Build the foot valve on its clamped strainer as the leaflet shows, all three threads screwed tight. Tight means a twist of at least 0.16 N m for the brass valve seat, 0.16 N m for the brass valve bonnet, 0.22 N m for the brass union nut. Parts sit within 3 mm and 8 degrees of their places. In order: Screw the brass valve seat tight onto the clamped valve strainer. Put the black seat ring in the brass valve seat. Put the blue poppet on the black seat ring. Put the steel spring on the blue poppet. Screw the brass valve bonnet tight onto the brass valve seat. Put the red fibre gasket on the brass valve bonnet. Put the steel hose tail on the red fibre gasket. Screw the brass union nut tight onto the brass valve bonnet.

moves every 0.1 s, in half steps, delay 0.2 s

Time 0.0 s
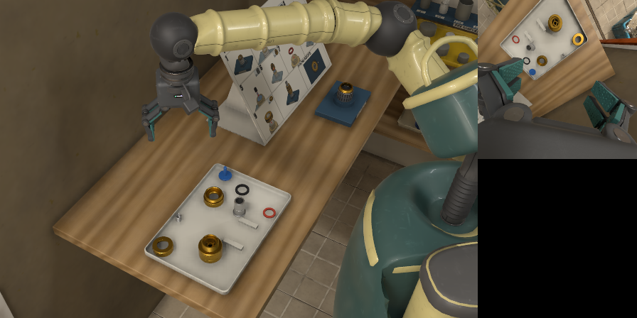C546 R472705470499600500401499490112e581673515

hold
B498500505
B493500519
R499500496 B487500536
B482499550
R499500496 B479499560
B477499563
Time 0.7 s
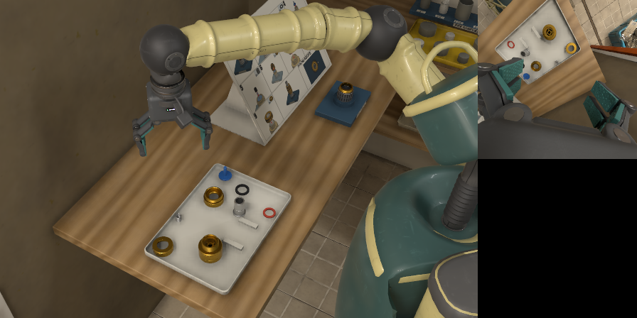C546 R468706456499600499402499482112e575673511

B478499560
B481499552
B486499537
B492500520
R501498504
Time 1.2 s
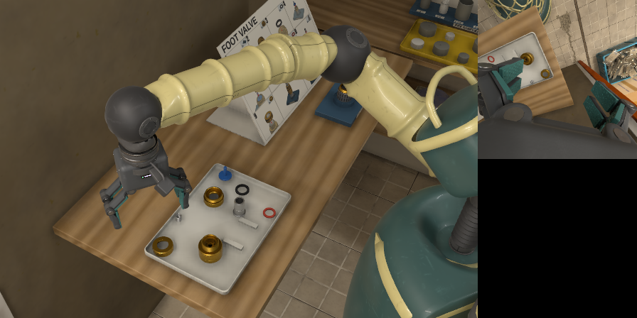C546 R461706416500600500408500461112e553673492

hold
hold
R500500498
hold
hold
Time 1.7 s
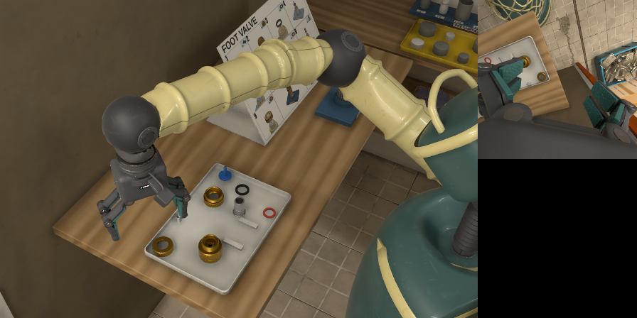C546 R461705412500600500408499460112e550673488

hold
hold
R506510513500500500460e515486508
R513520532500500500460e535468519
R524532554500498500460e554458532
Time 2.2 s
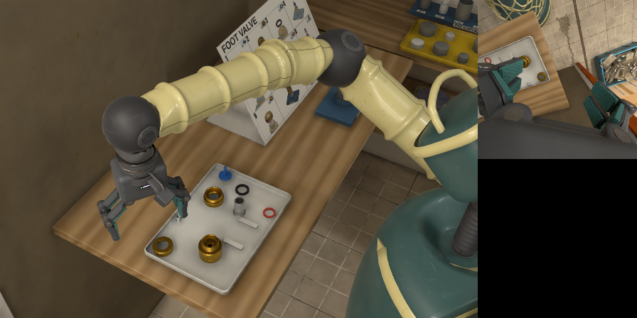C546 R461706413500600499409499460112e550673488

R530542567500496500460e555480549
R533548578500496500483e549512564
R534552584500496500500e546530570
R536554584500494498500e546534568
R536554582500494498500
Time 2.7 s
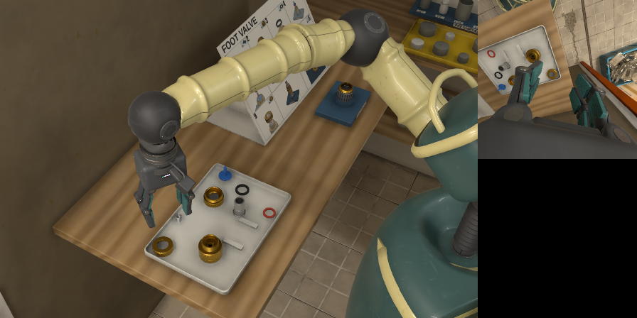C546 R468717430499600500410499457061e562669499

R534552582500494500500
R536554582500494500500
R536552582500494498500
R536552582500494498500
R536554582500494498500
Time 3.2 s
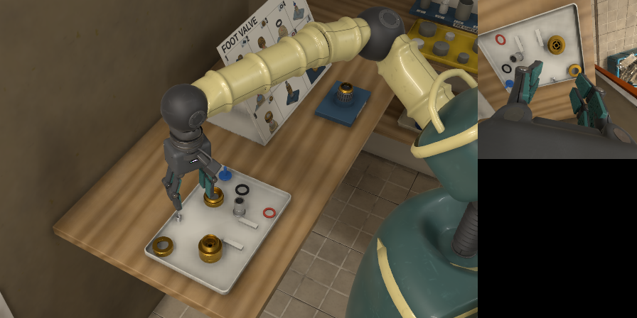C546 R478732453499600500412499452061e576679518

R534552582500494500500
R530546571
R525538560502498498500
R520530543502498498500
R514520530
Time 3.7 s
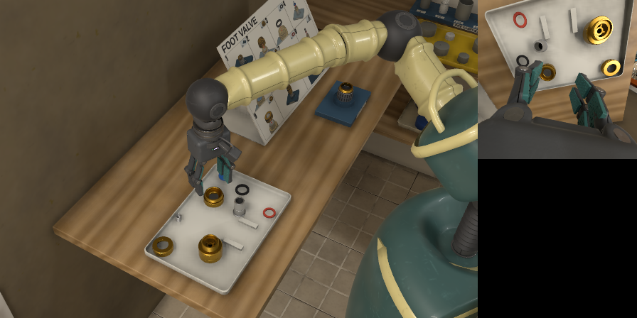C546 R487746474500600499415499448061e591689531

R507512519500500500500
R504506511
hold
hold
hold
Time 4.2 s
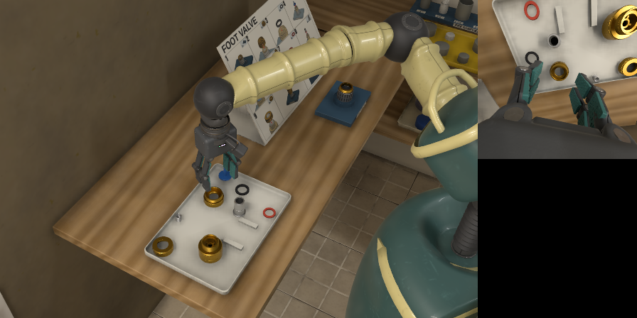C546 R489750481500600500415500447061e596692535

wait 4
R494514501
R490530502
R490542502
R491548503
R494550501
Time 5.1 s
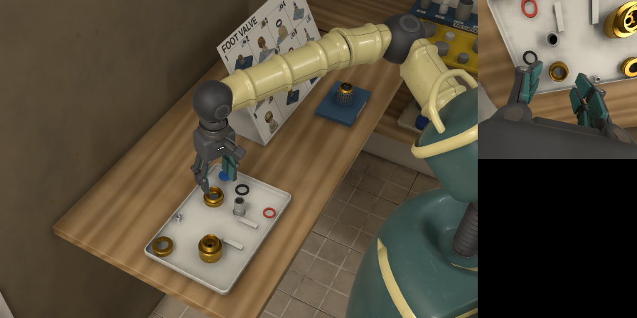C546 R488754481500600500415500447061e595694535

R498550500
R500542500
R500532500
R500520500
R500512498
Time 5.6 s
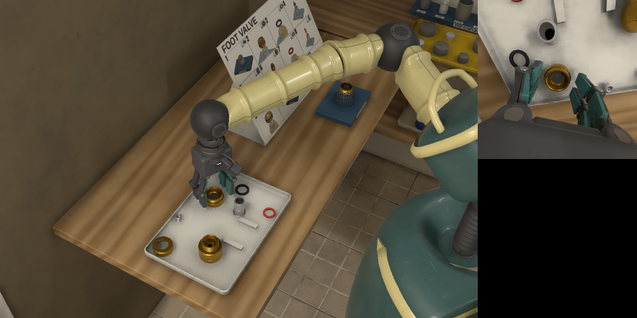C546 R487767481500600500415500447061e593700536

hold
hold
hold
R500500500500500500473
hold
hold
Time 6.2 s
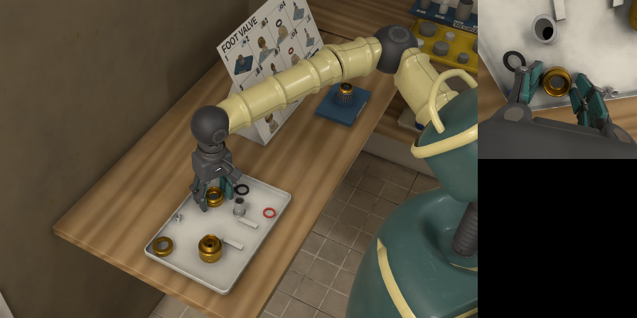C546 R487770481500600500415500447061e593702536

hold
hold
hold
R500492500
R500480500
R500458500
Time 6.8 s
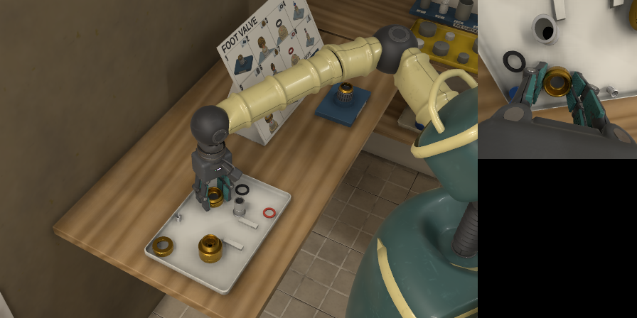C546 R487770481500600500415500447046e593702536

R500432500
R511416510e518468499
R526414526500498500500e538468506
R545436547500496500500
R561464564500494500500
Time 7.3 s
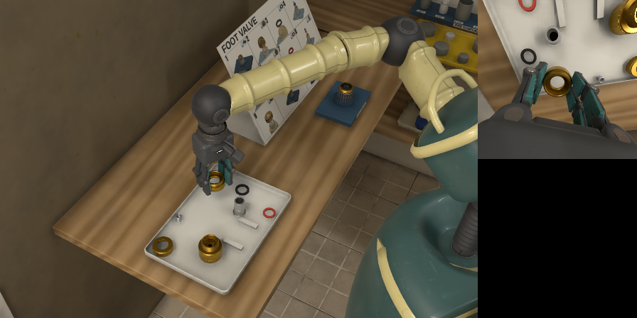C546 R488754483500600500415500447046e595695535

R572484573500492500500
R574494576500490498500
R574494576500490498500
R574494576500490498500
R575494578500490498500e590518518
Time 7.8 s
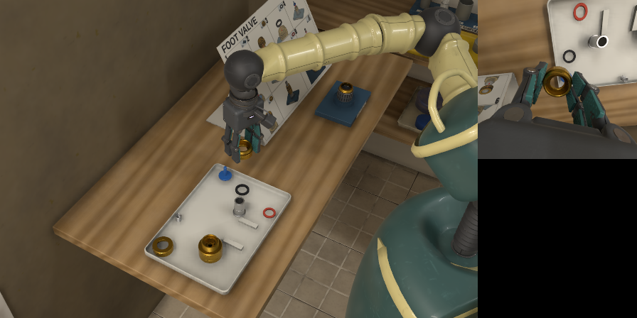C546 R506746502500600500419500441046e617693542

R574494576500490498500e587522515
R572494575500492500500
R572494575500492500500
R576496576500490498500
R574494576500490498500
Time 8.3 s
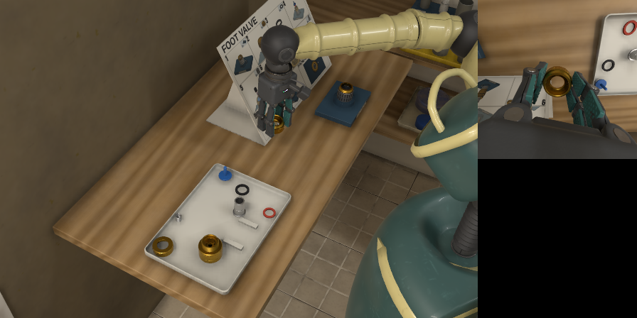C546 R527745523499600500425499434046e642698546

R572494575500492500500
R574494576500492500500e576520495
R574494576500490498500e572518493
R573494578502490498500e568516490
R574492576502490498500
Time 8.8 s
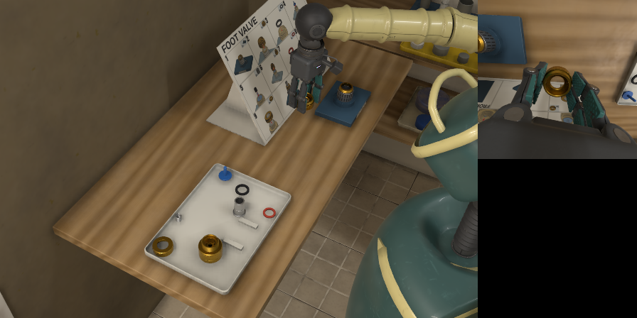C546 R547744544499600499431499428046e664702546

R574492576500492500500
R568494571500494500500
R561496564500494498500
R547494548
R531494535
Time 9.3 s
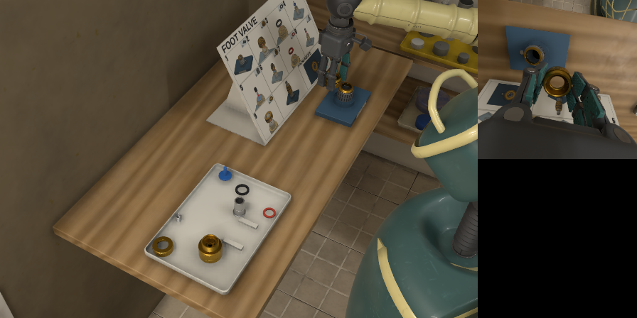C546 R567743565500600499437499422046e682706543

R519496521502500500500
R510498512
R505498505
hold
hold
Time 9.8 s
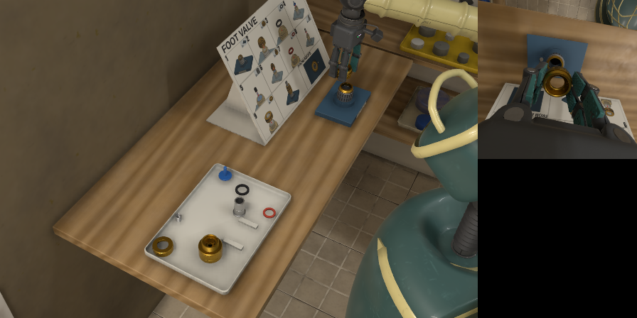C546 R574742572500600500438500422046e688706541

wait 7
R498498498
hold
hold
hold
R506510499e506514501
R510524498
R515532496
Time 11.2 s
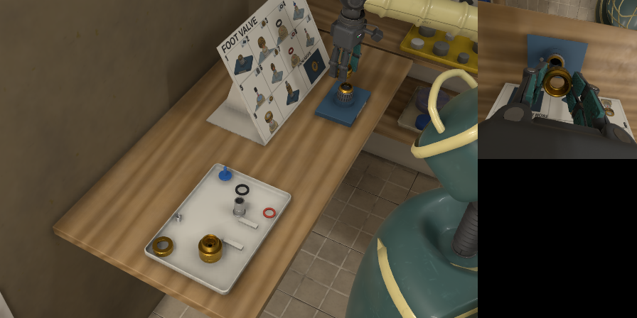C546 R574742572500600500438500422046e688706541

R515532496
R512530498
R506530499
R502522498
R500512498
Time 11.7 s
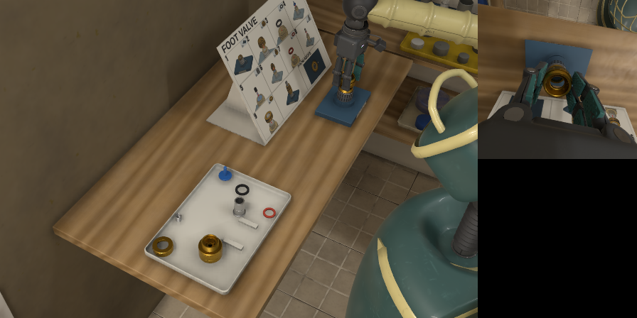C546 R578750572500600500438500422046e692711540

hold
hold
R498500498
hold
R498500498500506500500
R498500498500542500500
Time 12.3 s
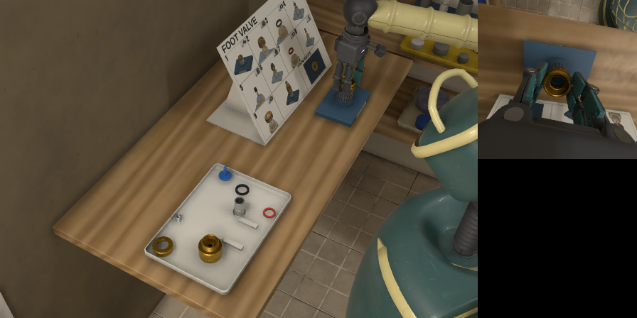C546 R578754572500600500438500422046e693712540

R498500498500580500500e498494500
R498500498500596500500
R498500498500600500500
R498500498500600500500e502494498
R498500498500602500500
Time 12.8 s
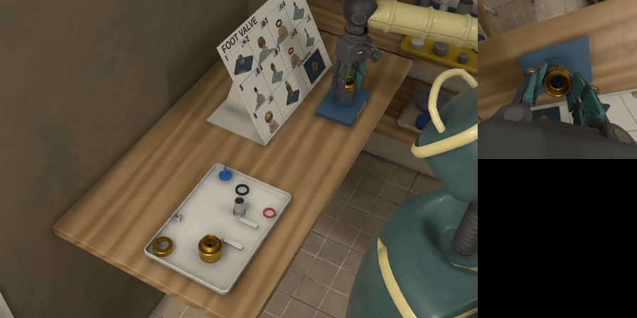C546 R578754572500600500408500461046e693711540

R498500498500600500500
R498500498500600500500e500492498
R498500498500602500500
R498500498500600498500
R498500498500598498500e500490498
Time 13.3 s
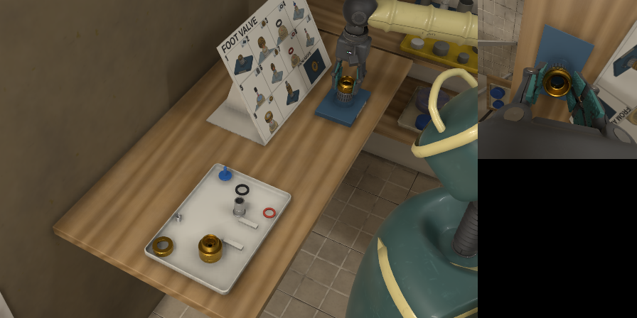C546 R578754572500600500415500553046e693708539

R498500498500600498500
R498500498500600500500
R498500498500600498500e500490498
R498498498500600498500
R498498498502600500500
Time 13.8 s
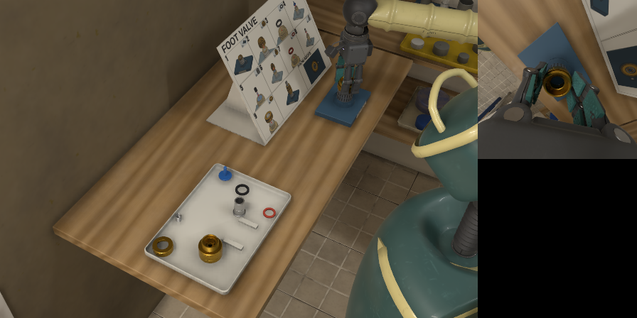C546 R578754572500600500494500600046e693704539

R498498498502598500500e498490498
R498498498500598498500
R498498498500600498500
R498498498502600498500e498488498
R498498498502600498500
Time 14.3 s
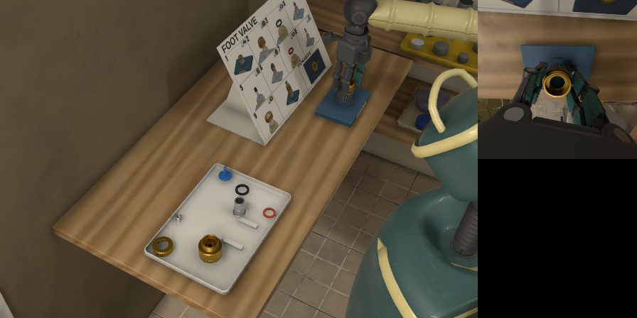C546 R578754572499600499578501563046e693702538

R498498498500598498500
R498498498500600498500
R498498498500600498500e496486497
R500500498500596498515
R500500498500566498510
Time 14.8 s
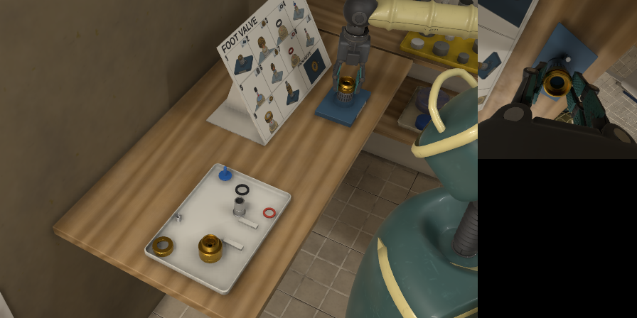C546 R578754572499600500596501473046e693697537

R498498500500526498500
hold
R500500500500496500500
R500498498500466500500
R500498498500426500500
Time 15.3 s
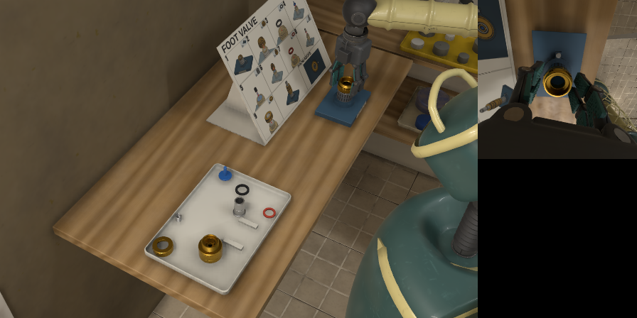C546 R578754572500600500573500431057e692695536

R498500500498406500500e501522506
R500500500498400500500
R500502500500400500500
R498498500500400500500
R498498500500400500500e499514504
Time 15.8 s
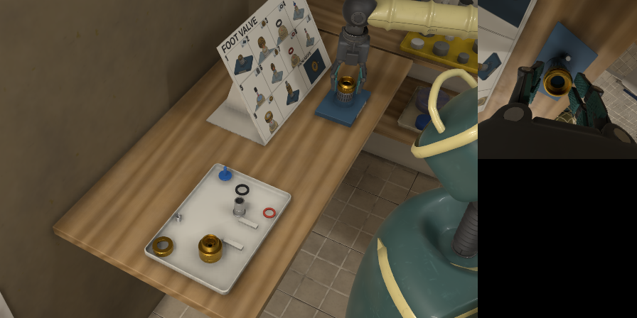C546 R578754572500600499599500490057e693699537

R498500500500402500500
R500502498500402500500
R500498498500402500500e501518504
R498500498498400500500
R500502500498400500500
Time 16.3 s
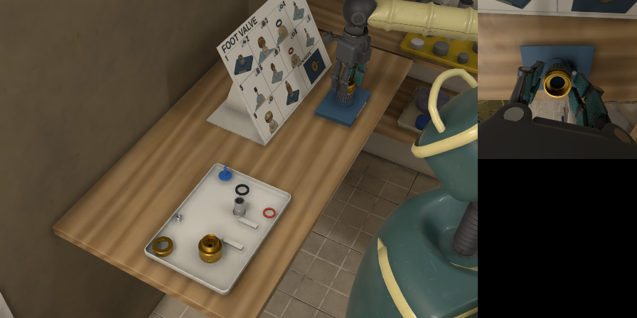C546 R578754572500600500566500575057e693702538

R500500500500402500500
R498498500500400500500e499516504
R498498500500400500500
R500500500498402500500
R500498498498400500500
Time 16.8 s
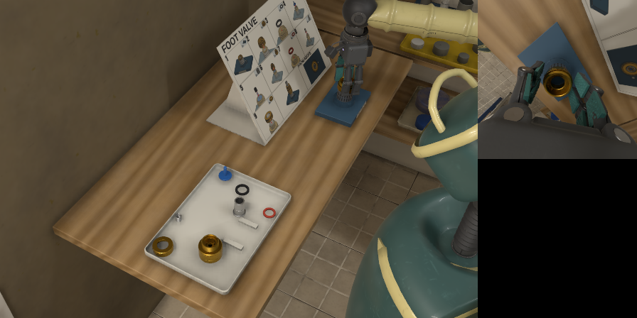C546 R578754572500600500476500597057e693706539

R498500498500400500500e497514504
R498502500500400500500
R500500500500400500500
R500498500500402500500e500510502
R500498498500400500500
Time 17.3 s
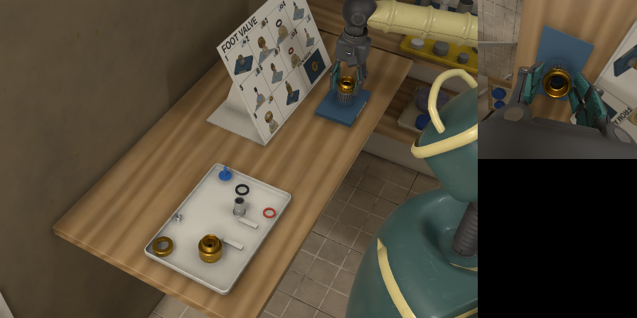C546 R578754572500600500407500537057e693709540

R498500500498400500500
R498500500498402500500e497514504
R498500500500402500500
R500500500500428500500
R500498498500466500500
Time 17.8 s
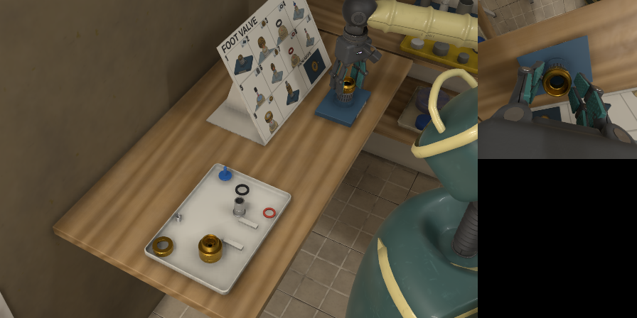C546 R578754572500600500416500446057e692712540

hold
R500500500500500500478
R500500500
hold
hold
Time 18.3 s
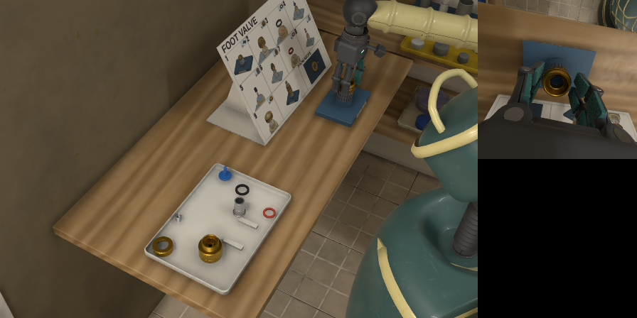C546 R578754572500600500438500421056e693712540

hold
R498500498500526500500
R498500498500568500500e500498500
R498500498500594500500
R498500498500600500500
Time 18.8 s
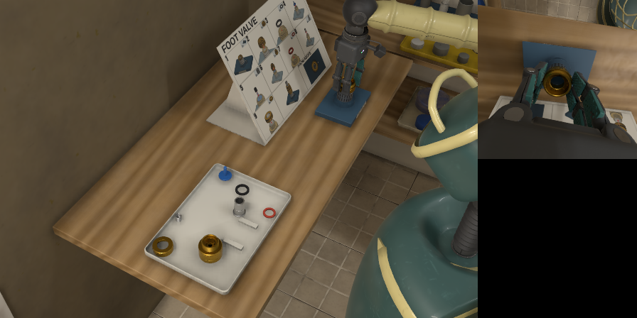C546 R578754572500600500432500427047e693712540

R498500498500600498500e500492498
R498500498500600498500
R498500498500600498500
R498500498500600498500e498490500
R498500498500600498500
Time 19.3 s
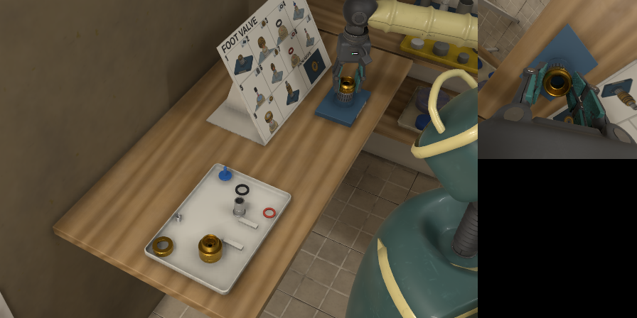C546 R578754572500600500400500510047e693710540

R498500498500600498500
R498500498500598498500e498488498
R498500498500600498500
R498500498500600498500e496492499
R498500498500598498500
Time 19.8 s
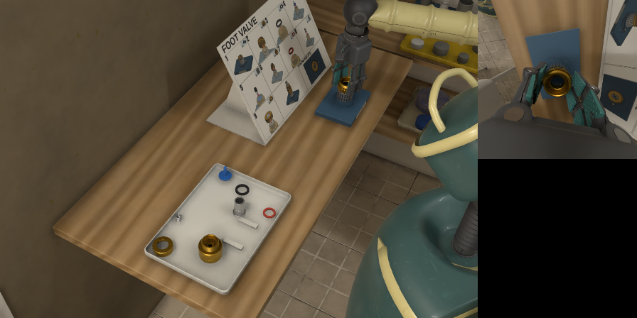C546 R578754572499600500450500587047e693707539

R498500498500600500500
R498500498500600500500
R498500498500600500500e498488498
R498500498500600500500
R498500498500598500500e500492498
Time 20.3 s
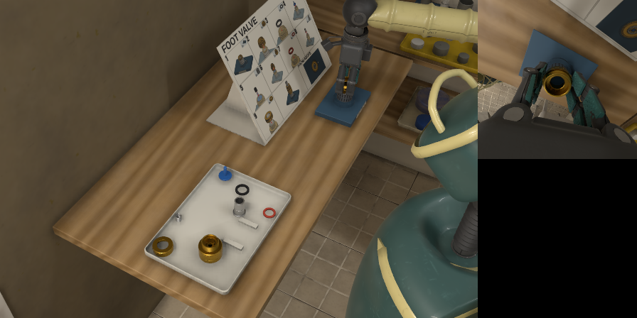C546 R578754572500600500542500591047e693703538

R498500498500600500500
R498500498500600498500
R498500498500598498500e498488498
R498500498500600498500
R500500498500600498500
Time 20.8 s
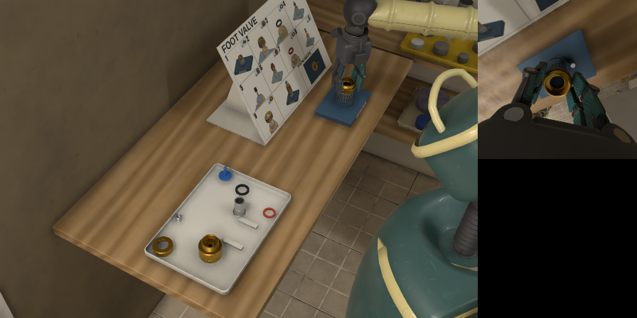C546 R578754572500600500598500518047e693699537

R500500498500598498500e499484496
R500500498500580498514
R500500498500542498510
hold
R498498500
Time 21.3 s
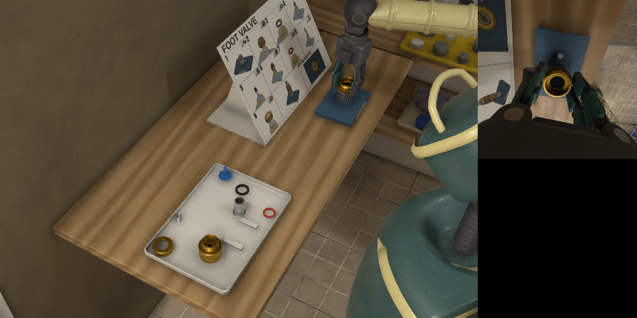C546 R578755572499600500576500435049e693696536

hold
hold
hold
R500500500500458500500e502510502
R500500500500414500500
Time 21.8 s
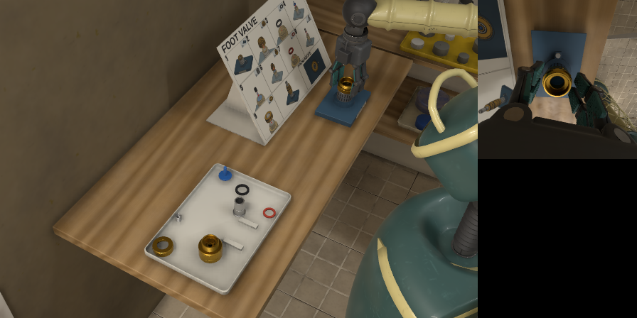C546 R578755572500600500573500431057e692695536

R500500500500400500500e501518504
R498498500500402500500
R498500498500400500500
R498500498500402500500e501516504
R500500500498400500500
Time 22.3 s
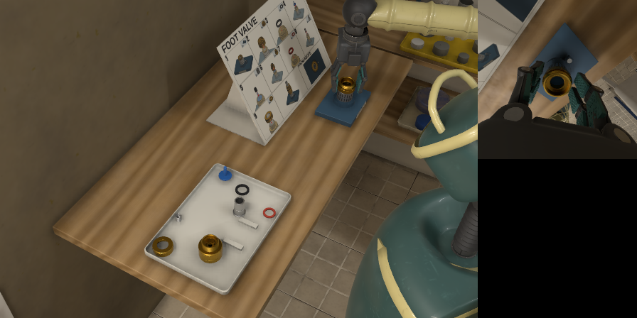C546 R578755572500600500600500503057e693699537

R500500500498400500500
R498498500500402500500e501516504
R498498498500400500500
R500502500500400500500
R500500500500400500500
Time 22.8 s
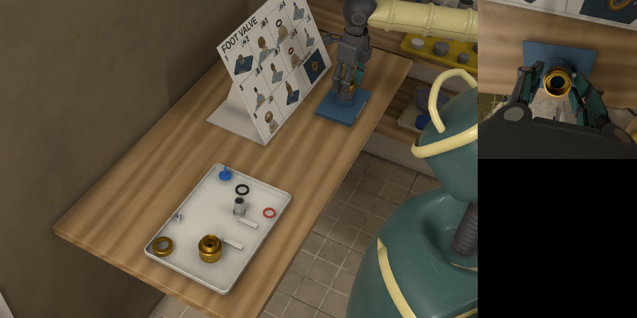C546 R578754572500600500555500583057e693703538

R498500498498400500500e499516504
R498500498498400500500
R500500500500400500500
R500498500500400500500e500510502
R498498500500402500500
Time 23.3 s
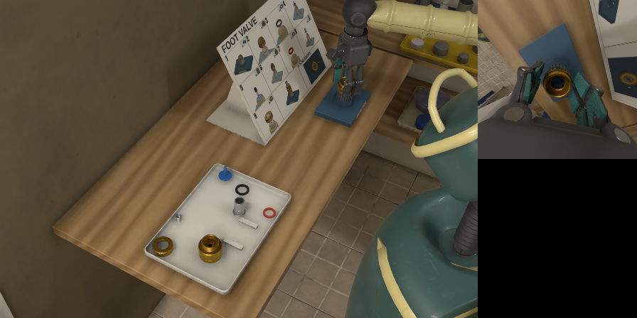C546 R578755572500600500464500593057e693706539

R498500500498400500500
R500500500498402500500e499516504
R500500500500402500500
R500500500500402500500
R498500498500400500500
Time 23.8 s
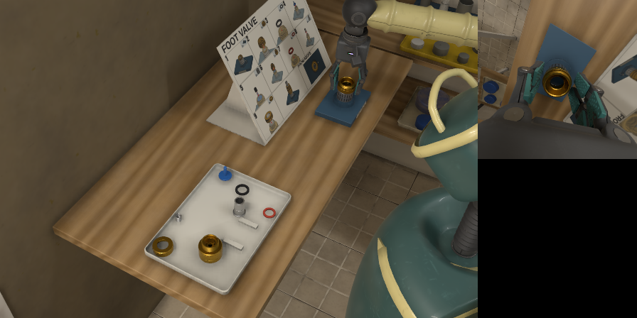C546 R578754572500600500403500525057e693709540

R498498498500400500500e500512502
R498498498500402500500
R500500500500402500500
R500500500500434500500
R500500500500476500500
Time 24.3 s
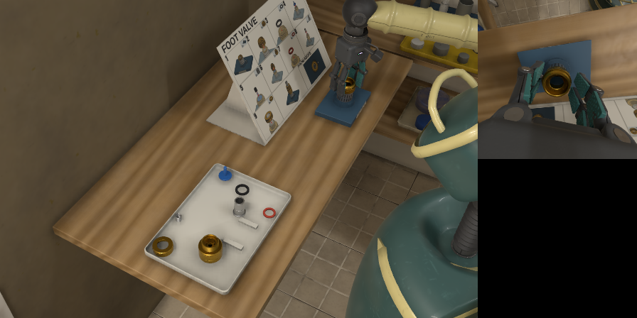C546 R578754572500600500424500435057e693712540

hold
R498500500500500500478
hold
hold
hold
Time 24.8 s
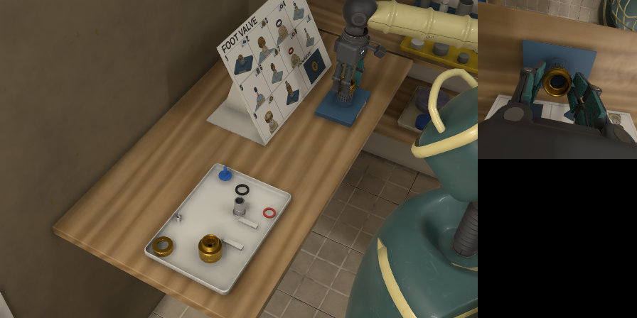C546 R578755572500600500438500421047e693712540

R498500498500504500500e498506502
R498500498500534500500e498506502
R498500498500574500500
R498500498500594500500
R498500498500598500500
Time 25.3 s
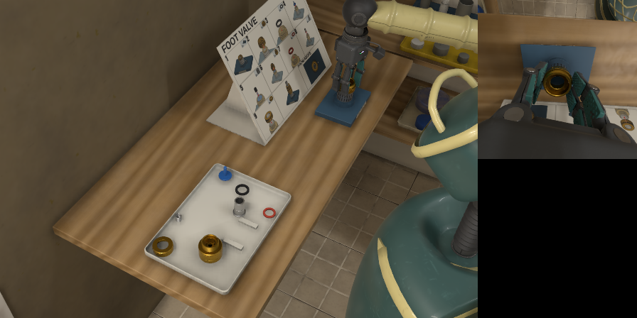C546 R578755572500600500425500434047e693713540

R498500498500600500500e500490498
R498500498500600500500
R498500498500602500500e502494498
R498500498500600498500
R498500498500600498500
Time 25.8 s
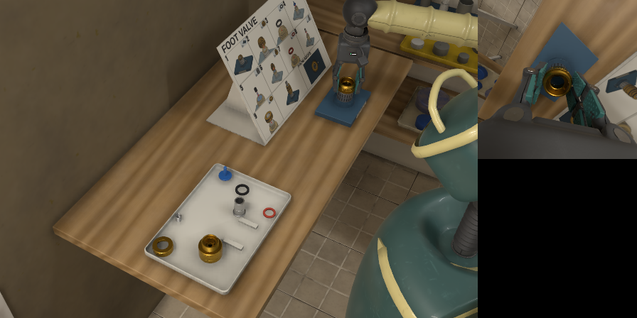C546 R578755572500600500402500522047e693709540

R498500498500598498500e500492498
R498500498500600498500
R498500498500602500500
R498500498500602500500e500490498
R498500498500604498500
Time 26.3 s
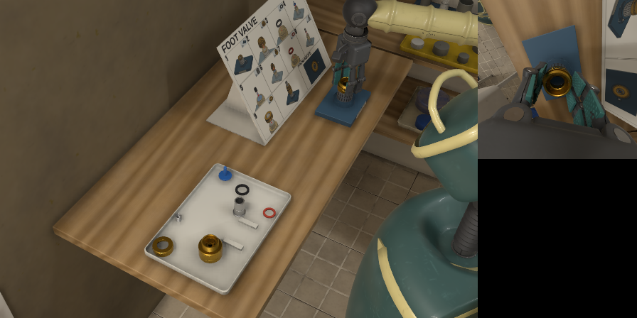C546 R578755572500600500461500592047e693707539

R498500498500604498500
R498500498500604500500e500492498
R498500498502604500500
R498500498502604498500
R498500498502604498500
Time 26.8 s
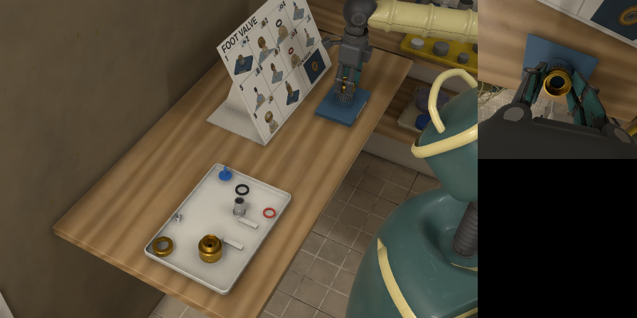C546 R578755572500600500555501583047e693704538

R498500500502604498500e498488498
R498500500502604498500
R498500500502602498500
R498500500500604498500e496486497
R500500500500604498500
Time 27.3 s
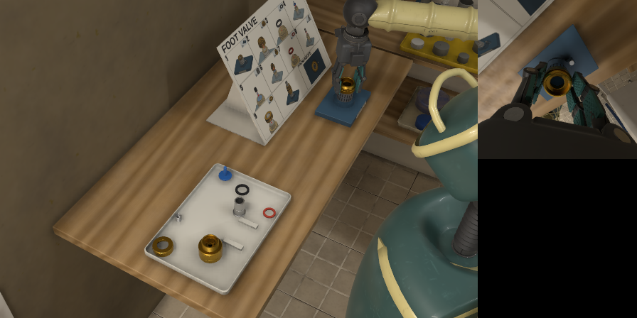C546 R578755572499600500600501500047e693700537

R500500500500602498500
R500500500500592498514e494486497
R500500500500556498510
hold
hold
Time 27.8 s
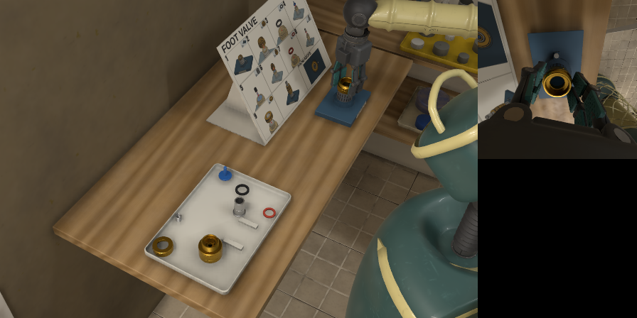C546 R578755572499600500561501421057e693696536

R498498498500490498500
R498498498500452500500
R500500500500414500500
R500500500500398500500e501520506
R498500500498398500500
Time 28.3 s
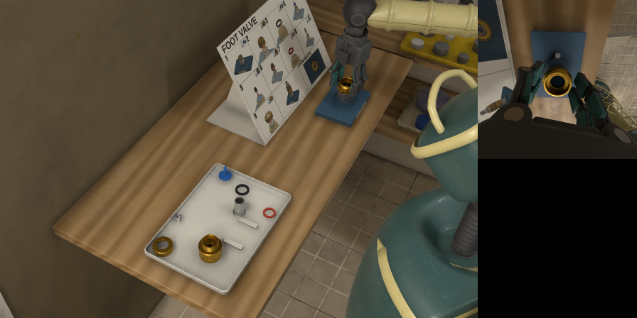C546 R578755572500600500577500436057e693696536

R498500500498396500500
R500498500500396500500e501516504
R500498498500396500500
R500502498500396500500
R498500500500398500500e499516504
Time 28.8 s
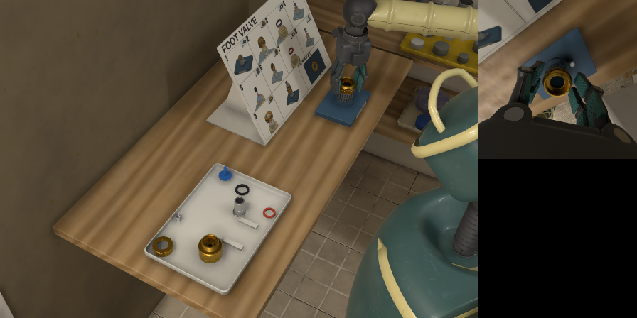C546 R578755572500600500596500529057e693700538

R498498500500398500500
R500500500498398500500
R500500500498396500500e499516504
R498500498500396500500
R498500498500398500500
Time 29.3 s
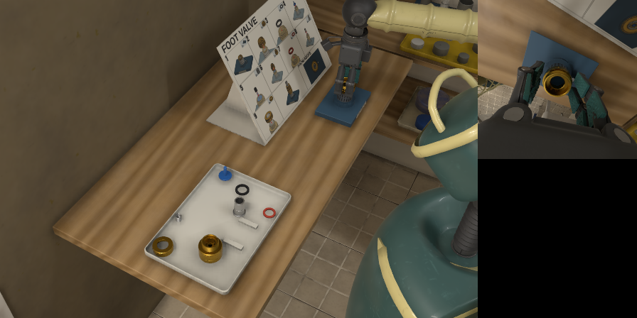C546 R578755572500600500528500596057e693704538

R500498500500398500500
R500500500498400500500e499516504
R500500500498400500500
R498500500500402500500
R498498498500402500500e500512502
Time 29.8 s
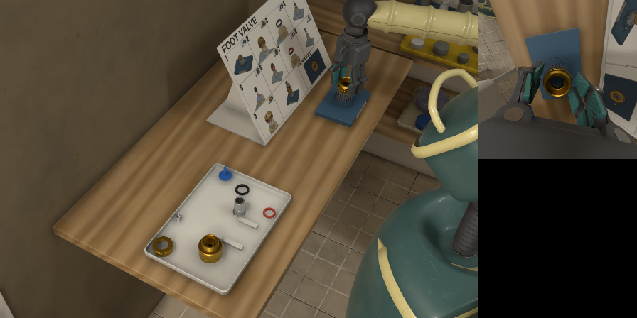C546 R578755572500600500436500577057e693707539

R498498498500402500500
R500500500500400500500
R500500500498400500500
R498500498498402500500e497512504
R498500500500402500500
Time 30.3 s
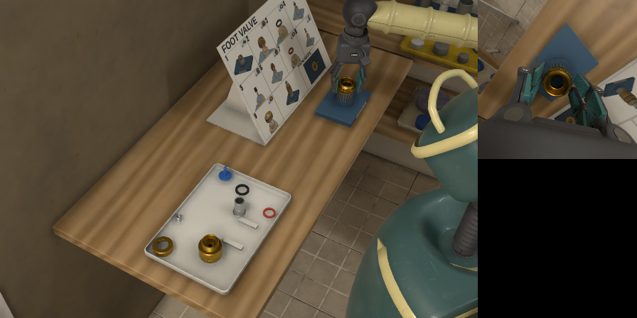C546 R578755572500600500400500494057e693710540

R500500500500402500500
R500500498500420500500e500512502
R498500500500458500500
hold
hold
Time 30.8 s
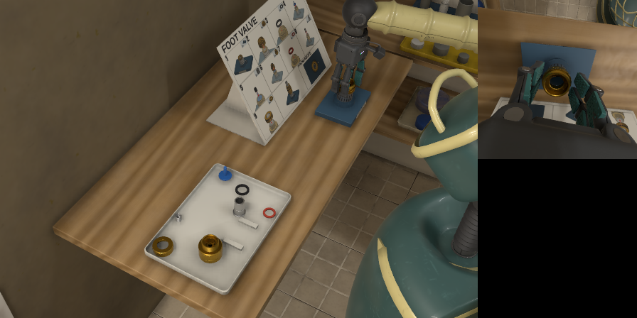C546 R578755571500600500437500422057e693713540

R500498498500502500478
hold
hold
hold
hold
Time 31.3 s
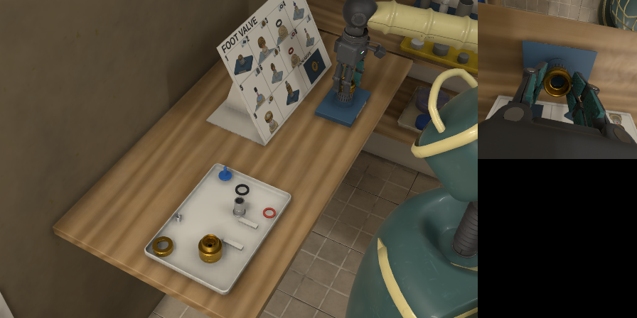C546 R578755572500600500438500422047e693713540

hold
R498500498500542500500
R498500498500584500500
R498500498500598500500e502494498
R498500498500598500500
R498500498500600500500
R498500498500598498500e500490498
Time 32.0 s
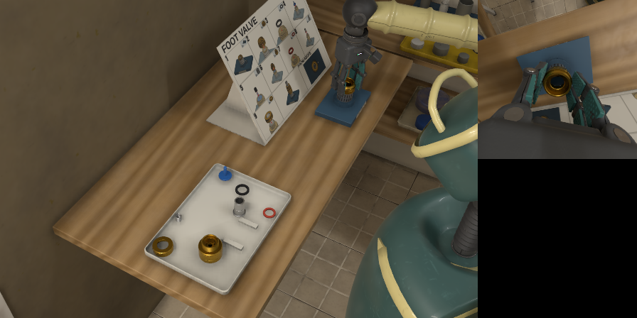C546 R578755572500600500408500461046e693712540

R498500498502598498500
R498500498502600498500
R498500498500600500500e500490498
R498500498500600500500
R498500498500602500500e498494500
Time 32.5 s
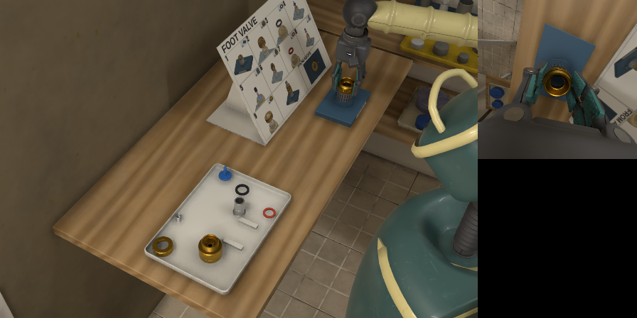C546 R578755572500600500415500552046e693708539

R498500498500604500500
R498500498500602500500
R498500498500602500500e498490498
R498500498500604500500
R498500498500604498500
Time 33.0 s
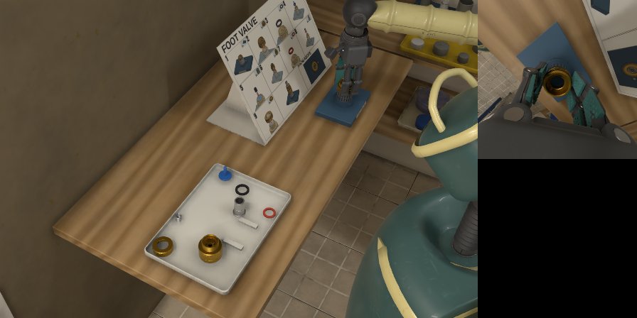C546 R578755572500600500495500600046e693705539

R498500498500602498500e500490498
R498500498502602498500
R500500498502604498500
R500500498502602498500e498488498
R498500498500604498500
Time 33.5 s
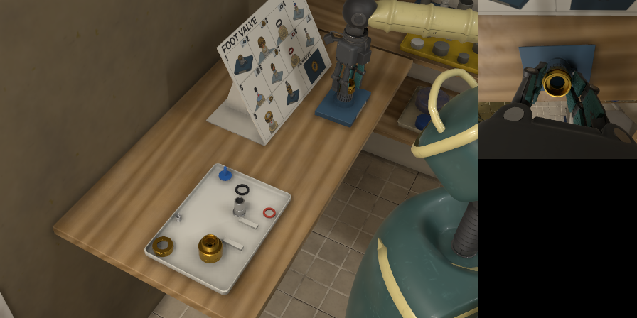C546 R578755572499600500581501559046e693702538

R498500498500604498500
R498500498500604498500e496486497
R500500498500592498500
R500500498500576498500
R500500498500558498500
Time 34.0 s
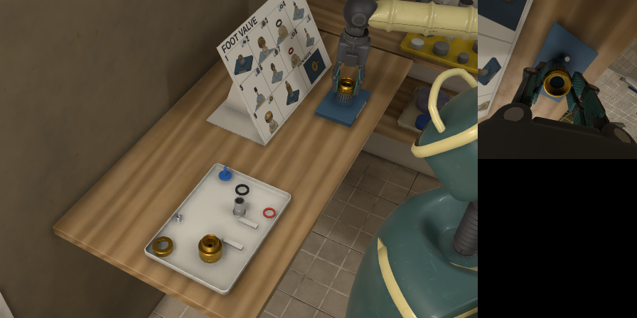C546 R578755572499600500594501465046e693699537

R498500500500544498500
R500500500500532500500
hold
hold
hold
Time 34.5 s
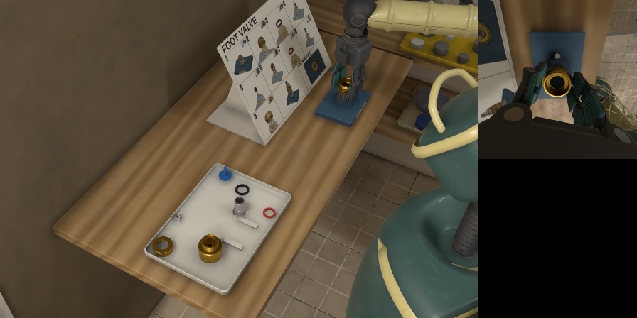C546 R578755572500600500568500426048e693696536

R500500500500508500514
R500500500500508500513
hold
hold
R498488498
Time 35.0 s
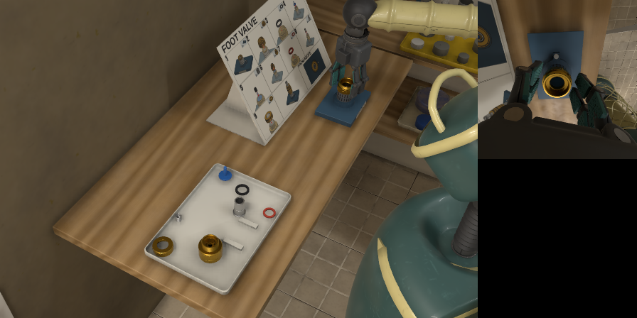C546 R578756572500600500565500424061e693696536

R498470498
R491452491e492486499
R479438479500498500500e484480500
R462450458500494498482
R443480435500490498500
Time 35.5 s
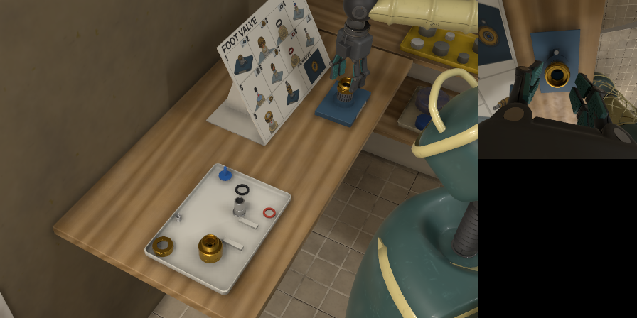C546 R577748570499600500564501424061e692694536

R431506421500486500500
R428514416498482500500e447490514
R429514419498480500500e443494516
R427514418500480500500e439494515
R427512418500480502500
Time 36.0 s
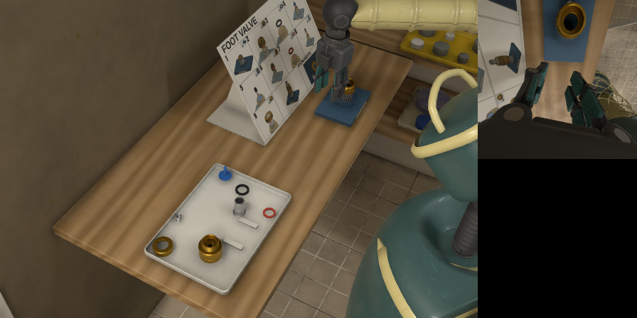C546 R560745551500600500574500432043e681688538

R429512419498480502500
R430512417498480500500
R427512418500480500500e422492508
R427512418500480502500e420498508
R431514419498482502500e419496504
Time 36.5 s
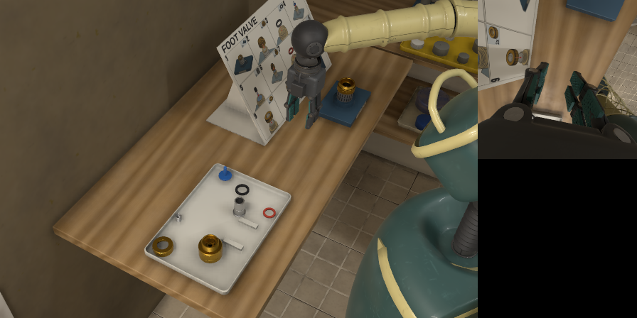C546 R541749529501600500585500448043e662684541

R429514419500480502500e413494499
R427512418500480500500e410496497
R429512419500480500500e410498495
R431512419500480502500e410500491
R435512423498484502500e413500487
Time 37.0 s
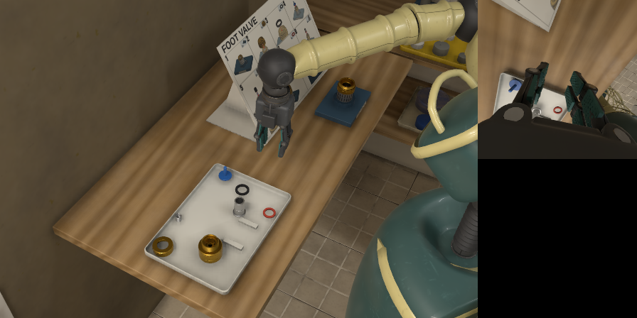C546 R521752506501600500593500464043e638683541

R441510433498490500500e421500486
R451508446500494502500
R465506460500496502500
R480504475
R488502486
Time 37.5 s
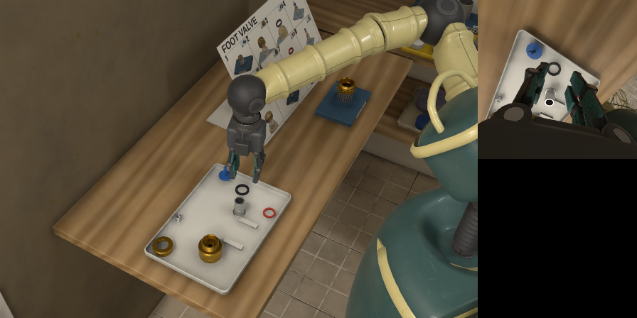C546 R506755488500600500597500475043e615682537

R495502495
R500500498
hold
hold
hold
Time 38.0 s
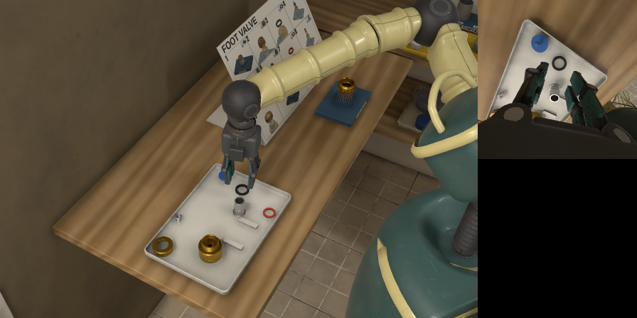C546 R503755485500600500597500476043e611682536

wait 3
R498512500
R498528500
R500540500
R500542500
R500538498e493524507
R500534498
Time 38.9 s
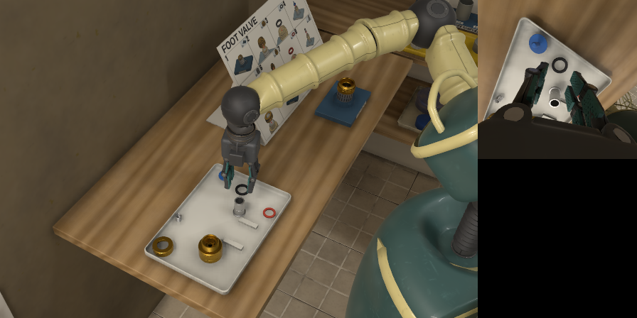C546 R503761485500600500597500476043e610684537

R500526500
R500516500
R500508500
R500506500
hold
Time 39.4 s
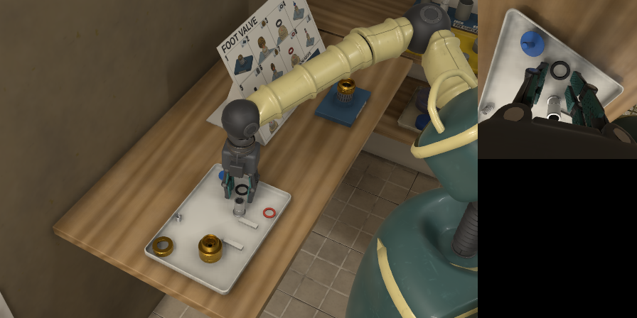C546 R503769485500600500597500476043e608688538

hold
hold
R500500500500500500486
hold
hold
hold
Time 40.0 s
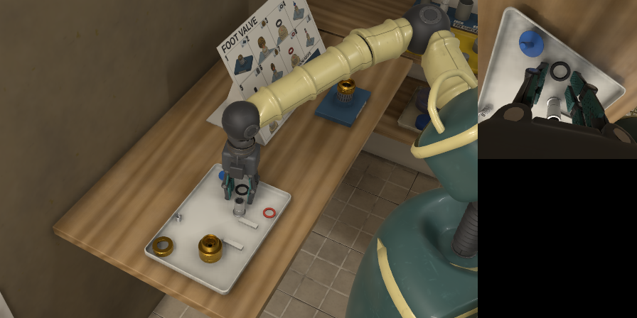C546 R503770485500600500597500476039e608689538

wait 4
R500486500
R500470500
R500446500
R502426502e513468492
R514418516e531470497
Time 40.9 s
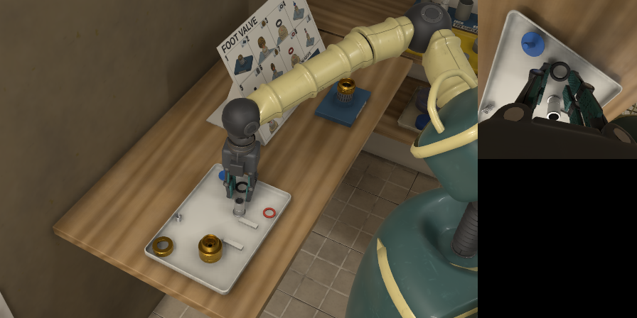C546 R503767485500600500597500476034e609687538

R531422533e550474501
R550448556
R564476570
R569494577
R569496577e587516515
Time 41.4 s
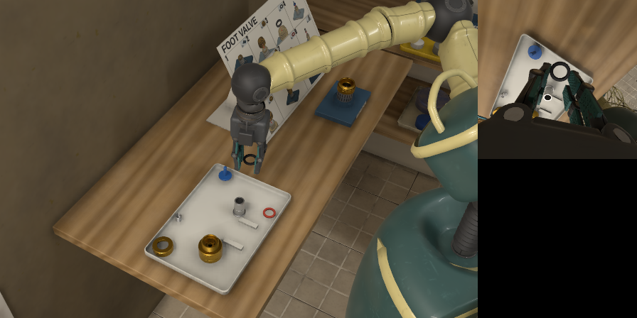C546 R510748493499600500597501476034e621680538

R569494577e585518513
R569496577e586516509
R569496577e582516504
R569496577e581518502
R569496577e575518499
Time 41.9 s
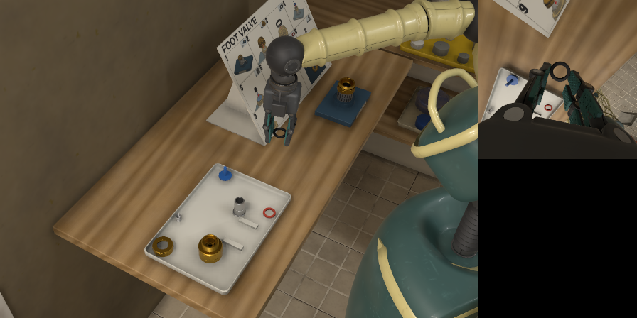C546 R529746514499600500597501476034e646684542

R569496577e576514495
R570496575e572514493
R569494577e570518492
R567496577e566520492
R567496577e560516489
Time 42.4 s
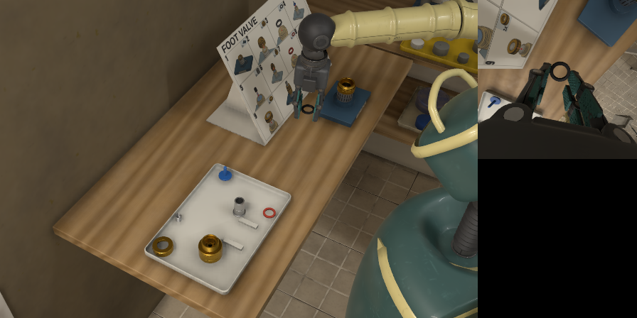C546 R548745535500600500597500476034e668689541

R569496577e558518489
R568496575e554518488
R561496566e544514488
R549496554
R535496540
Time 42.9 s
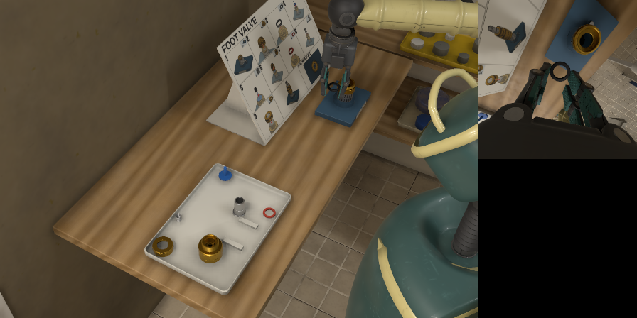C546 R567744557499600500597500476034e686694538

R522498528
R514498516
R509498509
hold
hold
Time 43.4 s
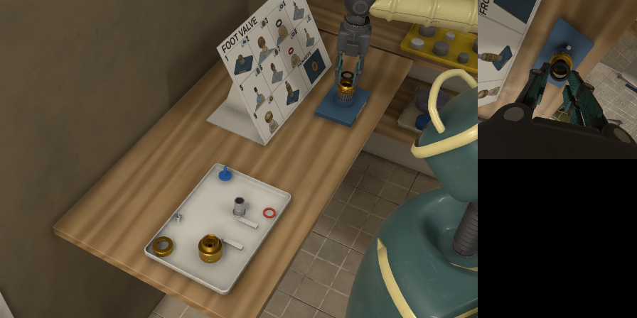C546 R577744567500600500597500476034e692696537

hold
hold
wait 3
R498510498
R498522498
R500526498
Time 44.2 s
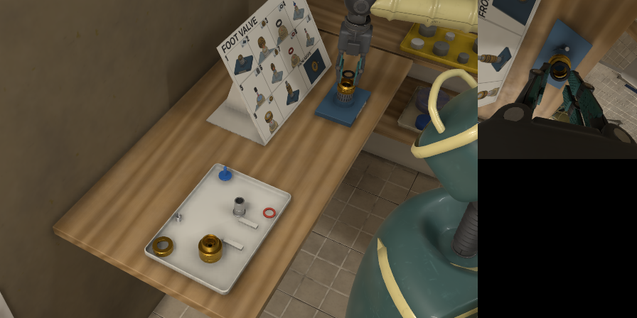C546 R577743568500600500597500476034e692696536

R500520498
R498514498
R498508500
hold
R500500500500500500514
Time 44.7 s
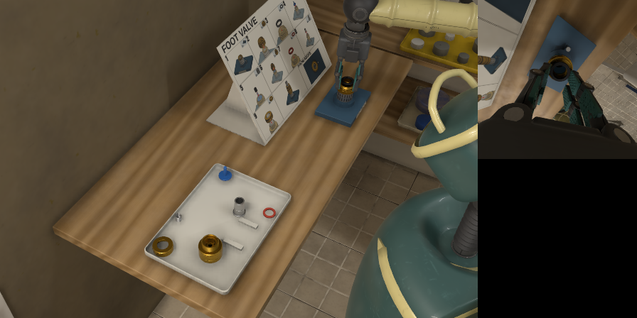C546 R577749568500600500597500476034e693698537

R500500500500500500507
hold
R498498498
R498498498
hold
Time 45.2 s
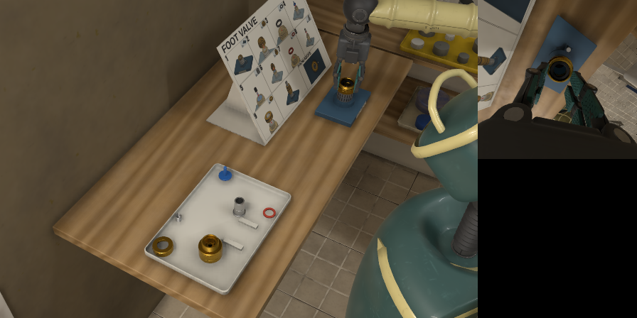C546 R577750568500600500597500476041e693698537

hold
hold
R498482498
R493466493500500500479e494494501
R476466468
R458480443
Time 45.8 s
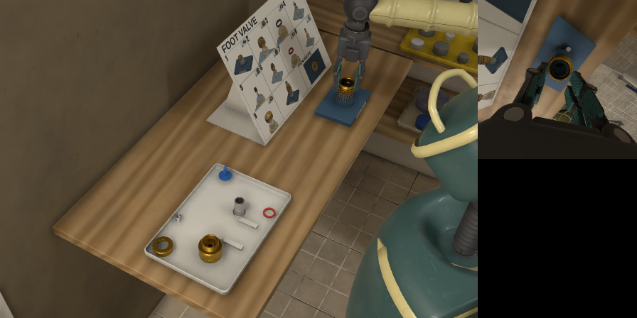C546 R577747567500600500597500476041e693697537

R444494429
R439506420
R438512418e450488513
R436512418e443490514
R433512421e437488513
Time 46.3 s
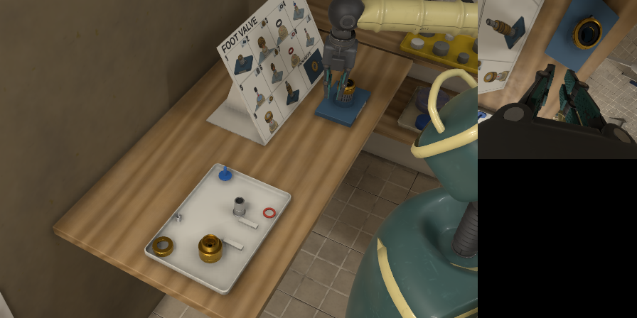C546 R564744550500600500597500476020e684693538

R430512425e429486512
R426514428e424484511
R421514432e413490511
R419512435
R418512437
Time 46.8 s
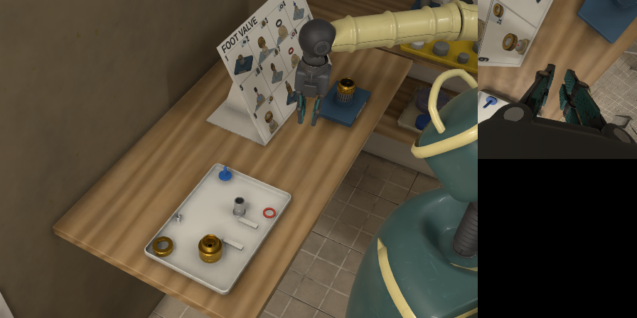C546 R545748529500600500597500476020e666689542

R418512441
R416512443e403498500
R413514445e402498495
R411514446e400498491
R411512446e401500487
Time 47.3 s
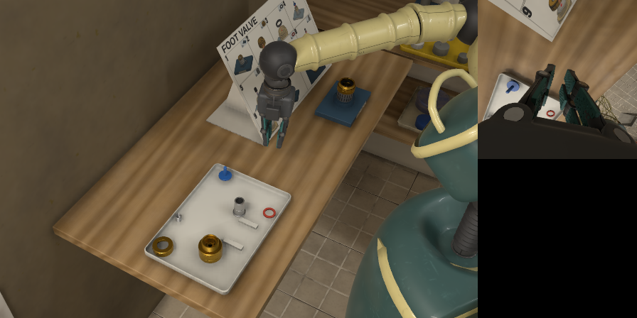C546 R522751512500600500597500476020e640686542

R415512449e407502484
R426510456e418502482
R435508464e428500481
R451506474e449502486
R468506483
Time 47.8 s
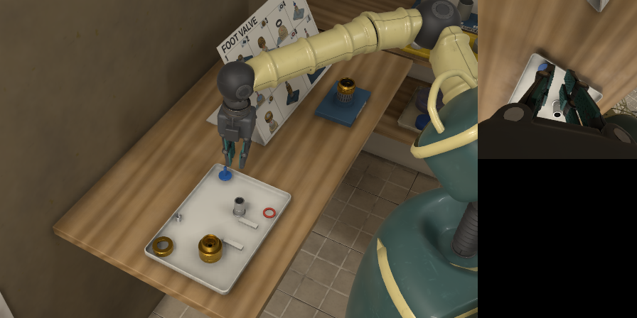C546 R499755499501600500597499476020e614685538

R481504491
R491500495
R496500497
hold
hold
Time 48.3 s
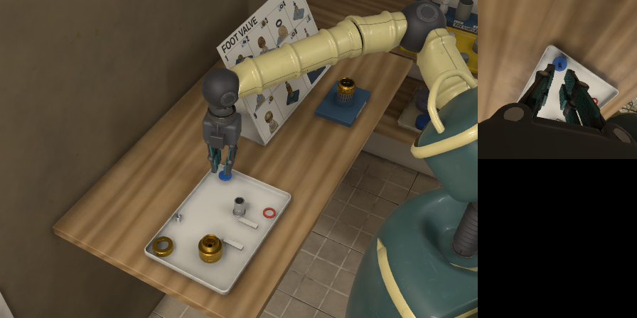C546 R492756495500600500597500476020e605686536

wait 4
R500518500
R500534500
R500542500
R500536500
R502526498
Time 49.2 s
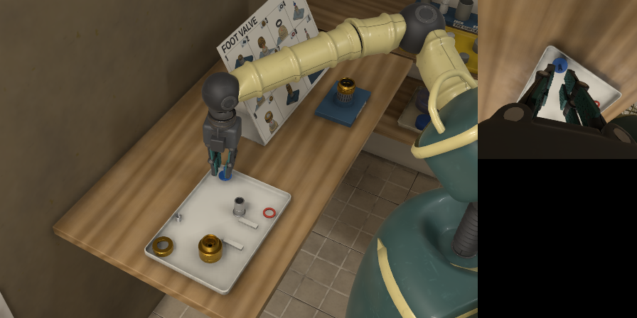C546 R492760495500600500597500476020e604687536

R500514500
R500506500
hold
hold
hold
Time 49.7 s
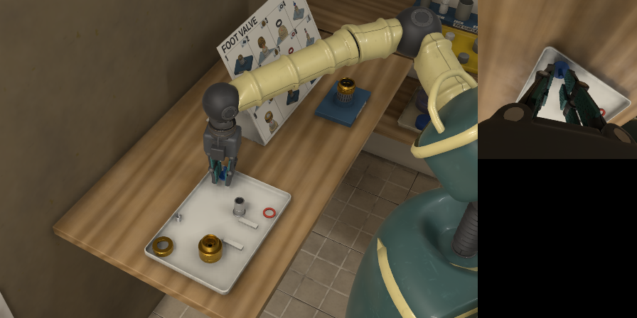C546 R493766495500600500597500476020e604690537

R500498500500500498480
hold
hold
hold
hold
hold
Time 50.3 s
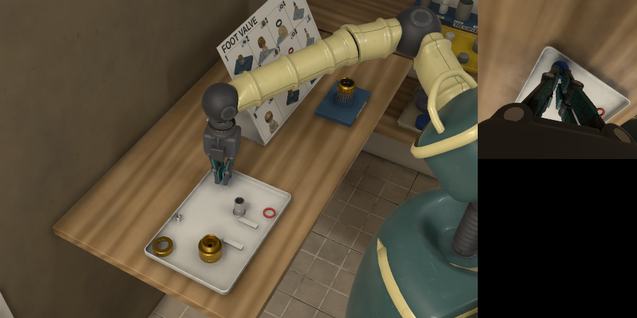C546 R493766495501600500597499476006e603690537

R500494500
R500482500
R500460500e507486497
R500434500e509474493
R509420507e519466493
R525416520e539464498
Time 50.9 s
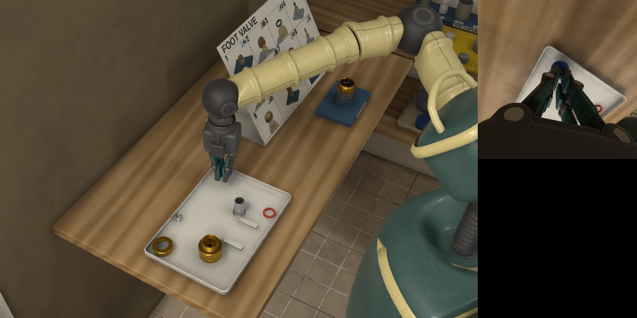C546 R493761495501600500597499476006e604688536

R547436539500500500500e560476507
R566464556e579488516
R577486566e588504521
R581494569e592510522
R579496566e588512517
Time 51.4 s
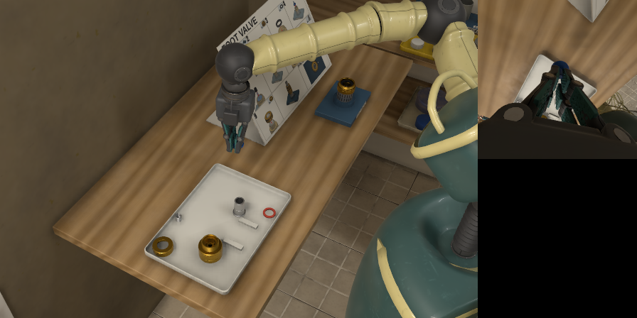C546 R502743504500600500597500476006e617681537

R577496566e587512513
R579496566e588512509
R581496569e588512505
R579496566e585514503
R579496566e583516500
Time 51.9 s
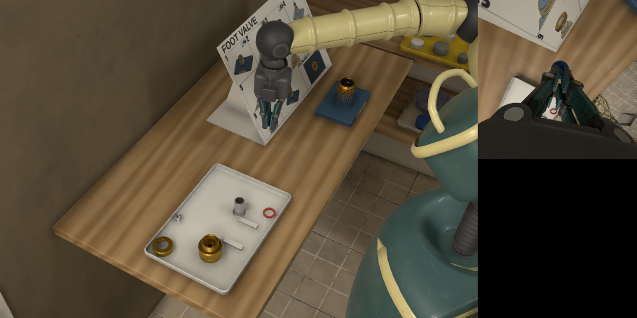C546 R524742523500600500597500476006e643684542

R579494566e581514496
R579496568e580516494
R577496568e574516493
R579496568e572516491
R581496567e571518488
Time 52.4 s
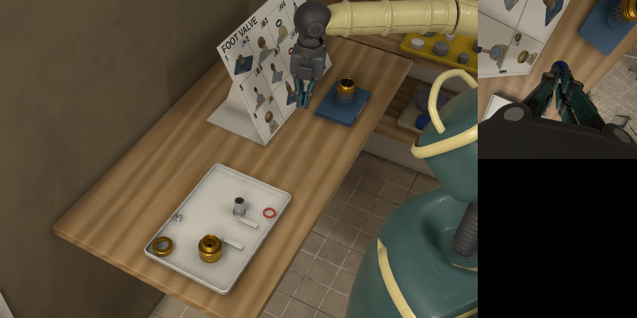C546 R546741541500600500597500476006e666689542

R579496564
R572494561
R563494554
R548496544
R534498529
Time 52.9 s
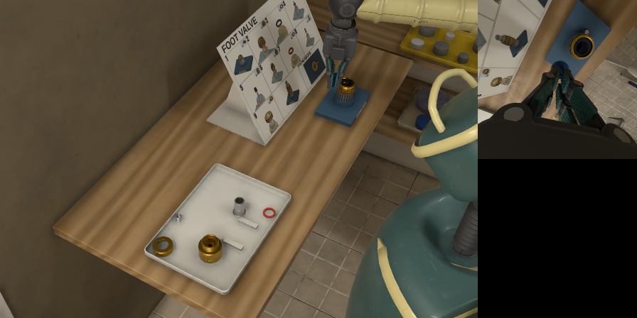C546 R568740560500600500597500476006e685693538

R521498519
R511498510
R505498505
hold
hold
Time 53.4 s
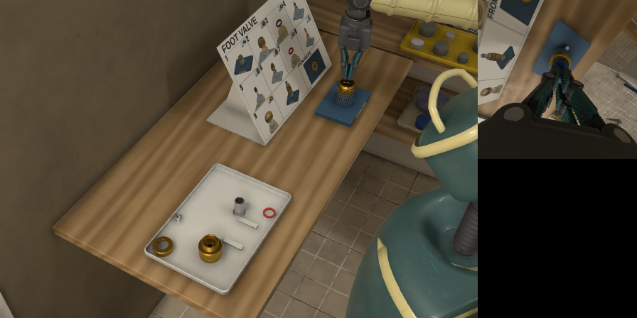C546 R577740568500600500597500476006e691694536

hold
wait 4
R500510498e502510502
R500520498e503518505
R500528500
R498530500
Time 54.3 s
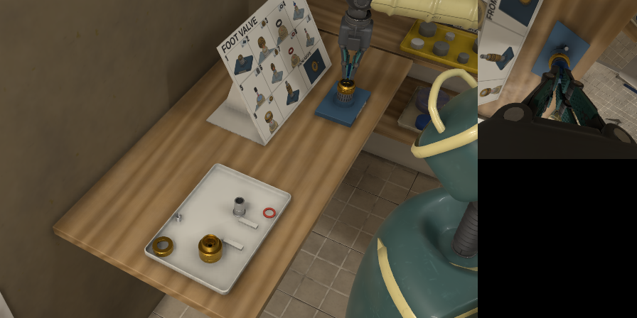C546 R577740568500600500597500476006e692695536

R498526498
R498518498
R500512498
R500506500
R498502500
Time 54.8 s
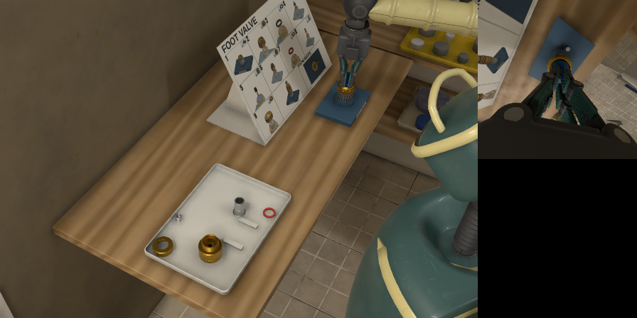C546 R577747568500600500597500476006e692698537

hold
hold
hold
R500500500500500500514
R500500498500500500510
hold
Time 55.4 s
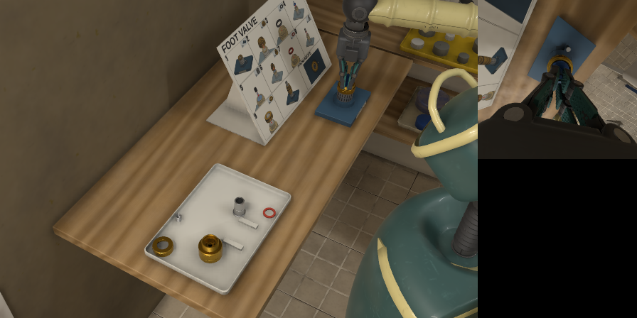C546 R577748568500600500597500476006e692699537

hold
R498488500
R500470500
R493452493500498500500
R479436481
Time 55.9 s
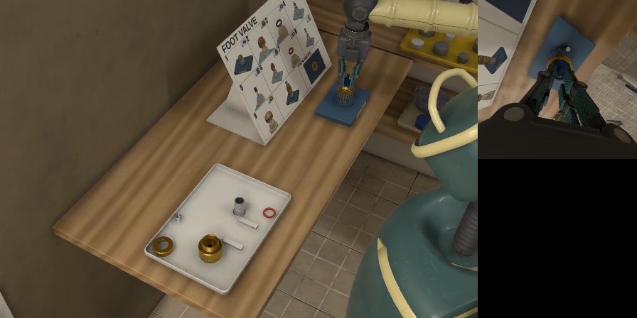C546 R577747568500600500597500476017e692698537

R457448461500494500504
R438482440500488500500e456486512
R426508428500482500500e443496518
R422516426498476500500e437496519
R422514424498472500500
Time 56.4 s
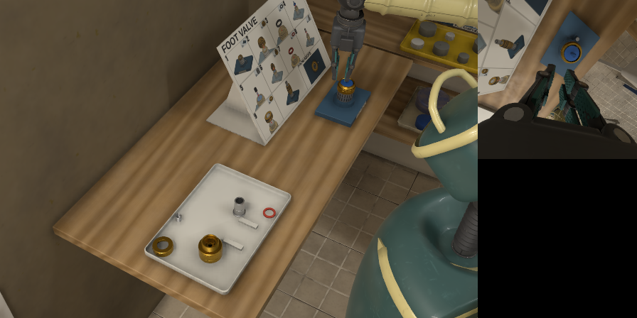C546 R569736559500600500598500481021e686692538

R421516421500470500500
R421516423500470500500
R422516426500470502500e423500513
R422516426498468502500e421504512
R424516426498470502500e418504510
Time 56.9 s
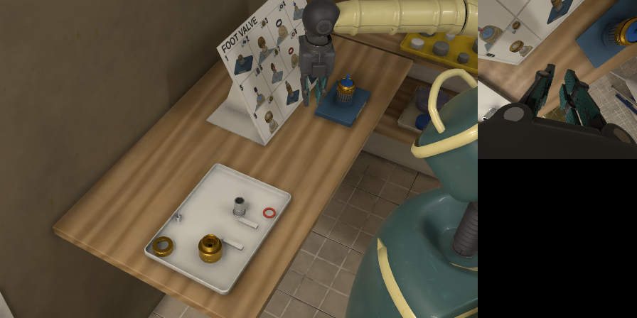C546 R547740539501600501600499506021e666689542

R422514426500470502500e414500505
R422514424500470500500e411500503
R422514426500470500500
R422516426500470502500
R422516424500470502500
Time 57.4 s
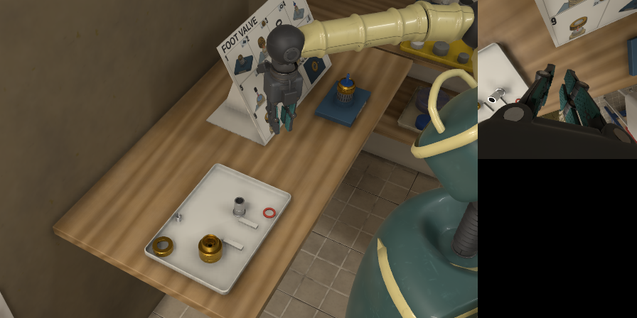C546 R526744518501600500594499535021e643689544

R422514424500470502500e404512490
R422514426498470500500
R422516426498470500500
R422516424500468502500
R424514424500468502500
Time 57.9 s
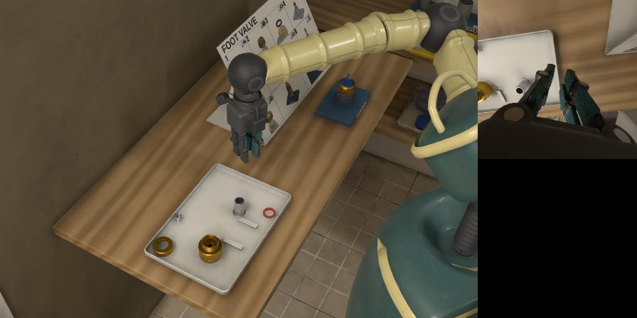C546 R505749497501600500580499560021e616690541

R422514426500470502500e406514468
R422516426500474502500e406516464
R428516428500478502500e413514463
R437512438500486502500e423510462
R451510452500492502500e444506469
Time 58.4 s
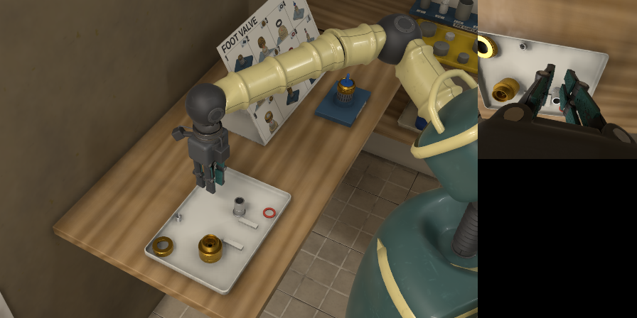C546 R483753476501600500559500580021e589693532

R465508466e459504476
R477504478e474502484
R488502488e487502492
R495500495e494502497
R498500500
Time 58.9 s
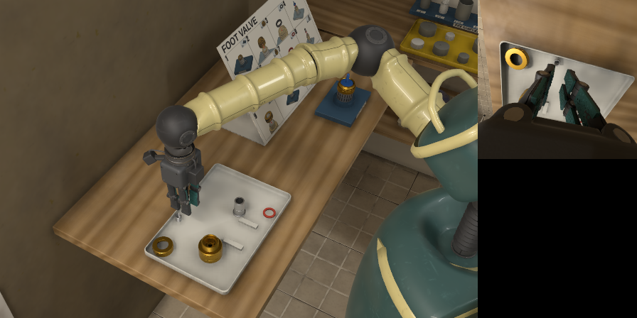C546 R471755464500600500553500585021e575694524

hold
R500500500
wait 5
R500514500
R500530498502498500500
R502542498
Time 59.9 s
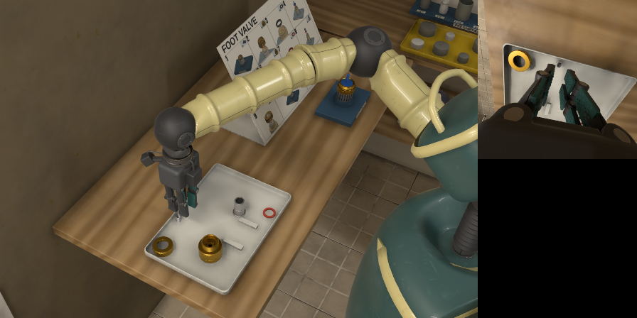C546 R470756463500600500553500585021e574694523

R502546498
R500542498
R500532500
R500518500
R502510500
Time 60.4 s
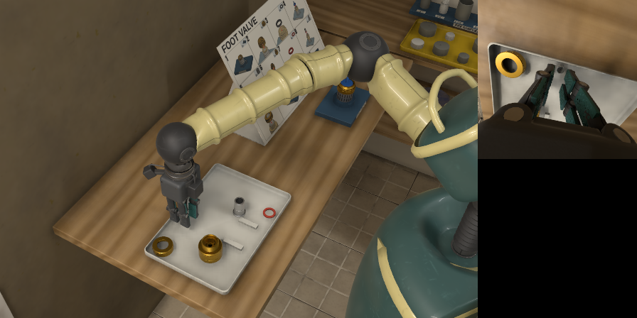C546 R470766463500600500553500585021e573699524

hold
hold
hold
R498500500500500500489
hold
hold
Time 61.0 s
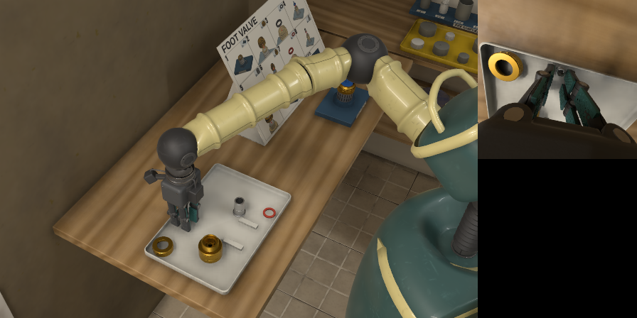C546 R470769463500600500553500585021e573700524

hold
R502492500
R500476498
R500452500
R502426500e507470495
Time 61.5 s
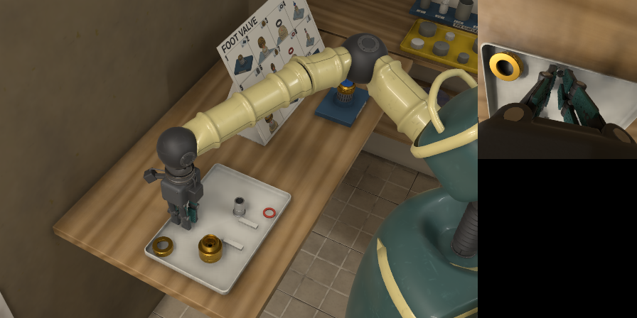C546 R470768463500600500553500585014e573700524

R514414512
R534420531
R553440550
R569468565498500498500
R576486572e586504545
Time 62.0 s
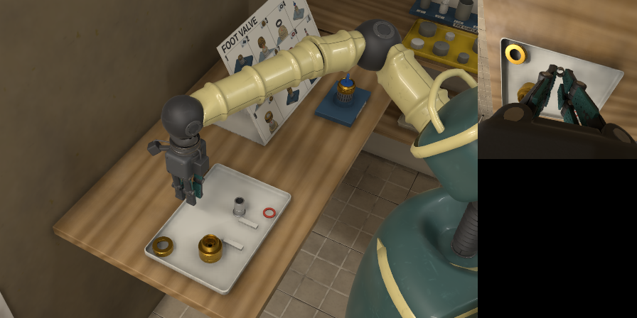C546 R475748468499600501553500585014e579691525

R578492574e590508544
R580492575e591504538
R578492574e594506534
R578494574e595508530
R579494577e597506527
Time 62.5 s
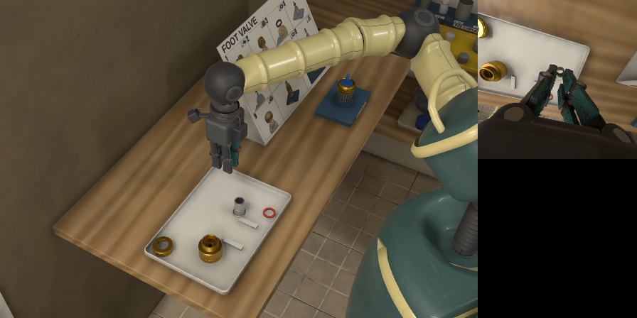C546 R496744488499600500553500585014e603691537

R580492575e596508522
R578492574e592510518
R578492574e593512514
R578492574e594510510
R580492575e594510506
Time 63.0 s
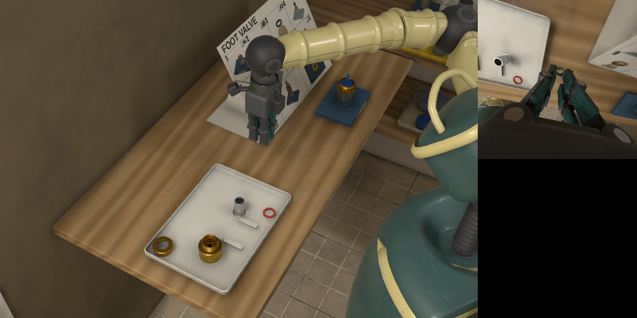C546 R518742509500600500553500585014e630693544

R578492574e590514503
R578492574e589514499
R578492574e585516497
R578492572
R576492572
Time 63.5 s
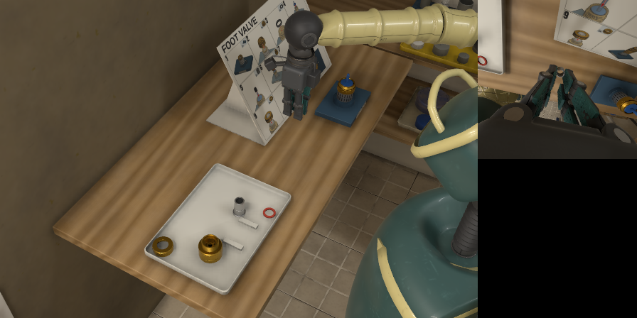C546 R540740530500600500553500585014e656697546

R578490574
R578490572e571514486
R578492574e569520486
R578492574e561516485
R572492570e555512484
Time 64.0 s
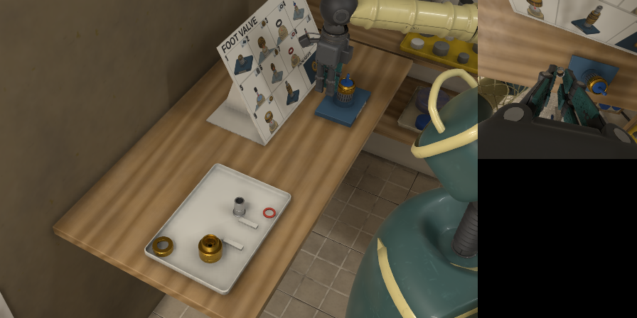C546 R562737550500600500553500585014e678700543

R564492560e547508485
R549494548e534508489
R535494534
R521496521
R512498512
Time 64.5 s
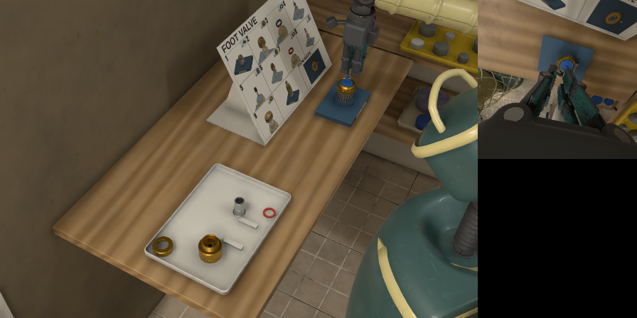C546 R579736567500600500553500585014e692704539

R505498505
hold
hold
hold
hold
hold
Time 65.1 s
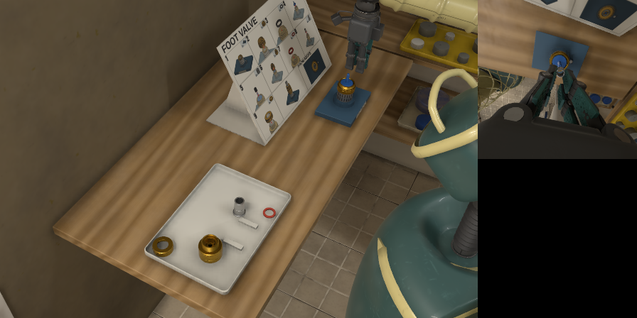C546 R582735569500600500553499585014e694704538

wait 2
R498514500
R498530500
R498538500
R500538500
R500536500
R498534500
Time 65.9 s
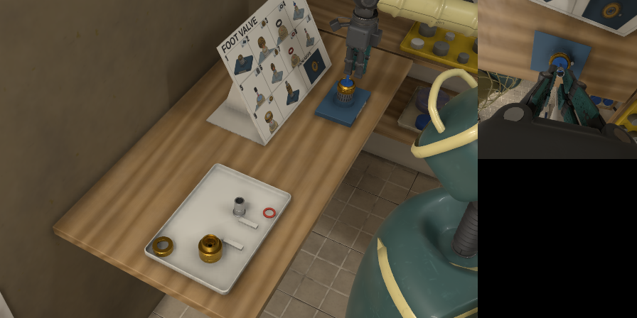C546 R581741569500600500553500585014e695706538

R498524500
R500512498
hold
hold
R498500500
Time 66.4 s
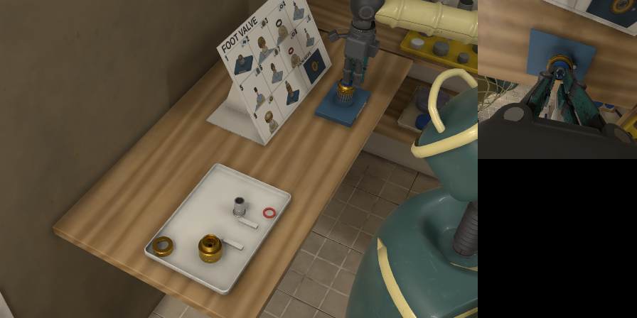C546 R582749569500600500553500585014e696709538

hold
R498500500500500500514
R500500500500500500510
hold
hold
R498496500
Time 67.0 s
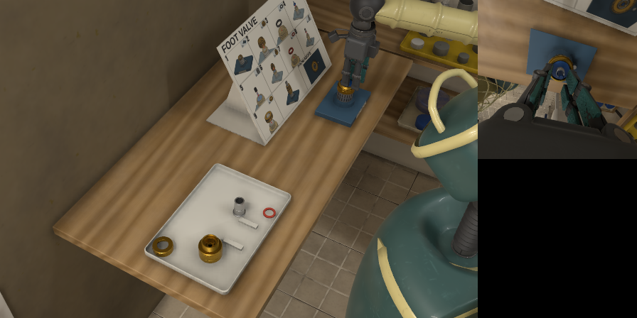C546 R582749569500600500553500585026e696709538

R498480500
R496460497e494492501
R490440484
R478434470498500500540
R458458445500496500540
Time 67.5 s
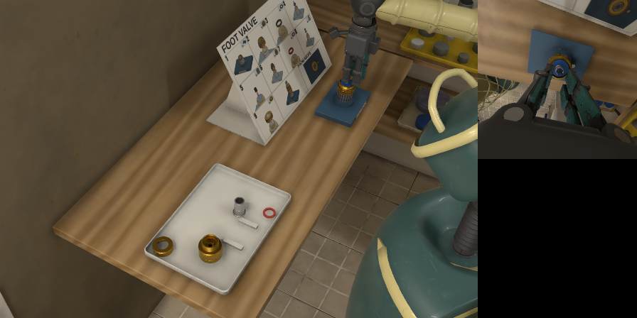C546 R581744569500600501553500585024e695708538

R443494425500492500540
R434514413500490500530e455494516
R434516413498488500500e447500518
R434516413498484500500
R436514416500484500500
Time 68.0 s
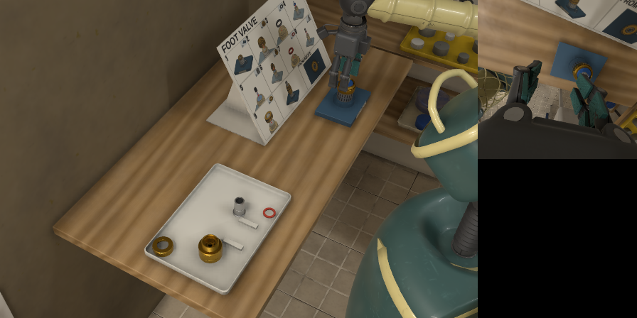C546 R570737554500600501548500587064e687702540

R436514414500484500500
R434514411498484500500e429496516
R434514413498484502500e427496513
R436516416500484502500e426496511
R436514416500484500500e420492508
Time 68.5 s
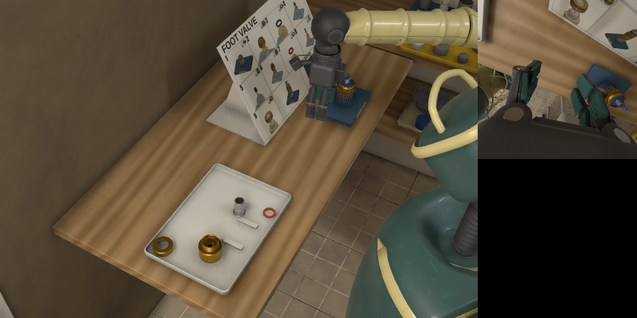C546 R552741530501600501535499594066e669700544

R436514414498484500500e416492506
R436514414498486502500e415496503
R436514416500486502500e411498501
R436514416500484500500
R436514416498484500500
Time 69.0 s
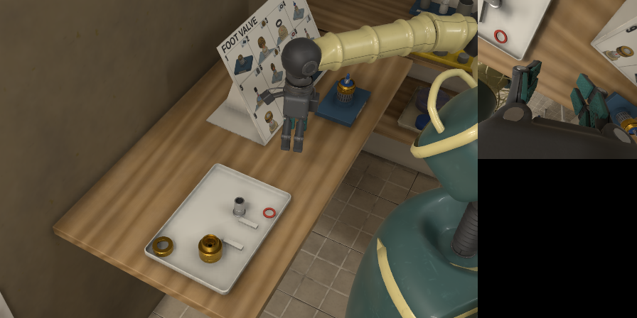C546 R534745506500600500521500598066e646697546

R436514414498484502500
R436514414500484502500e401498483
R434514413500484502500e398502479
R434514415500484502500e401502475
R436514416500484500500e401502471
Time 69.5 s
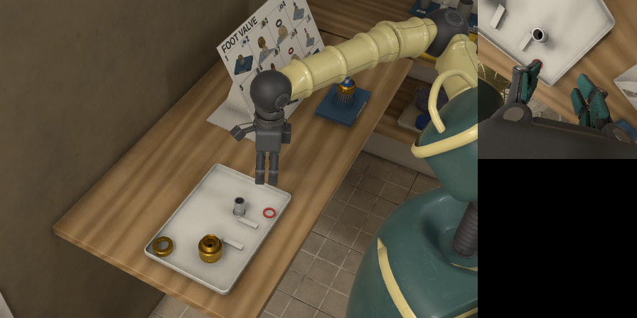C546 R517749482500600501505499600066e620695543

R436514416500484500500
R434514413498486502500
R438514416500488502500
R445512425500492502500
R451510436500496502500e433506464
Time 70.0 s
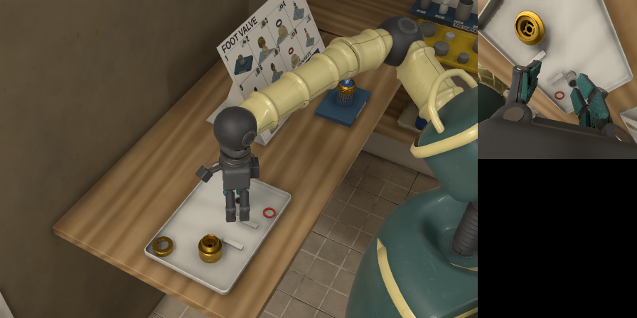C546 R499753459501600500491500600066e592695534

R464508454500498502500
R476506470
R487502482
R494500489
R497500495
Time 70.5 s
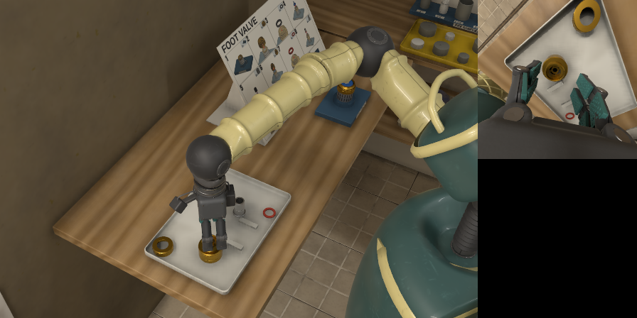C546 R487756443500600501486500599066e575695524

hold
hold
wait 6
R502500500
hold
hold
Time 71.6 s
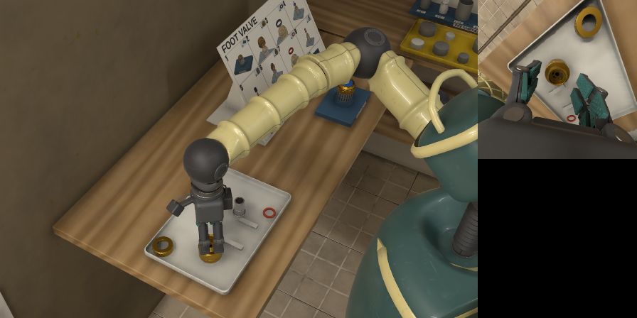C546 R486756442500600500486500599066e574695523

hold
R500514500500498500500
R502528500
R500540500
R500542500
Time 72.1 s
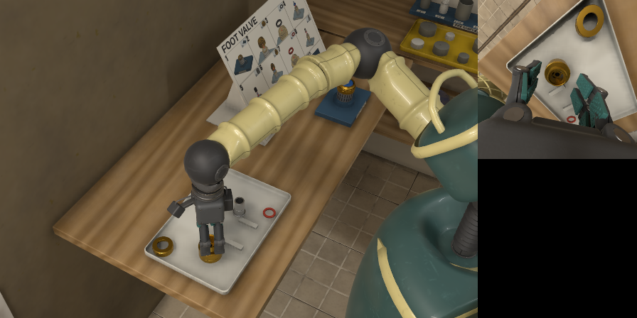C546 R486758442500600500486500599066e574696524

R500536500
R500526500
R500516500
R500510500
hold
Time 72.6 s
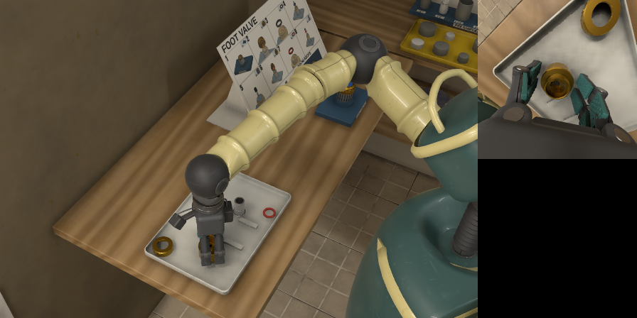C546 R486767442500600500486500599066e573700524

hold
hold
R502500500500500500473
hold
hold
hold
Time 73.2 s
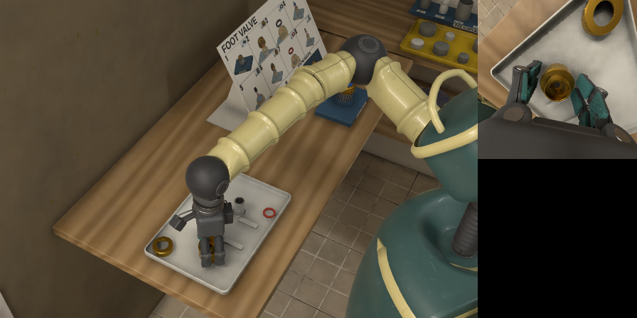C546 R486768442500600500486500599061e573701525

R498492498
R498478498e502494500
R500454500500500500500e504484499
R502428502e509468495
R508412511500498500500e520462501
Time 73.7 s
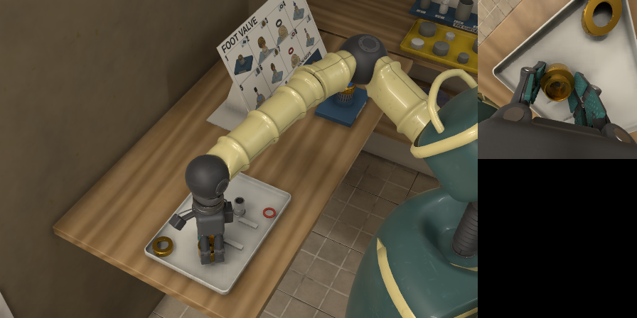C546 R486766442500600500486500599051e573701525

R522414530500492500500
R538434554500482500500
R552464574500472500500
R560482584498462498500
R562490586498454498500e584532549
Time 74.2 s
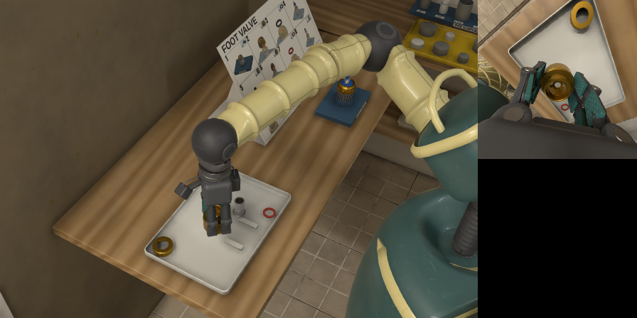C546 R491746448499600500479500598051e582693528

R562492586500450498500e584534545
R560492586502450498500e583530539
R562492586500448498500e589532538
R562492586500450498500e586530531
R560492586500450500500e594506522
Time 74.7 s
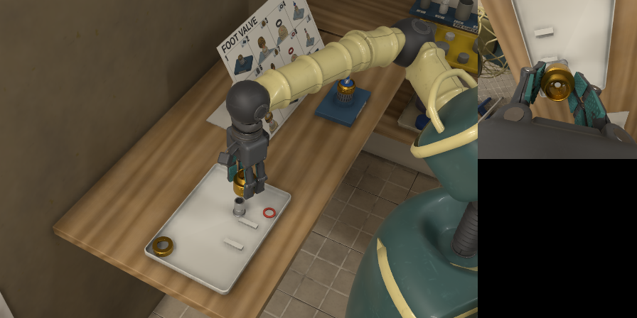C546 R508743472500600500440500580051e605700541

R560492586500448500500e601486515
R562488584500450498500
R560490584500450498500e590496507
R560492588500450500500e595490502
R560490586500450500500e589500501
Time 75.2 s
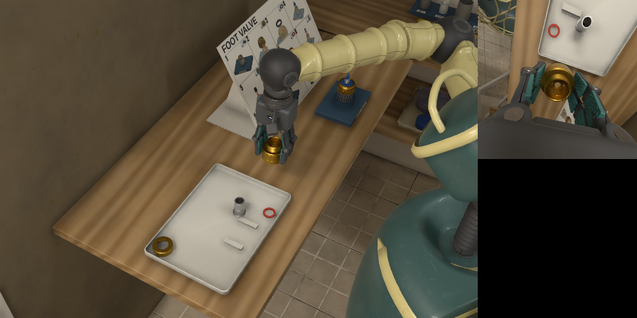C546 R525741496500600500410500543051e631703547

R562490584500450500500e587496497
R560492586500450498500e586488493
R560488584502450500500
R560490584502450500500
R562490586500450498500e573494487
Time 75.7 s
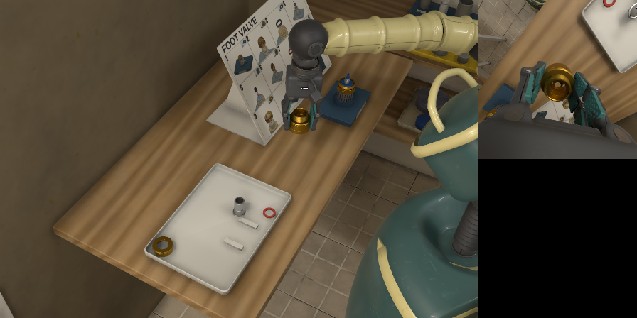C546 R541739520500600499400500496051e656701547

R560490586500450498500e565486483
R558488584502448500500
R560490584502450500500e555502486
R562492588500452500500e553488482
R558488584500458500500
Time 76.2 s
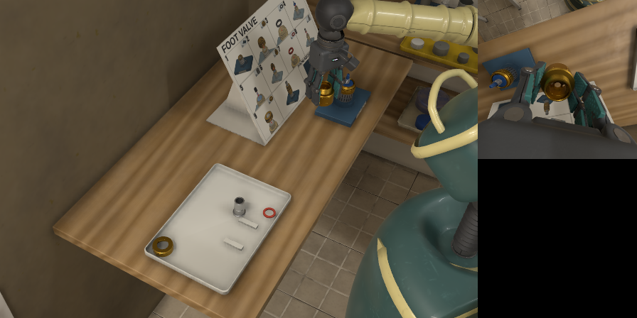C546 R558737543500600500413500450051e676703544

R553488577502468500500
R548492568502478498500
R539494552500488498500
R525494538
R513494522502498500500
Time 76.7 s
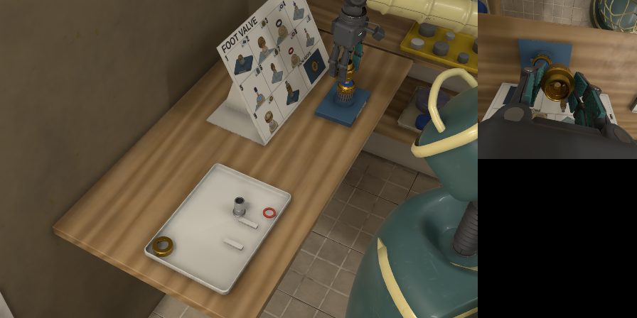C546 R574735565500600500436499423051e688703540

R506494511
R503496505
hold
hold
hold
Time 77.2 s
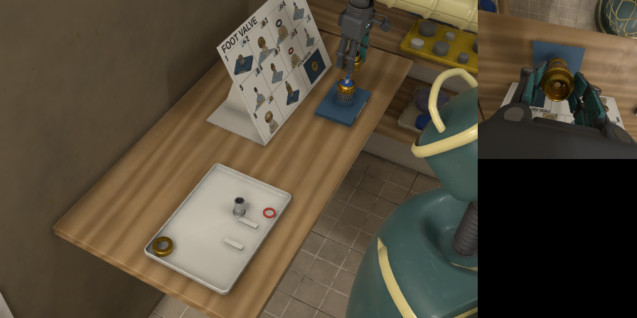C546 R578735572500600500438500422051e690704539

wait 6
R498496498
hold
hold
hold
R498508500
R498520500500500498500
R498528500
R498530500
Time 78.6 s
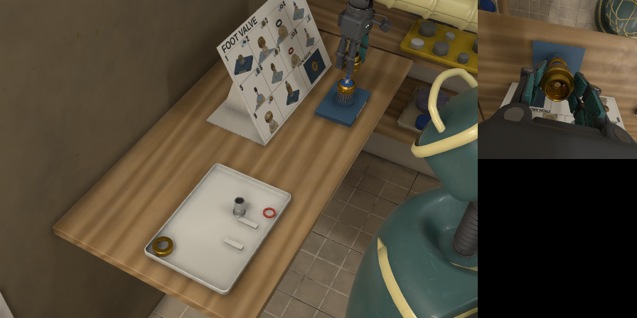C546 R578735572500600500438500422051e690704539

R500532498e504520503
R500532498
R498526500
R498520500
R498514498
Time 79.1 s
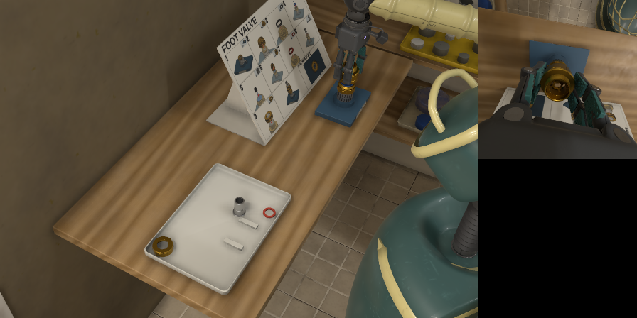C546 R578745572501600500438500422051e691708540

R500508498
hold
hold
R498500500500542500500
R498500500500586500500
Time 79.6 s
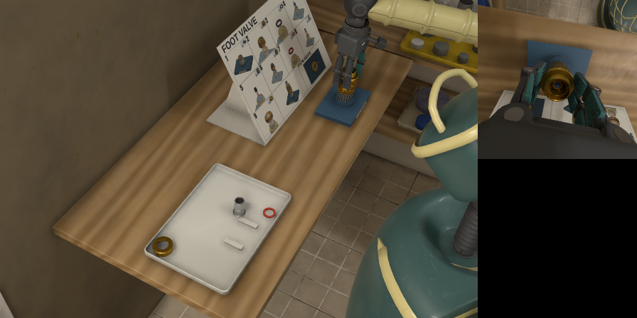C546 R578748572500600500438500422051e691710540

R500500498502600500500e502496498
R500500498502600500500
R500500498500600500500
R498500498500600500500
R498500498500600500500e500492498
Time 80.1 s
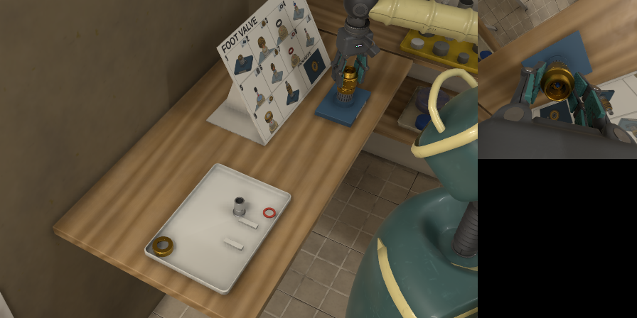C546 R578748572500600500402500481051e692708540

R498500498500602500500
R498500498500600500500
R498500498500600500500
R498500498500600500500e500492498
R498500498500598500500
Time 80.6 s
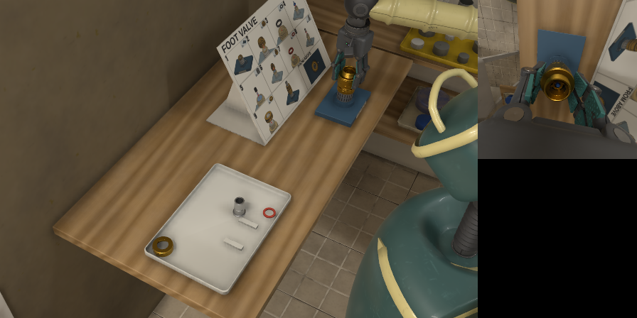C546 R578748572500600500428500570051e693704539

R498500498500600500500
R498498498500600500500
R496498497500600500500e498490498
R496498497500600500500
R496498499500600500500
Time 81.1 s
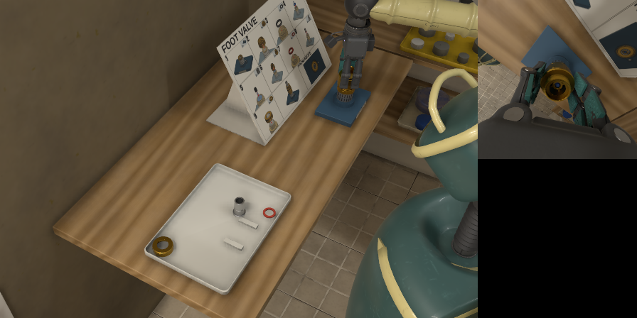C546 R578748572500600500515500599051e693700537

R498498500502600500500
R498498500502602500500e501488496
R498498500502600500500
R498498500500600498500
R498498500500600498500e494484497
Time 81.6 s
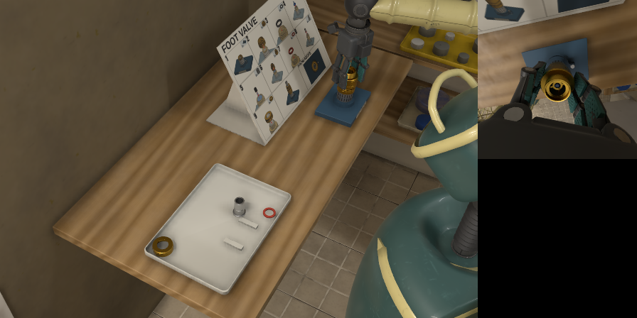C546 R578749571499600500590501544051e693696536

R498498500502600498500
R500498500502602498500
R500500500500598498514
R500500500500568500510e498492498
hold
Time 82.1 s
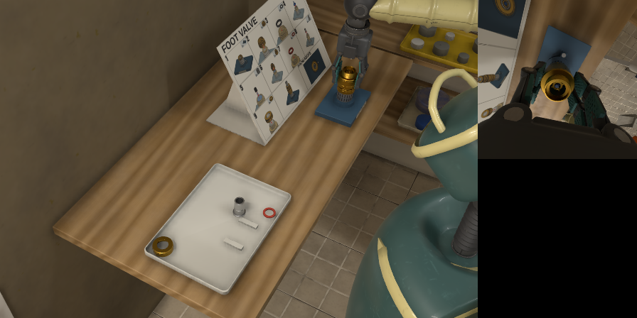C546 R578749571500600500588501452051e692692535

hold
hold
R498498500500466500500
R500498500500424500500
R500500500500404500500e501518506
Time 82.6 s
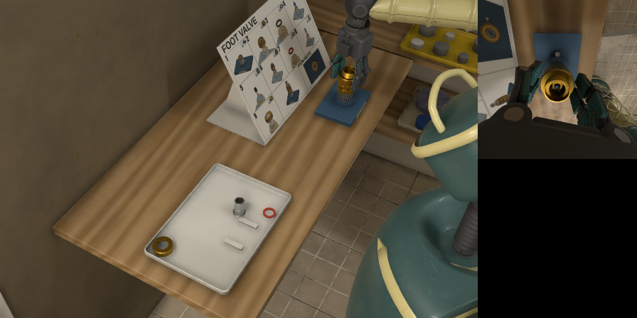C546 R578749572500600500570500428061e692691535

R500502498500398500500
R498500500500400500500
R498498500500400500500e499520506
R498500500500400500500
R500502500498400500500
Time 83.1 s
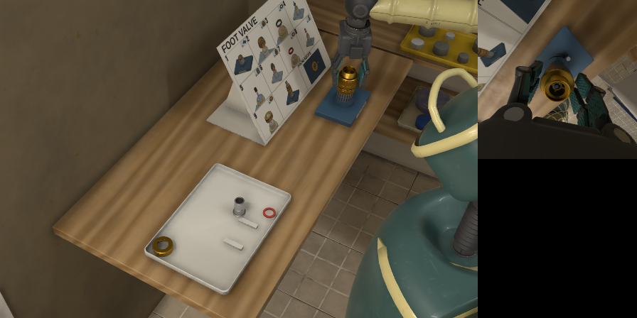C546 R578749572499600500600501505061e693694536

R500498498498398500500
R498500498500400500500e499518506
R498500498500400500500
R500500500500398500500
R500498500500400500500e499514504
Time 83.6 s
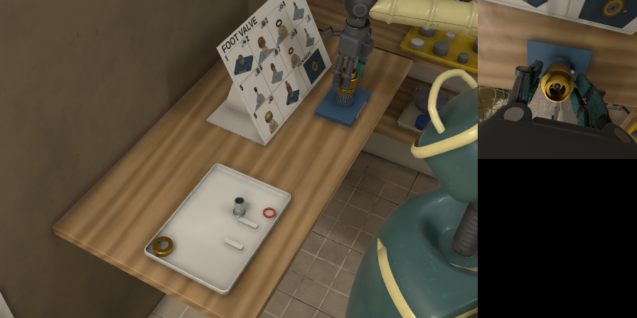C546 R578749572500600500553501585061e693699537

R498498498500400500500
R498500500500400500500
R498500500500400500500e497518506
R500500498500400500500
R500500500498400500500
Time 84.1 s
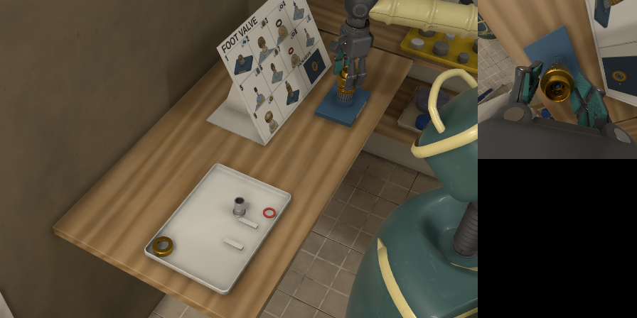C546 R578749572500600500461500592061e692702538

R500500500498398500500
R498500500500400500500e497512504
R498500498500400500500
R498500498500400500500e497514504
R498500500500398500500
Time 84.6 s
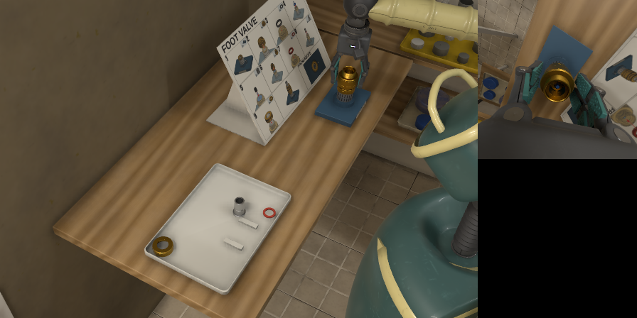C546 R578749572500600500402500520061e692706539

R500498500500400500500
R500498500500400500478e497512504
R500500498500426500500
R498502500500466500500
R498502498
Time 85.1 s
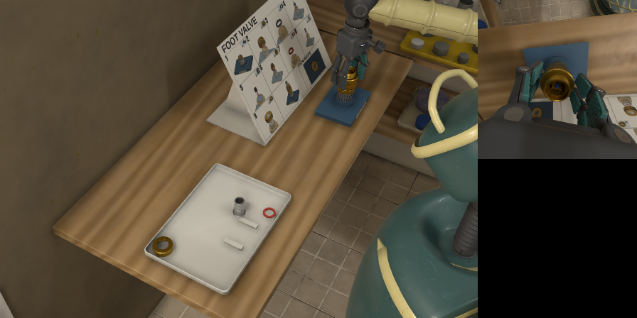C546 R578748572500600500427500432056e692709540

hold
R498502498500528500500
R498502498500570500500
R498502498500596500500e500492498
R498502498500602500500
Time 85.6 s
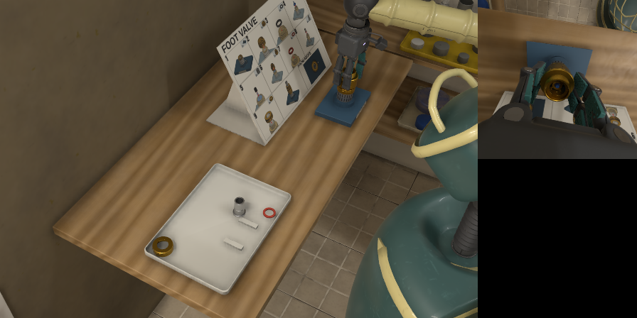C546 R578748572500600500432500426052e692710540

R498502498500604500500
R498502498500602500500e500492498
R498502498500602500500
R498502498500604500500
R498502498500602498500e500490498
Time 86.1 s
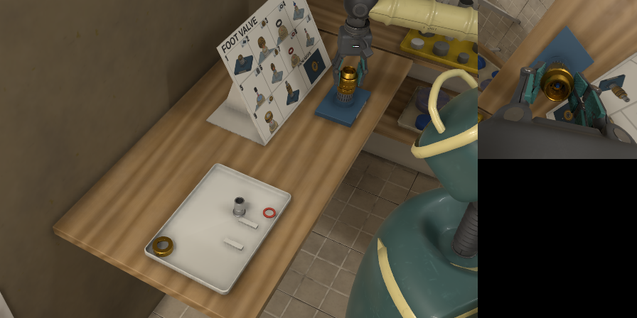C546 R578748572500600500400500510052e692707539

R498502498500602498500
R498502498500602500500
R498502498500600500500
R498502498500600498500e500490498
R498502498500602498500
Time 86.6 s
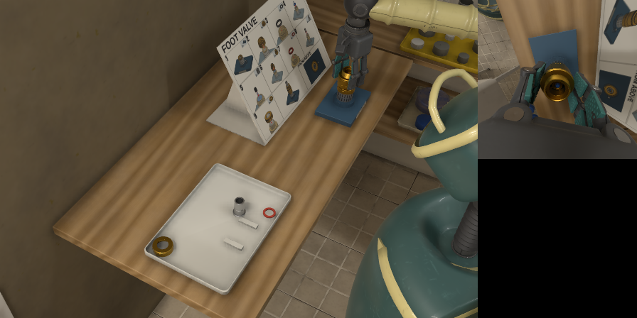C546 R578749572500600500452500588052e693703538

R498502498500600500500
R498502498500602500500e501488496
R498502498500602500500
R498502500502602500500
R498502500502600498500e498488498
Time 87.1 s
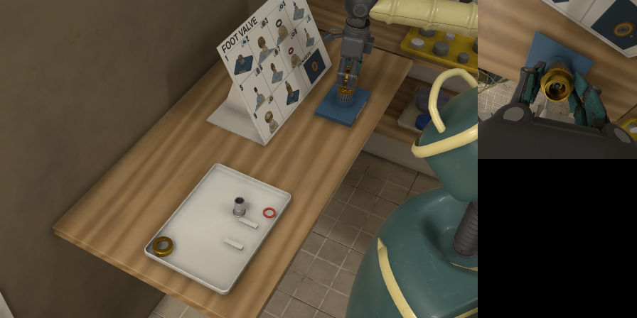C546 R578749572500600500544500590052e693699537

R498502500500600498500
R498502500500600498500
R498502500502600498500
R500502500502602498500e499486496
R500502500502602498500
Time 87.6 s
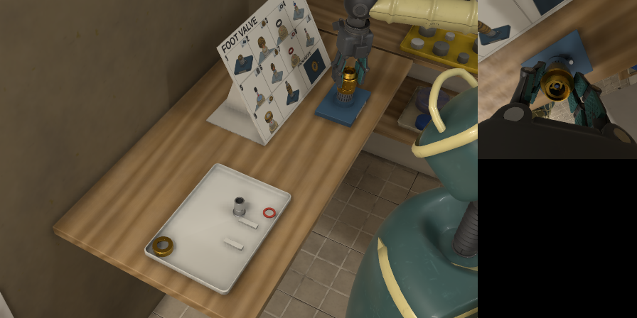C546 R578749572499600499599501515052e692695536

R500502500500600498500
R500502500500580498515
R500502500500540498509
hold
hold
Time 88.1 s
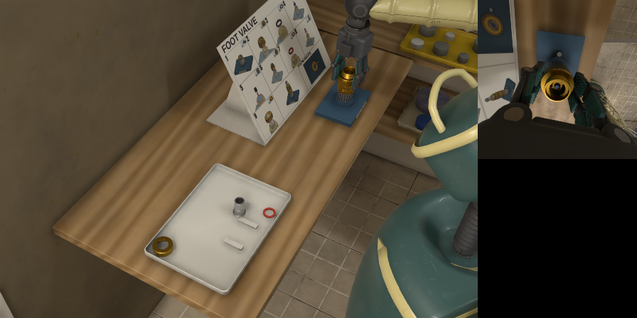C546 R578749572500600500573501431055e692690535

R498498498500500500500
R498498500
hold
hold
hold
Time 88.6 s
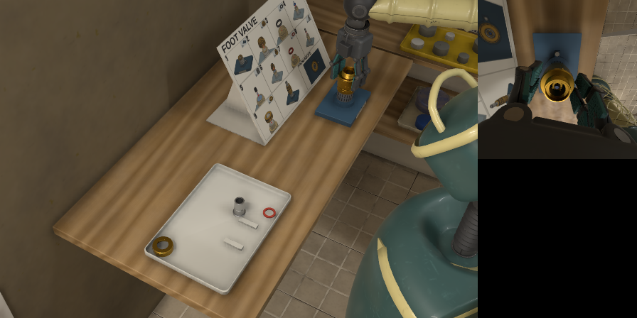C546 R578749572500600500569500428061e692690535

R500500498500458500500e501516504
R500500498500414500500
R500500500500400500500
R498500500500400500500
R498500498498400500500e503522507
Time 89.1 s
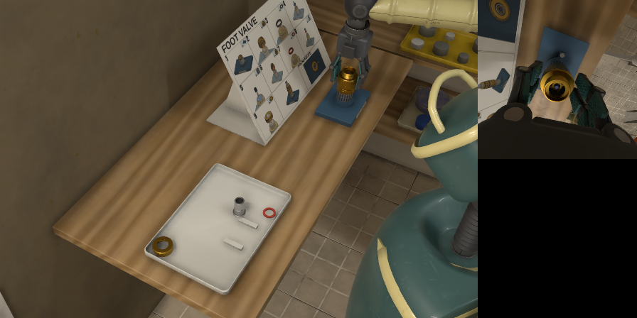C546 R578749572500600500592500462061e692692535

R500500500498400500500
R500500502500400500500
R498498498500398500500
R499500496500400500500e501522506
R498502500498400500500
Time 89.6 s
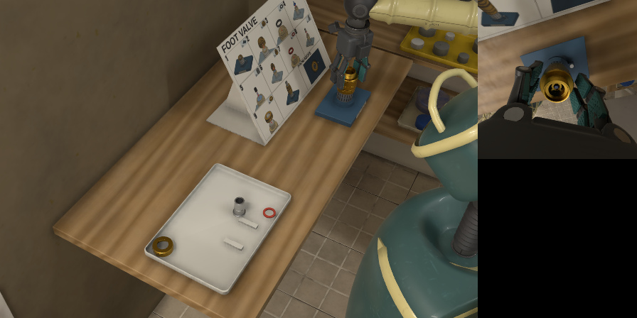C546 R578749572500600500584500554061e693697537

R500500502498400500500
R498498500500400500500
R498498498500400500500e501518504
R500500498500400500500
R500502500498400500500
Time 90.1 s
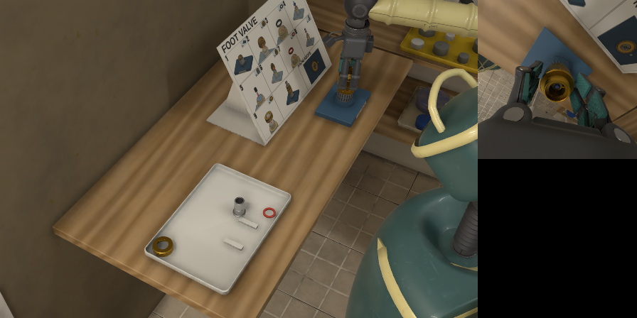C546 R578749572500600500504500600061e692701538

R498498500498398500500
R496498497500398500500e499516504
R498500498500400500500
R502502500500400500500
R500498500500398500500
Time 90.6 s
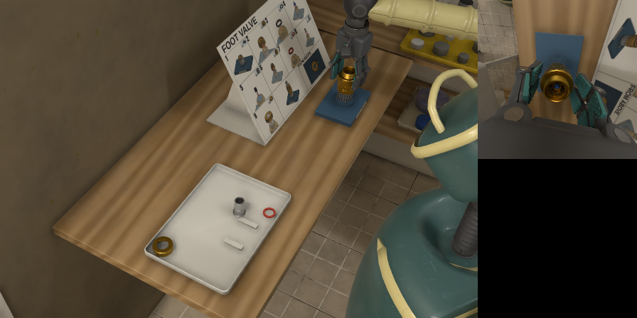C546 R578749571500600500420500560061e692705539

R498498498498400500500e499516504
R498500500498400500500
R500502500500400500500
R498500498500398500500
R498498498500402500500e497514504
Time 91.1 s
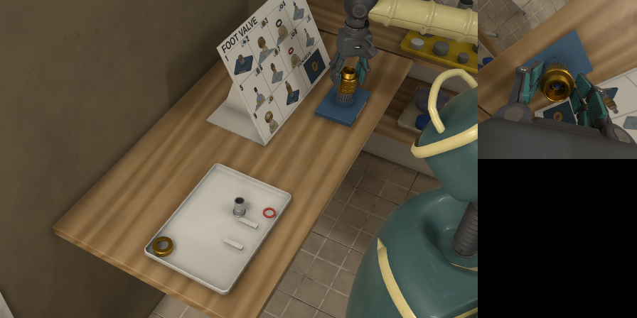C546 R578749572500600500405500469061e692708540

R498500500500434500500
R500502500500476500500
R500498500500496500500
R498498500500500500478
hold
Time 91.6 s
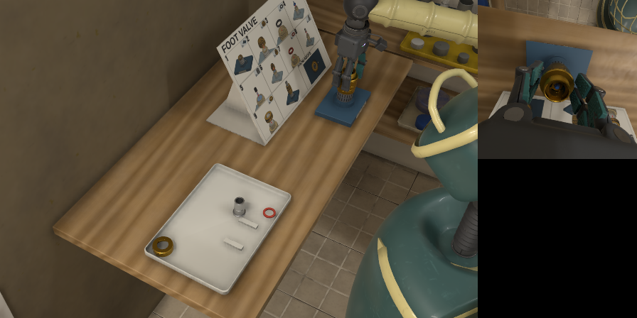C546 R578749572500600500438500422061e692710540

hold
R500500498
R500500498500504500500
R500500498500536500500
R500500498500576500500
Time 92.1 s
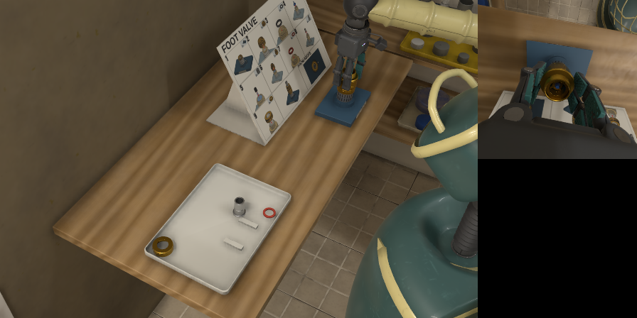C546 R578749572500600500438500422051e692710540

R500500498500596500500e500492498
R498500498500602500500
R498500498500602498500
R498500498500602498500e500490498
R498500498500604500500
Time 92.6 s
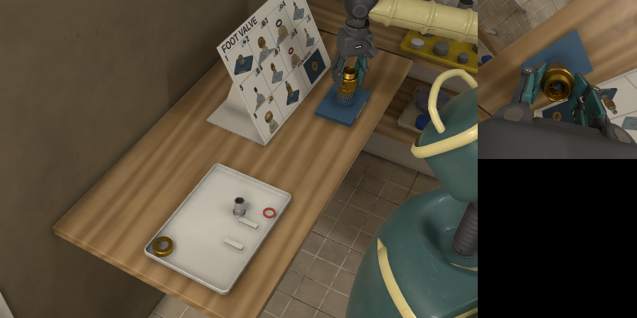C546 R578749572500600500401500486051e692708540

R498500498500602500500
R498500498500602498500e500488498
R498500498500602498500
R498500498500600500500
R498500498500600500500e501488496
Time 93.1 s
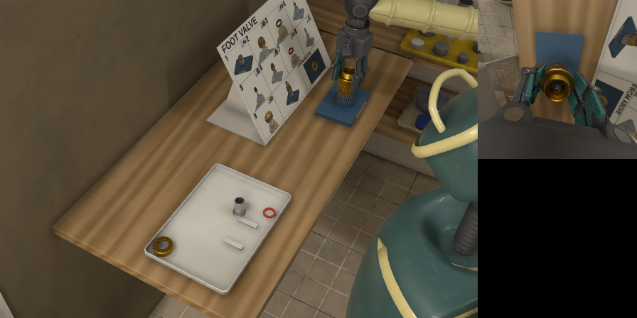C546 R578749572500600500433500574051e692705539

R498500498500600500500
R498500498500602500500e498490498
R498500498500602498500
R498500498500602498500
R498500500502602500500e501488496
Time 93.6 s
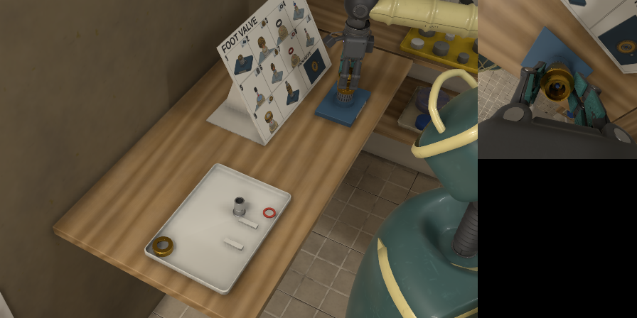C546 R578749572500600500523501597051e693701538

R498500500502602500500
R498500500502602500500
R498500500502600498500e501486496
R498500500502600498500
R498500500500602498500
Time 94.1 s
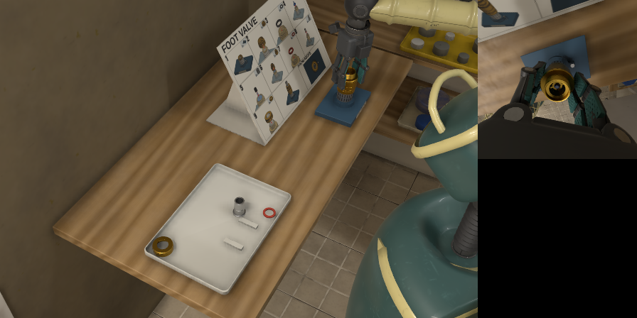C546 R578749572499600500593501536051e693697536

R498500500500602498500e497482495
R500500500502602498500
R500500500500602498500
R500500500500598498515e494484497
R500500500500566498510
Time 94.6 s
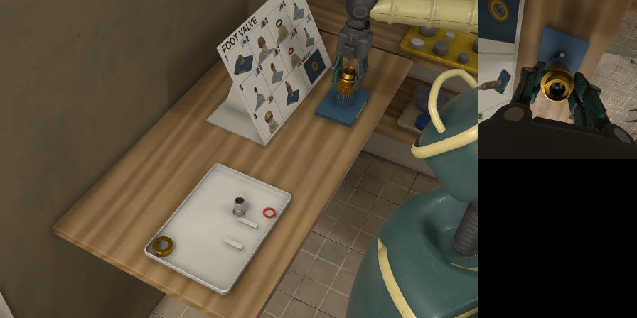C546 R578749571499600500582501443051e693693535

R500500500500526498500
hold
hold
hold
hold
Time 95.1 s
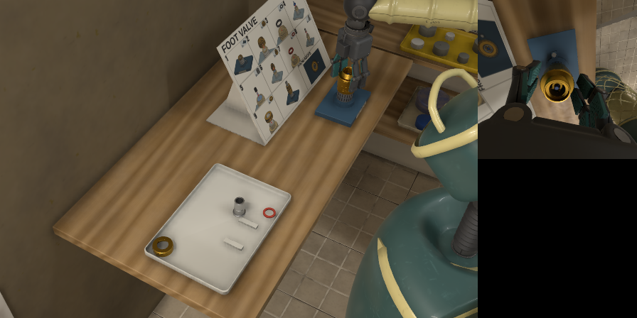C546 R578750572500600501554500416066e692690535

hold
R498498500500496500500
R498498500500464500500
R500500500500424500500
R500500498498404500500e503522507
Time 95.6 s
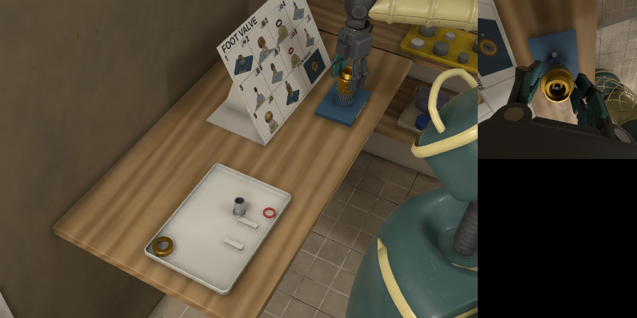C546 R578749572500600500558500419061e692690535

R500500498498400500500
R498500500500400500500
R498498500500400500500
R500500498500400500500e501522506
R500502500498400500500
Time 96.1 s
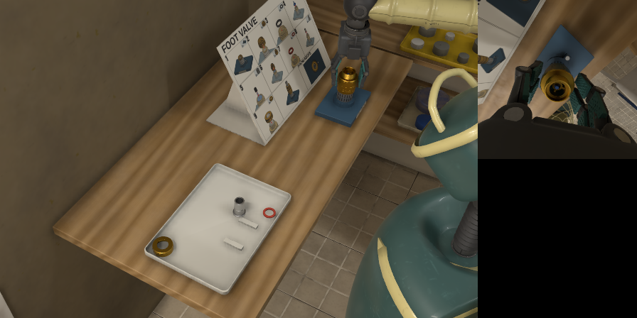C546 R578749572500600500600500497061e692694536

R500500500498398500500
R498498500500398500500
R498498498500400502500e501518504
R498500498500400500500
R500502500500398500500
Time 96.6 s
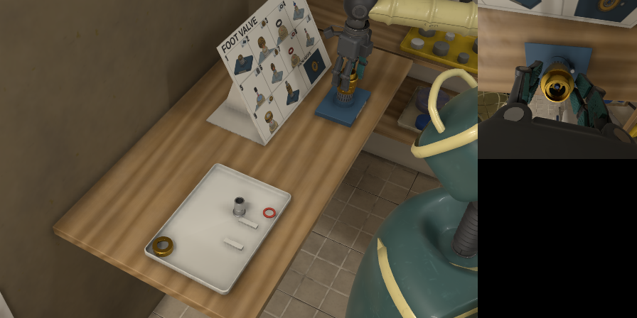C546 R578749572500600500559500580061e692698537

R498498500498398500500e497516506
R498498498498400500500
R498502500500400500500
R500500500500400500500e499516504
R500498498500400500500
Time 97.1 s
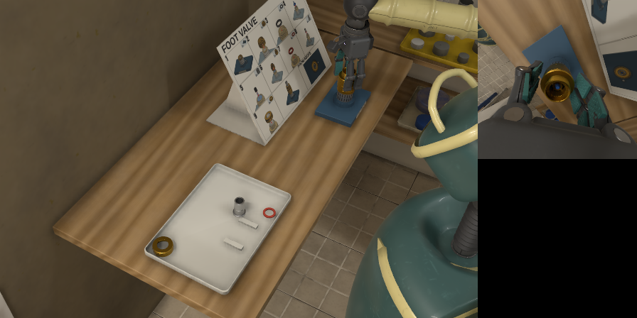C546 R578749572500600500467500595061e692703538

R500500500500398500500
R498500500500398500500
R498500500498398500500e499516504
R498500498498400500500
R500500498500398500500
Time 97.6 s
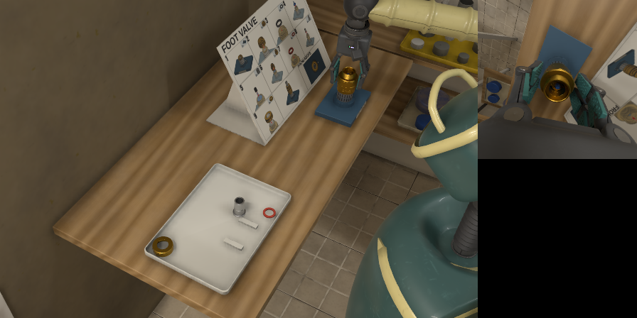C546 R578749572500600500404500527061e692706539

R500498500500398500500e497512504
R498498500500400500500
R498502500500402500500
R500500498500434500500
R500498498500476500500
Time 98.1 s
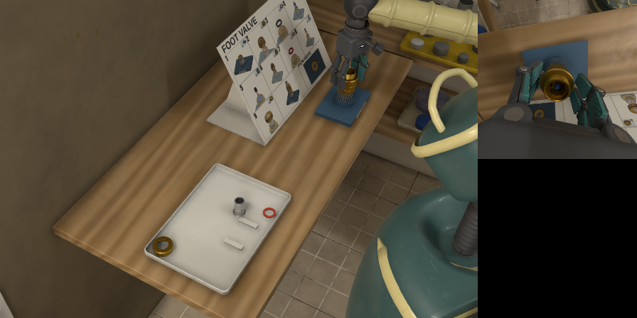C546 R578749572500600500423500436061e692709540

hold
hold
R498500500500500500478
hold
hold
hold
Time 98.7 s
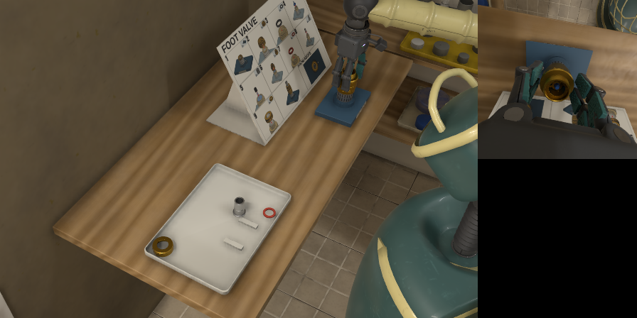C546 R578749572500600500438500421058e692710540

hold
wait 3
R498500498500544500500e500502500
R498500498500588500500
R498500498500602500500
R498500498500602500500e500490498
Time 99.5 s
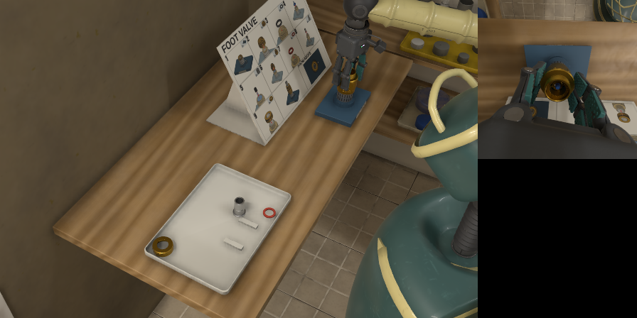C546 R578749572500600500422500437051e692710540

R498500498500604500500
R498500498500602498500
R498500498500604498500e500490498
R498500498500602498500
R498500498500602498500
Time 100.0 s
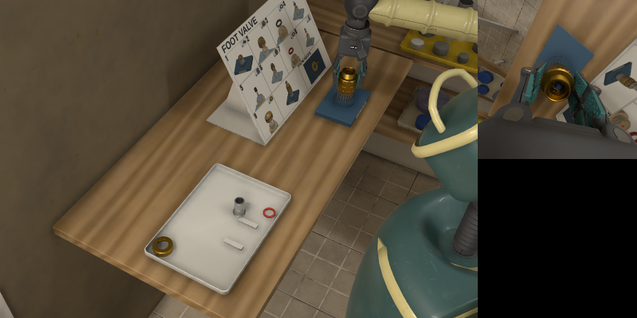C546 R578749572500600500404500530051e692706539

R498500498500602498500e498488498
R498500498500600498500
R498500498500602500500
R498500498500602500500e500492498
R498500500500602500500
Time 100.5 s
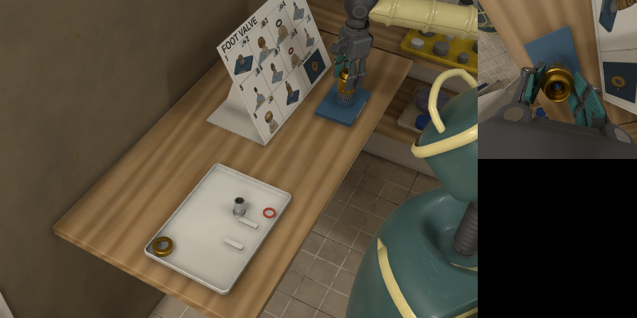C546 R578750572500600500471500596051e693703538

R498500500500602500500
R498500500502604500500
R498500500502604500500e501488496
R498500500502602498500
R498500500500600498500
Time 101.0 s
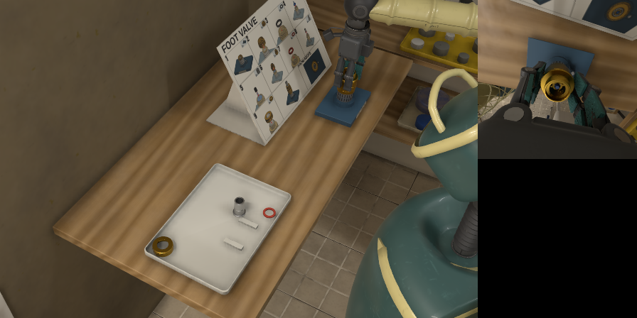C546 R578750572499600500563501577051e693699537

R498500500502602498500e501486496
R500500500502602498500
R500500500500604498500
R500500500500600498500e497484495
R500500500500586498500
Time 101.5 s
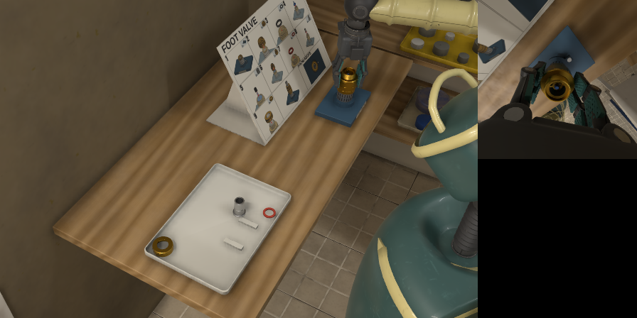C546 R578750572499600500600501491051e693696536

R500500500500570498500
R498500500500552500500
R500500500500538500500
R500500500500526500500
hold
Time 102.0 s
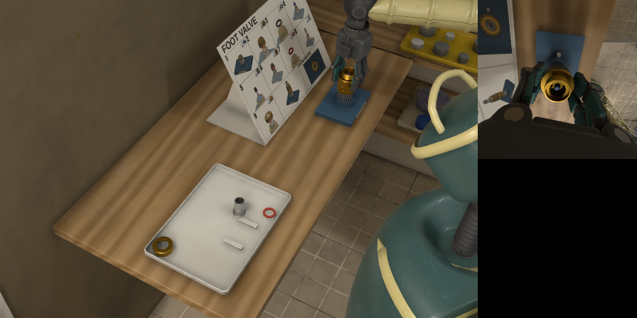C546 R578750572500600500574500433051e692692535

hold
hold
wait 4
R500500500500506500514
hold
hold
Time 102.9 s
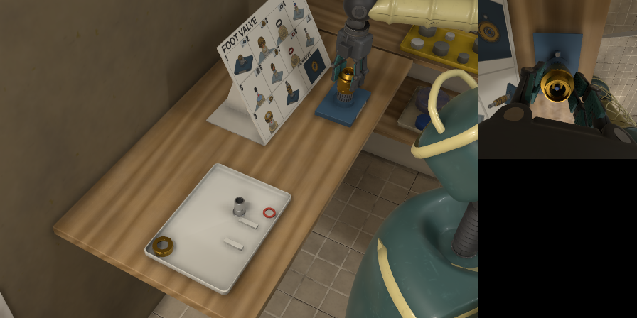C546 R578750572500600500571500429051e692691535

hold
R498490500
R500474500e500498500
R498452498
R495430493
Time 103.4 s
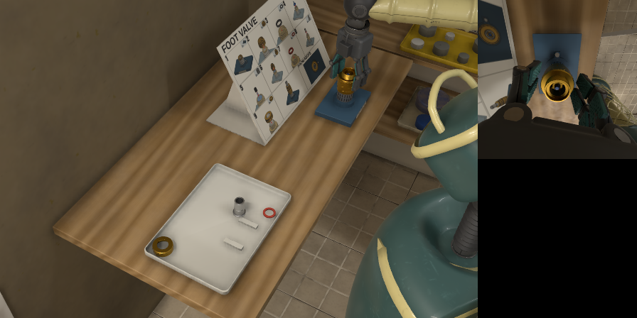C546 R578748572500600500569500427065e692691535

R483430475500496500474
R464462444500484500500
R451494422500470498500
R444514413500458498500e468498511
R445518411500448500500e465506515
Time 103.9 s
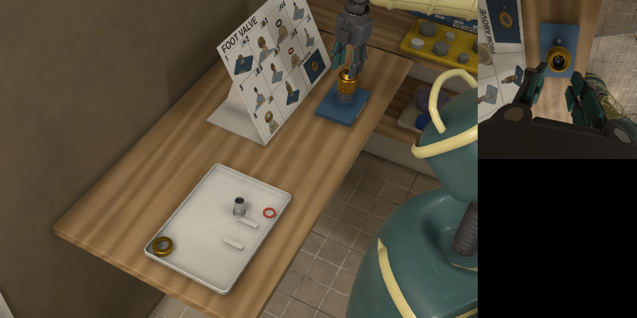C546 R573735563500600500575500433039e690685533

R445522411498444502500
R445520411498444502500
R445520411498444500500
R445520411498444500500e445502516
R444520413498444500500e443508518
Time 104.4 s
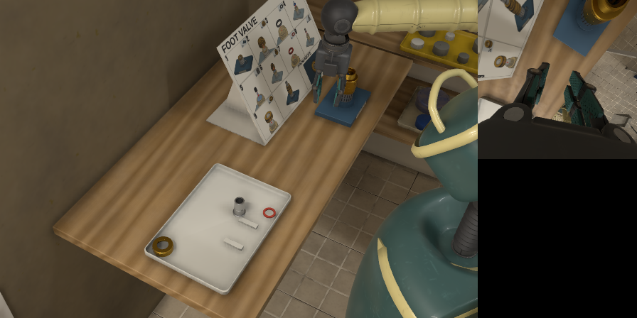C546 R558740539500600501597500477039e679684537

R446522413498444502500e437510517
R446520413498444502500e433506514
R445520411500444500500e427504513
R445522411500444500500
R445522411498444500500
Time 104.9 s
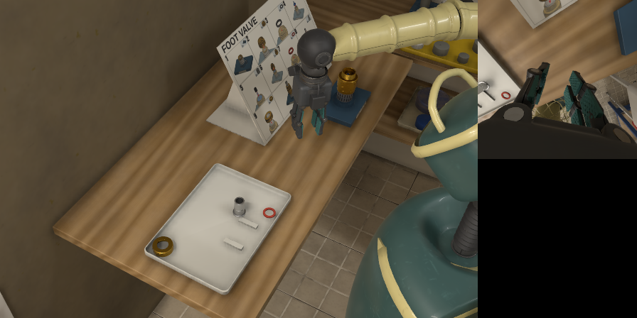C546 R543746515500600500595500530039e662685541

R446518413498444502500
R446520413498446502500e411514503
R445520411498446502500e407516500
R448520417500454500500e411512497
R456516429500468500500
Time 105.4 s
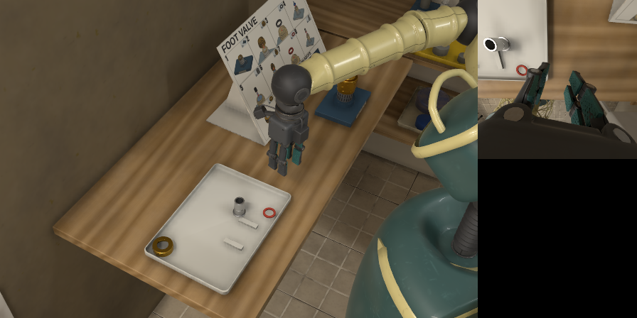C546 R528752491500600500567500574039e639686542

R464512442498482502500
R474508458498492502500
R484506473
R490504486
R495502493500500500500
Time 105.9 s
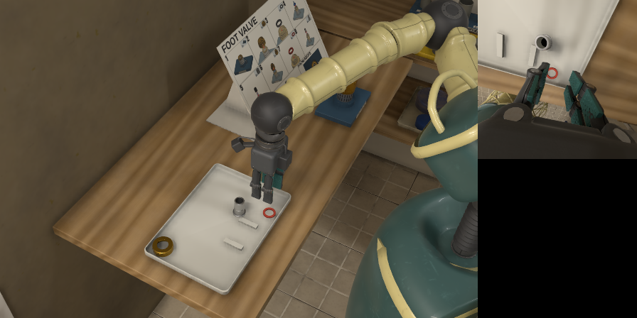C546 R518755474500600500548500587039e619687540

hold
hold
hold
hold
hold
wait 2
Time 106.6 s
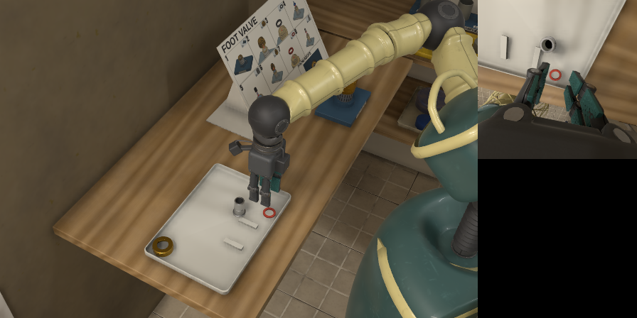C546 R517756473500600500548500587039e616687539

R500512498
R500528498
R498540500
R498542500e493528509
R500540500
R500534500
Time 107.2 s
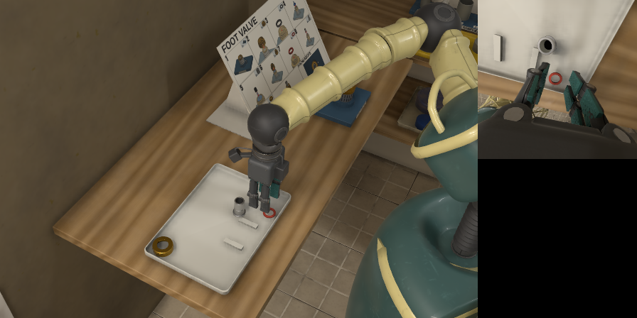C546 R517762473500600500548500587039e615689540

R500524498
R500516500
R500510500
R500508500
hold
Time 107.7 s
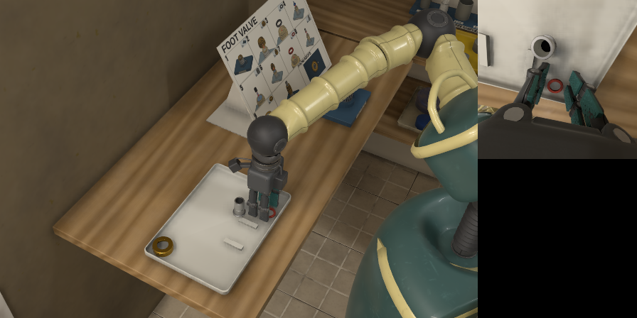C546 R517769473500600500549500587039e614694541

hold
hold
R500500500500498500486
hold
R500500500500500500500
hold
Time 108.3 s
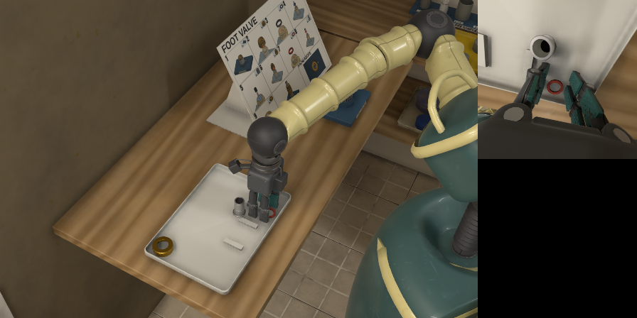C546 R517770473500600500548500588036e614694541

hold
R500500500500500500495
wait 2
R500486498
R500470498
R500444500
R501422504e517466492
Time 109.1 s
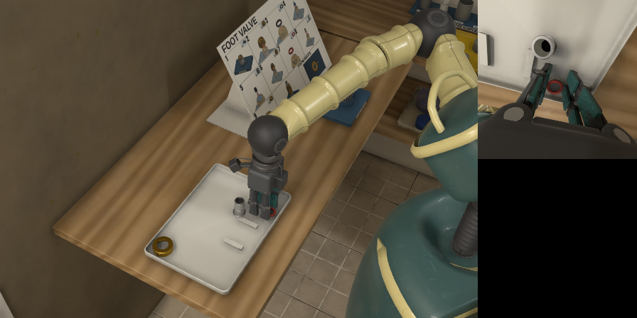C546 R517768473500600500548500588030e614694541

R513414522e535470497
R525422546
R538446570
R548470586
R553486591e593518516
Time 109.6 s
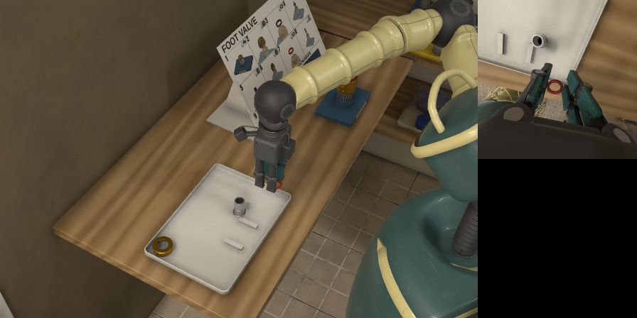C546 R521748480499600500548500588030e623686540

R555488593e587520511
R553488593e584516507
R553486593e582516504
R553488593e577518501
R552488595e575516497
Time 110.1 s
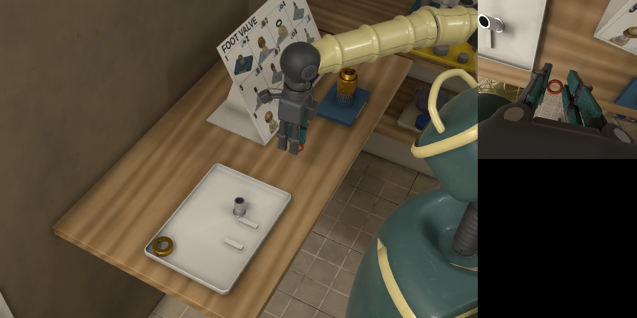C546 R536743505499600499548501588030e647689544

R552488595e569518496
R553486593
R553486591
R553488591
R552486595
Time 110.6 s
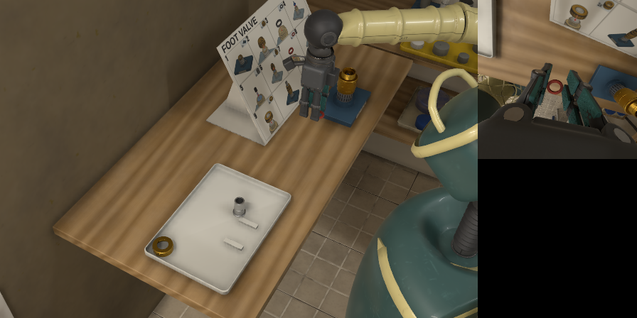C546 R551740531500600499548501588030e668694543

R552486595e544516492
R553488593
R551488591
R546488582
R538490568
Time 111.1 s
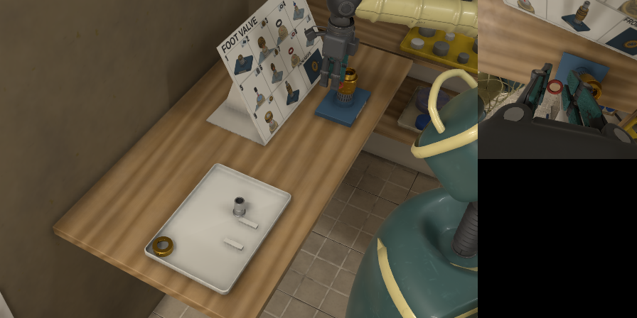C546 R565737557500600499548501588030e682698541

R528492553
R519494537
R511496522e504508501
R505498509
R501500504
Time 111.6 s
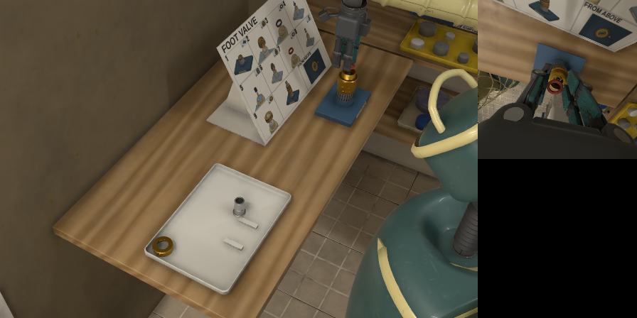C546 R574734573500600500548500588030e687699539

hold
hold
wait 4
R500510498
R500520498
R500522500
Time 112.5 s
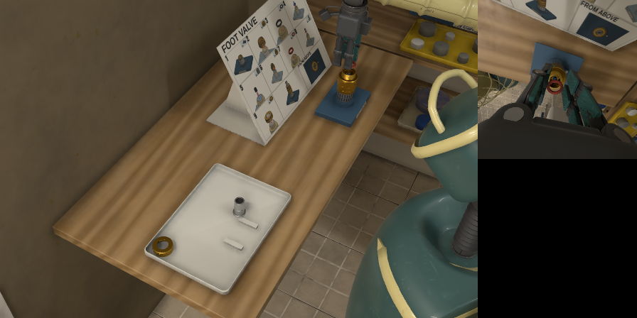C546 R575734574500600500548500588030e687700539

R498518500
R498512498
R500506498
R500502498
R498500498500500500515
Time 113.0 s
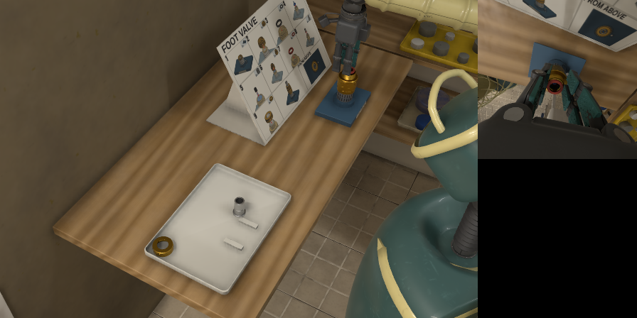C546 R575739574500600500548500588030e688702540

R498500500500500500507
hold
hold
hold
hold
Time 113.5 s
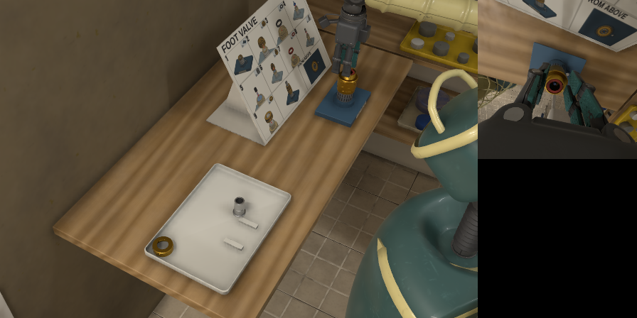C546 R575740574500600500548500588037e688702540

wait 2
R498482498
R493466491
R477468466
R458484441
R445502425e466492509
R440512416e460496512
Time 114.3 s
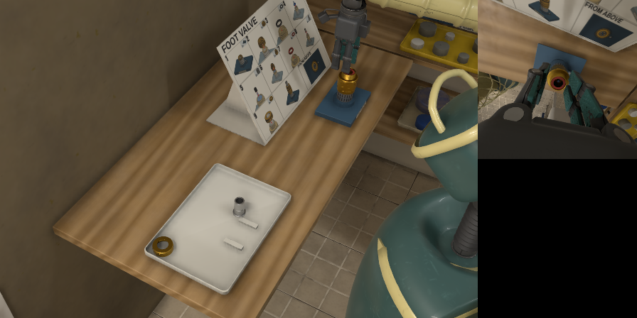C546 R573735570500600500548500588037e686699539

R442518416e458496512
R440520416e454494511
R438520416e448492510
R438520414e444492510
R440520414e440492509
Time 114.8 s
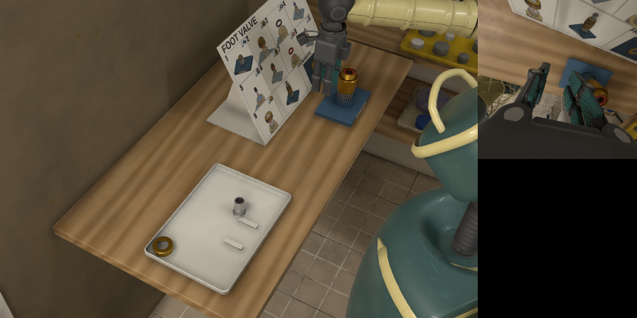C546 R557738548500600501548499588037e675696542

R442518416e438492509
R440518416e432488506
R440520416e428492505
R438520414e425492503
R440518416e421492500
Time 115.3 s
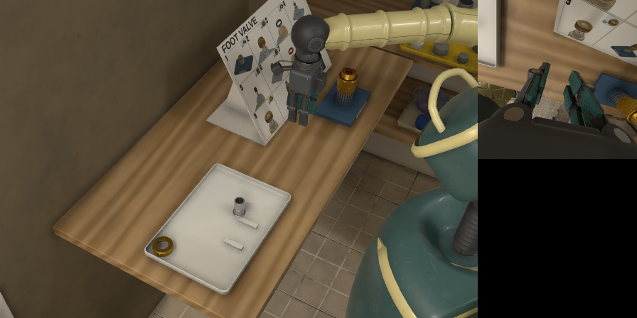C546 R540743525500600500548500588037e658693544

R441518418e420490496
R440520416e420494496
R440520416e412494491
R439518418e413496489
R440518416
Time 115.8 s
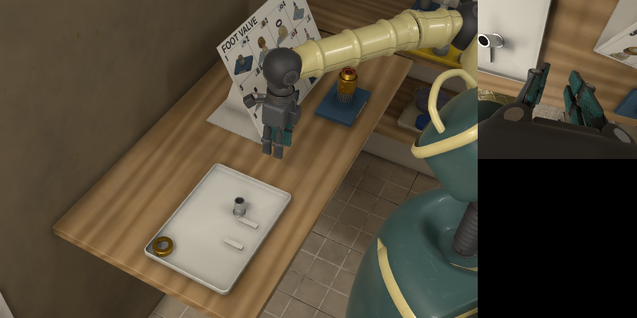C546 R524749502500600500548500588037e636691544

R441518418
R448516427
R457514437
R468510455
R478506470e467506491
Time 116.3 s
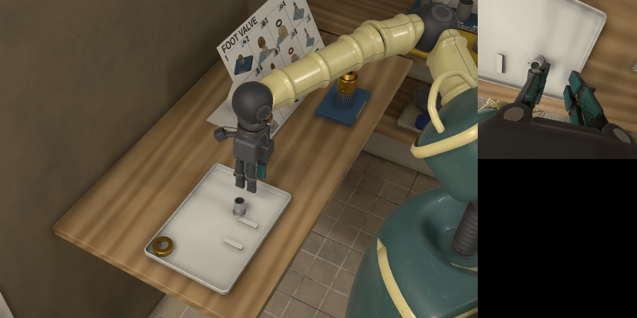C546 R508754480500600500548500588037e612689539

R487504482
R494504489
R497500495
hold
hold
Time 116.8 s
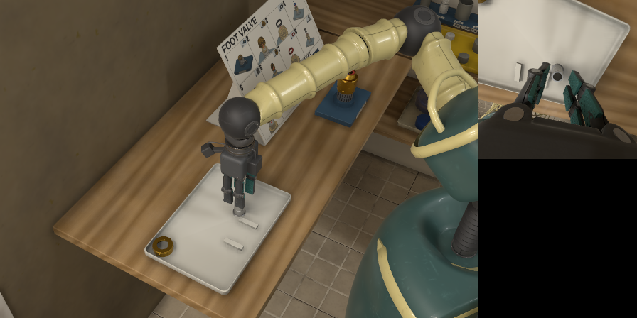C546 R502756471500600500548500588037e603689536

hold
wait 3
R502518500
R504534503
R502540502
R500536500
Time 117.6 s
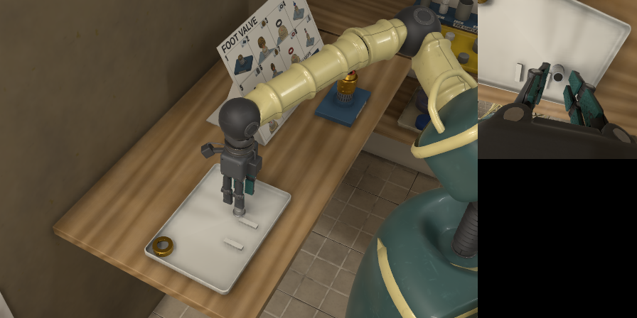C546 R502757471500600500548500588037e603689536

R500526498
R500514500
R500506500
hold
hold
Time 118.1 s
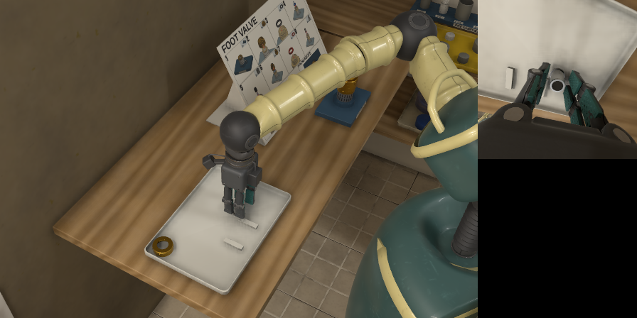C546 R503765472500600500548500588037e602693537

hold
R500498500500500500479
hold
R500500500
hold
hold
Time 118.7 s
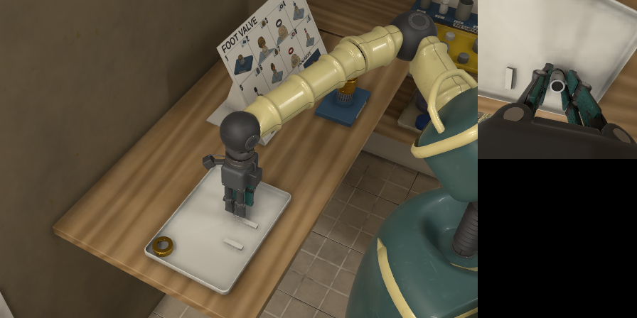C546 R503765472500600500548500588021e602693537

R500500500500500500494
R500494500
R500482500
R500458500e505484497
R500432500e507472493
R507418509e521464493
R520416527e541464498
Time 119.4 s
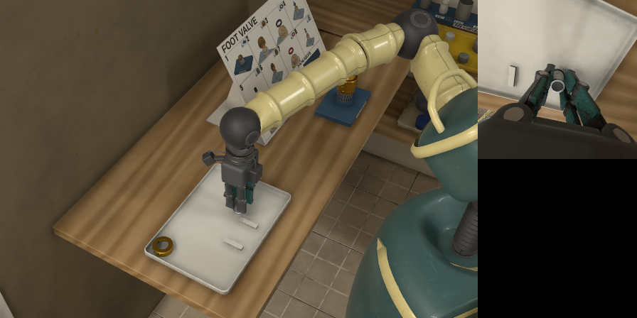C546 R503761472500600500548500588021e603691537

R539430550e561478509
R554458571e580494520
R563480580e589508524
R564488584e590514522
R564488584e590514518
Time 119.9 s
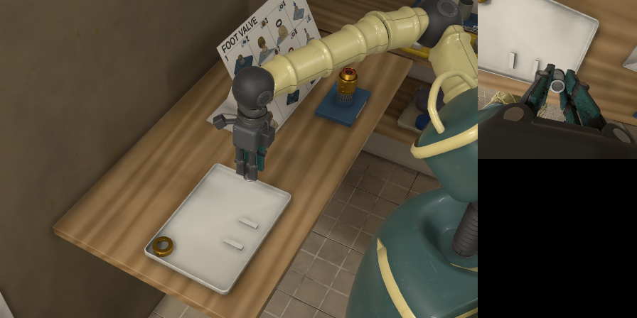C546 R510742482499600500548501588021e617684539

R564488584e589512513
R564488584e588512509
R564488584e586516507
R564488584
R564488584
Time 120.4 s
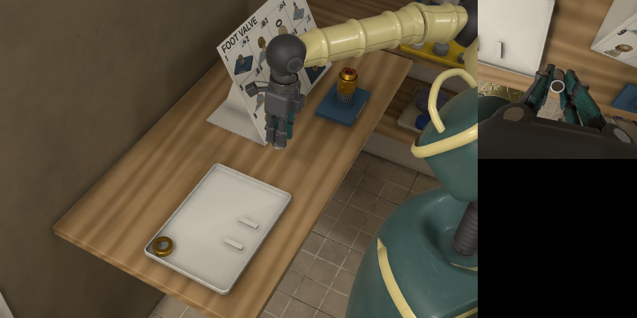C546 R528739505499600499548501588021e642688543

R564488584
R564488584e572514495
R562488584e568518494
R562488584e564518493
R564486584e560514491
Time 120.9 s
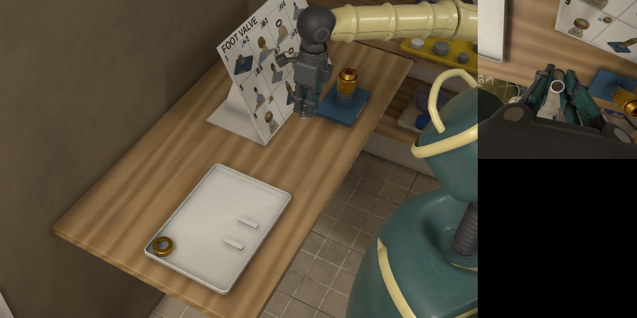C546 R546736529499600499548501588021e664693543

R564486584e556514490
R562488584
R562488584
R559490578
R550490568
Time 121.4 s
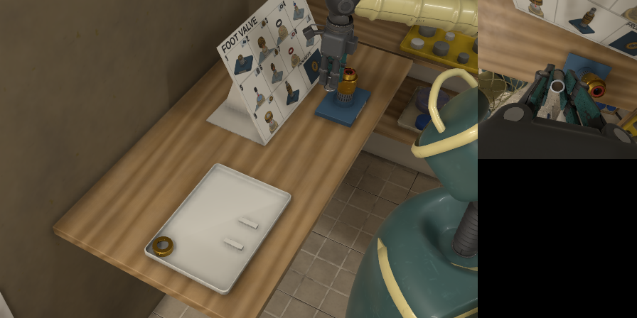C546 R564732553499600499548501588021e681697541

R540492555e521510495
R529492539
R517496525
R508498511
R503498505
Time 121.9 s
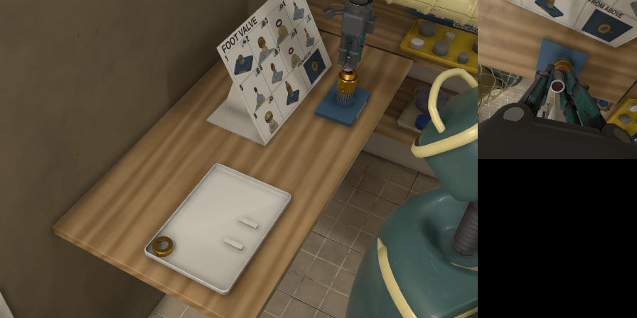C546 R577730570500600500548501588021e690699539

hold
hold
hold
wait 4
R500510500
R498520500
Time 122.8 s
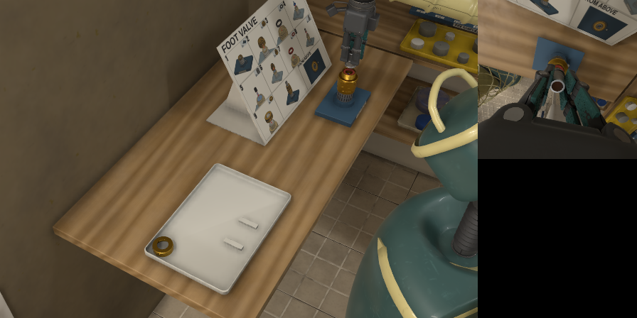C546 R578730572500600500548500588021e690699538

R498524500
R500520500
R500512498
R500506498
hold
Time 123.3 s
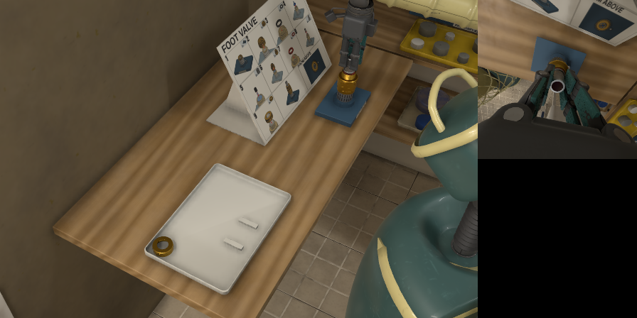C546 R578735572500600500548500588021e691701539

hold
R498500500500500500515
R498500500500500500512
hold
hold
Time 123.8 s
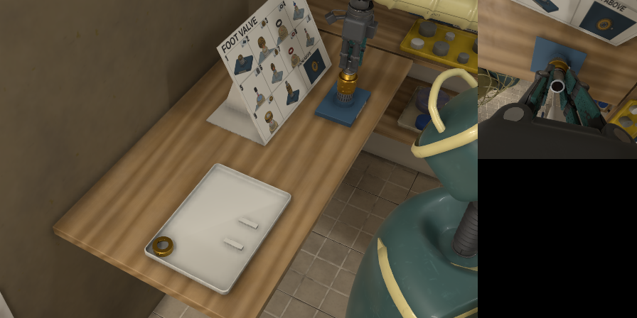C546 R578736572500600500548500588026e691702539

R500496500
R500480500
R497460495
R486442484e485460494
R472438472500500500525e477444491
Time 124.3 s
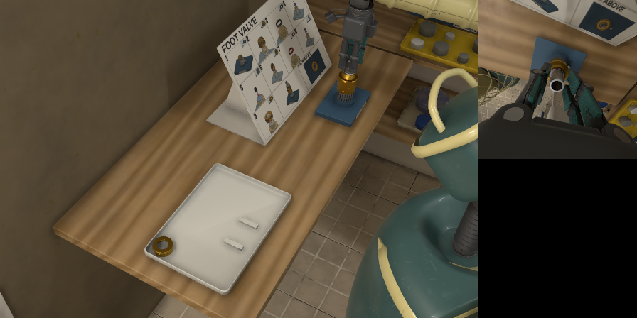C546 R578734572500600500548500588033e691701538

R451464448
R434500427
R427520422
R427522422
R427522420e441492513
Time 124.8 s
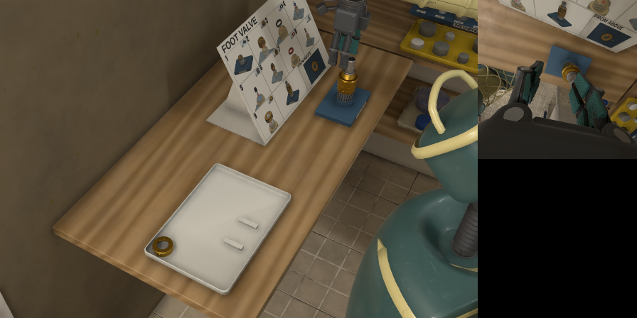C546 R568724561500600500548500588058e683690538

R425522420e437496515
R425522420e431492512
R427520420e430488508
R427520418e428486505
R427520420e422488505
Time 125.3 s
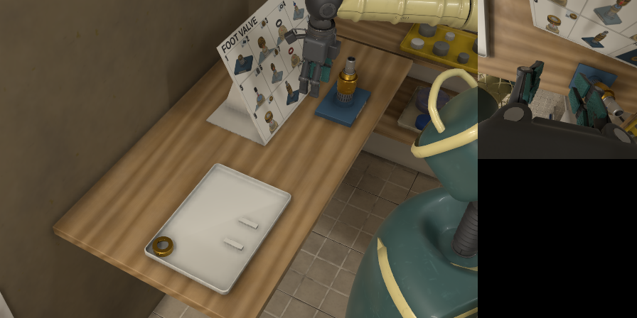C546 R548730539500600500548500588058e667687541

R427520422e420494504
R427522420
R427522420
R427520422
R427520422e408494490
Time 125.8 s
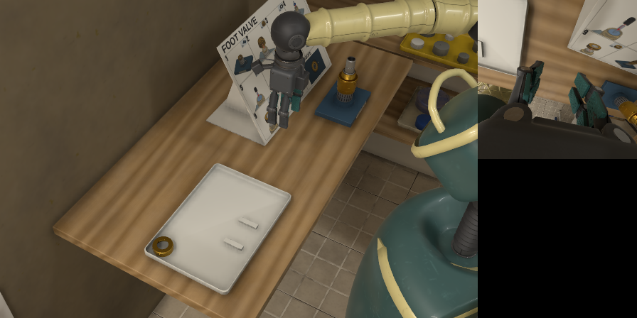C546 R528736517500600500548500588058e645684542

R427520422e407500488
R425522420
R425522420
R427520420
R429520423e407498470
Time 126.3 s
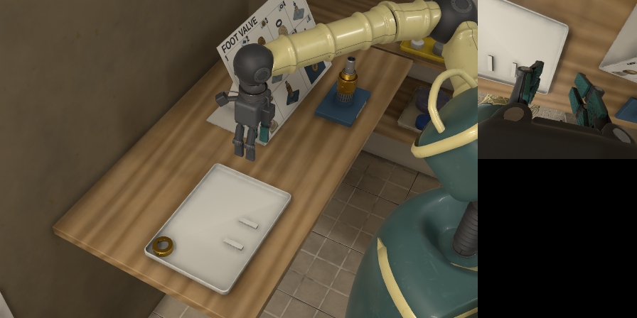C546 R508742495500600500548500588058e619682538

R427520420e406504468
R427522420e406506464
R427520422e409506460
R427520422e410506454
R427520422e410508450
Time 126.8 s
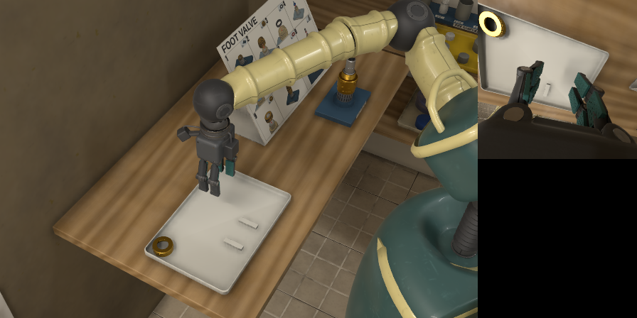C546 R488748473500600500548500588058e593681529

R429520423e415510449
R435518432
R444516441
R458512455
R470508469
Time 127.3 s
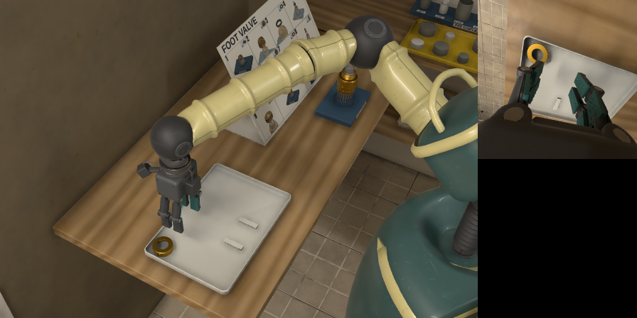C546 R468753452501600500548500588058e569683515

R482502485
R491500493
R496500497
hold
hold
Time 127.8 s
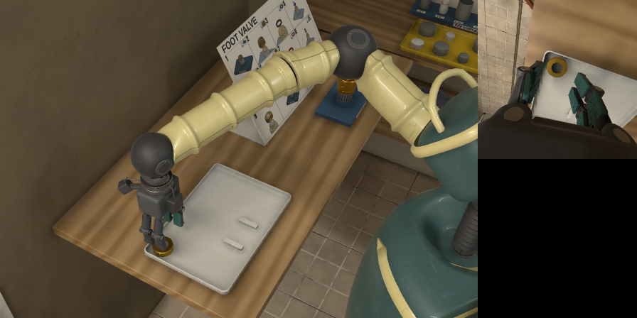C546 R461755444500600500548500588058e561685509

hold
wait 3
R500514498500500500460
R500530498502500500460
R498538498502500498460
R500540498500500498475
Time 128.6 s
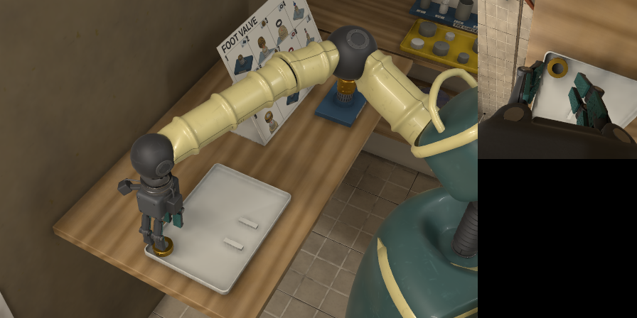C546 R461756444500600500548501588054e561685509

R500532498
R500522500
R500514500
R500508498
R503504494
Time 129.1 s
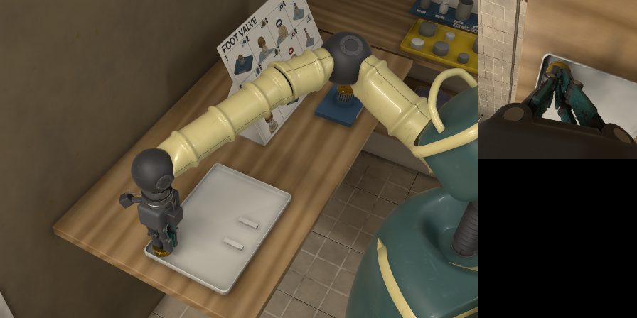C546 R461766444501600500548500588005e559689509

R504504488
R504504484500500500500
R506504485
R504504488
R503502492
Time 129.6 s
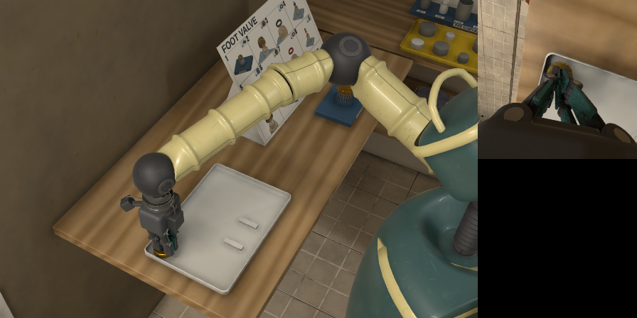C546 R461766442500600500548500588005e559689508

R501490496
R500476498
R500462502
R499458504500500500540
R495466505500500500540
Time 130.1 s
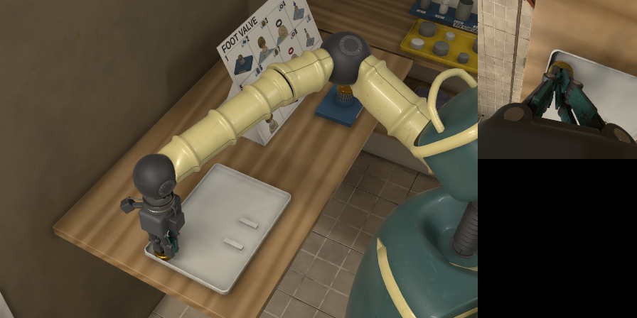C546 R462764440500600500548500588005e559687508

R491476507500500500540
R491486507500500500537
hold
R498498502
hold
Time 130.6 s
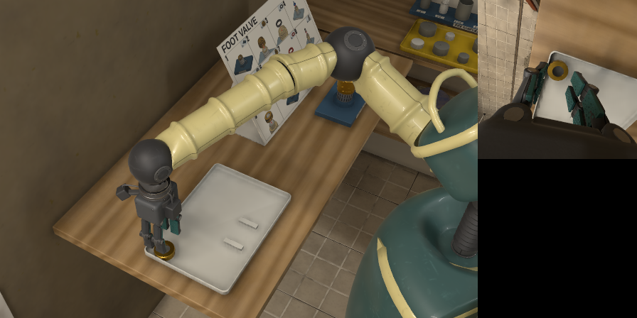C546 R460756442500600500548500588045e560684507

hold
hold
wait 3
R502516500
R502532500
R502542500
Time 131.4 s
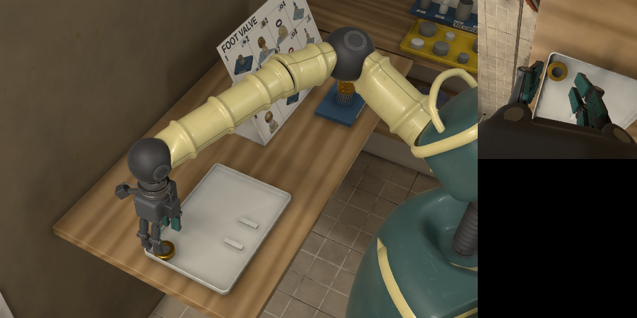C546 R460756442500600500548500588058e559684507

R502546500
R500540498
R500532500
R502520500
R502510500
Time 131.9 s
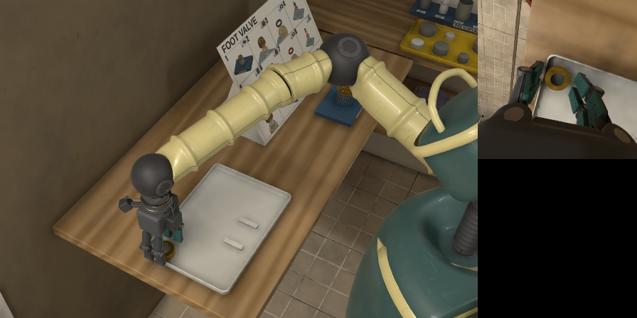C546 R460767442500600500548500588058e558689508

hold
hold
R500500498
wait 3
R500500500500500500474
hold
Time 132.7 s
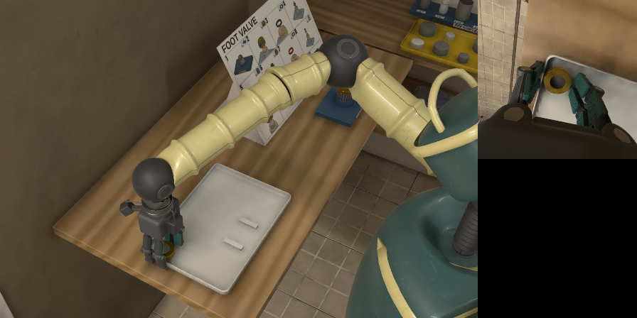C546 R460770442500600500548500588058e558690508

hold
hold
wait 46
R500492500
R500478500e502498500
R500452500
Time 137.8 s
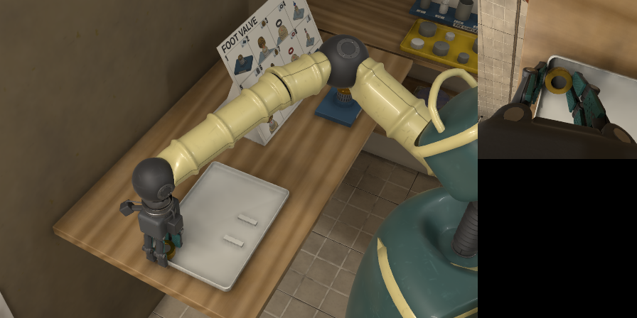C546 R460769442500600500548500588048e558690508

R500426502
R510410512500496498500
R526410528502490498500
R545426549502480498500
R561452568500468498500
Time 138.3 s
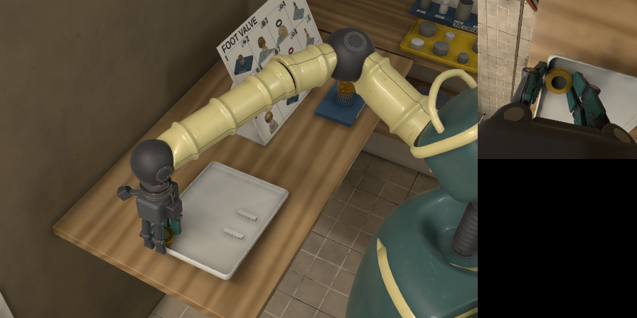C546 R461755443499600499547501588049e561685509

R569474577501458496500
R573484580501450496500
R575484578501444496500e580524561
R577484580501442496500e580526557
R575486582501440496500e581528553
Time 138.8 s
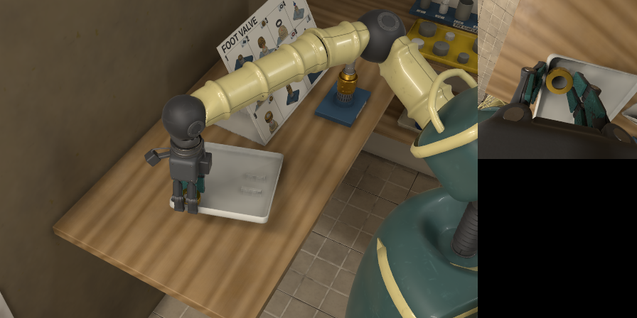C546 R477743461499600500515501599050e580683523

R573484582502440498500
R573486582502442498500
R573484580502442498500
R573486580503442496500e582528533
R571486581502438498500
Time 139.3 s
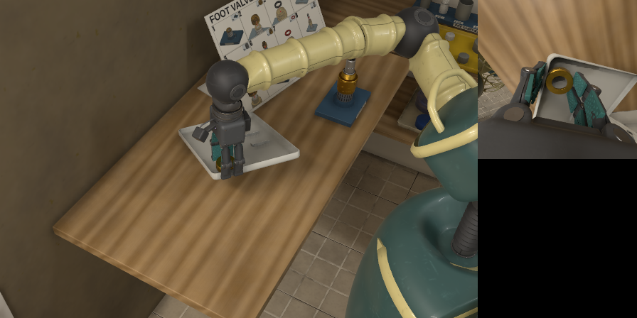C546 R497739483499600499459500591051e605691538

R570488583502434500500
R572488586502432500500
R570488583502432500500e593502512
R568490585502430502500e596496506
R570490587502430502500e597490500
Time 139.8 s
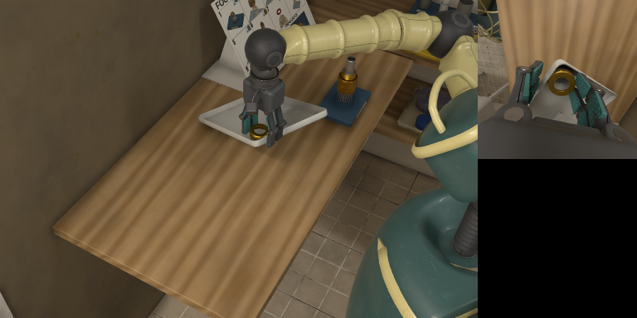C546 R518735504501600499420501559061e628697545

R570492587502430502500e589494497
R570490585502430500500e589502497
R573488580500434500500e584492490
R573486580500438500500e581492488
R573486580500438500500e574508491
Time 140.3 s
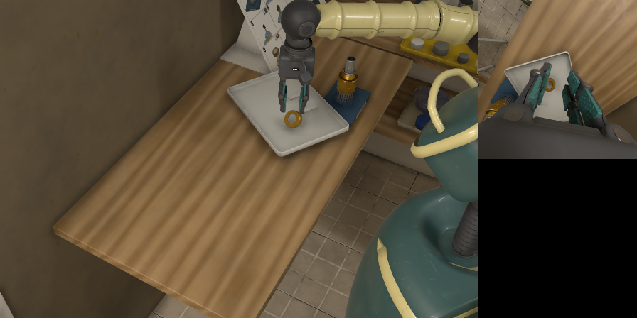C546 R537731527500600500400500504032e654696545

R573486580502440500500e571494484
R573486580502440498500e567494484
R571484577500444498500e562490481
R569488579500452498500e560488479
R568486575500462500500
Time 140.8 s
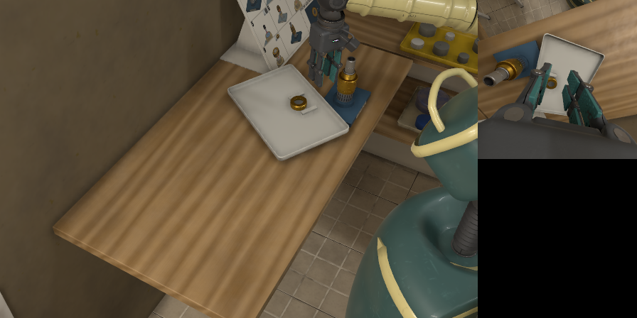C546 R558727549499600500414499449032e675695542

R561486564500476500500
R547490554502486498500
R533494537502494498500
R521496523
R510496512
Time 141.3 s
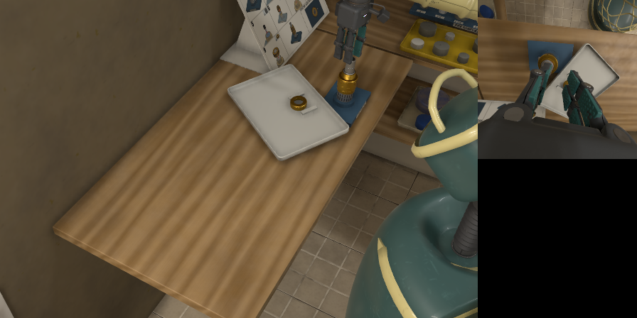C546 R575724568499600499434499425032e687695538

R503498505
hold
hold
hold
hold
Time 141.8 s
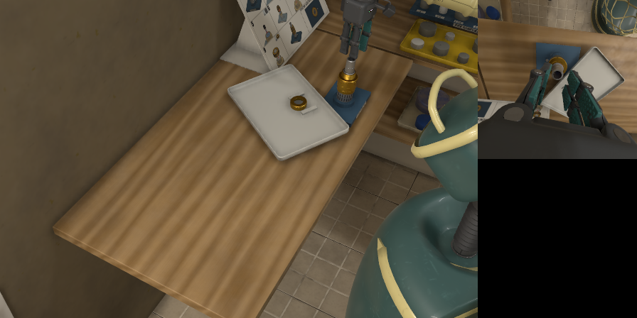C546 R578723572500600500434500425032e689695537

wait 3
R490498484500504500494
R479500466500512500500
R468504447500536500500
R462510432500562500500
R460518429500576500500
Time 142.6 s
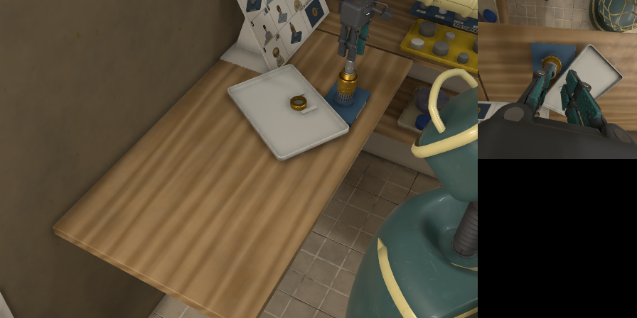C546 R575724567500600500429500430026e688694538

R460524431500582500500e480484501
R461534437500584500500e479488503
R464544442500584500500e479488503
R466552444500586502500e479490503
R468558447500588502500e479492503
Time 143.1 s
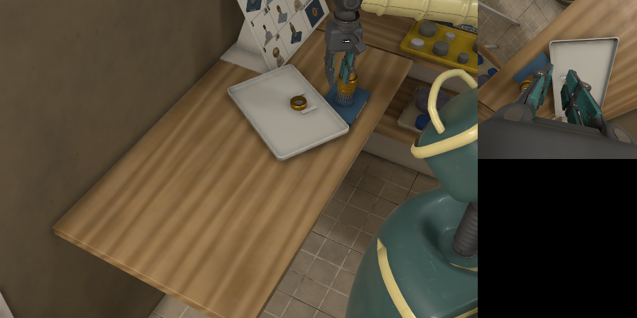C546 R565731548500600500400500497026e683689537

R471564451500588502500e475494504
R473566453500586500500
R472564457500580500500
R474560460500570502500
R481546467500548502500
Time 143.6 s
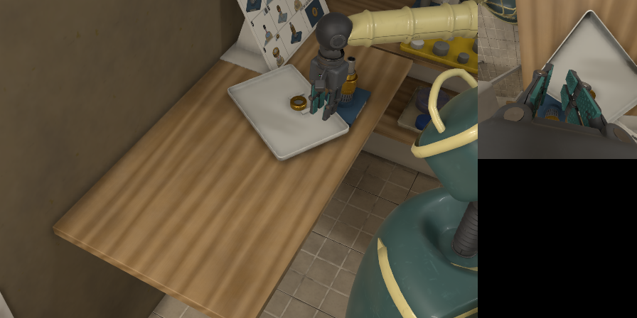C546 R556748535501600501430500571026e676686539

R487534476500526502500
R490522484
R493512491500502500500
R497504495
hold
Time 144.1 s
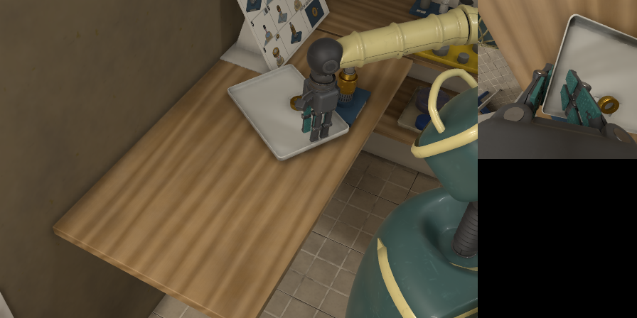C546 R552758528500600500455500589026e670686540

hold
hold
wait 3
R500506498500500498500
R503516496503500494500
R505526495503500492500
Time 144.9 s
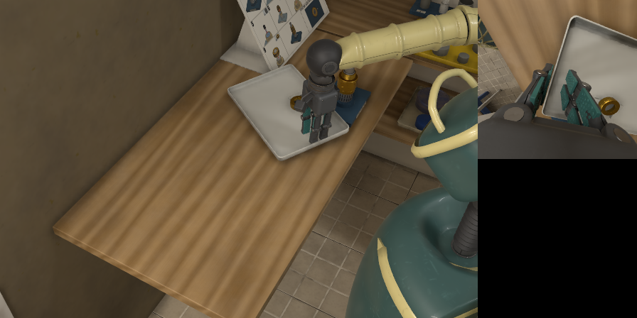C546 R552759527500600500455500589026e670686540

R505532493503500490500e479508507
R503528492505500491500
R503522494503500492500
hold
hold
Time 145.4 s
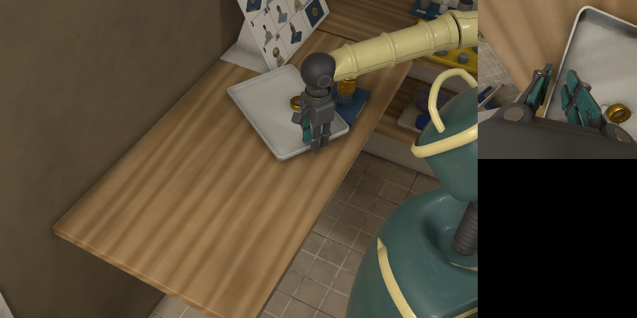C546 R553766526507600504455500589026e665687541

R500500500500500500474
hold
hold
hold
hold
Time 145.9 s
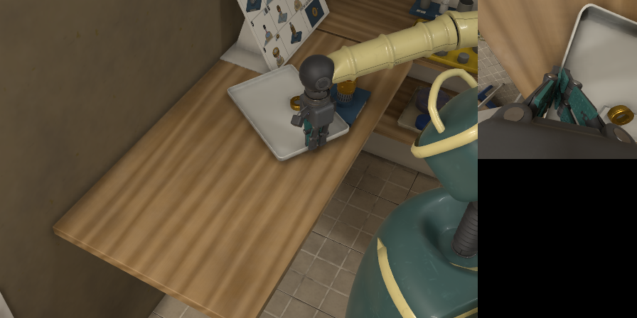C546 R553767526508600504455500589003e664687541

hold
R497500493
R494500489
R489500482
R485500476
R482500469
R479498464
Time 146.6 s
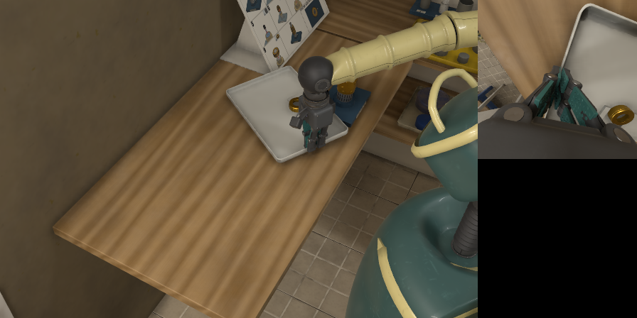C546 R552767524508600504456500590002e663686541

R476498458
R471500451
R468504447499500504500
R466508444497502508500e461504502
R462508442497506508500e461510506
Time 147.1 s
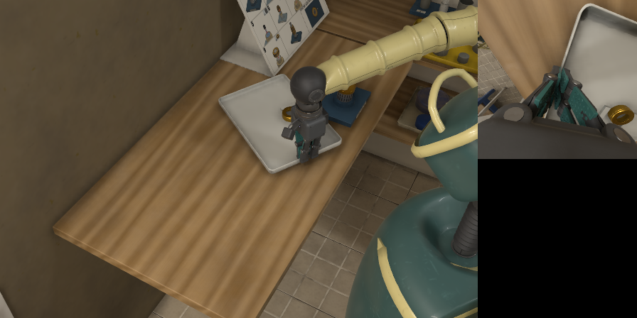C546 R546767513508600503456500590002e654684541

R459508439497508508500e455504503
R455506439497510506500
R456502441500512502500
R454498445500514500500
R454498445500516500500
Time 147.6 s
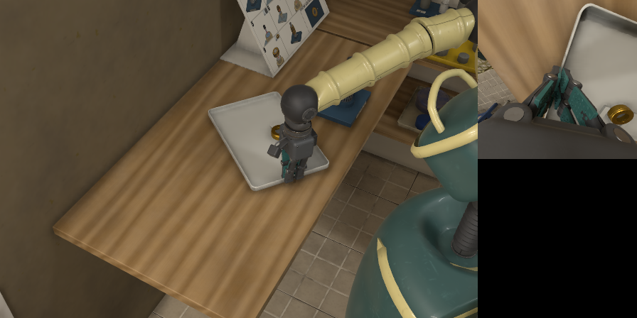C546 R535769497500600500463500593003e643684542

R454498445500518500500
R454500445500518500500
R452500444500520500500
R449498446500520500500
R449498446500520500500
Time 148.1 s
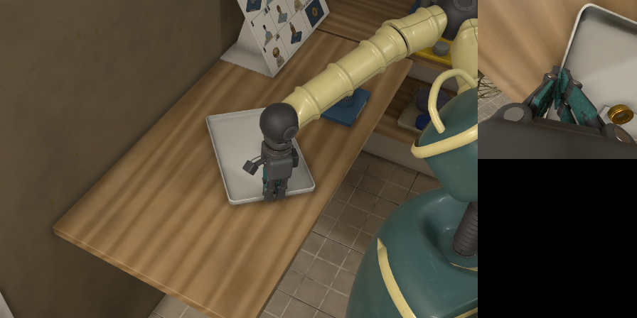C546 R522769481500600500480500598003e623679538

R449498446500522500500e429490475
R449500448500522500500
R449500450500522500500
R447500450500524500500
R447500450500524500500
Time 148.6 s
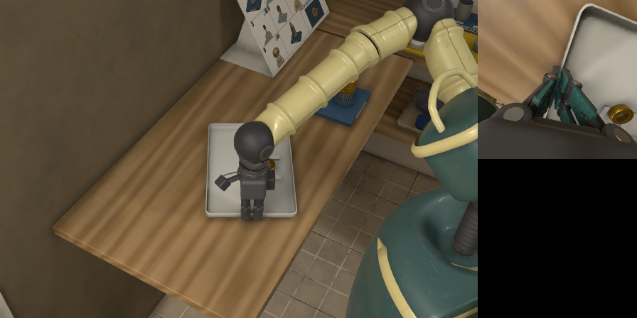C546 R508769467500600500502500600003e603675530

R447500450500524500500
R447500452500524500500
R447500450500524500500
R447500450500522500500
R449500450500520500500
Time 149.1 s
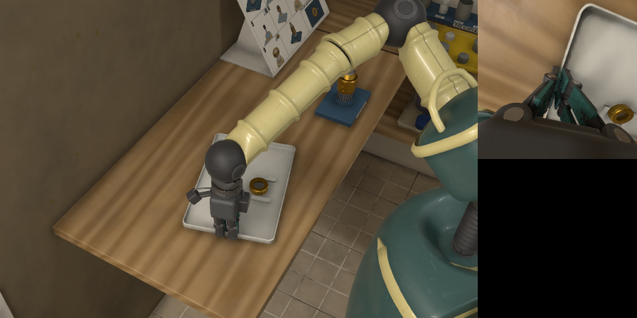C546 R494769453500600500526500597003e585671519

R451500452500518500500
R456500453500514500500
R462500458500512500500
R467500463500508500500
R475500466500506500500
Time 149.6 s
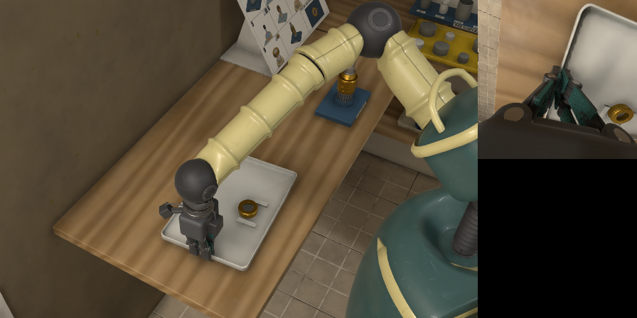C546 R480769439500600501544499590003e570670507

R480500469
R483500475
R489500482
R492500487
hold
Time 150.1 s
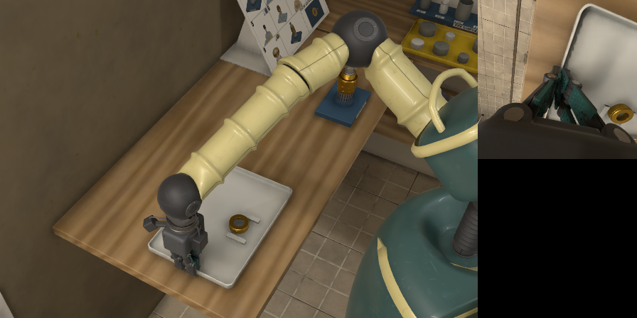C546 R473769430500600501549499587003e562670500

R498500498498502500518
R500500500
R502500500500500500500
hold
hold
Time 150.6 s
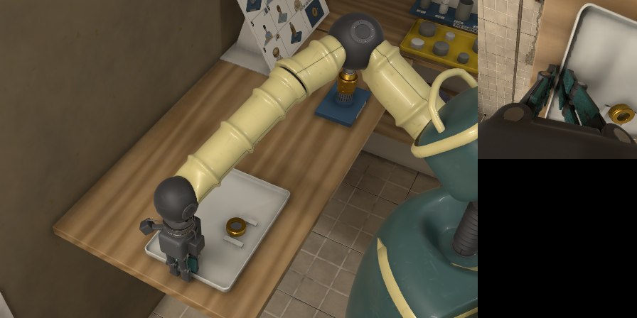C546 R472769429500600500550500587024e560670499

hold
R500484500
R500464500
R503442505500498500500
R510434512500490500534
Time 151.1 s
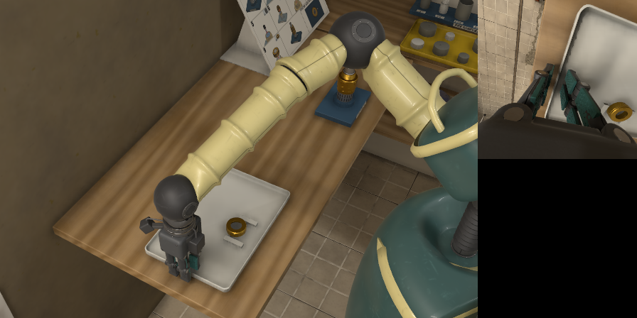C546 R472767429500600500549500587024e561670499

R526452528500466500500
R540482540500440498500
R545496547498424498500
R544500547498420498500
R544500545500418498500
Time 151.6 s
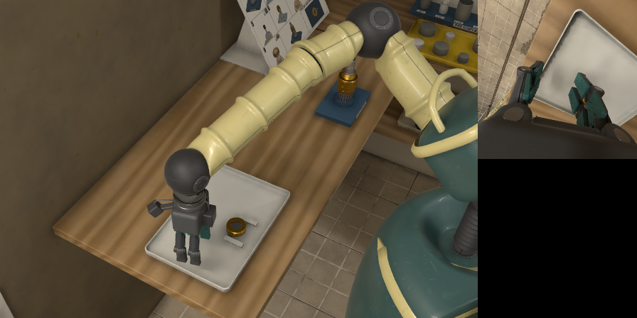C546 R479755436500600500519500598058e569668506

R544500545500418500500
R544500545500418500500
R544500545500420498500
R542500543500424498500
R538502540500430498500
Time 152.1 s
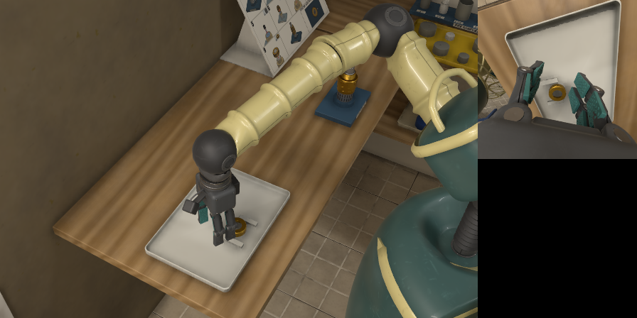C546 R491755448499600500444499583058e582679522

R531500533500452498500
R523500524500474498500e527518520
R514500514e516512513
R507500509500498500500
hold
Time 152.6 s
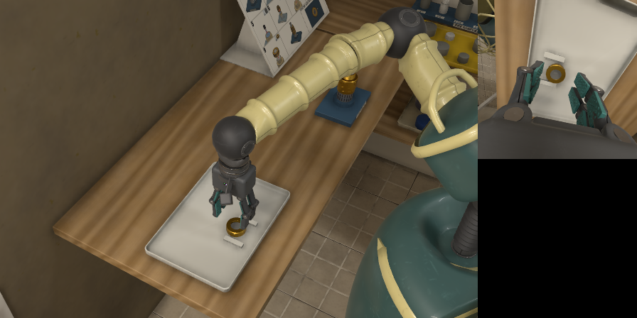C546 R500755458500600500413500549058e593687531

hold
hold
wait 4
R502516500
R502532500
R502544502
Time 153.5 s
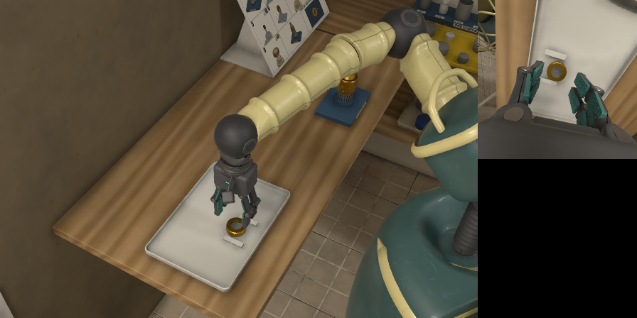C546 R500755458500600500413500549058e594688532

R502546502
R502542500
R500532498
R500520500
R500510500
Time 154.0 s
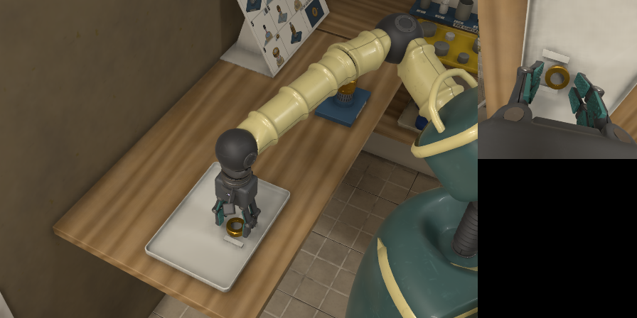C546 R501766459500600500413500549058e593693534

R500504500
hold
R500500500
hold
R500500500500500500474
hold
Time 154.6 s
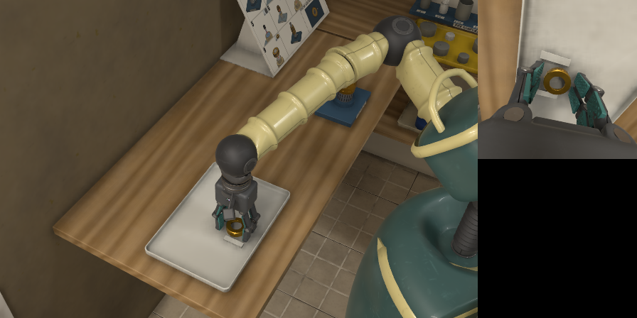C546 R501770459500600500413500549058e592694534

hold
hold
R500496500
R500484500
R500466500
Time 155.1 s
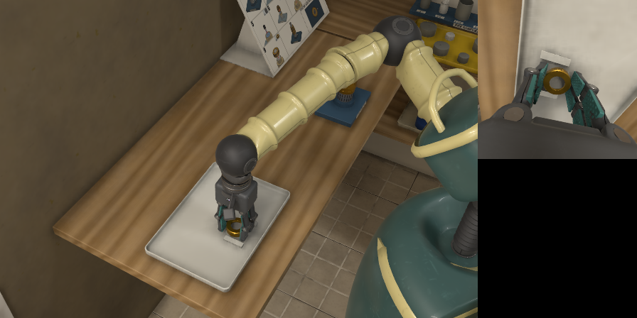C546 R501770459500600500413500549045e592694534

R500438500
R502414502e515464492
R510402514500494498500
R522406532500488498500
R536424554500482500500
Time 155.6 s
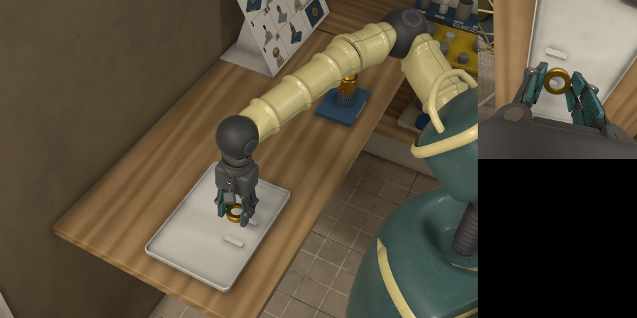C546 R501754459500600500412500548044e595688533

R550446572500474500500
R558468584498468498500
R560482586500466498500e588532535
R562486588500466498500
R562488588500466498500
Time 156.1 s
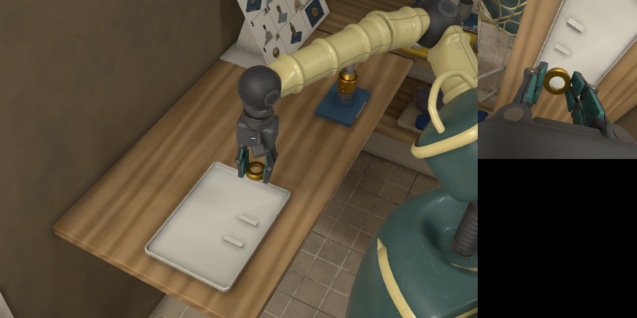C546 R513738477500600500404500527044e614685538

R562486588500466498500
R561486590502466498500
R560486588500466500500e583532514
R561488590500464500500e581538512
R563488590500464498500e585506499
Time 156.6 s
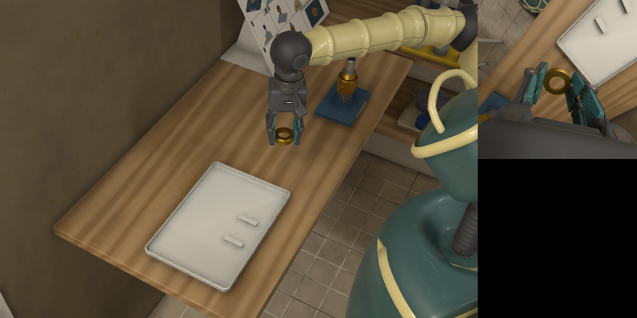C546 R530734502500600500400500494044e638693545

R562488588502466498500e587484489
R560484588502466500500
R561486590500466500500e575494487
R561488590500466498500e569488484
R562484588502466498500e565502487
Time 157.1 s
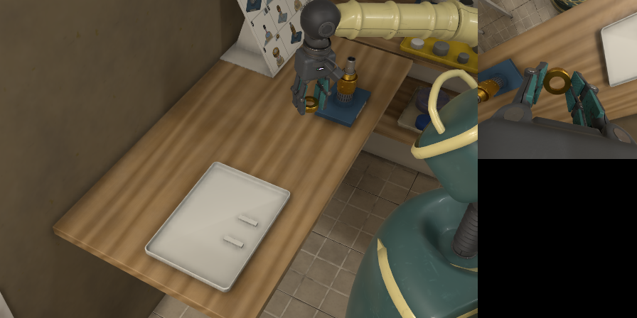C546 R547730526499600500408499462044e662696545

R560484588502466500500e561498485
R561488590500466500500e558486480
R562486586500468500500
R558484584502470498500
R553486579502478498500
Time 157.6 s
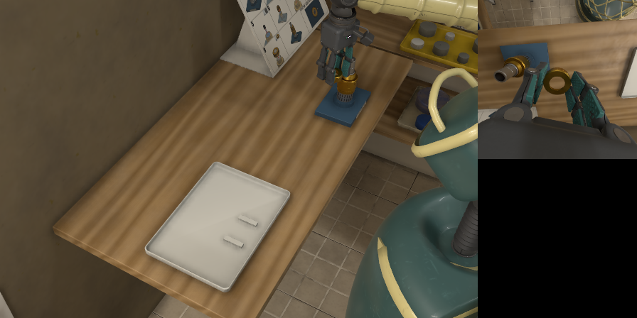C546 R564727551499600499425499434044e680694540

R546490568502486500500
R533492549
R521494534502498498500
R511496520
R505496509
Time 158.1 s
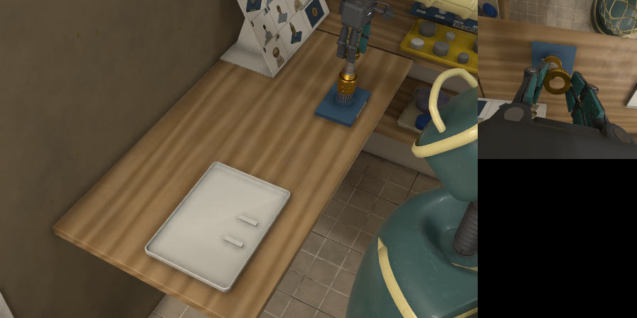C546 R577724569499600500436499423044e689697538

R501498504500500500500
hold
hold
hold
hold
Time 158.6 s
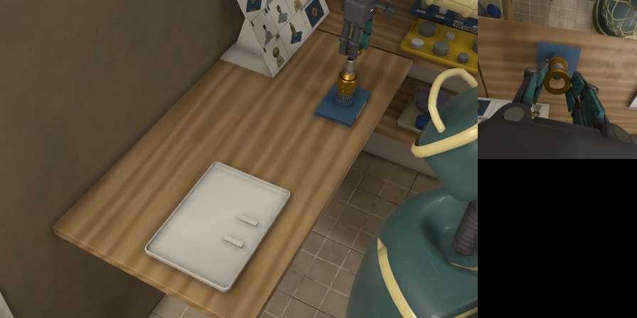C546 R578723572500600500436500423044e689697538

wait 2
R498512498
R498528498
R500536498
R500538498
R500538498
R498538500e508524503
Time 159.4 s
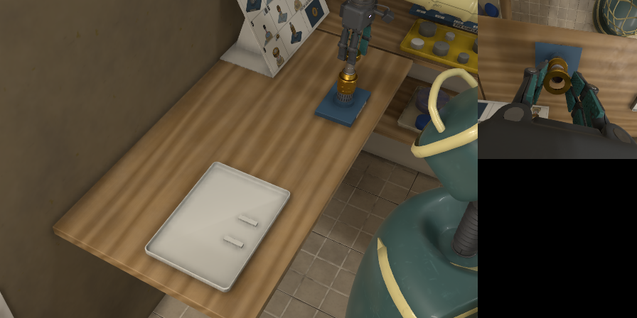C546 R578729571500600500436500423044e690699538

R500536500
R500532500
R498522498
R498512498
hold
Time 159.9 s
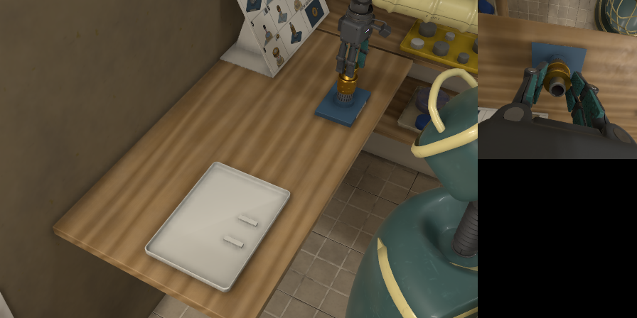C546 R578739572500600500436500423044e692704539

hold
R498502498500542500500
R498502498500586500500
R498502498500600500500e500492498
R498502498500602500500
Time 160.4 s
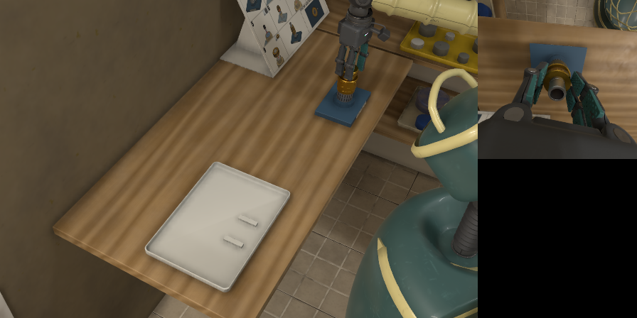C546 R578741571500600500426500432044e692704539

R498502500500604500500
R498502500500602498500
R498502500500602498500e498490498
R500500500500602500500
R500500500500602498500
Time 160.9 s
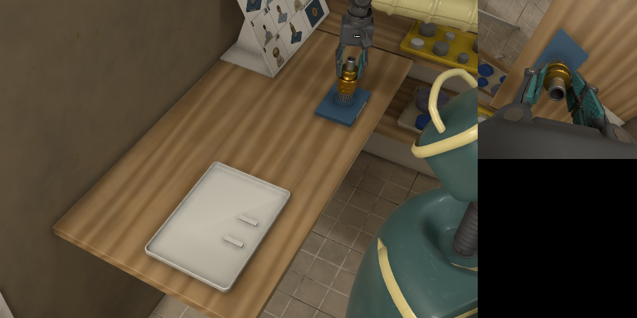C546 R578741571500600500402500522044e692699538

R500500500500602498500
R500500500500602498500
R500500500500602498500e501488496
R500500500500602498500
R500500500500602498500
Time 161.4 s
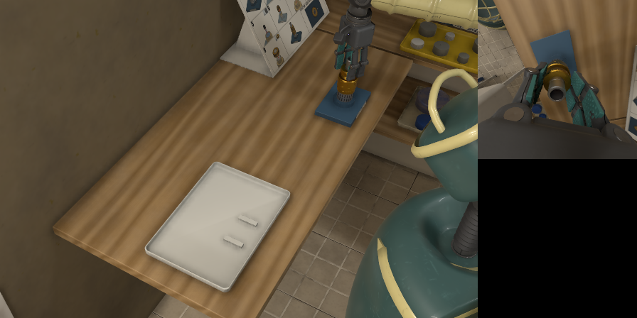C546 R578741572500600500463500593044e692695536

R502500500500602498500
R502500498500602498500e499486496
R502500498500604498500
R502500498500602498500
R500500498500600498500
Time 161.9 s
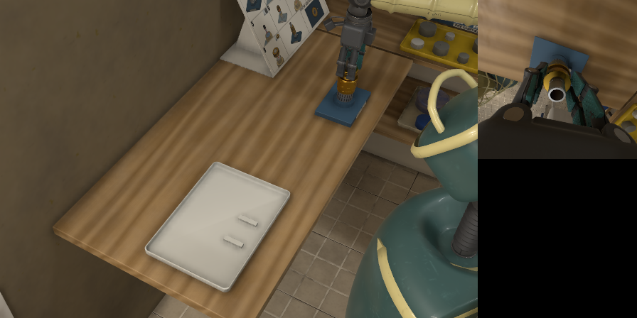C546 R578741572500600500556500583044e692691535

R500500498500602498500e497482493
R500500498500602498500
R500500498500602498500
R500500498500600498500
R500500498500600498500e497480493
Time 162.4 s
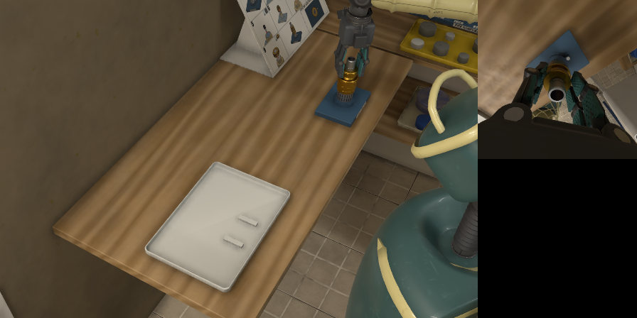C546 R578741572499600500600501500044e692686533

R500500498500600498515
R500500498500568498509
R498498498500526498500
hold
hold
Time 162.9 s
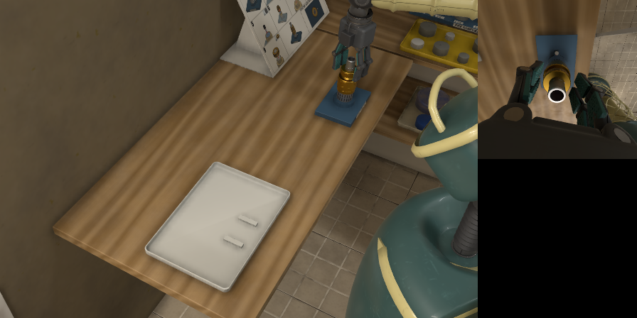C546 R578741572500600500565500424060e691680531

hold
hold
hold
R500500500500496500500
R500500500500464500500
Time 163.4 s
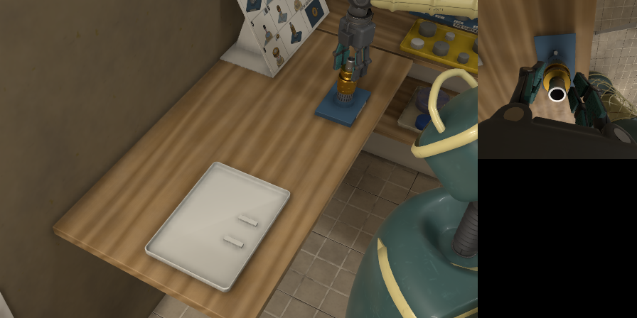C546 R578741572500600500564500423054e691680531

R498498500500424500500e505522509
R498500500498404500500
R500502500498400500500
R500500498500400502500
R500498498500398502500e505524507
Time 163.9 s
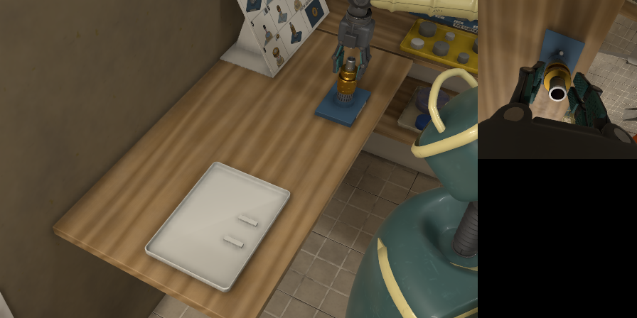C546 R578741572500600500592500461054e691683532

R498498500500400500500
R498502500500398498500
R498500498500398500500e501522508
R498498498498398500500
R500500500498400500500
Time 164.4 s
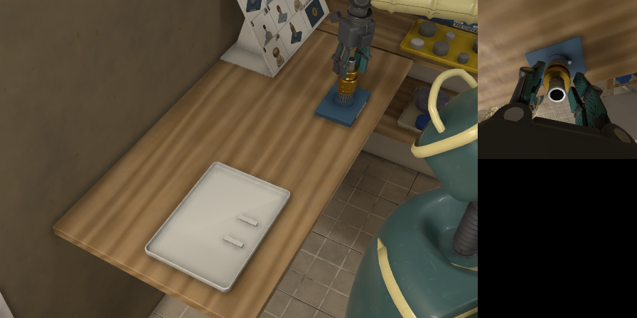C546 R578741572500600500584500554054e692688534

R500500500500398500500
R500500500500398500500e499522508
R500498500500400500500
R498502500498398500500
R498500498498398500500
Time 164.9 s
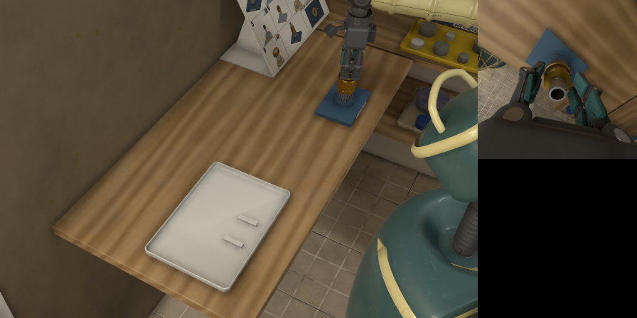C546 R578741572500600500503500600054e692694536

R498498498500398500500e501520506
R500500500500398500500
R500500500500398500500
R498500500500398500500
R498498498500398500500e497518506
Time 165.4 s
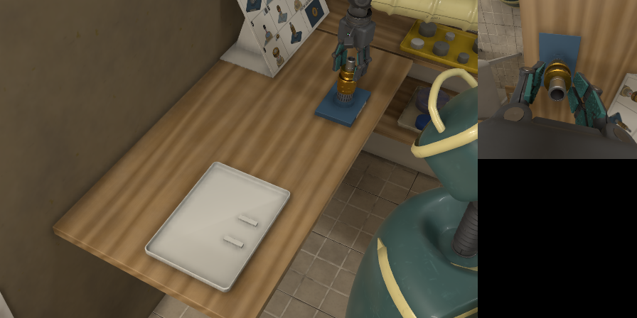C546 R578741572500600500419500559054e692698537

R498500500498398500500
R500502500498400500500
R498500498500398500500
R498498498500398500478e499516504
R498498500500424500500
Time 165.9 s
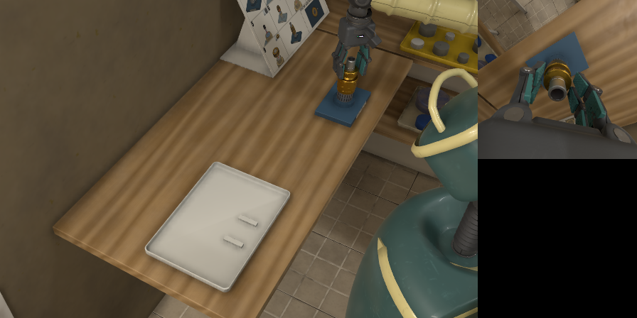C546 R578741572500600500406500467054e692702539

R500502500500468500500
hold
hold
R498500500500528500500
R498500500500570500500
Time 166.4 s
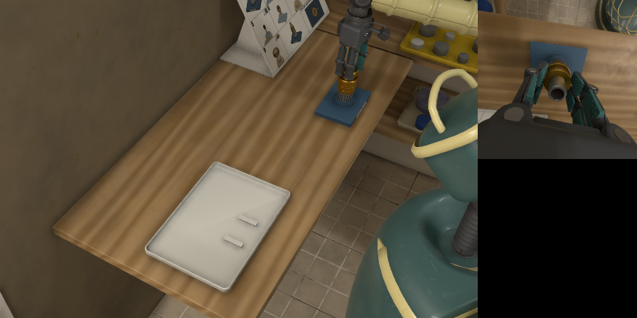C546 R578741572500600500436500423044e692705539

R498502500500596500500
R500502500500602500500e500492498
R500502500500602500500
R500502500500602498500
R500502500500602498500
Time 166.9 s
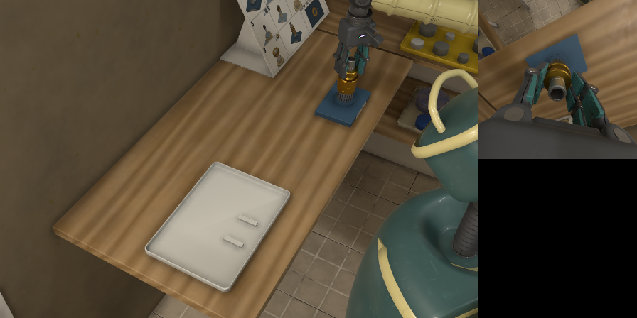C546 R578741572500600500403500476044e692702538

R500502500500600498500e501488496
R500500500500602498500
R500500500500602498500
R500500498500602498500e501486496
R500500500500600498500
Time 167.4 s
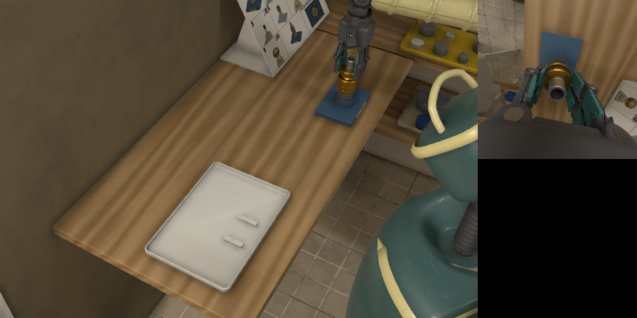C546 R578741572499600500425500567044e692698537

R500500500500602498500
R500500498500602498500
R500500500500602498500e499486496
R500500498500600498500
R500500498500602500500
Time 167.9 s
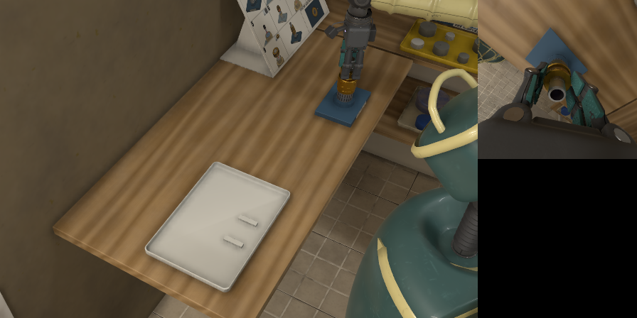C546 R578741572500600500513500599044e692693536

R500500498502602498500e501484494
R500500498502602498500
R500500500500602498500
R500500500500602498500
R500500498502602498500e497480493
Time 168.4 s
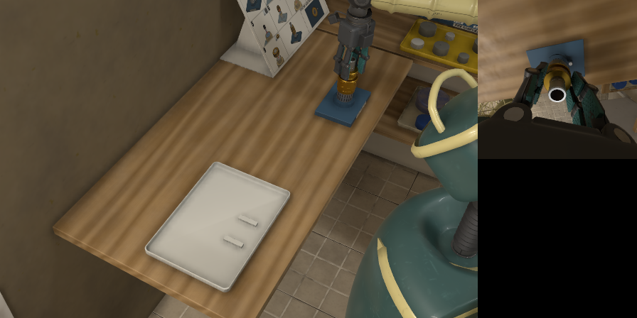C546 R578741572499600500589501546044e692689534

R500500498500602498500
R500500500500600498500
R500500500500600498500
R500500500500582498514e497484493
R500500500500542498510
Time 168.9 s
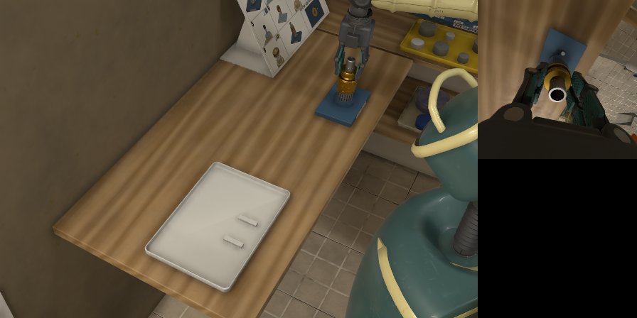C546 R578741572499600500588501452044e691683532

hold
hold
hold
hold
R500500498500458500500
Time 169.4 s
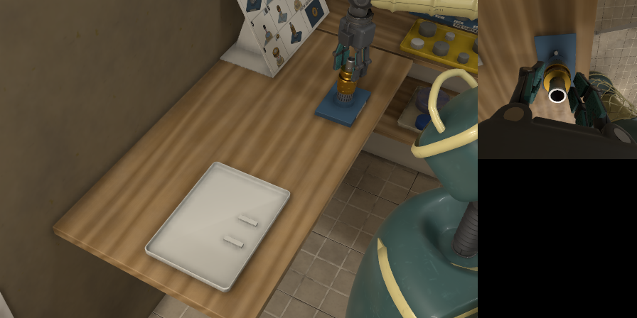C546 R578741572500600500564500423054e691681531

R500500498500414500500
R500500500500398500500e502526510
R500500500500400500500
R498500500498398500500
R498498498498398500500
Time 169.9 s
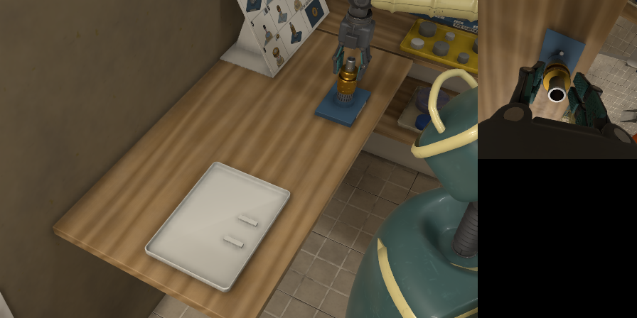C546 R578741572500600500593500464054e691684532

R498500498500398500500e503524509
R498500500500398500500
R500500500500398500500
R498500500500398500500
R498498498500400500500e501524508
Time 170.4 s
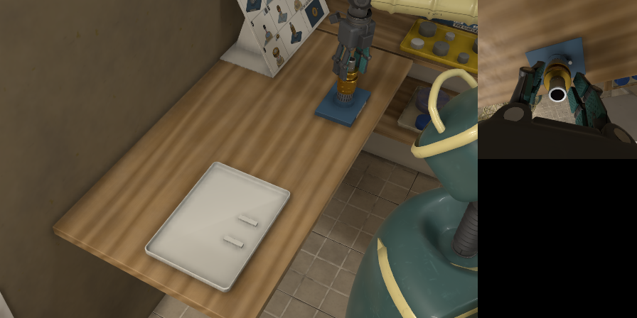C546 R578741572500600500582500557054e692689534

R500500500498400500500
R500502500498398500500
R500500500500398500500
R498498498500398500500
R498500500500398500500e499520506
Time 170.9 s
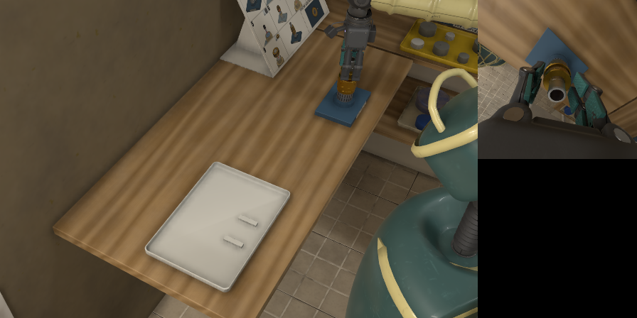C546 R578741572500600500499500600054e692694536

R498500500498398500500
R500500500498398500500
R498498498500400500500
R500500498500398500500e499518506
R500500500500398500500
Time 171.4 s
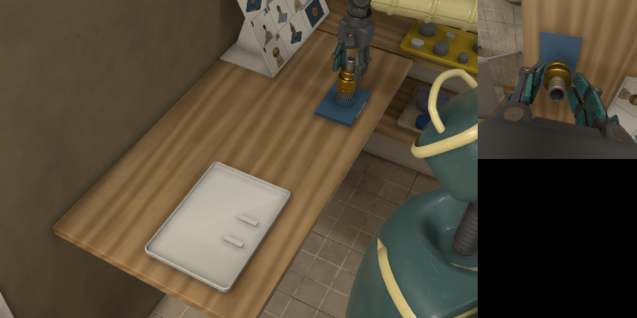C546 R578741572500600500417500556054e692699537

R500500500500398500500
R498500498500398500500
R498498498500400500500e497518506
R498500500498402500500
R498502500498432500500
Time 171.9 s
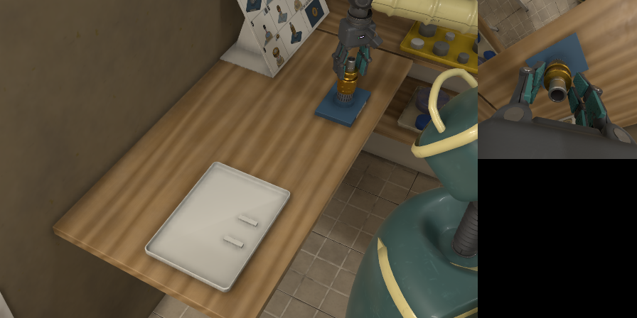C546 R578741572500600500407500462054e692702538

R498500500500474500500
hold
R500498498502500500478
hold
hold
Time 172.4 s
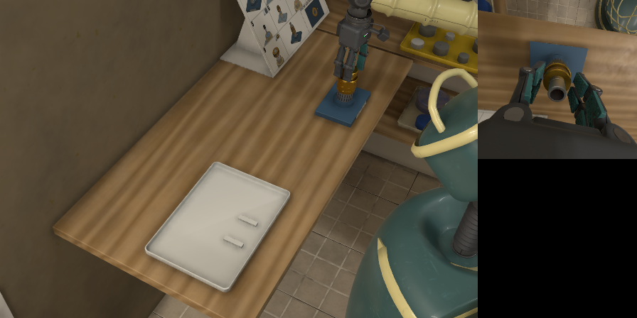C546 R578741572500600500436499423054e692705539

hold
R498498500500504500500
R498498500500536500500
R498500500500576500500
R498500500500598500500e503490496
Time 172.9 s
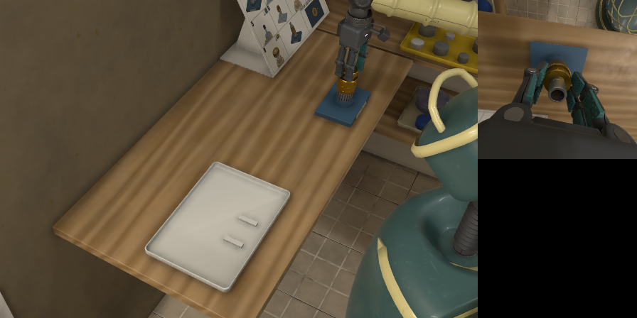C546 R578741572499600500435500424045e692705539

R500500500500602500500
R500500500500602500500
R500500500500602498500e498488498
R500500500500602498500
R500500500500604500500
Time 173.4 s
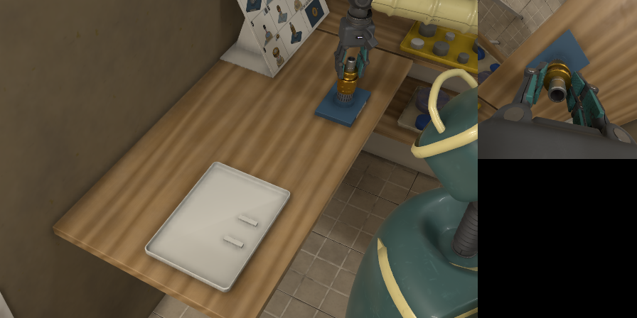C546 R578741572499600500400499500045e692701538

R500500500500604498500
R500500500500602498500e499484496
R500500500500602498500
R500500500500602498500e499486496
R500500498500602498500
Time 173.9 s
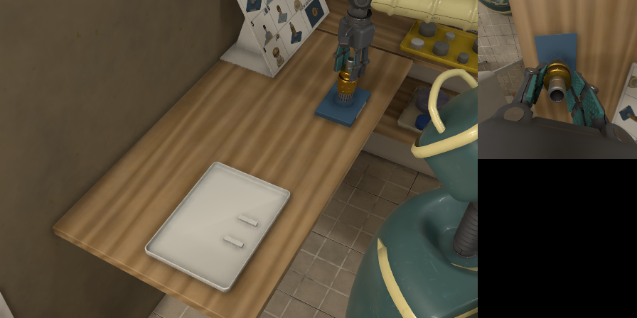C546 R578742572500600500444500583045e692697537

R500498500500602498500
R500498498500604498500e499484496
R500498498500604498500
R500498500500602498500
R500500498502602498500
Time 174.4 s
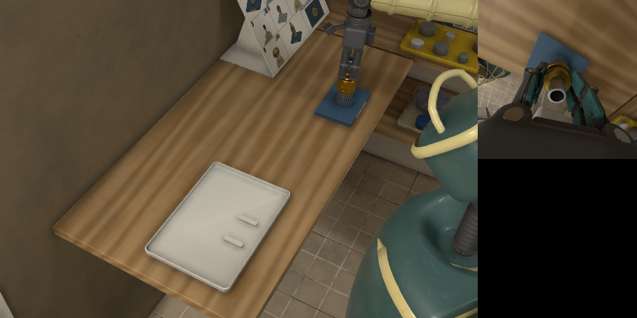C546 R578742572500600500538500592045e692693535

R500498498502602498500e499484494
R500498498500604498500
R500498498500602498500
R500498498500602498500
R500498500500604498500e497480493
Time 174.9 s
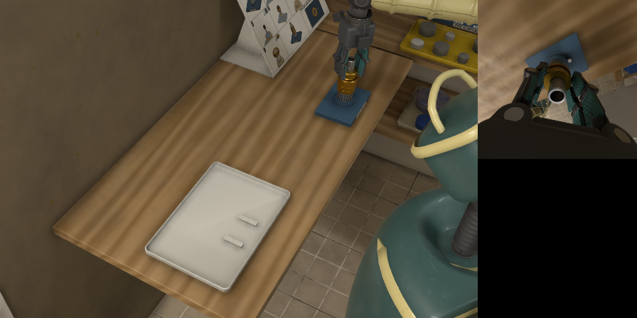C546 R578742572499600500598501520045e692688534

R500498498500604498500
R500498500500602498500
R500498500500600498515e493478493
R500498500500566498509
R500498500500526498500
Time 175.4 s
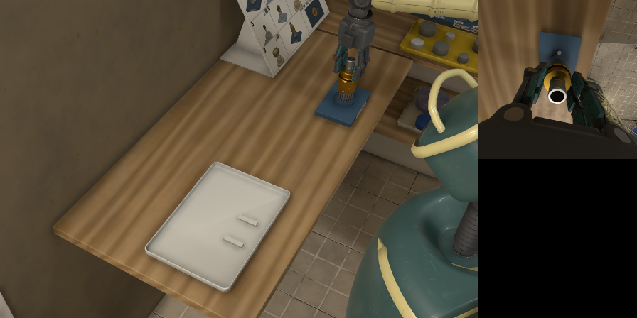C546 R578742572499600500571501430045e691681531

R500500498
R500500498500498500500
R500500500500464500500
R498500500500422500500
R498500500498402500500
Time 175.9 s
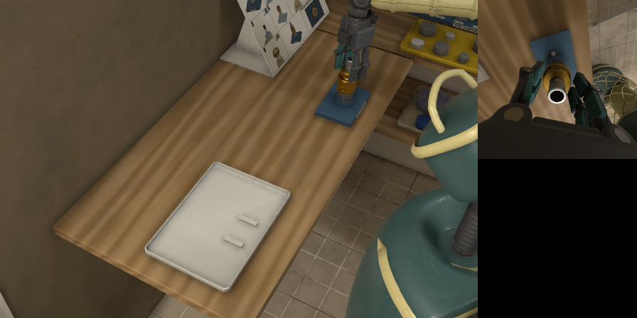C546 R578742572500600500547500412054e691680531

R500500498498400500500e502526510
R500500500500398500500
R498500500500396500500
R498498498500398500500
R498500498500398500500e503524509
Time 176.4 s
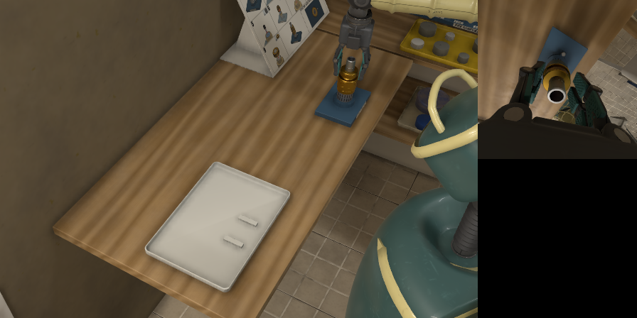C546 R578742572500600500598500479054e692685533

R500500500500396500500
R500500500498398500500
R498500498498398500500
R498498500500398500500e501522508
R500500500500398500500
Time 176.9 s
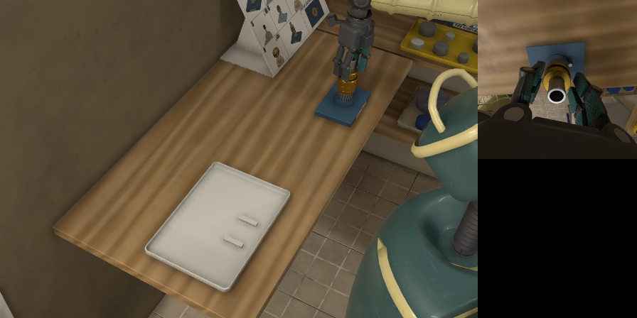C546 R578742572500600500572500570054e692690535

R500500500500398500500
R498500498500396500500
R498498498498398500500e499520506
R500500500498398500500
R500502502500398500500
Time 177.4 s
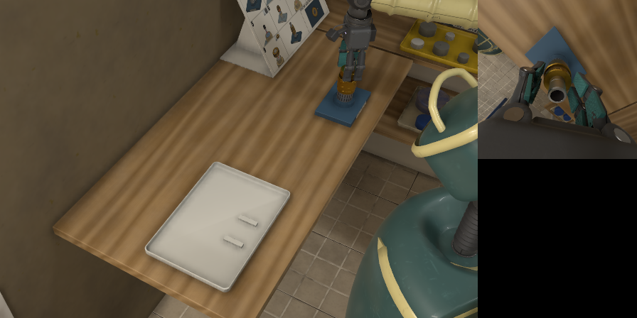C546 R578742572500600501482499598054e692695536

R498500500500398500500
R498498498498398500500e499518506
R498500498498396500500
R500500500500398500500
R500498500500398500500e499516504
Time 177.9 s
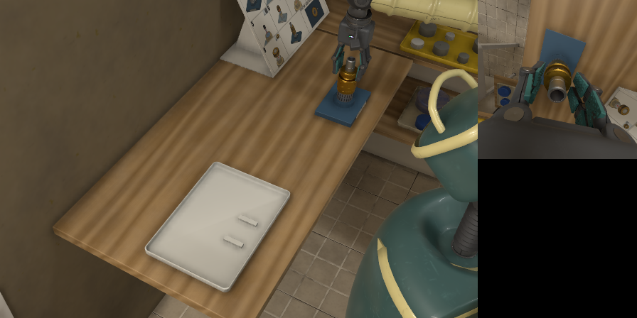C546 R578741572500600500408500540054e692700538

R498500498500398500500
R498502500500398500500
R498500500500400500500
R498498498500432500500e497510504
R498498498500472500500
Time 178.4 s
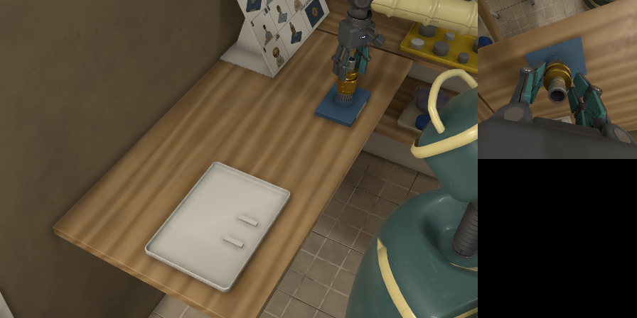C546 R578742572500600500416500446054e692704539

R500500500
hold
R500498500500502500478
hold
hold
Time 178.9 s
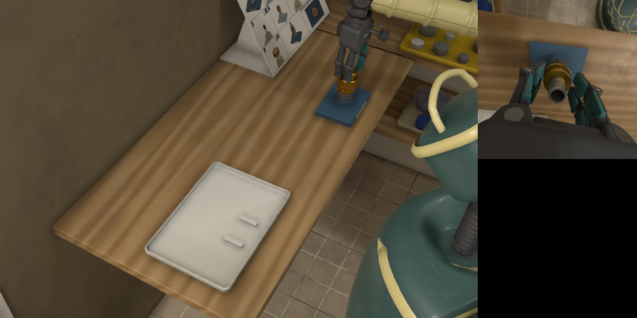C546 R578742572500600500436500423054e692705539

R498500498
hold
hold
hold
hold
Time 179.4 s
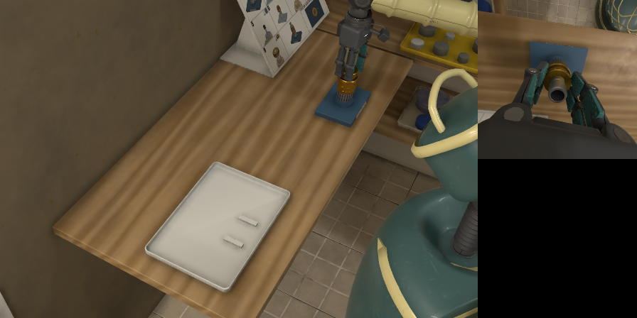C546 R578742572499600500436500423043e692705539

R498500498500542500500
R498500498500586500500
R500500500500602500500e500492498
R500500500500602500500
R500500498500602498500
R498500498500602498500
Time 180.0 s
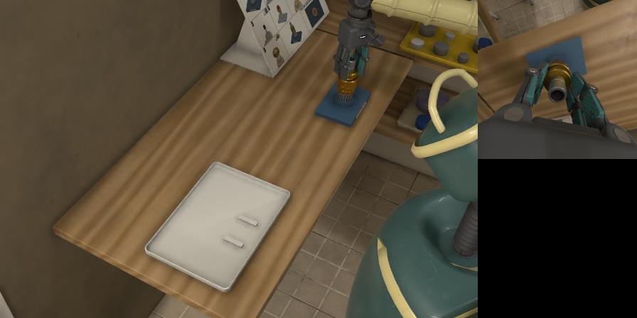C546 R578742572499600500406500465043e692703539

R500500500500602500500e498490498
R500500500500602498500
R500500500500604498500
R500500498500604498500
R500500498500604498500e499486496
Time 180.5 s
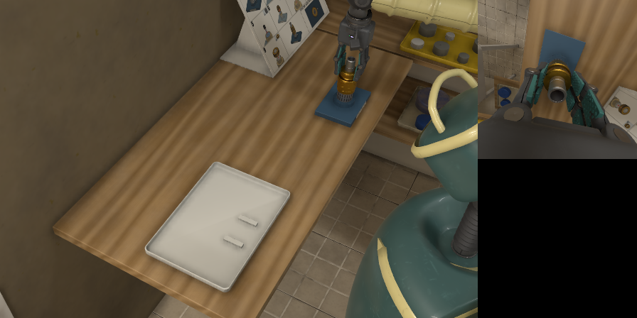C546 R578742572500600500418500558043e692699538

R500500500500604498500
R500500500500602498500
R500500498500602498500e499484496
R500500500500604498500
R500500500500602498500
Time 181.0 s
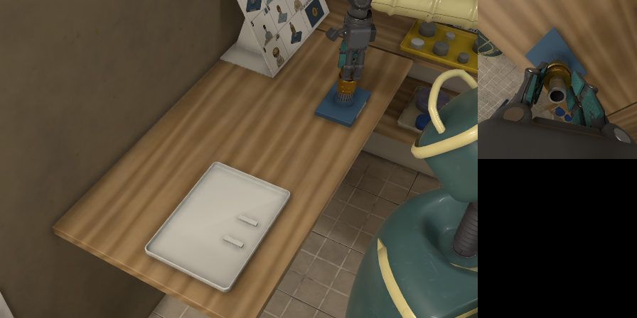C546 R578742572500600500503500600043e692694536

R500500498500602498500e499484496
R500500500500604498500
R500500500500604498500
R500500498500602498500
R500500500500602498500e497482493
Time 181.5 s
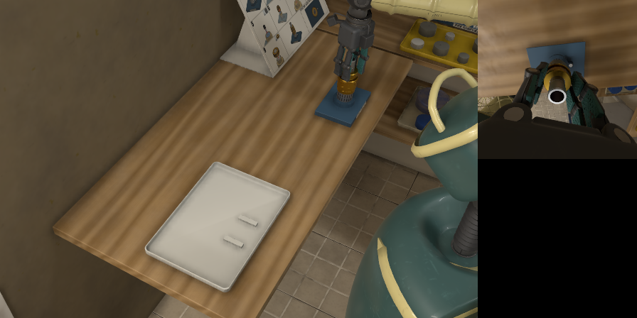C546 R578742572500600500585501553043e692690535

R500500500500602498500
R500500500500604498500
R500500500500600498500e497480493
R500500500500584498500
R500500500500566498500
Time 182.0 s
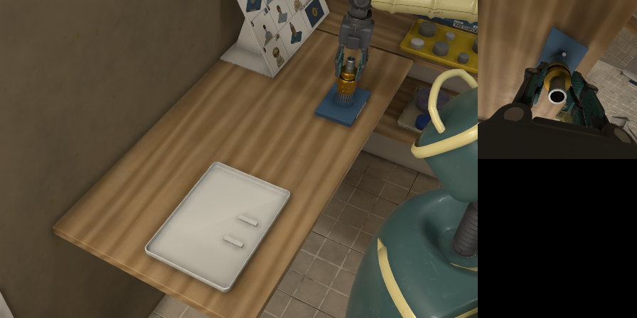C546 R578742572499600500591501459043e691684532

R500500500500552498500
R500500500500540498500
R500500500500526500500
hold
hold
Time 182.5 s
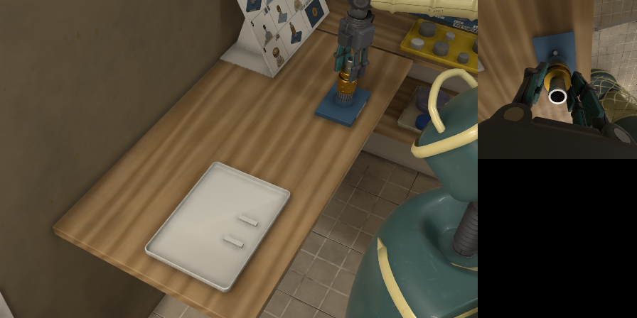C546 R578742572500600500556500417044e691680531

R500500500500508500515
R500500500500508500514
hold
R500498498
R500496498
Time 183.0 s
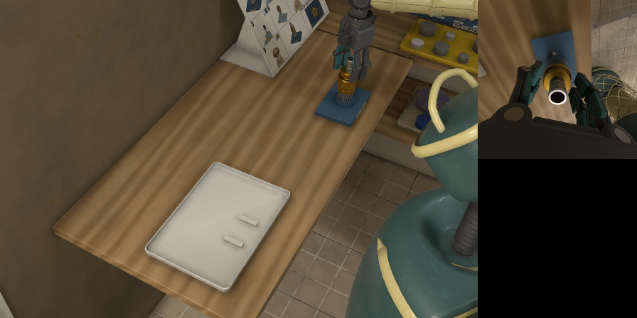C546 R578742572500600500552500415059e691680531

R500488500
R498478500
R498460498
R498444498e495484493
R492430499e487478494
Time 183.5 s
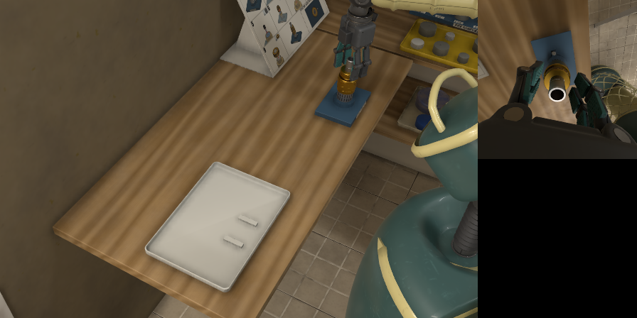C546 R578740572500600500551500414058e691679530

R482424501503498494500e470468496
R457444506511488479500
R434476510522478463472
R423500513527474454500
R428510511528472450500
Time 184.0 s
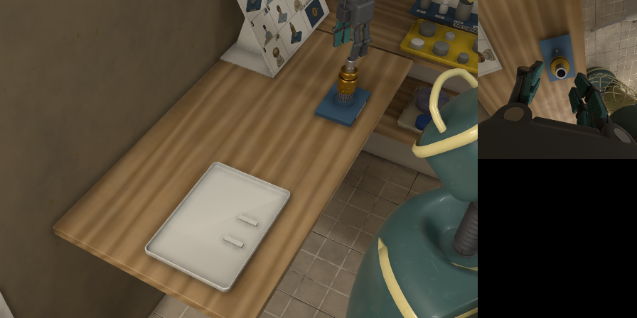C546 R574723572506600504554500416058e683671529

R435516513530472450500
R435520515530470450500
R433522516530470448500
R433526518530470450500e367490484
R433530518530470450500e369500482
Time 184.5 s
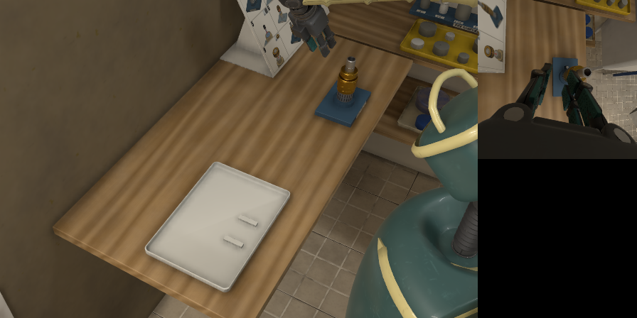C546 R555725576543584534572491431030e645659528

R432532522530470450500e370508478
R428536524532470450500
R423540527530470450500
R421544531528470452500
R422548535525472457500
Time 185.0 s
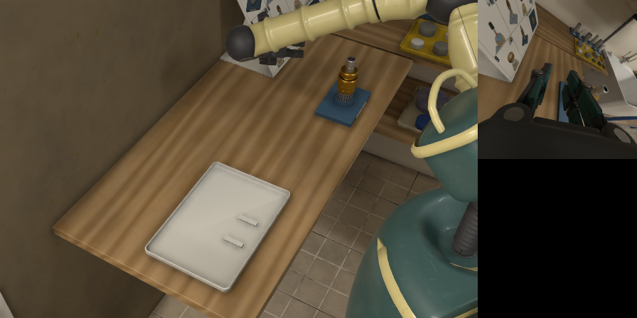C546 R537733582560545566580471447030e609659523

R428550538521478467500e383540458
R435550541516484474500e396544462
R446540536508488485500e431548486
R461538533503492494500
R476528527
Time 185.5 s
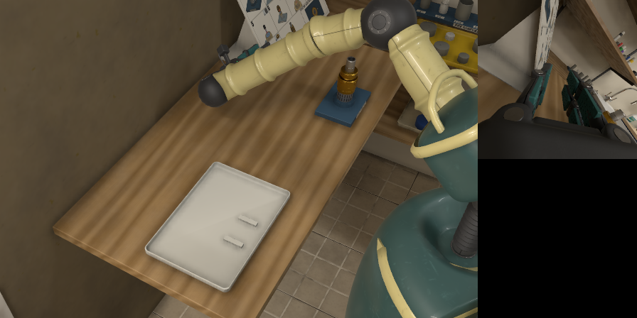C546 R516746592555507583576453455030e577671514

R483518518
R493510509
hold
hold
hold
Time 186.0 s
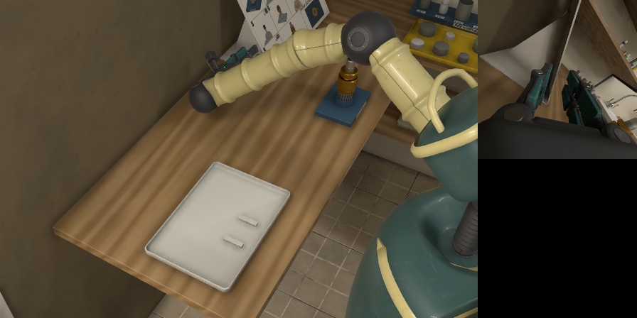C546 R510752598552505585576452456030e571679514

hold
hold
hold
R505500507
R511500518
R521502534
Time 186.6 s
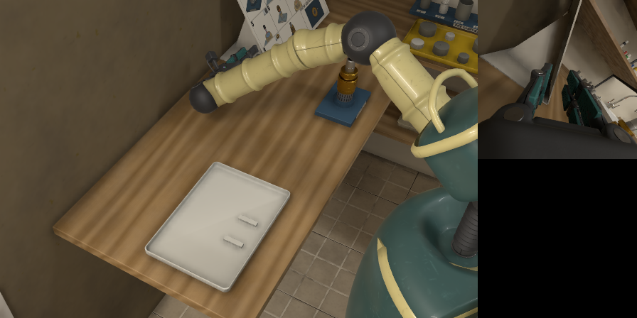C546 R510752598552505585576452457030e571679514

R528502545
R529502549
R527502547500500498500
R523502536
R515502524
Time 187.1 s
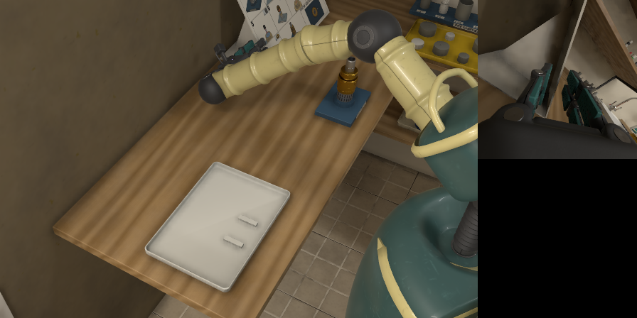C546 R516753608552505585576451456030e575681518

R506500511
hold
hold
R500498498500500500470
hold
hold
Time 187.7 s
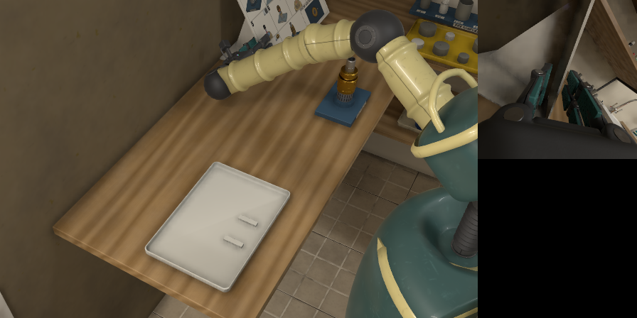C546 R519753613552504585575451456030e577682520

hold
hold
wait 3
R497502495
R496502487
R495502477
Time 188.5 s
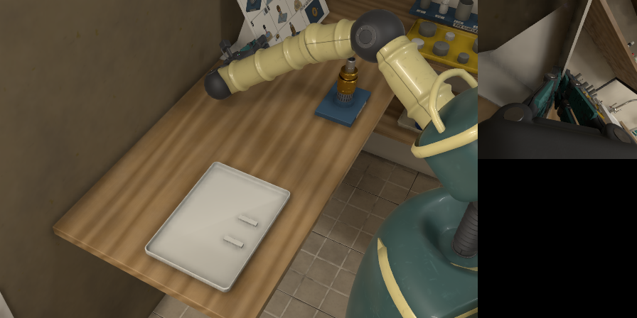C546 R519753613553504585575451456002e577682520

R497502469
R495502463
R494502457
R494502448
R494502445
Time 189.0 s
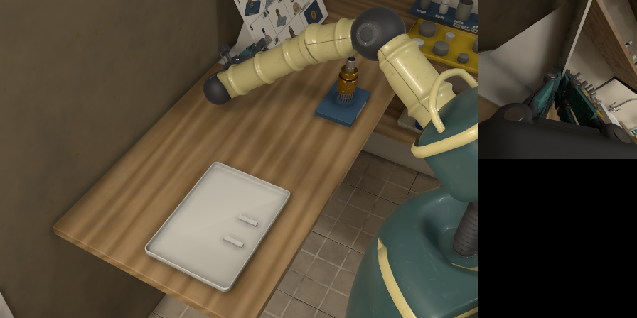C546 R519753607552504585575451457002e577679518

R493502440
R493502438
R493502438
R493502438500502502500
R493502438
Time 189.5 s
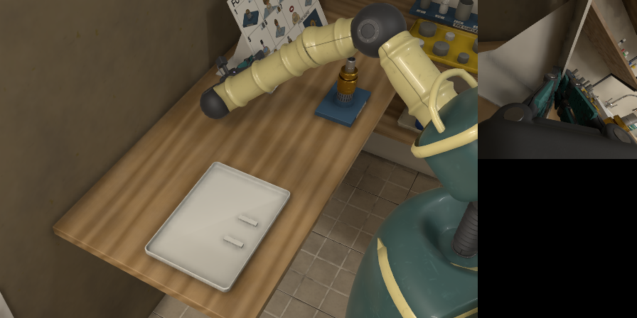C546 R517753592552504585575451457002e575674515

R493502436
R493502438e485488480
R493502438
R491502436
R491502436
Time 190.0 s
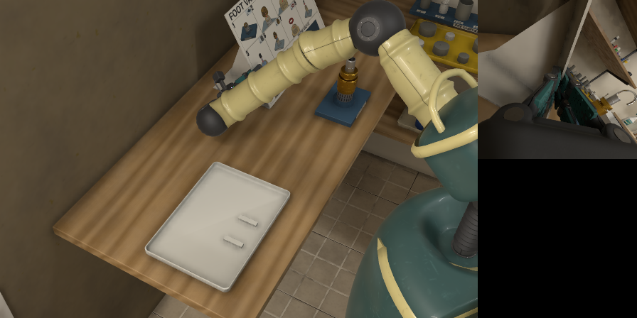C546 R515753575552504585575451456002e573670510

R493502438
R493502438
R493502440e470480457
R492502442e463476448
R492502444e475486464
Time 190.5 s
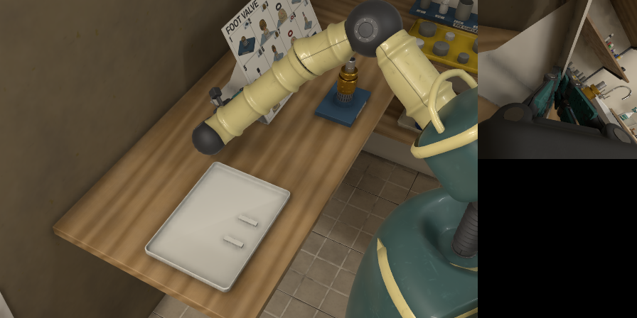C546 R514753558552504585575451456002e570667505

R495504455
R497502463
R495502465500502502500
R496502475
R496502483
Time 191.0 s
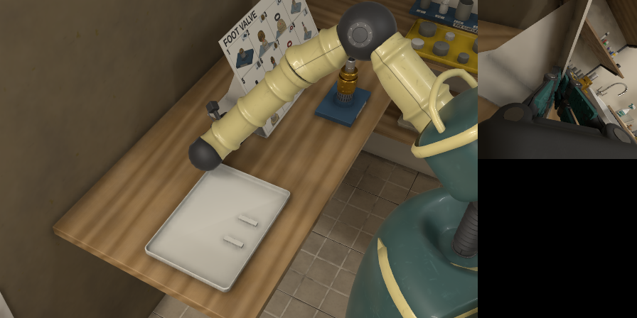C546 R512753545552504585575451456002e564663496

hold
hold
hold
R500502500500502502530
hold
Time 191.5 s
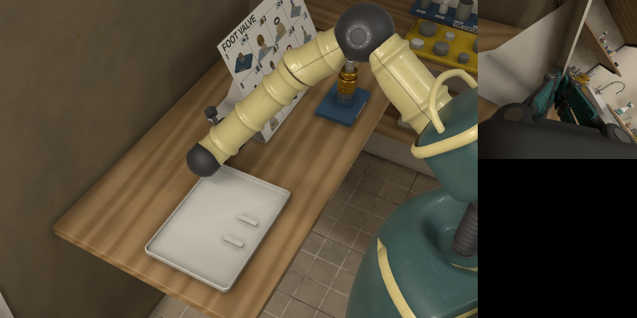C546 R512753541553504585575451456002e563663495

R500502500
hold
R500498498
R495498491
R490496484
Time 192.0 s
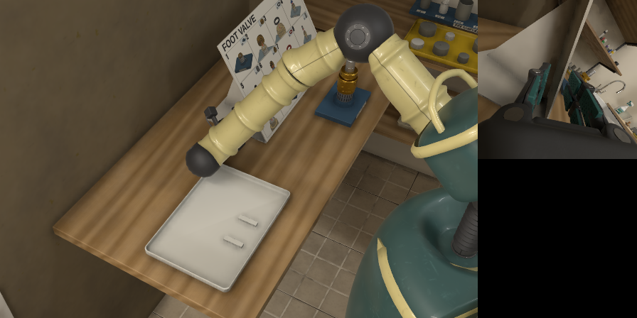C546 R512753541553504585575451455036e563663495

R482492475493504503500
R474488468487508508500
R473484468480510513500
R474480470476512515500e511482496
R474476474471510516500e511468481
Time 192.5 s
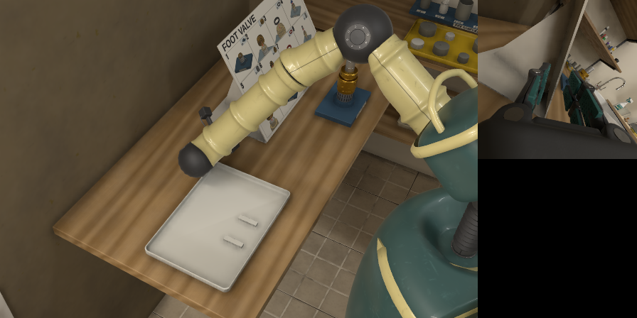C546 R508752536555510583575451456036e562663494

R468470473469506516500e519472493
R466460473469502516500e527480508
R465458477472500514500
R466456481480500509500
R470460483487500506500
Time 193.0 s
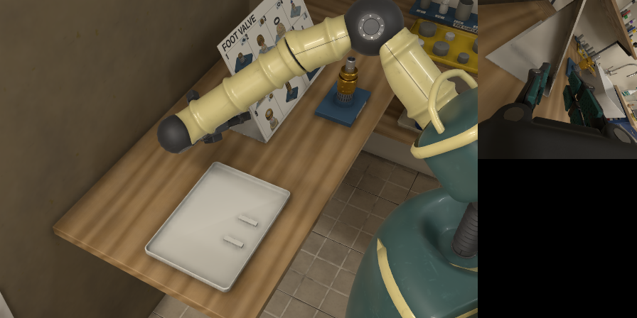C546 R499744528557539572579451464036e567657493

R479470491
R488478496
R494490497
hold
R500500500
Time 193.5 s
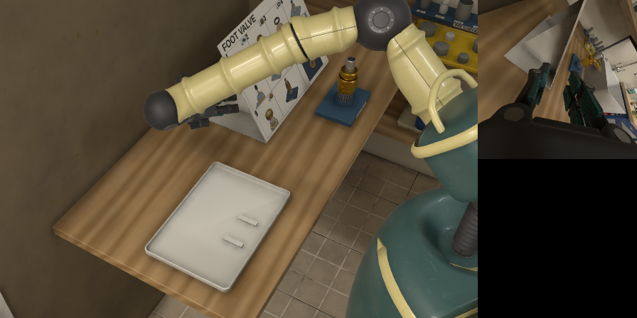C546 R493734524555550567582452469036e569655493

hold
hold
hold
hold
hold
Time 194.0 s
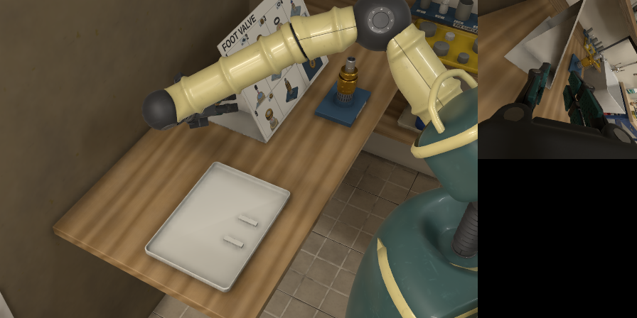C546 R492734524555550567582451469036e569654493

hold
hold
hold
hold
hold
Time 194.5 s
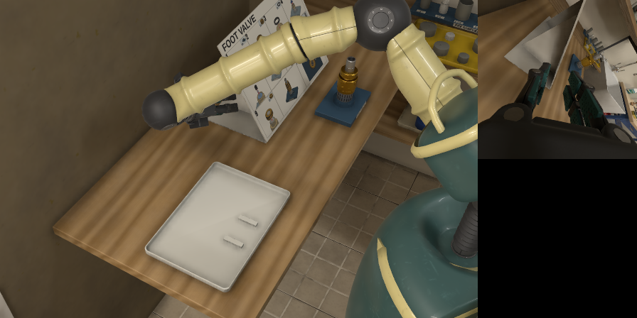C546 R492734524555550567582451469036e569654493

done
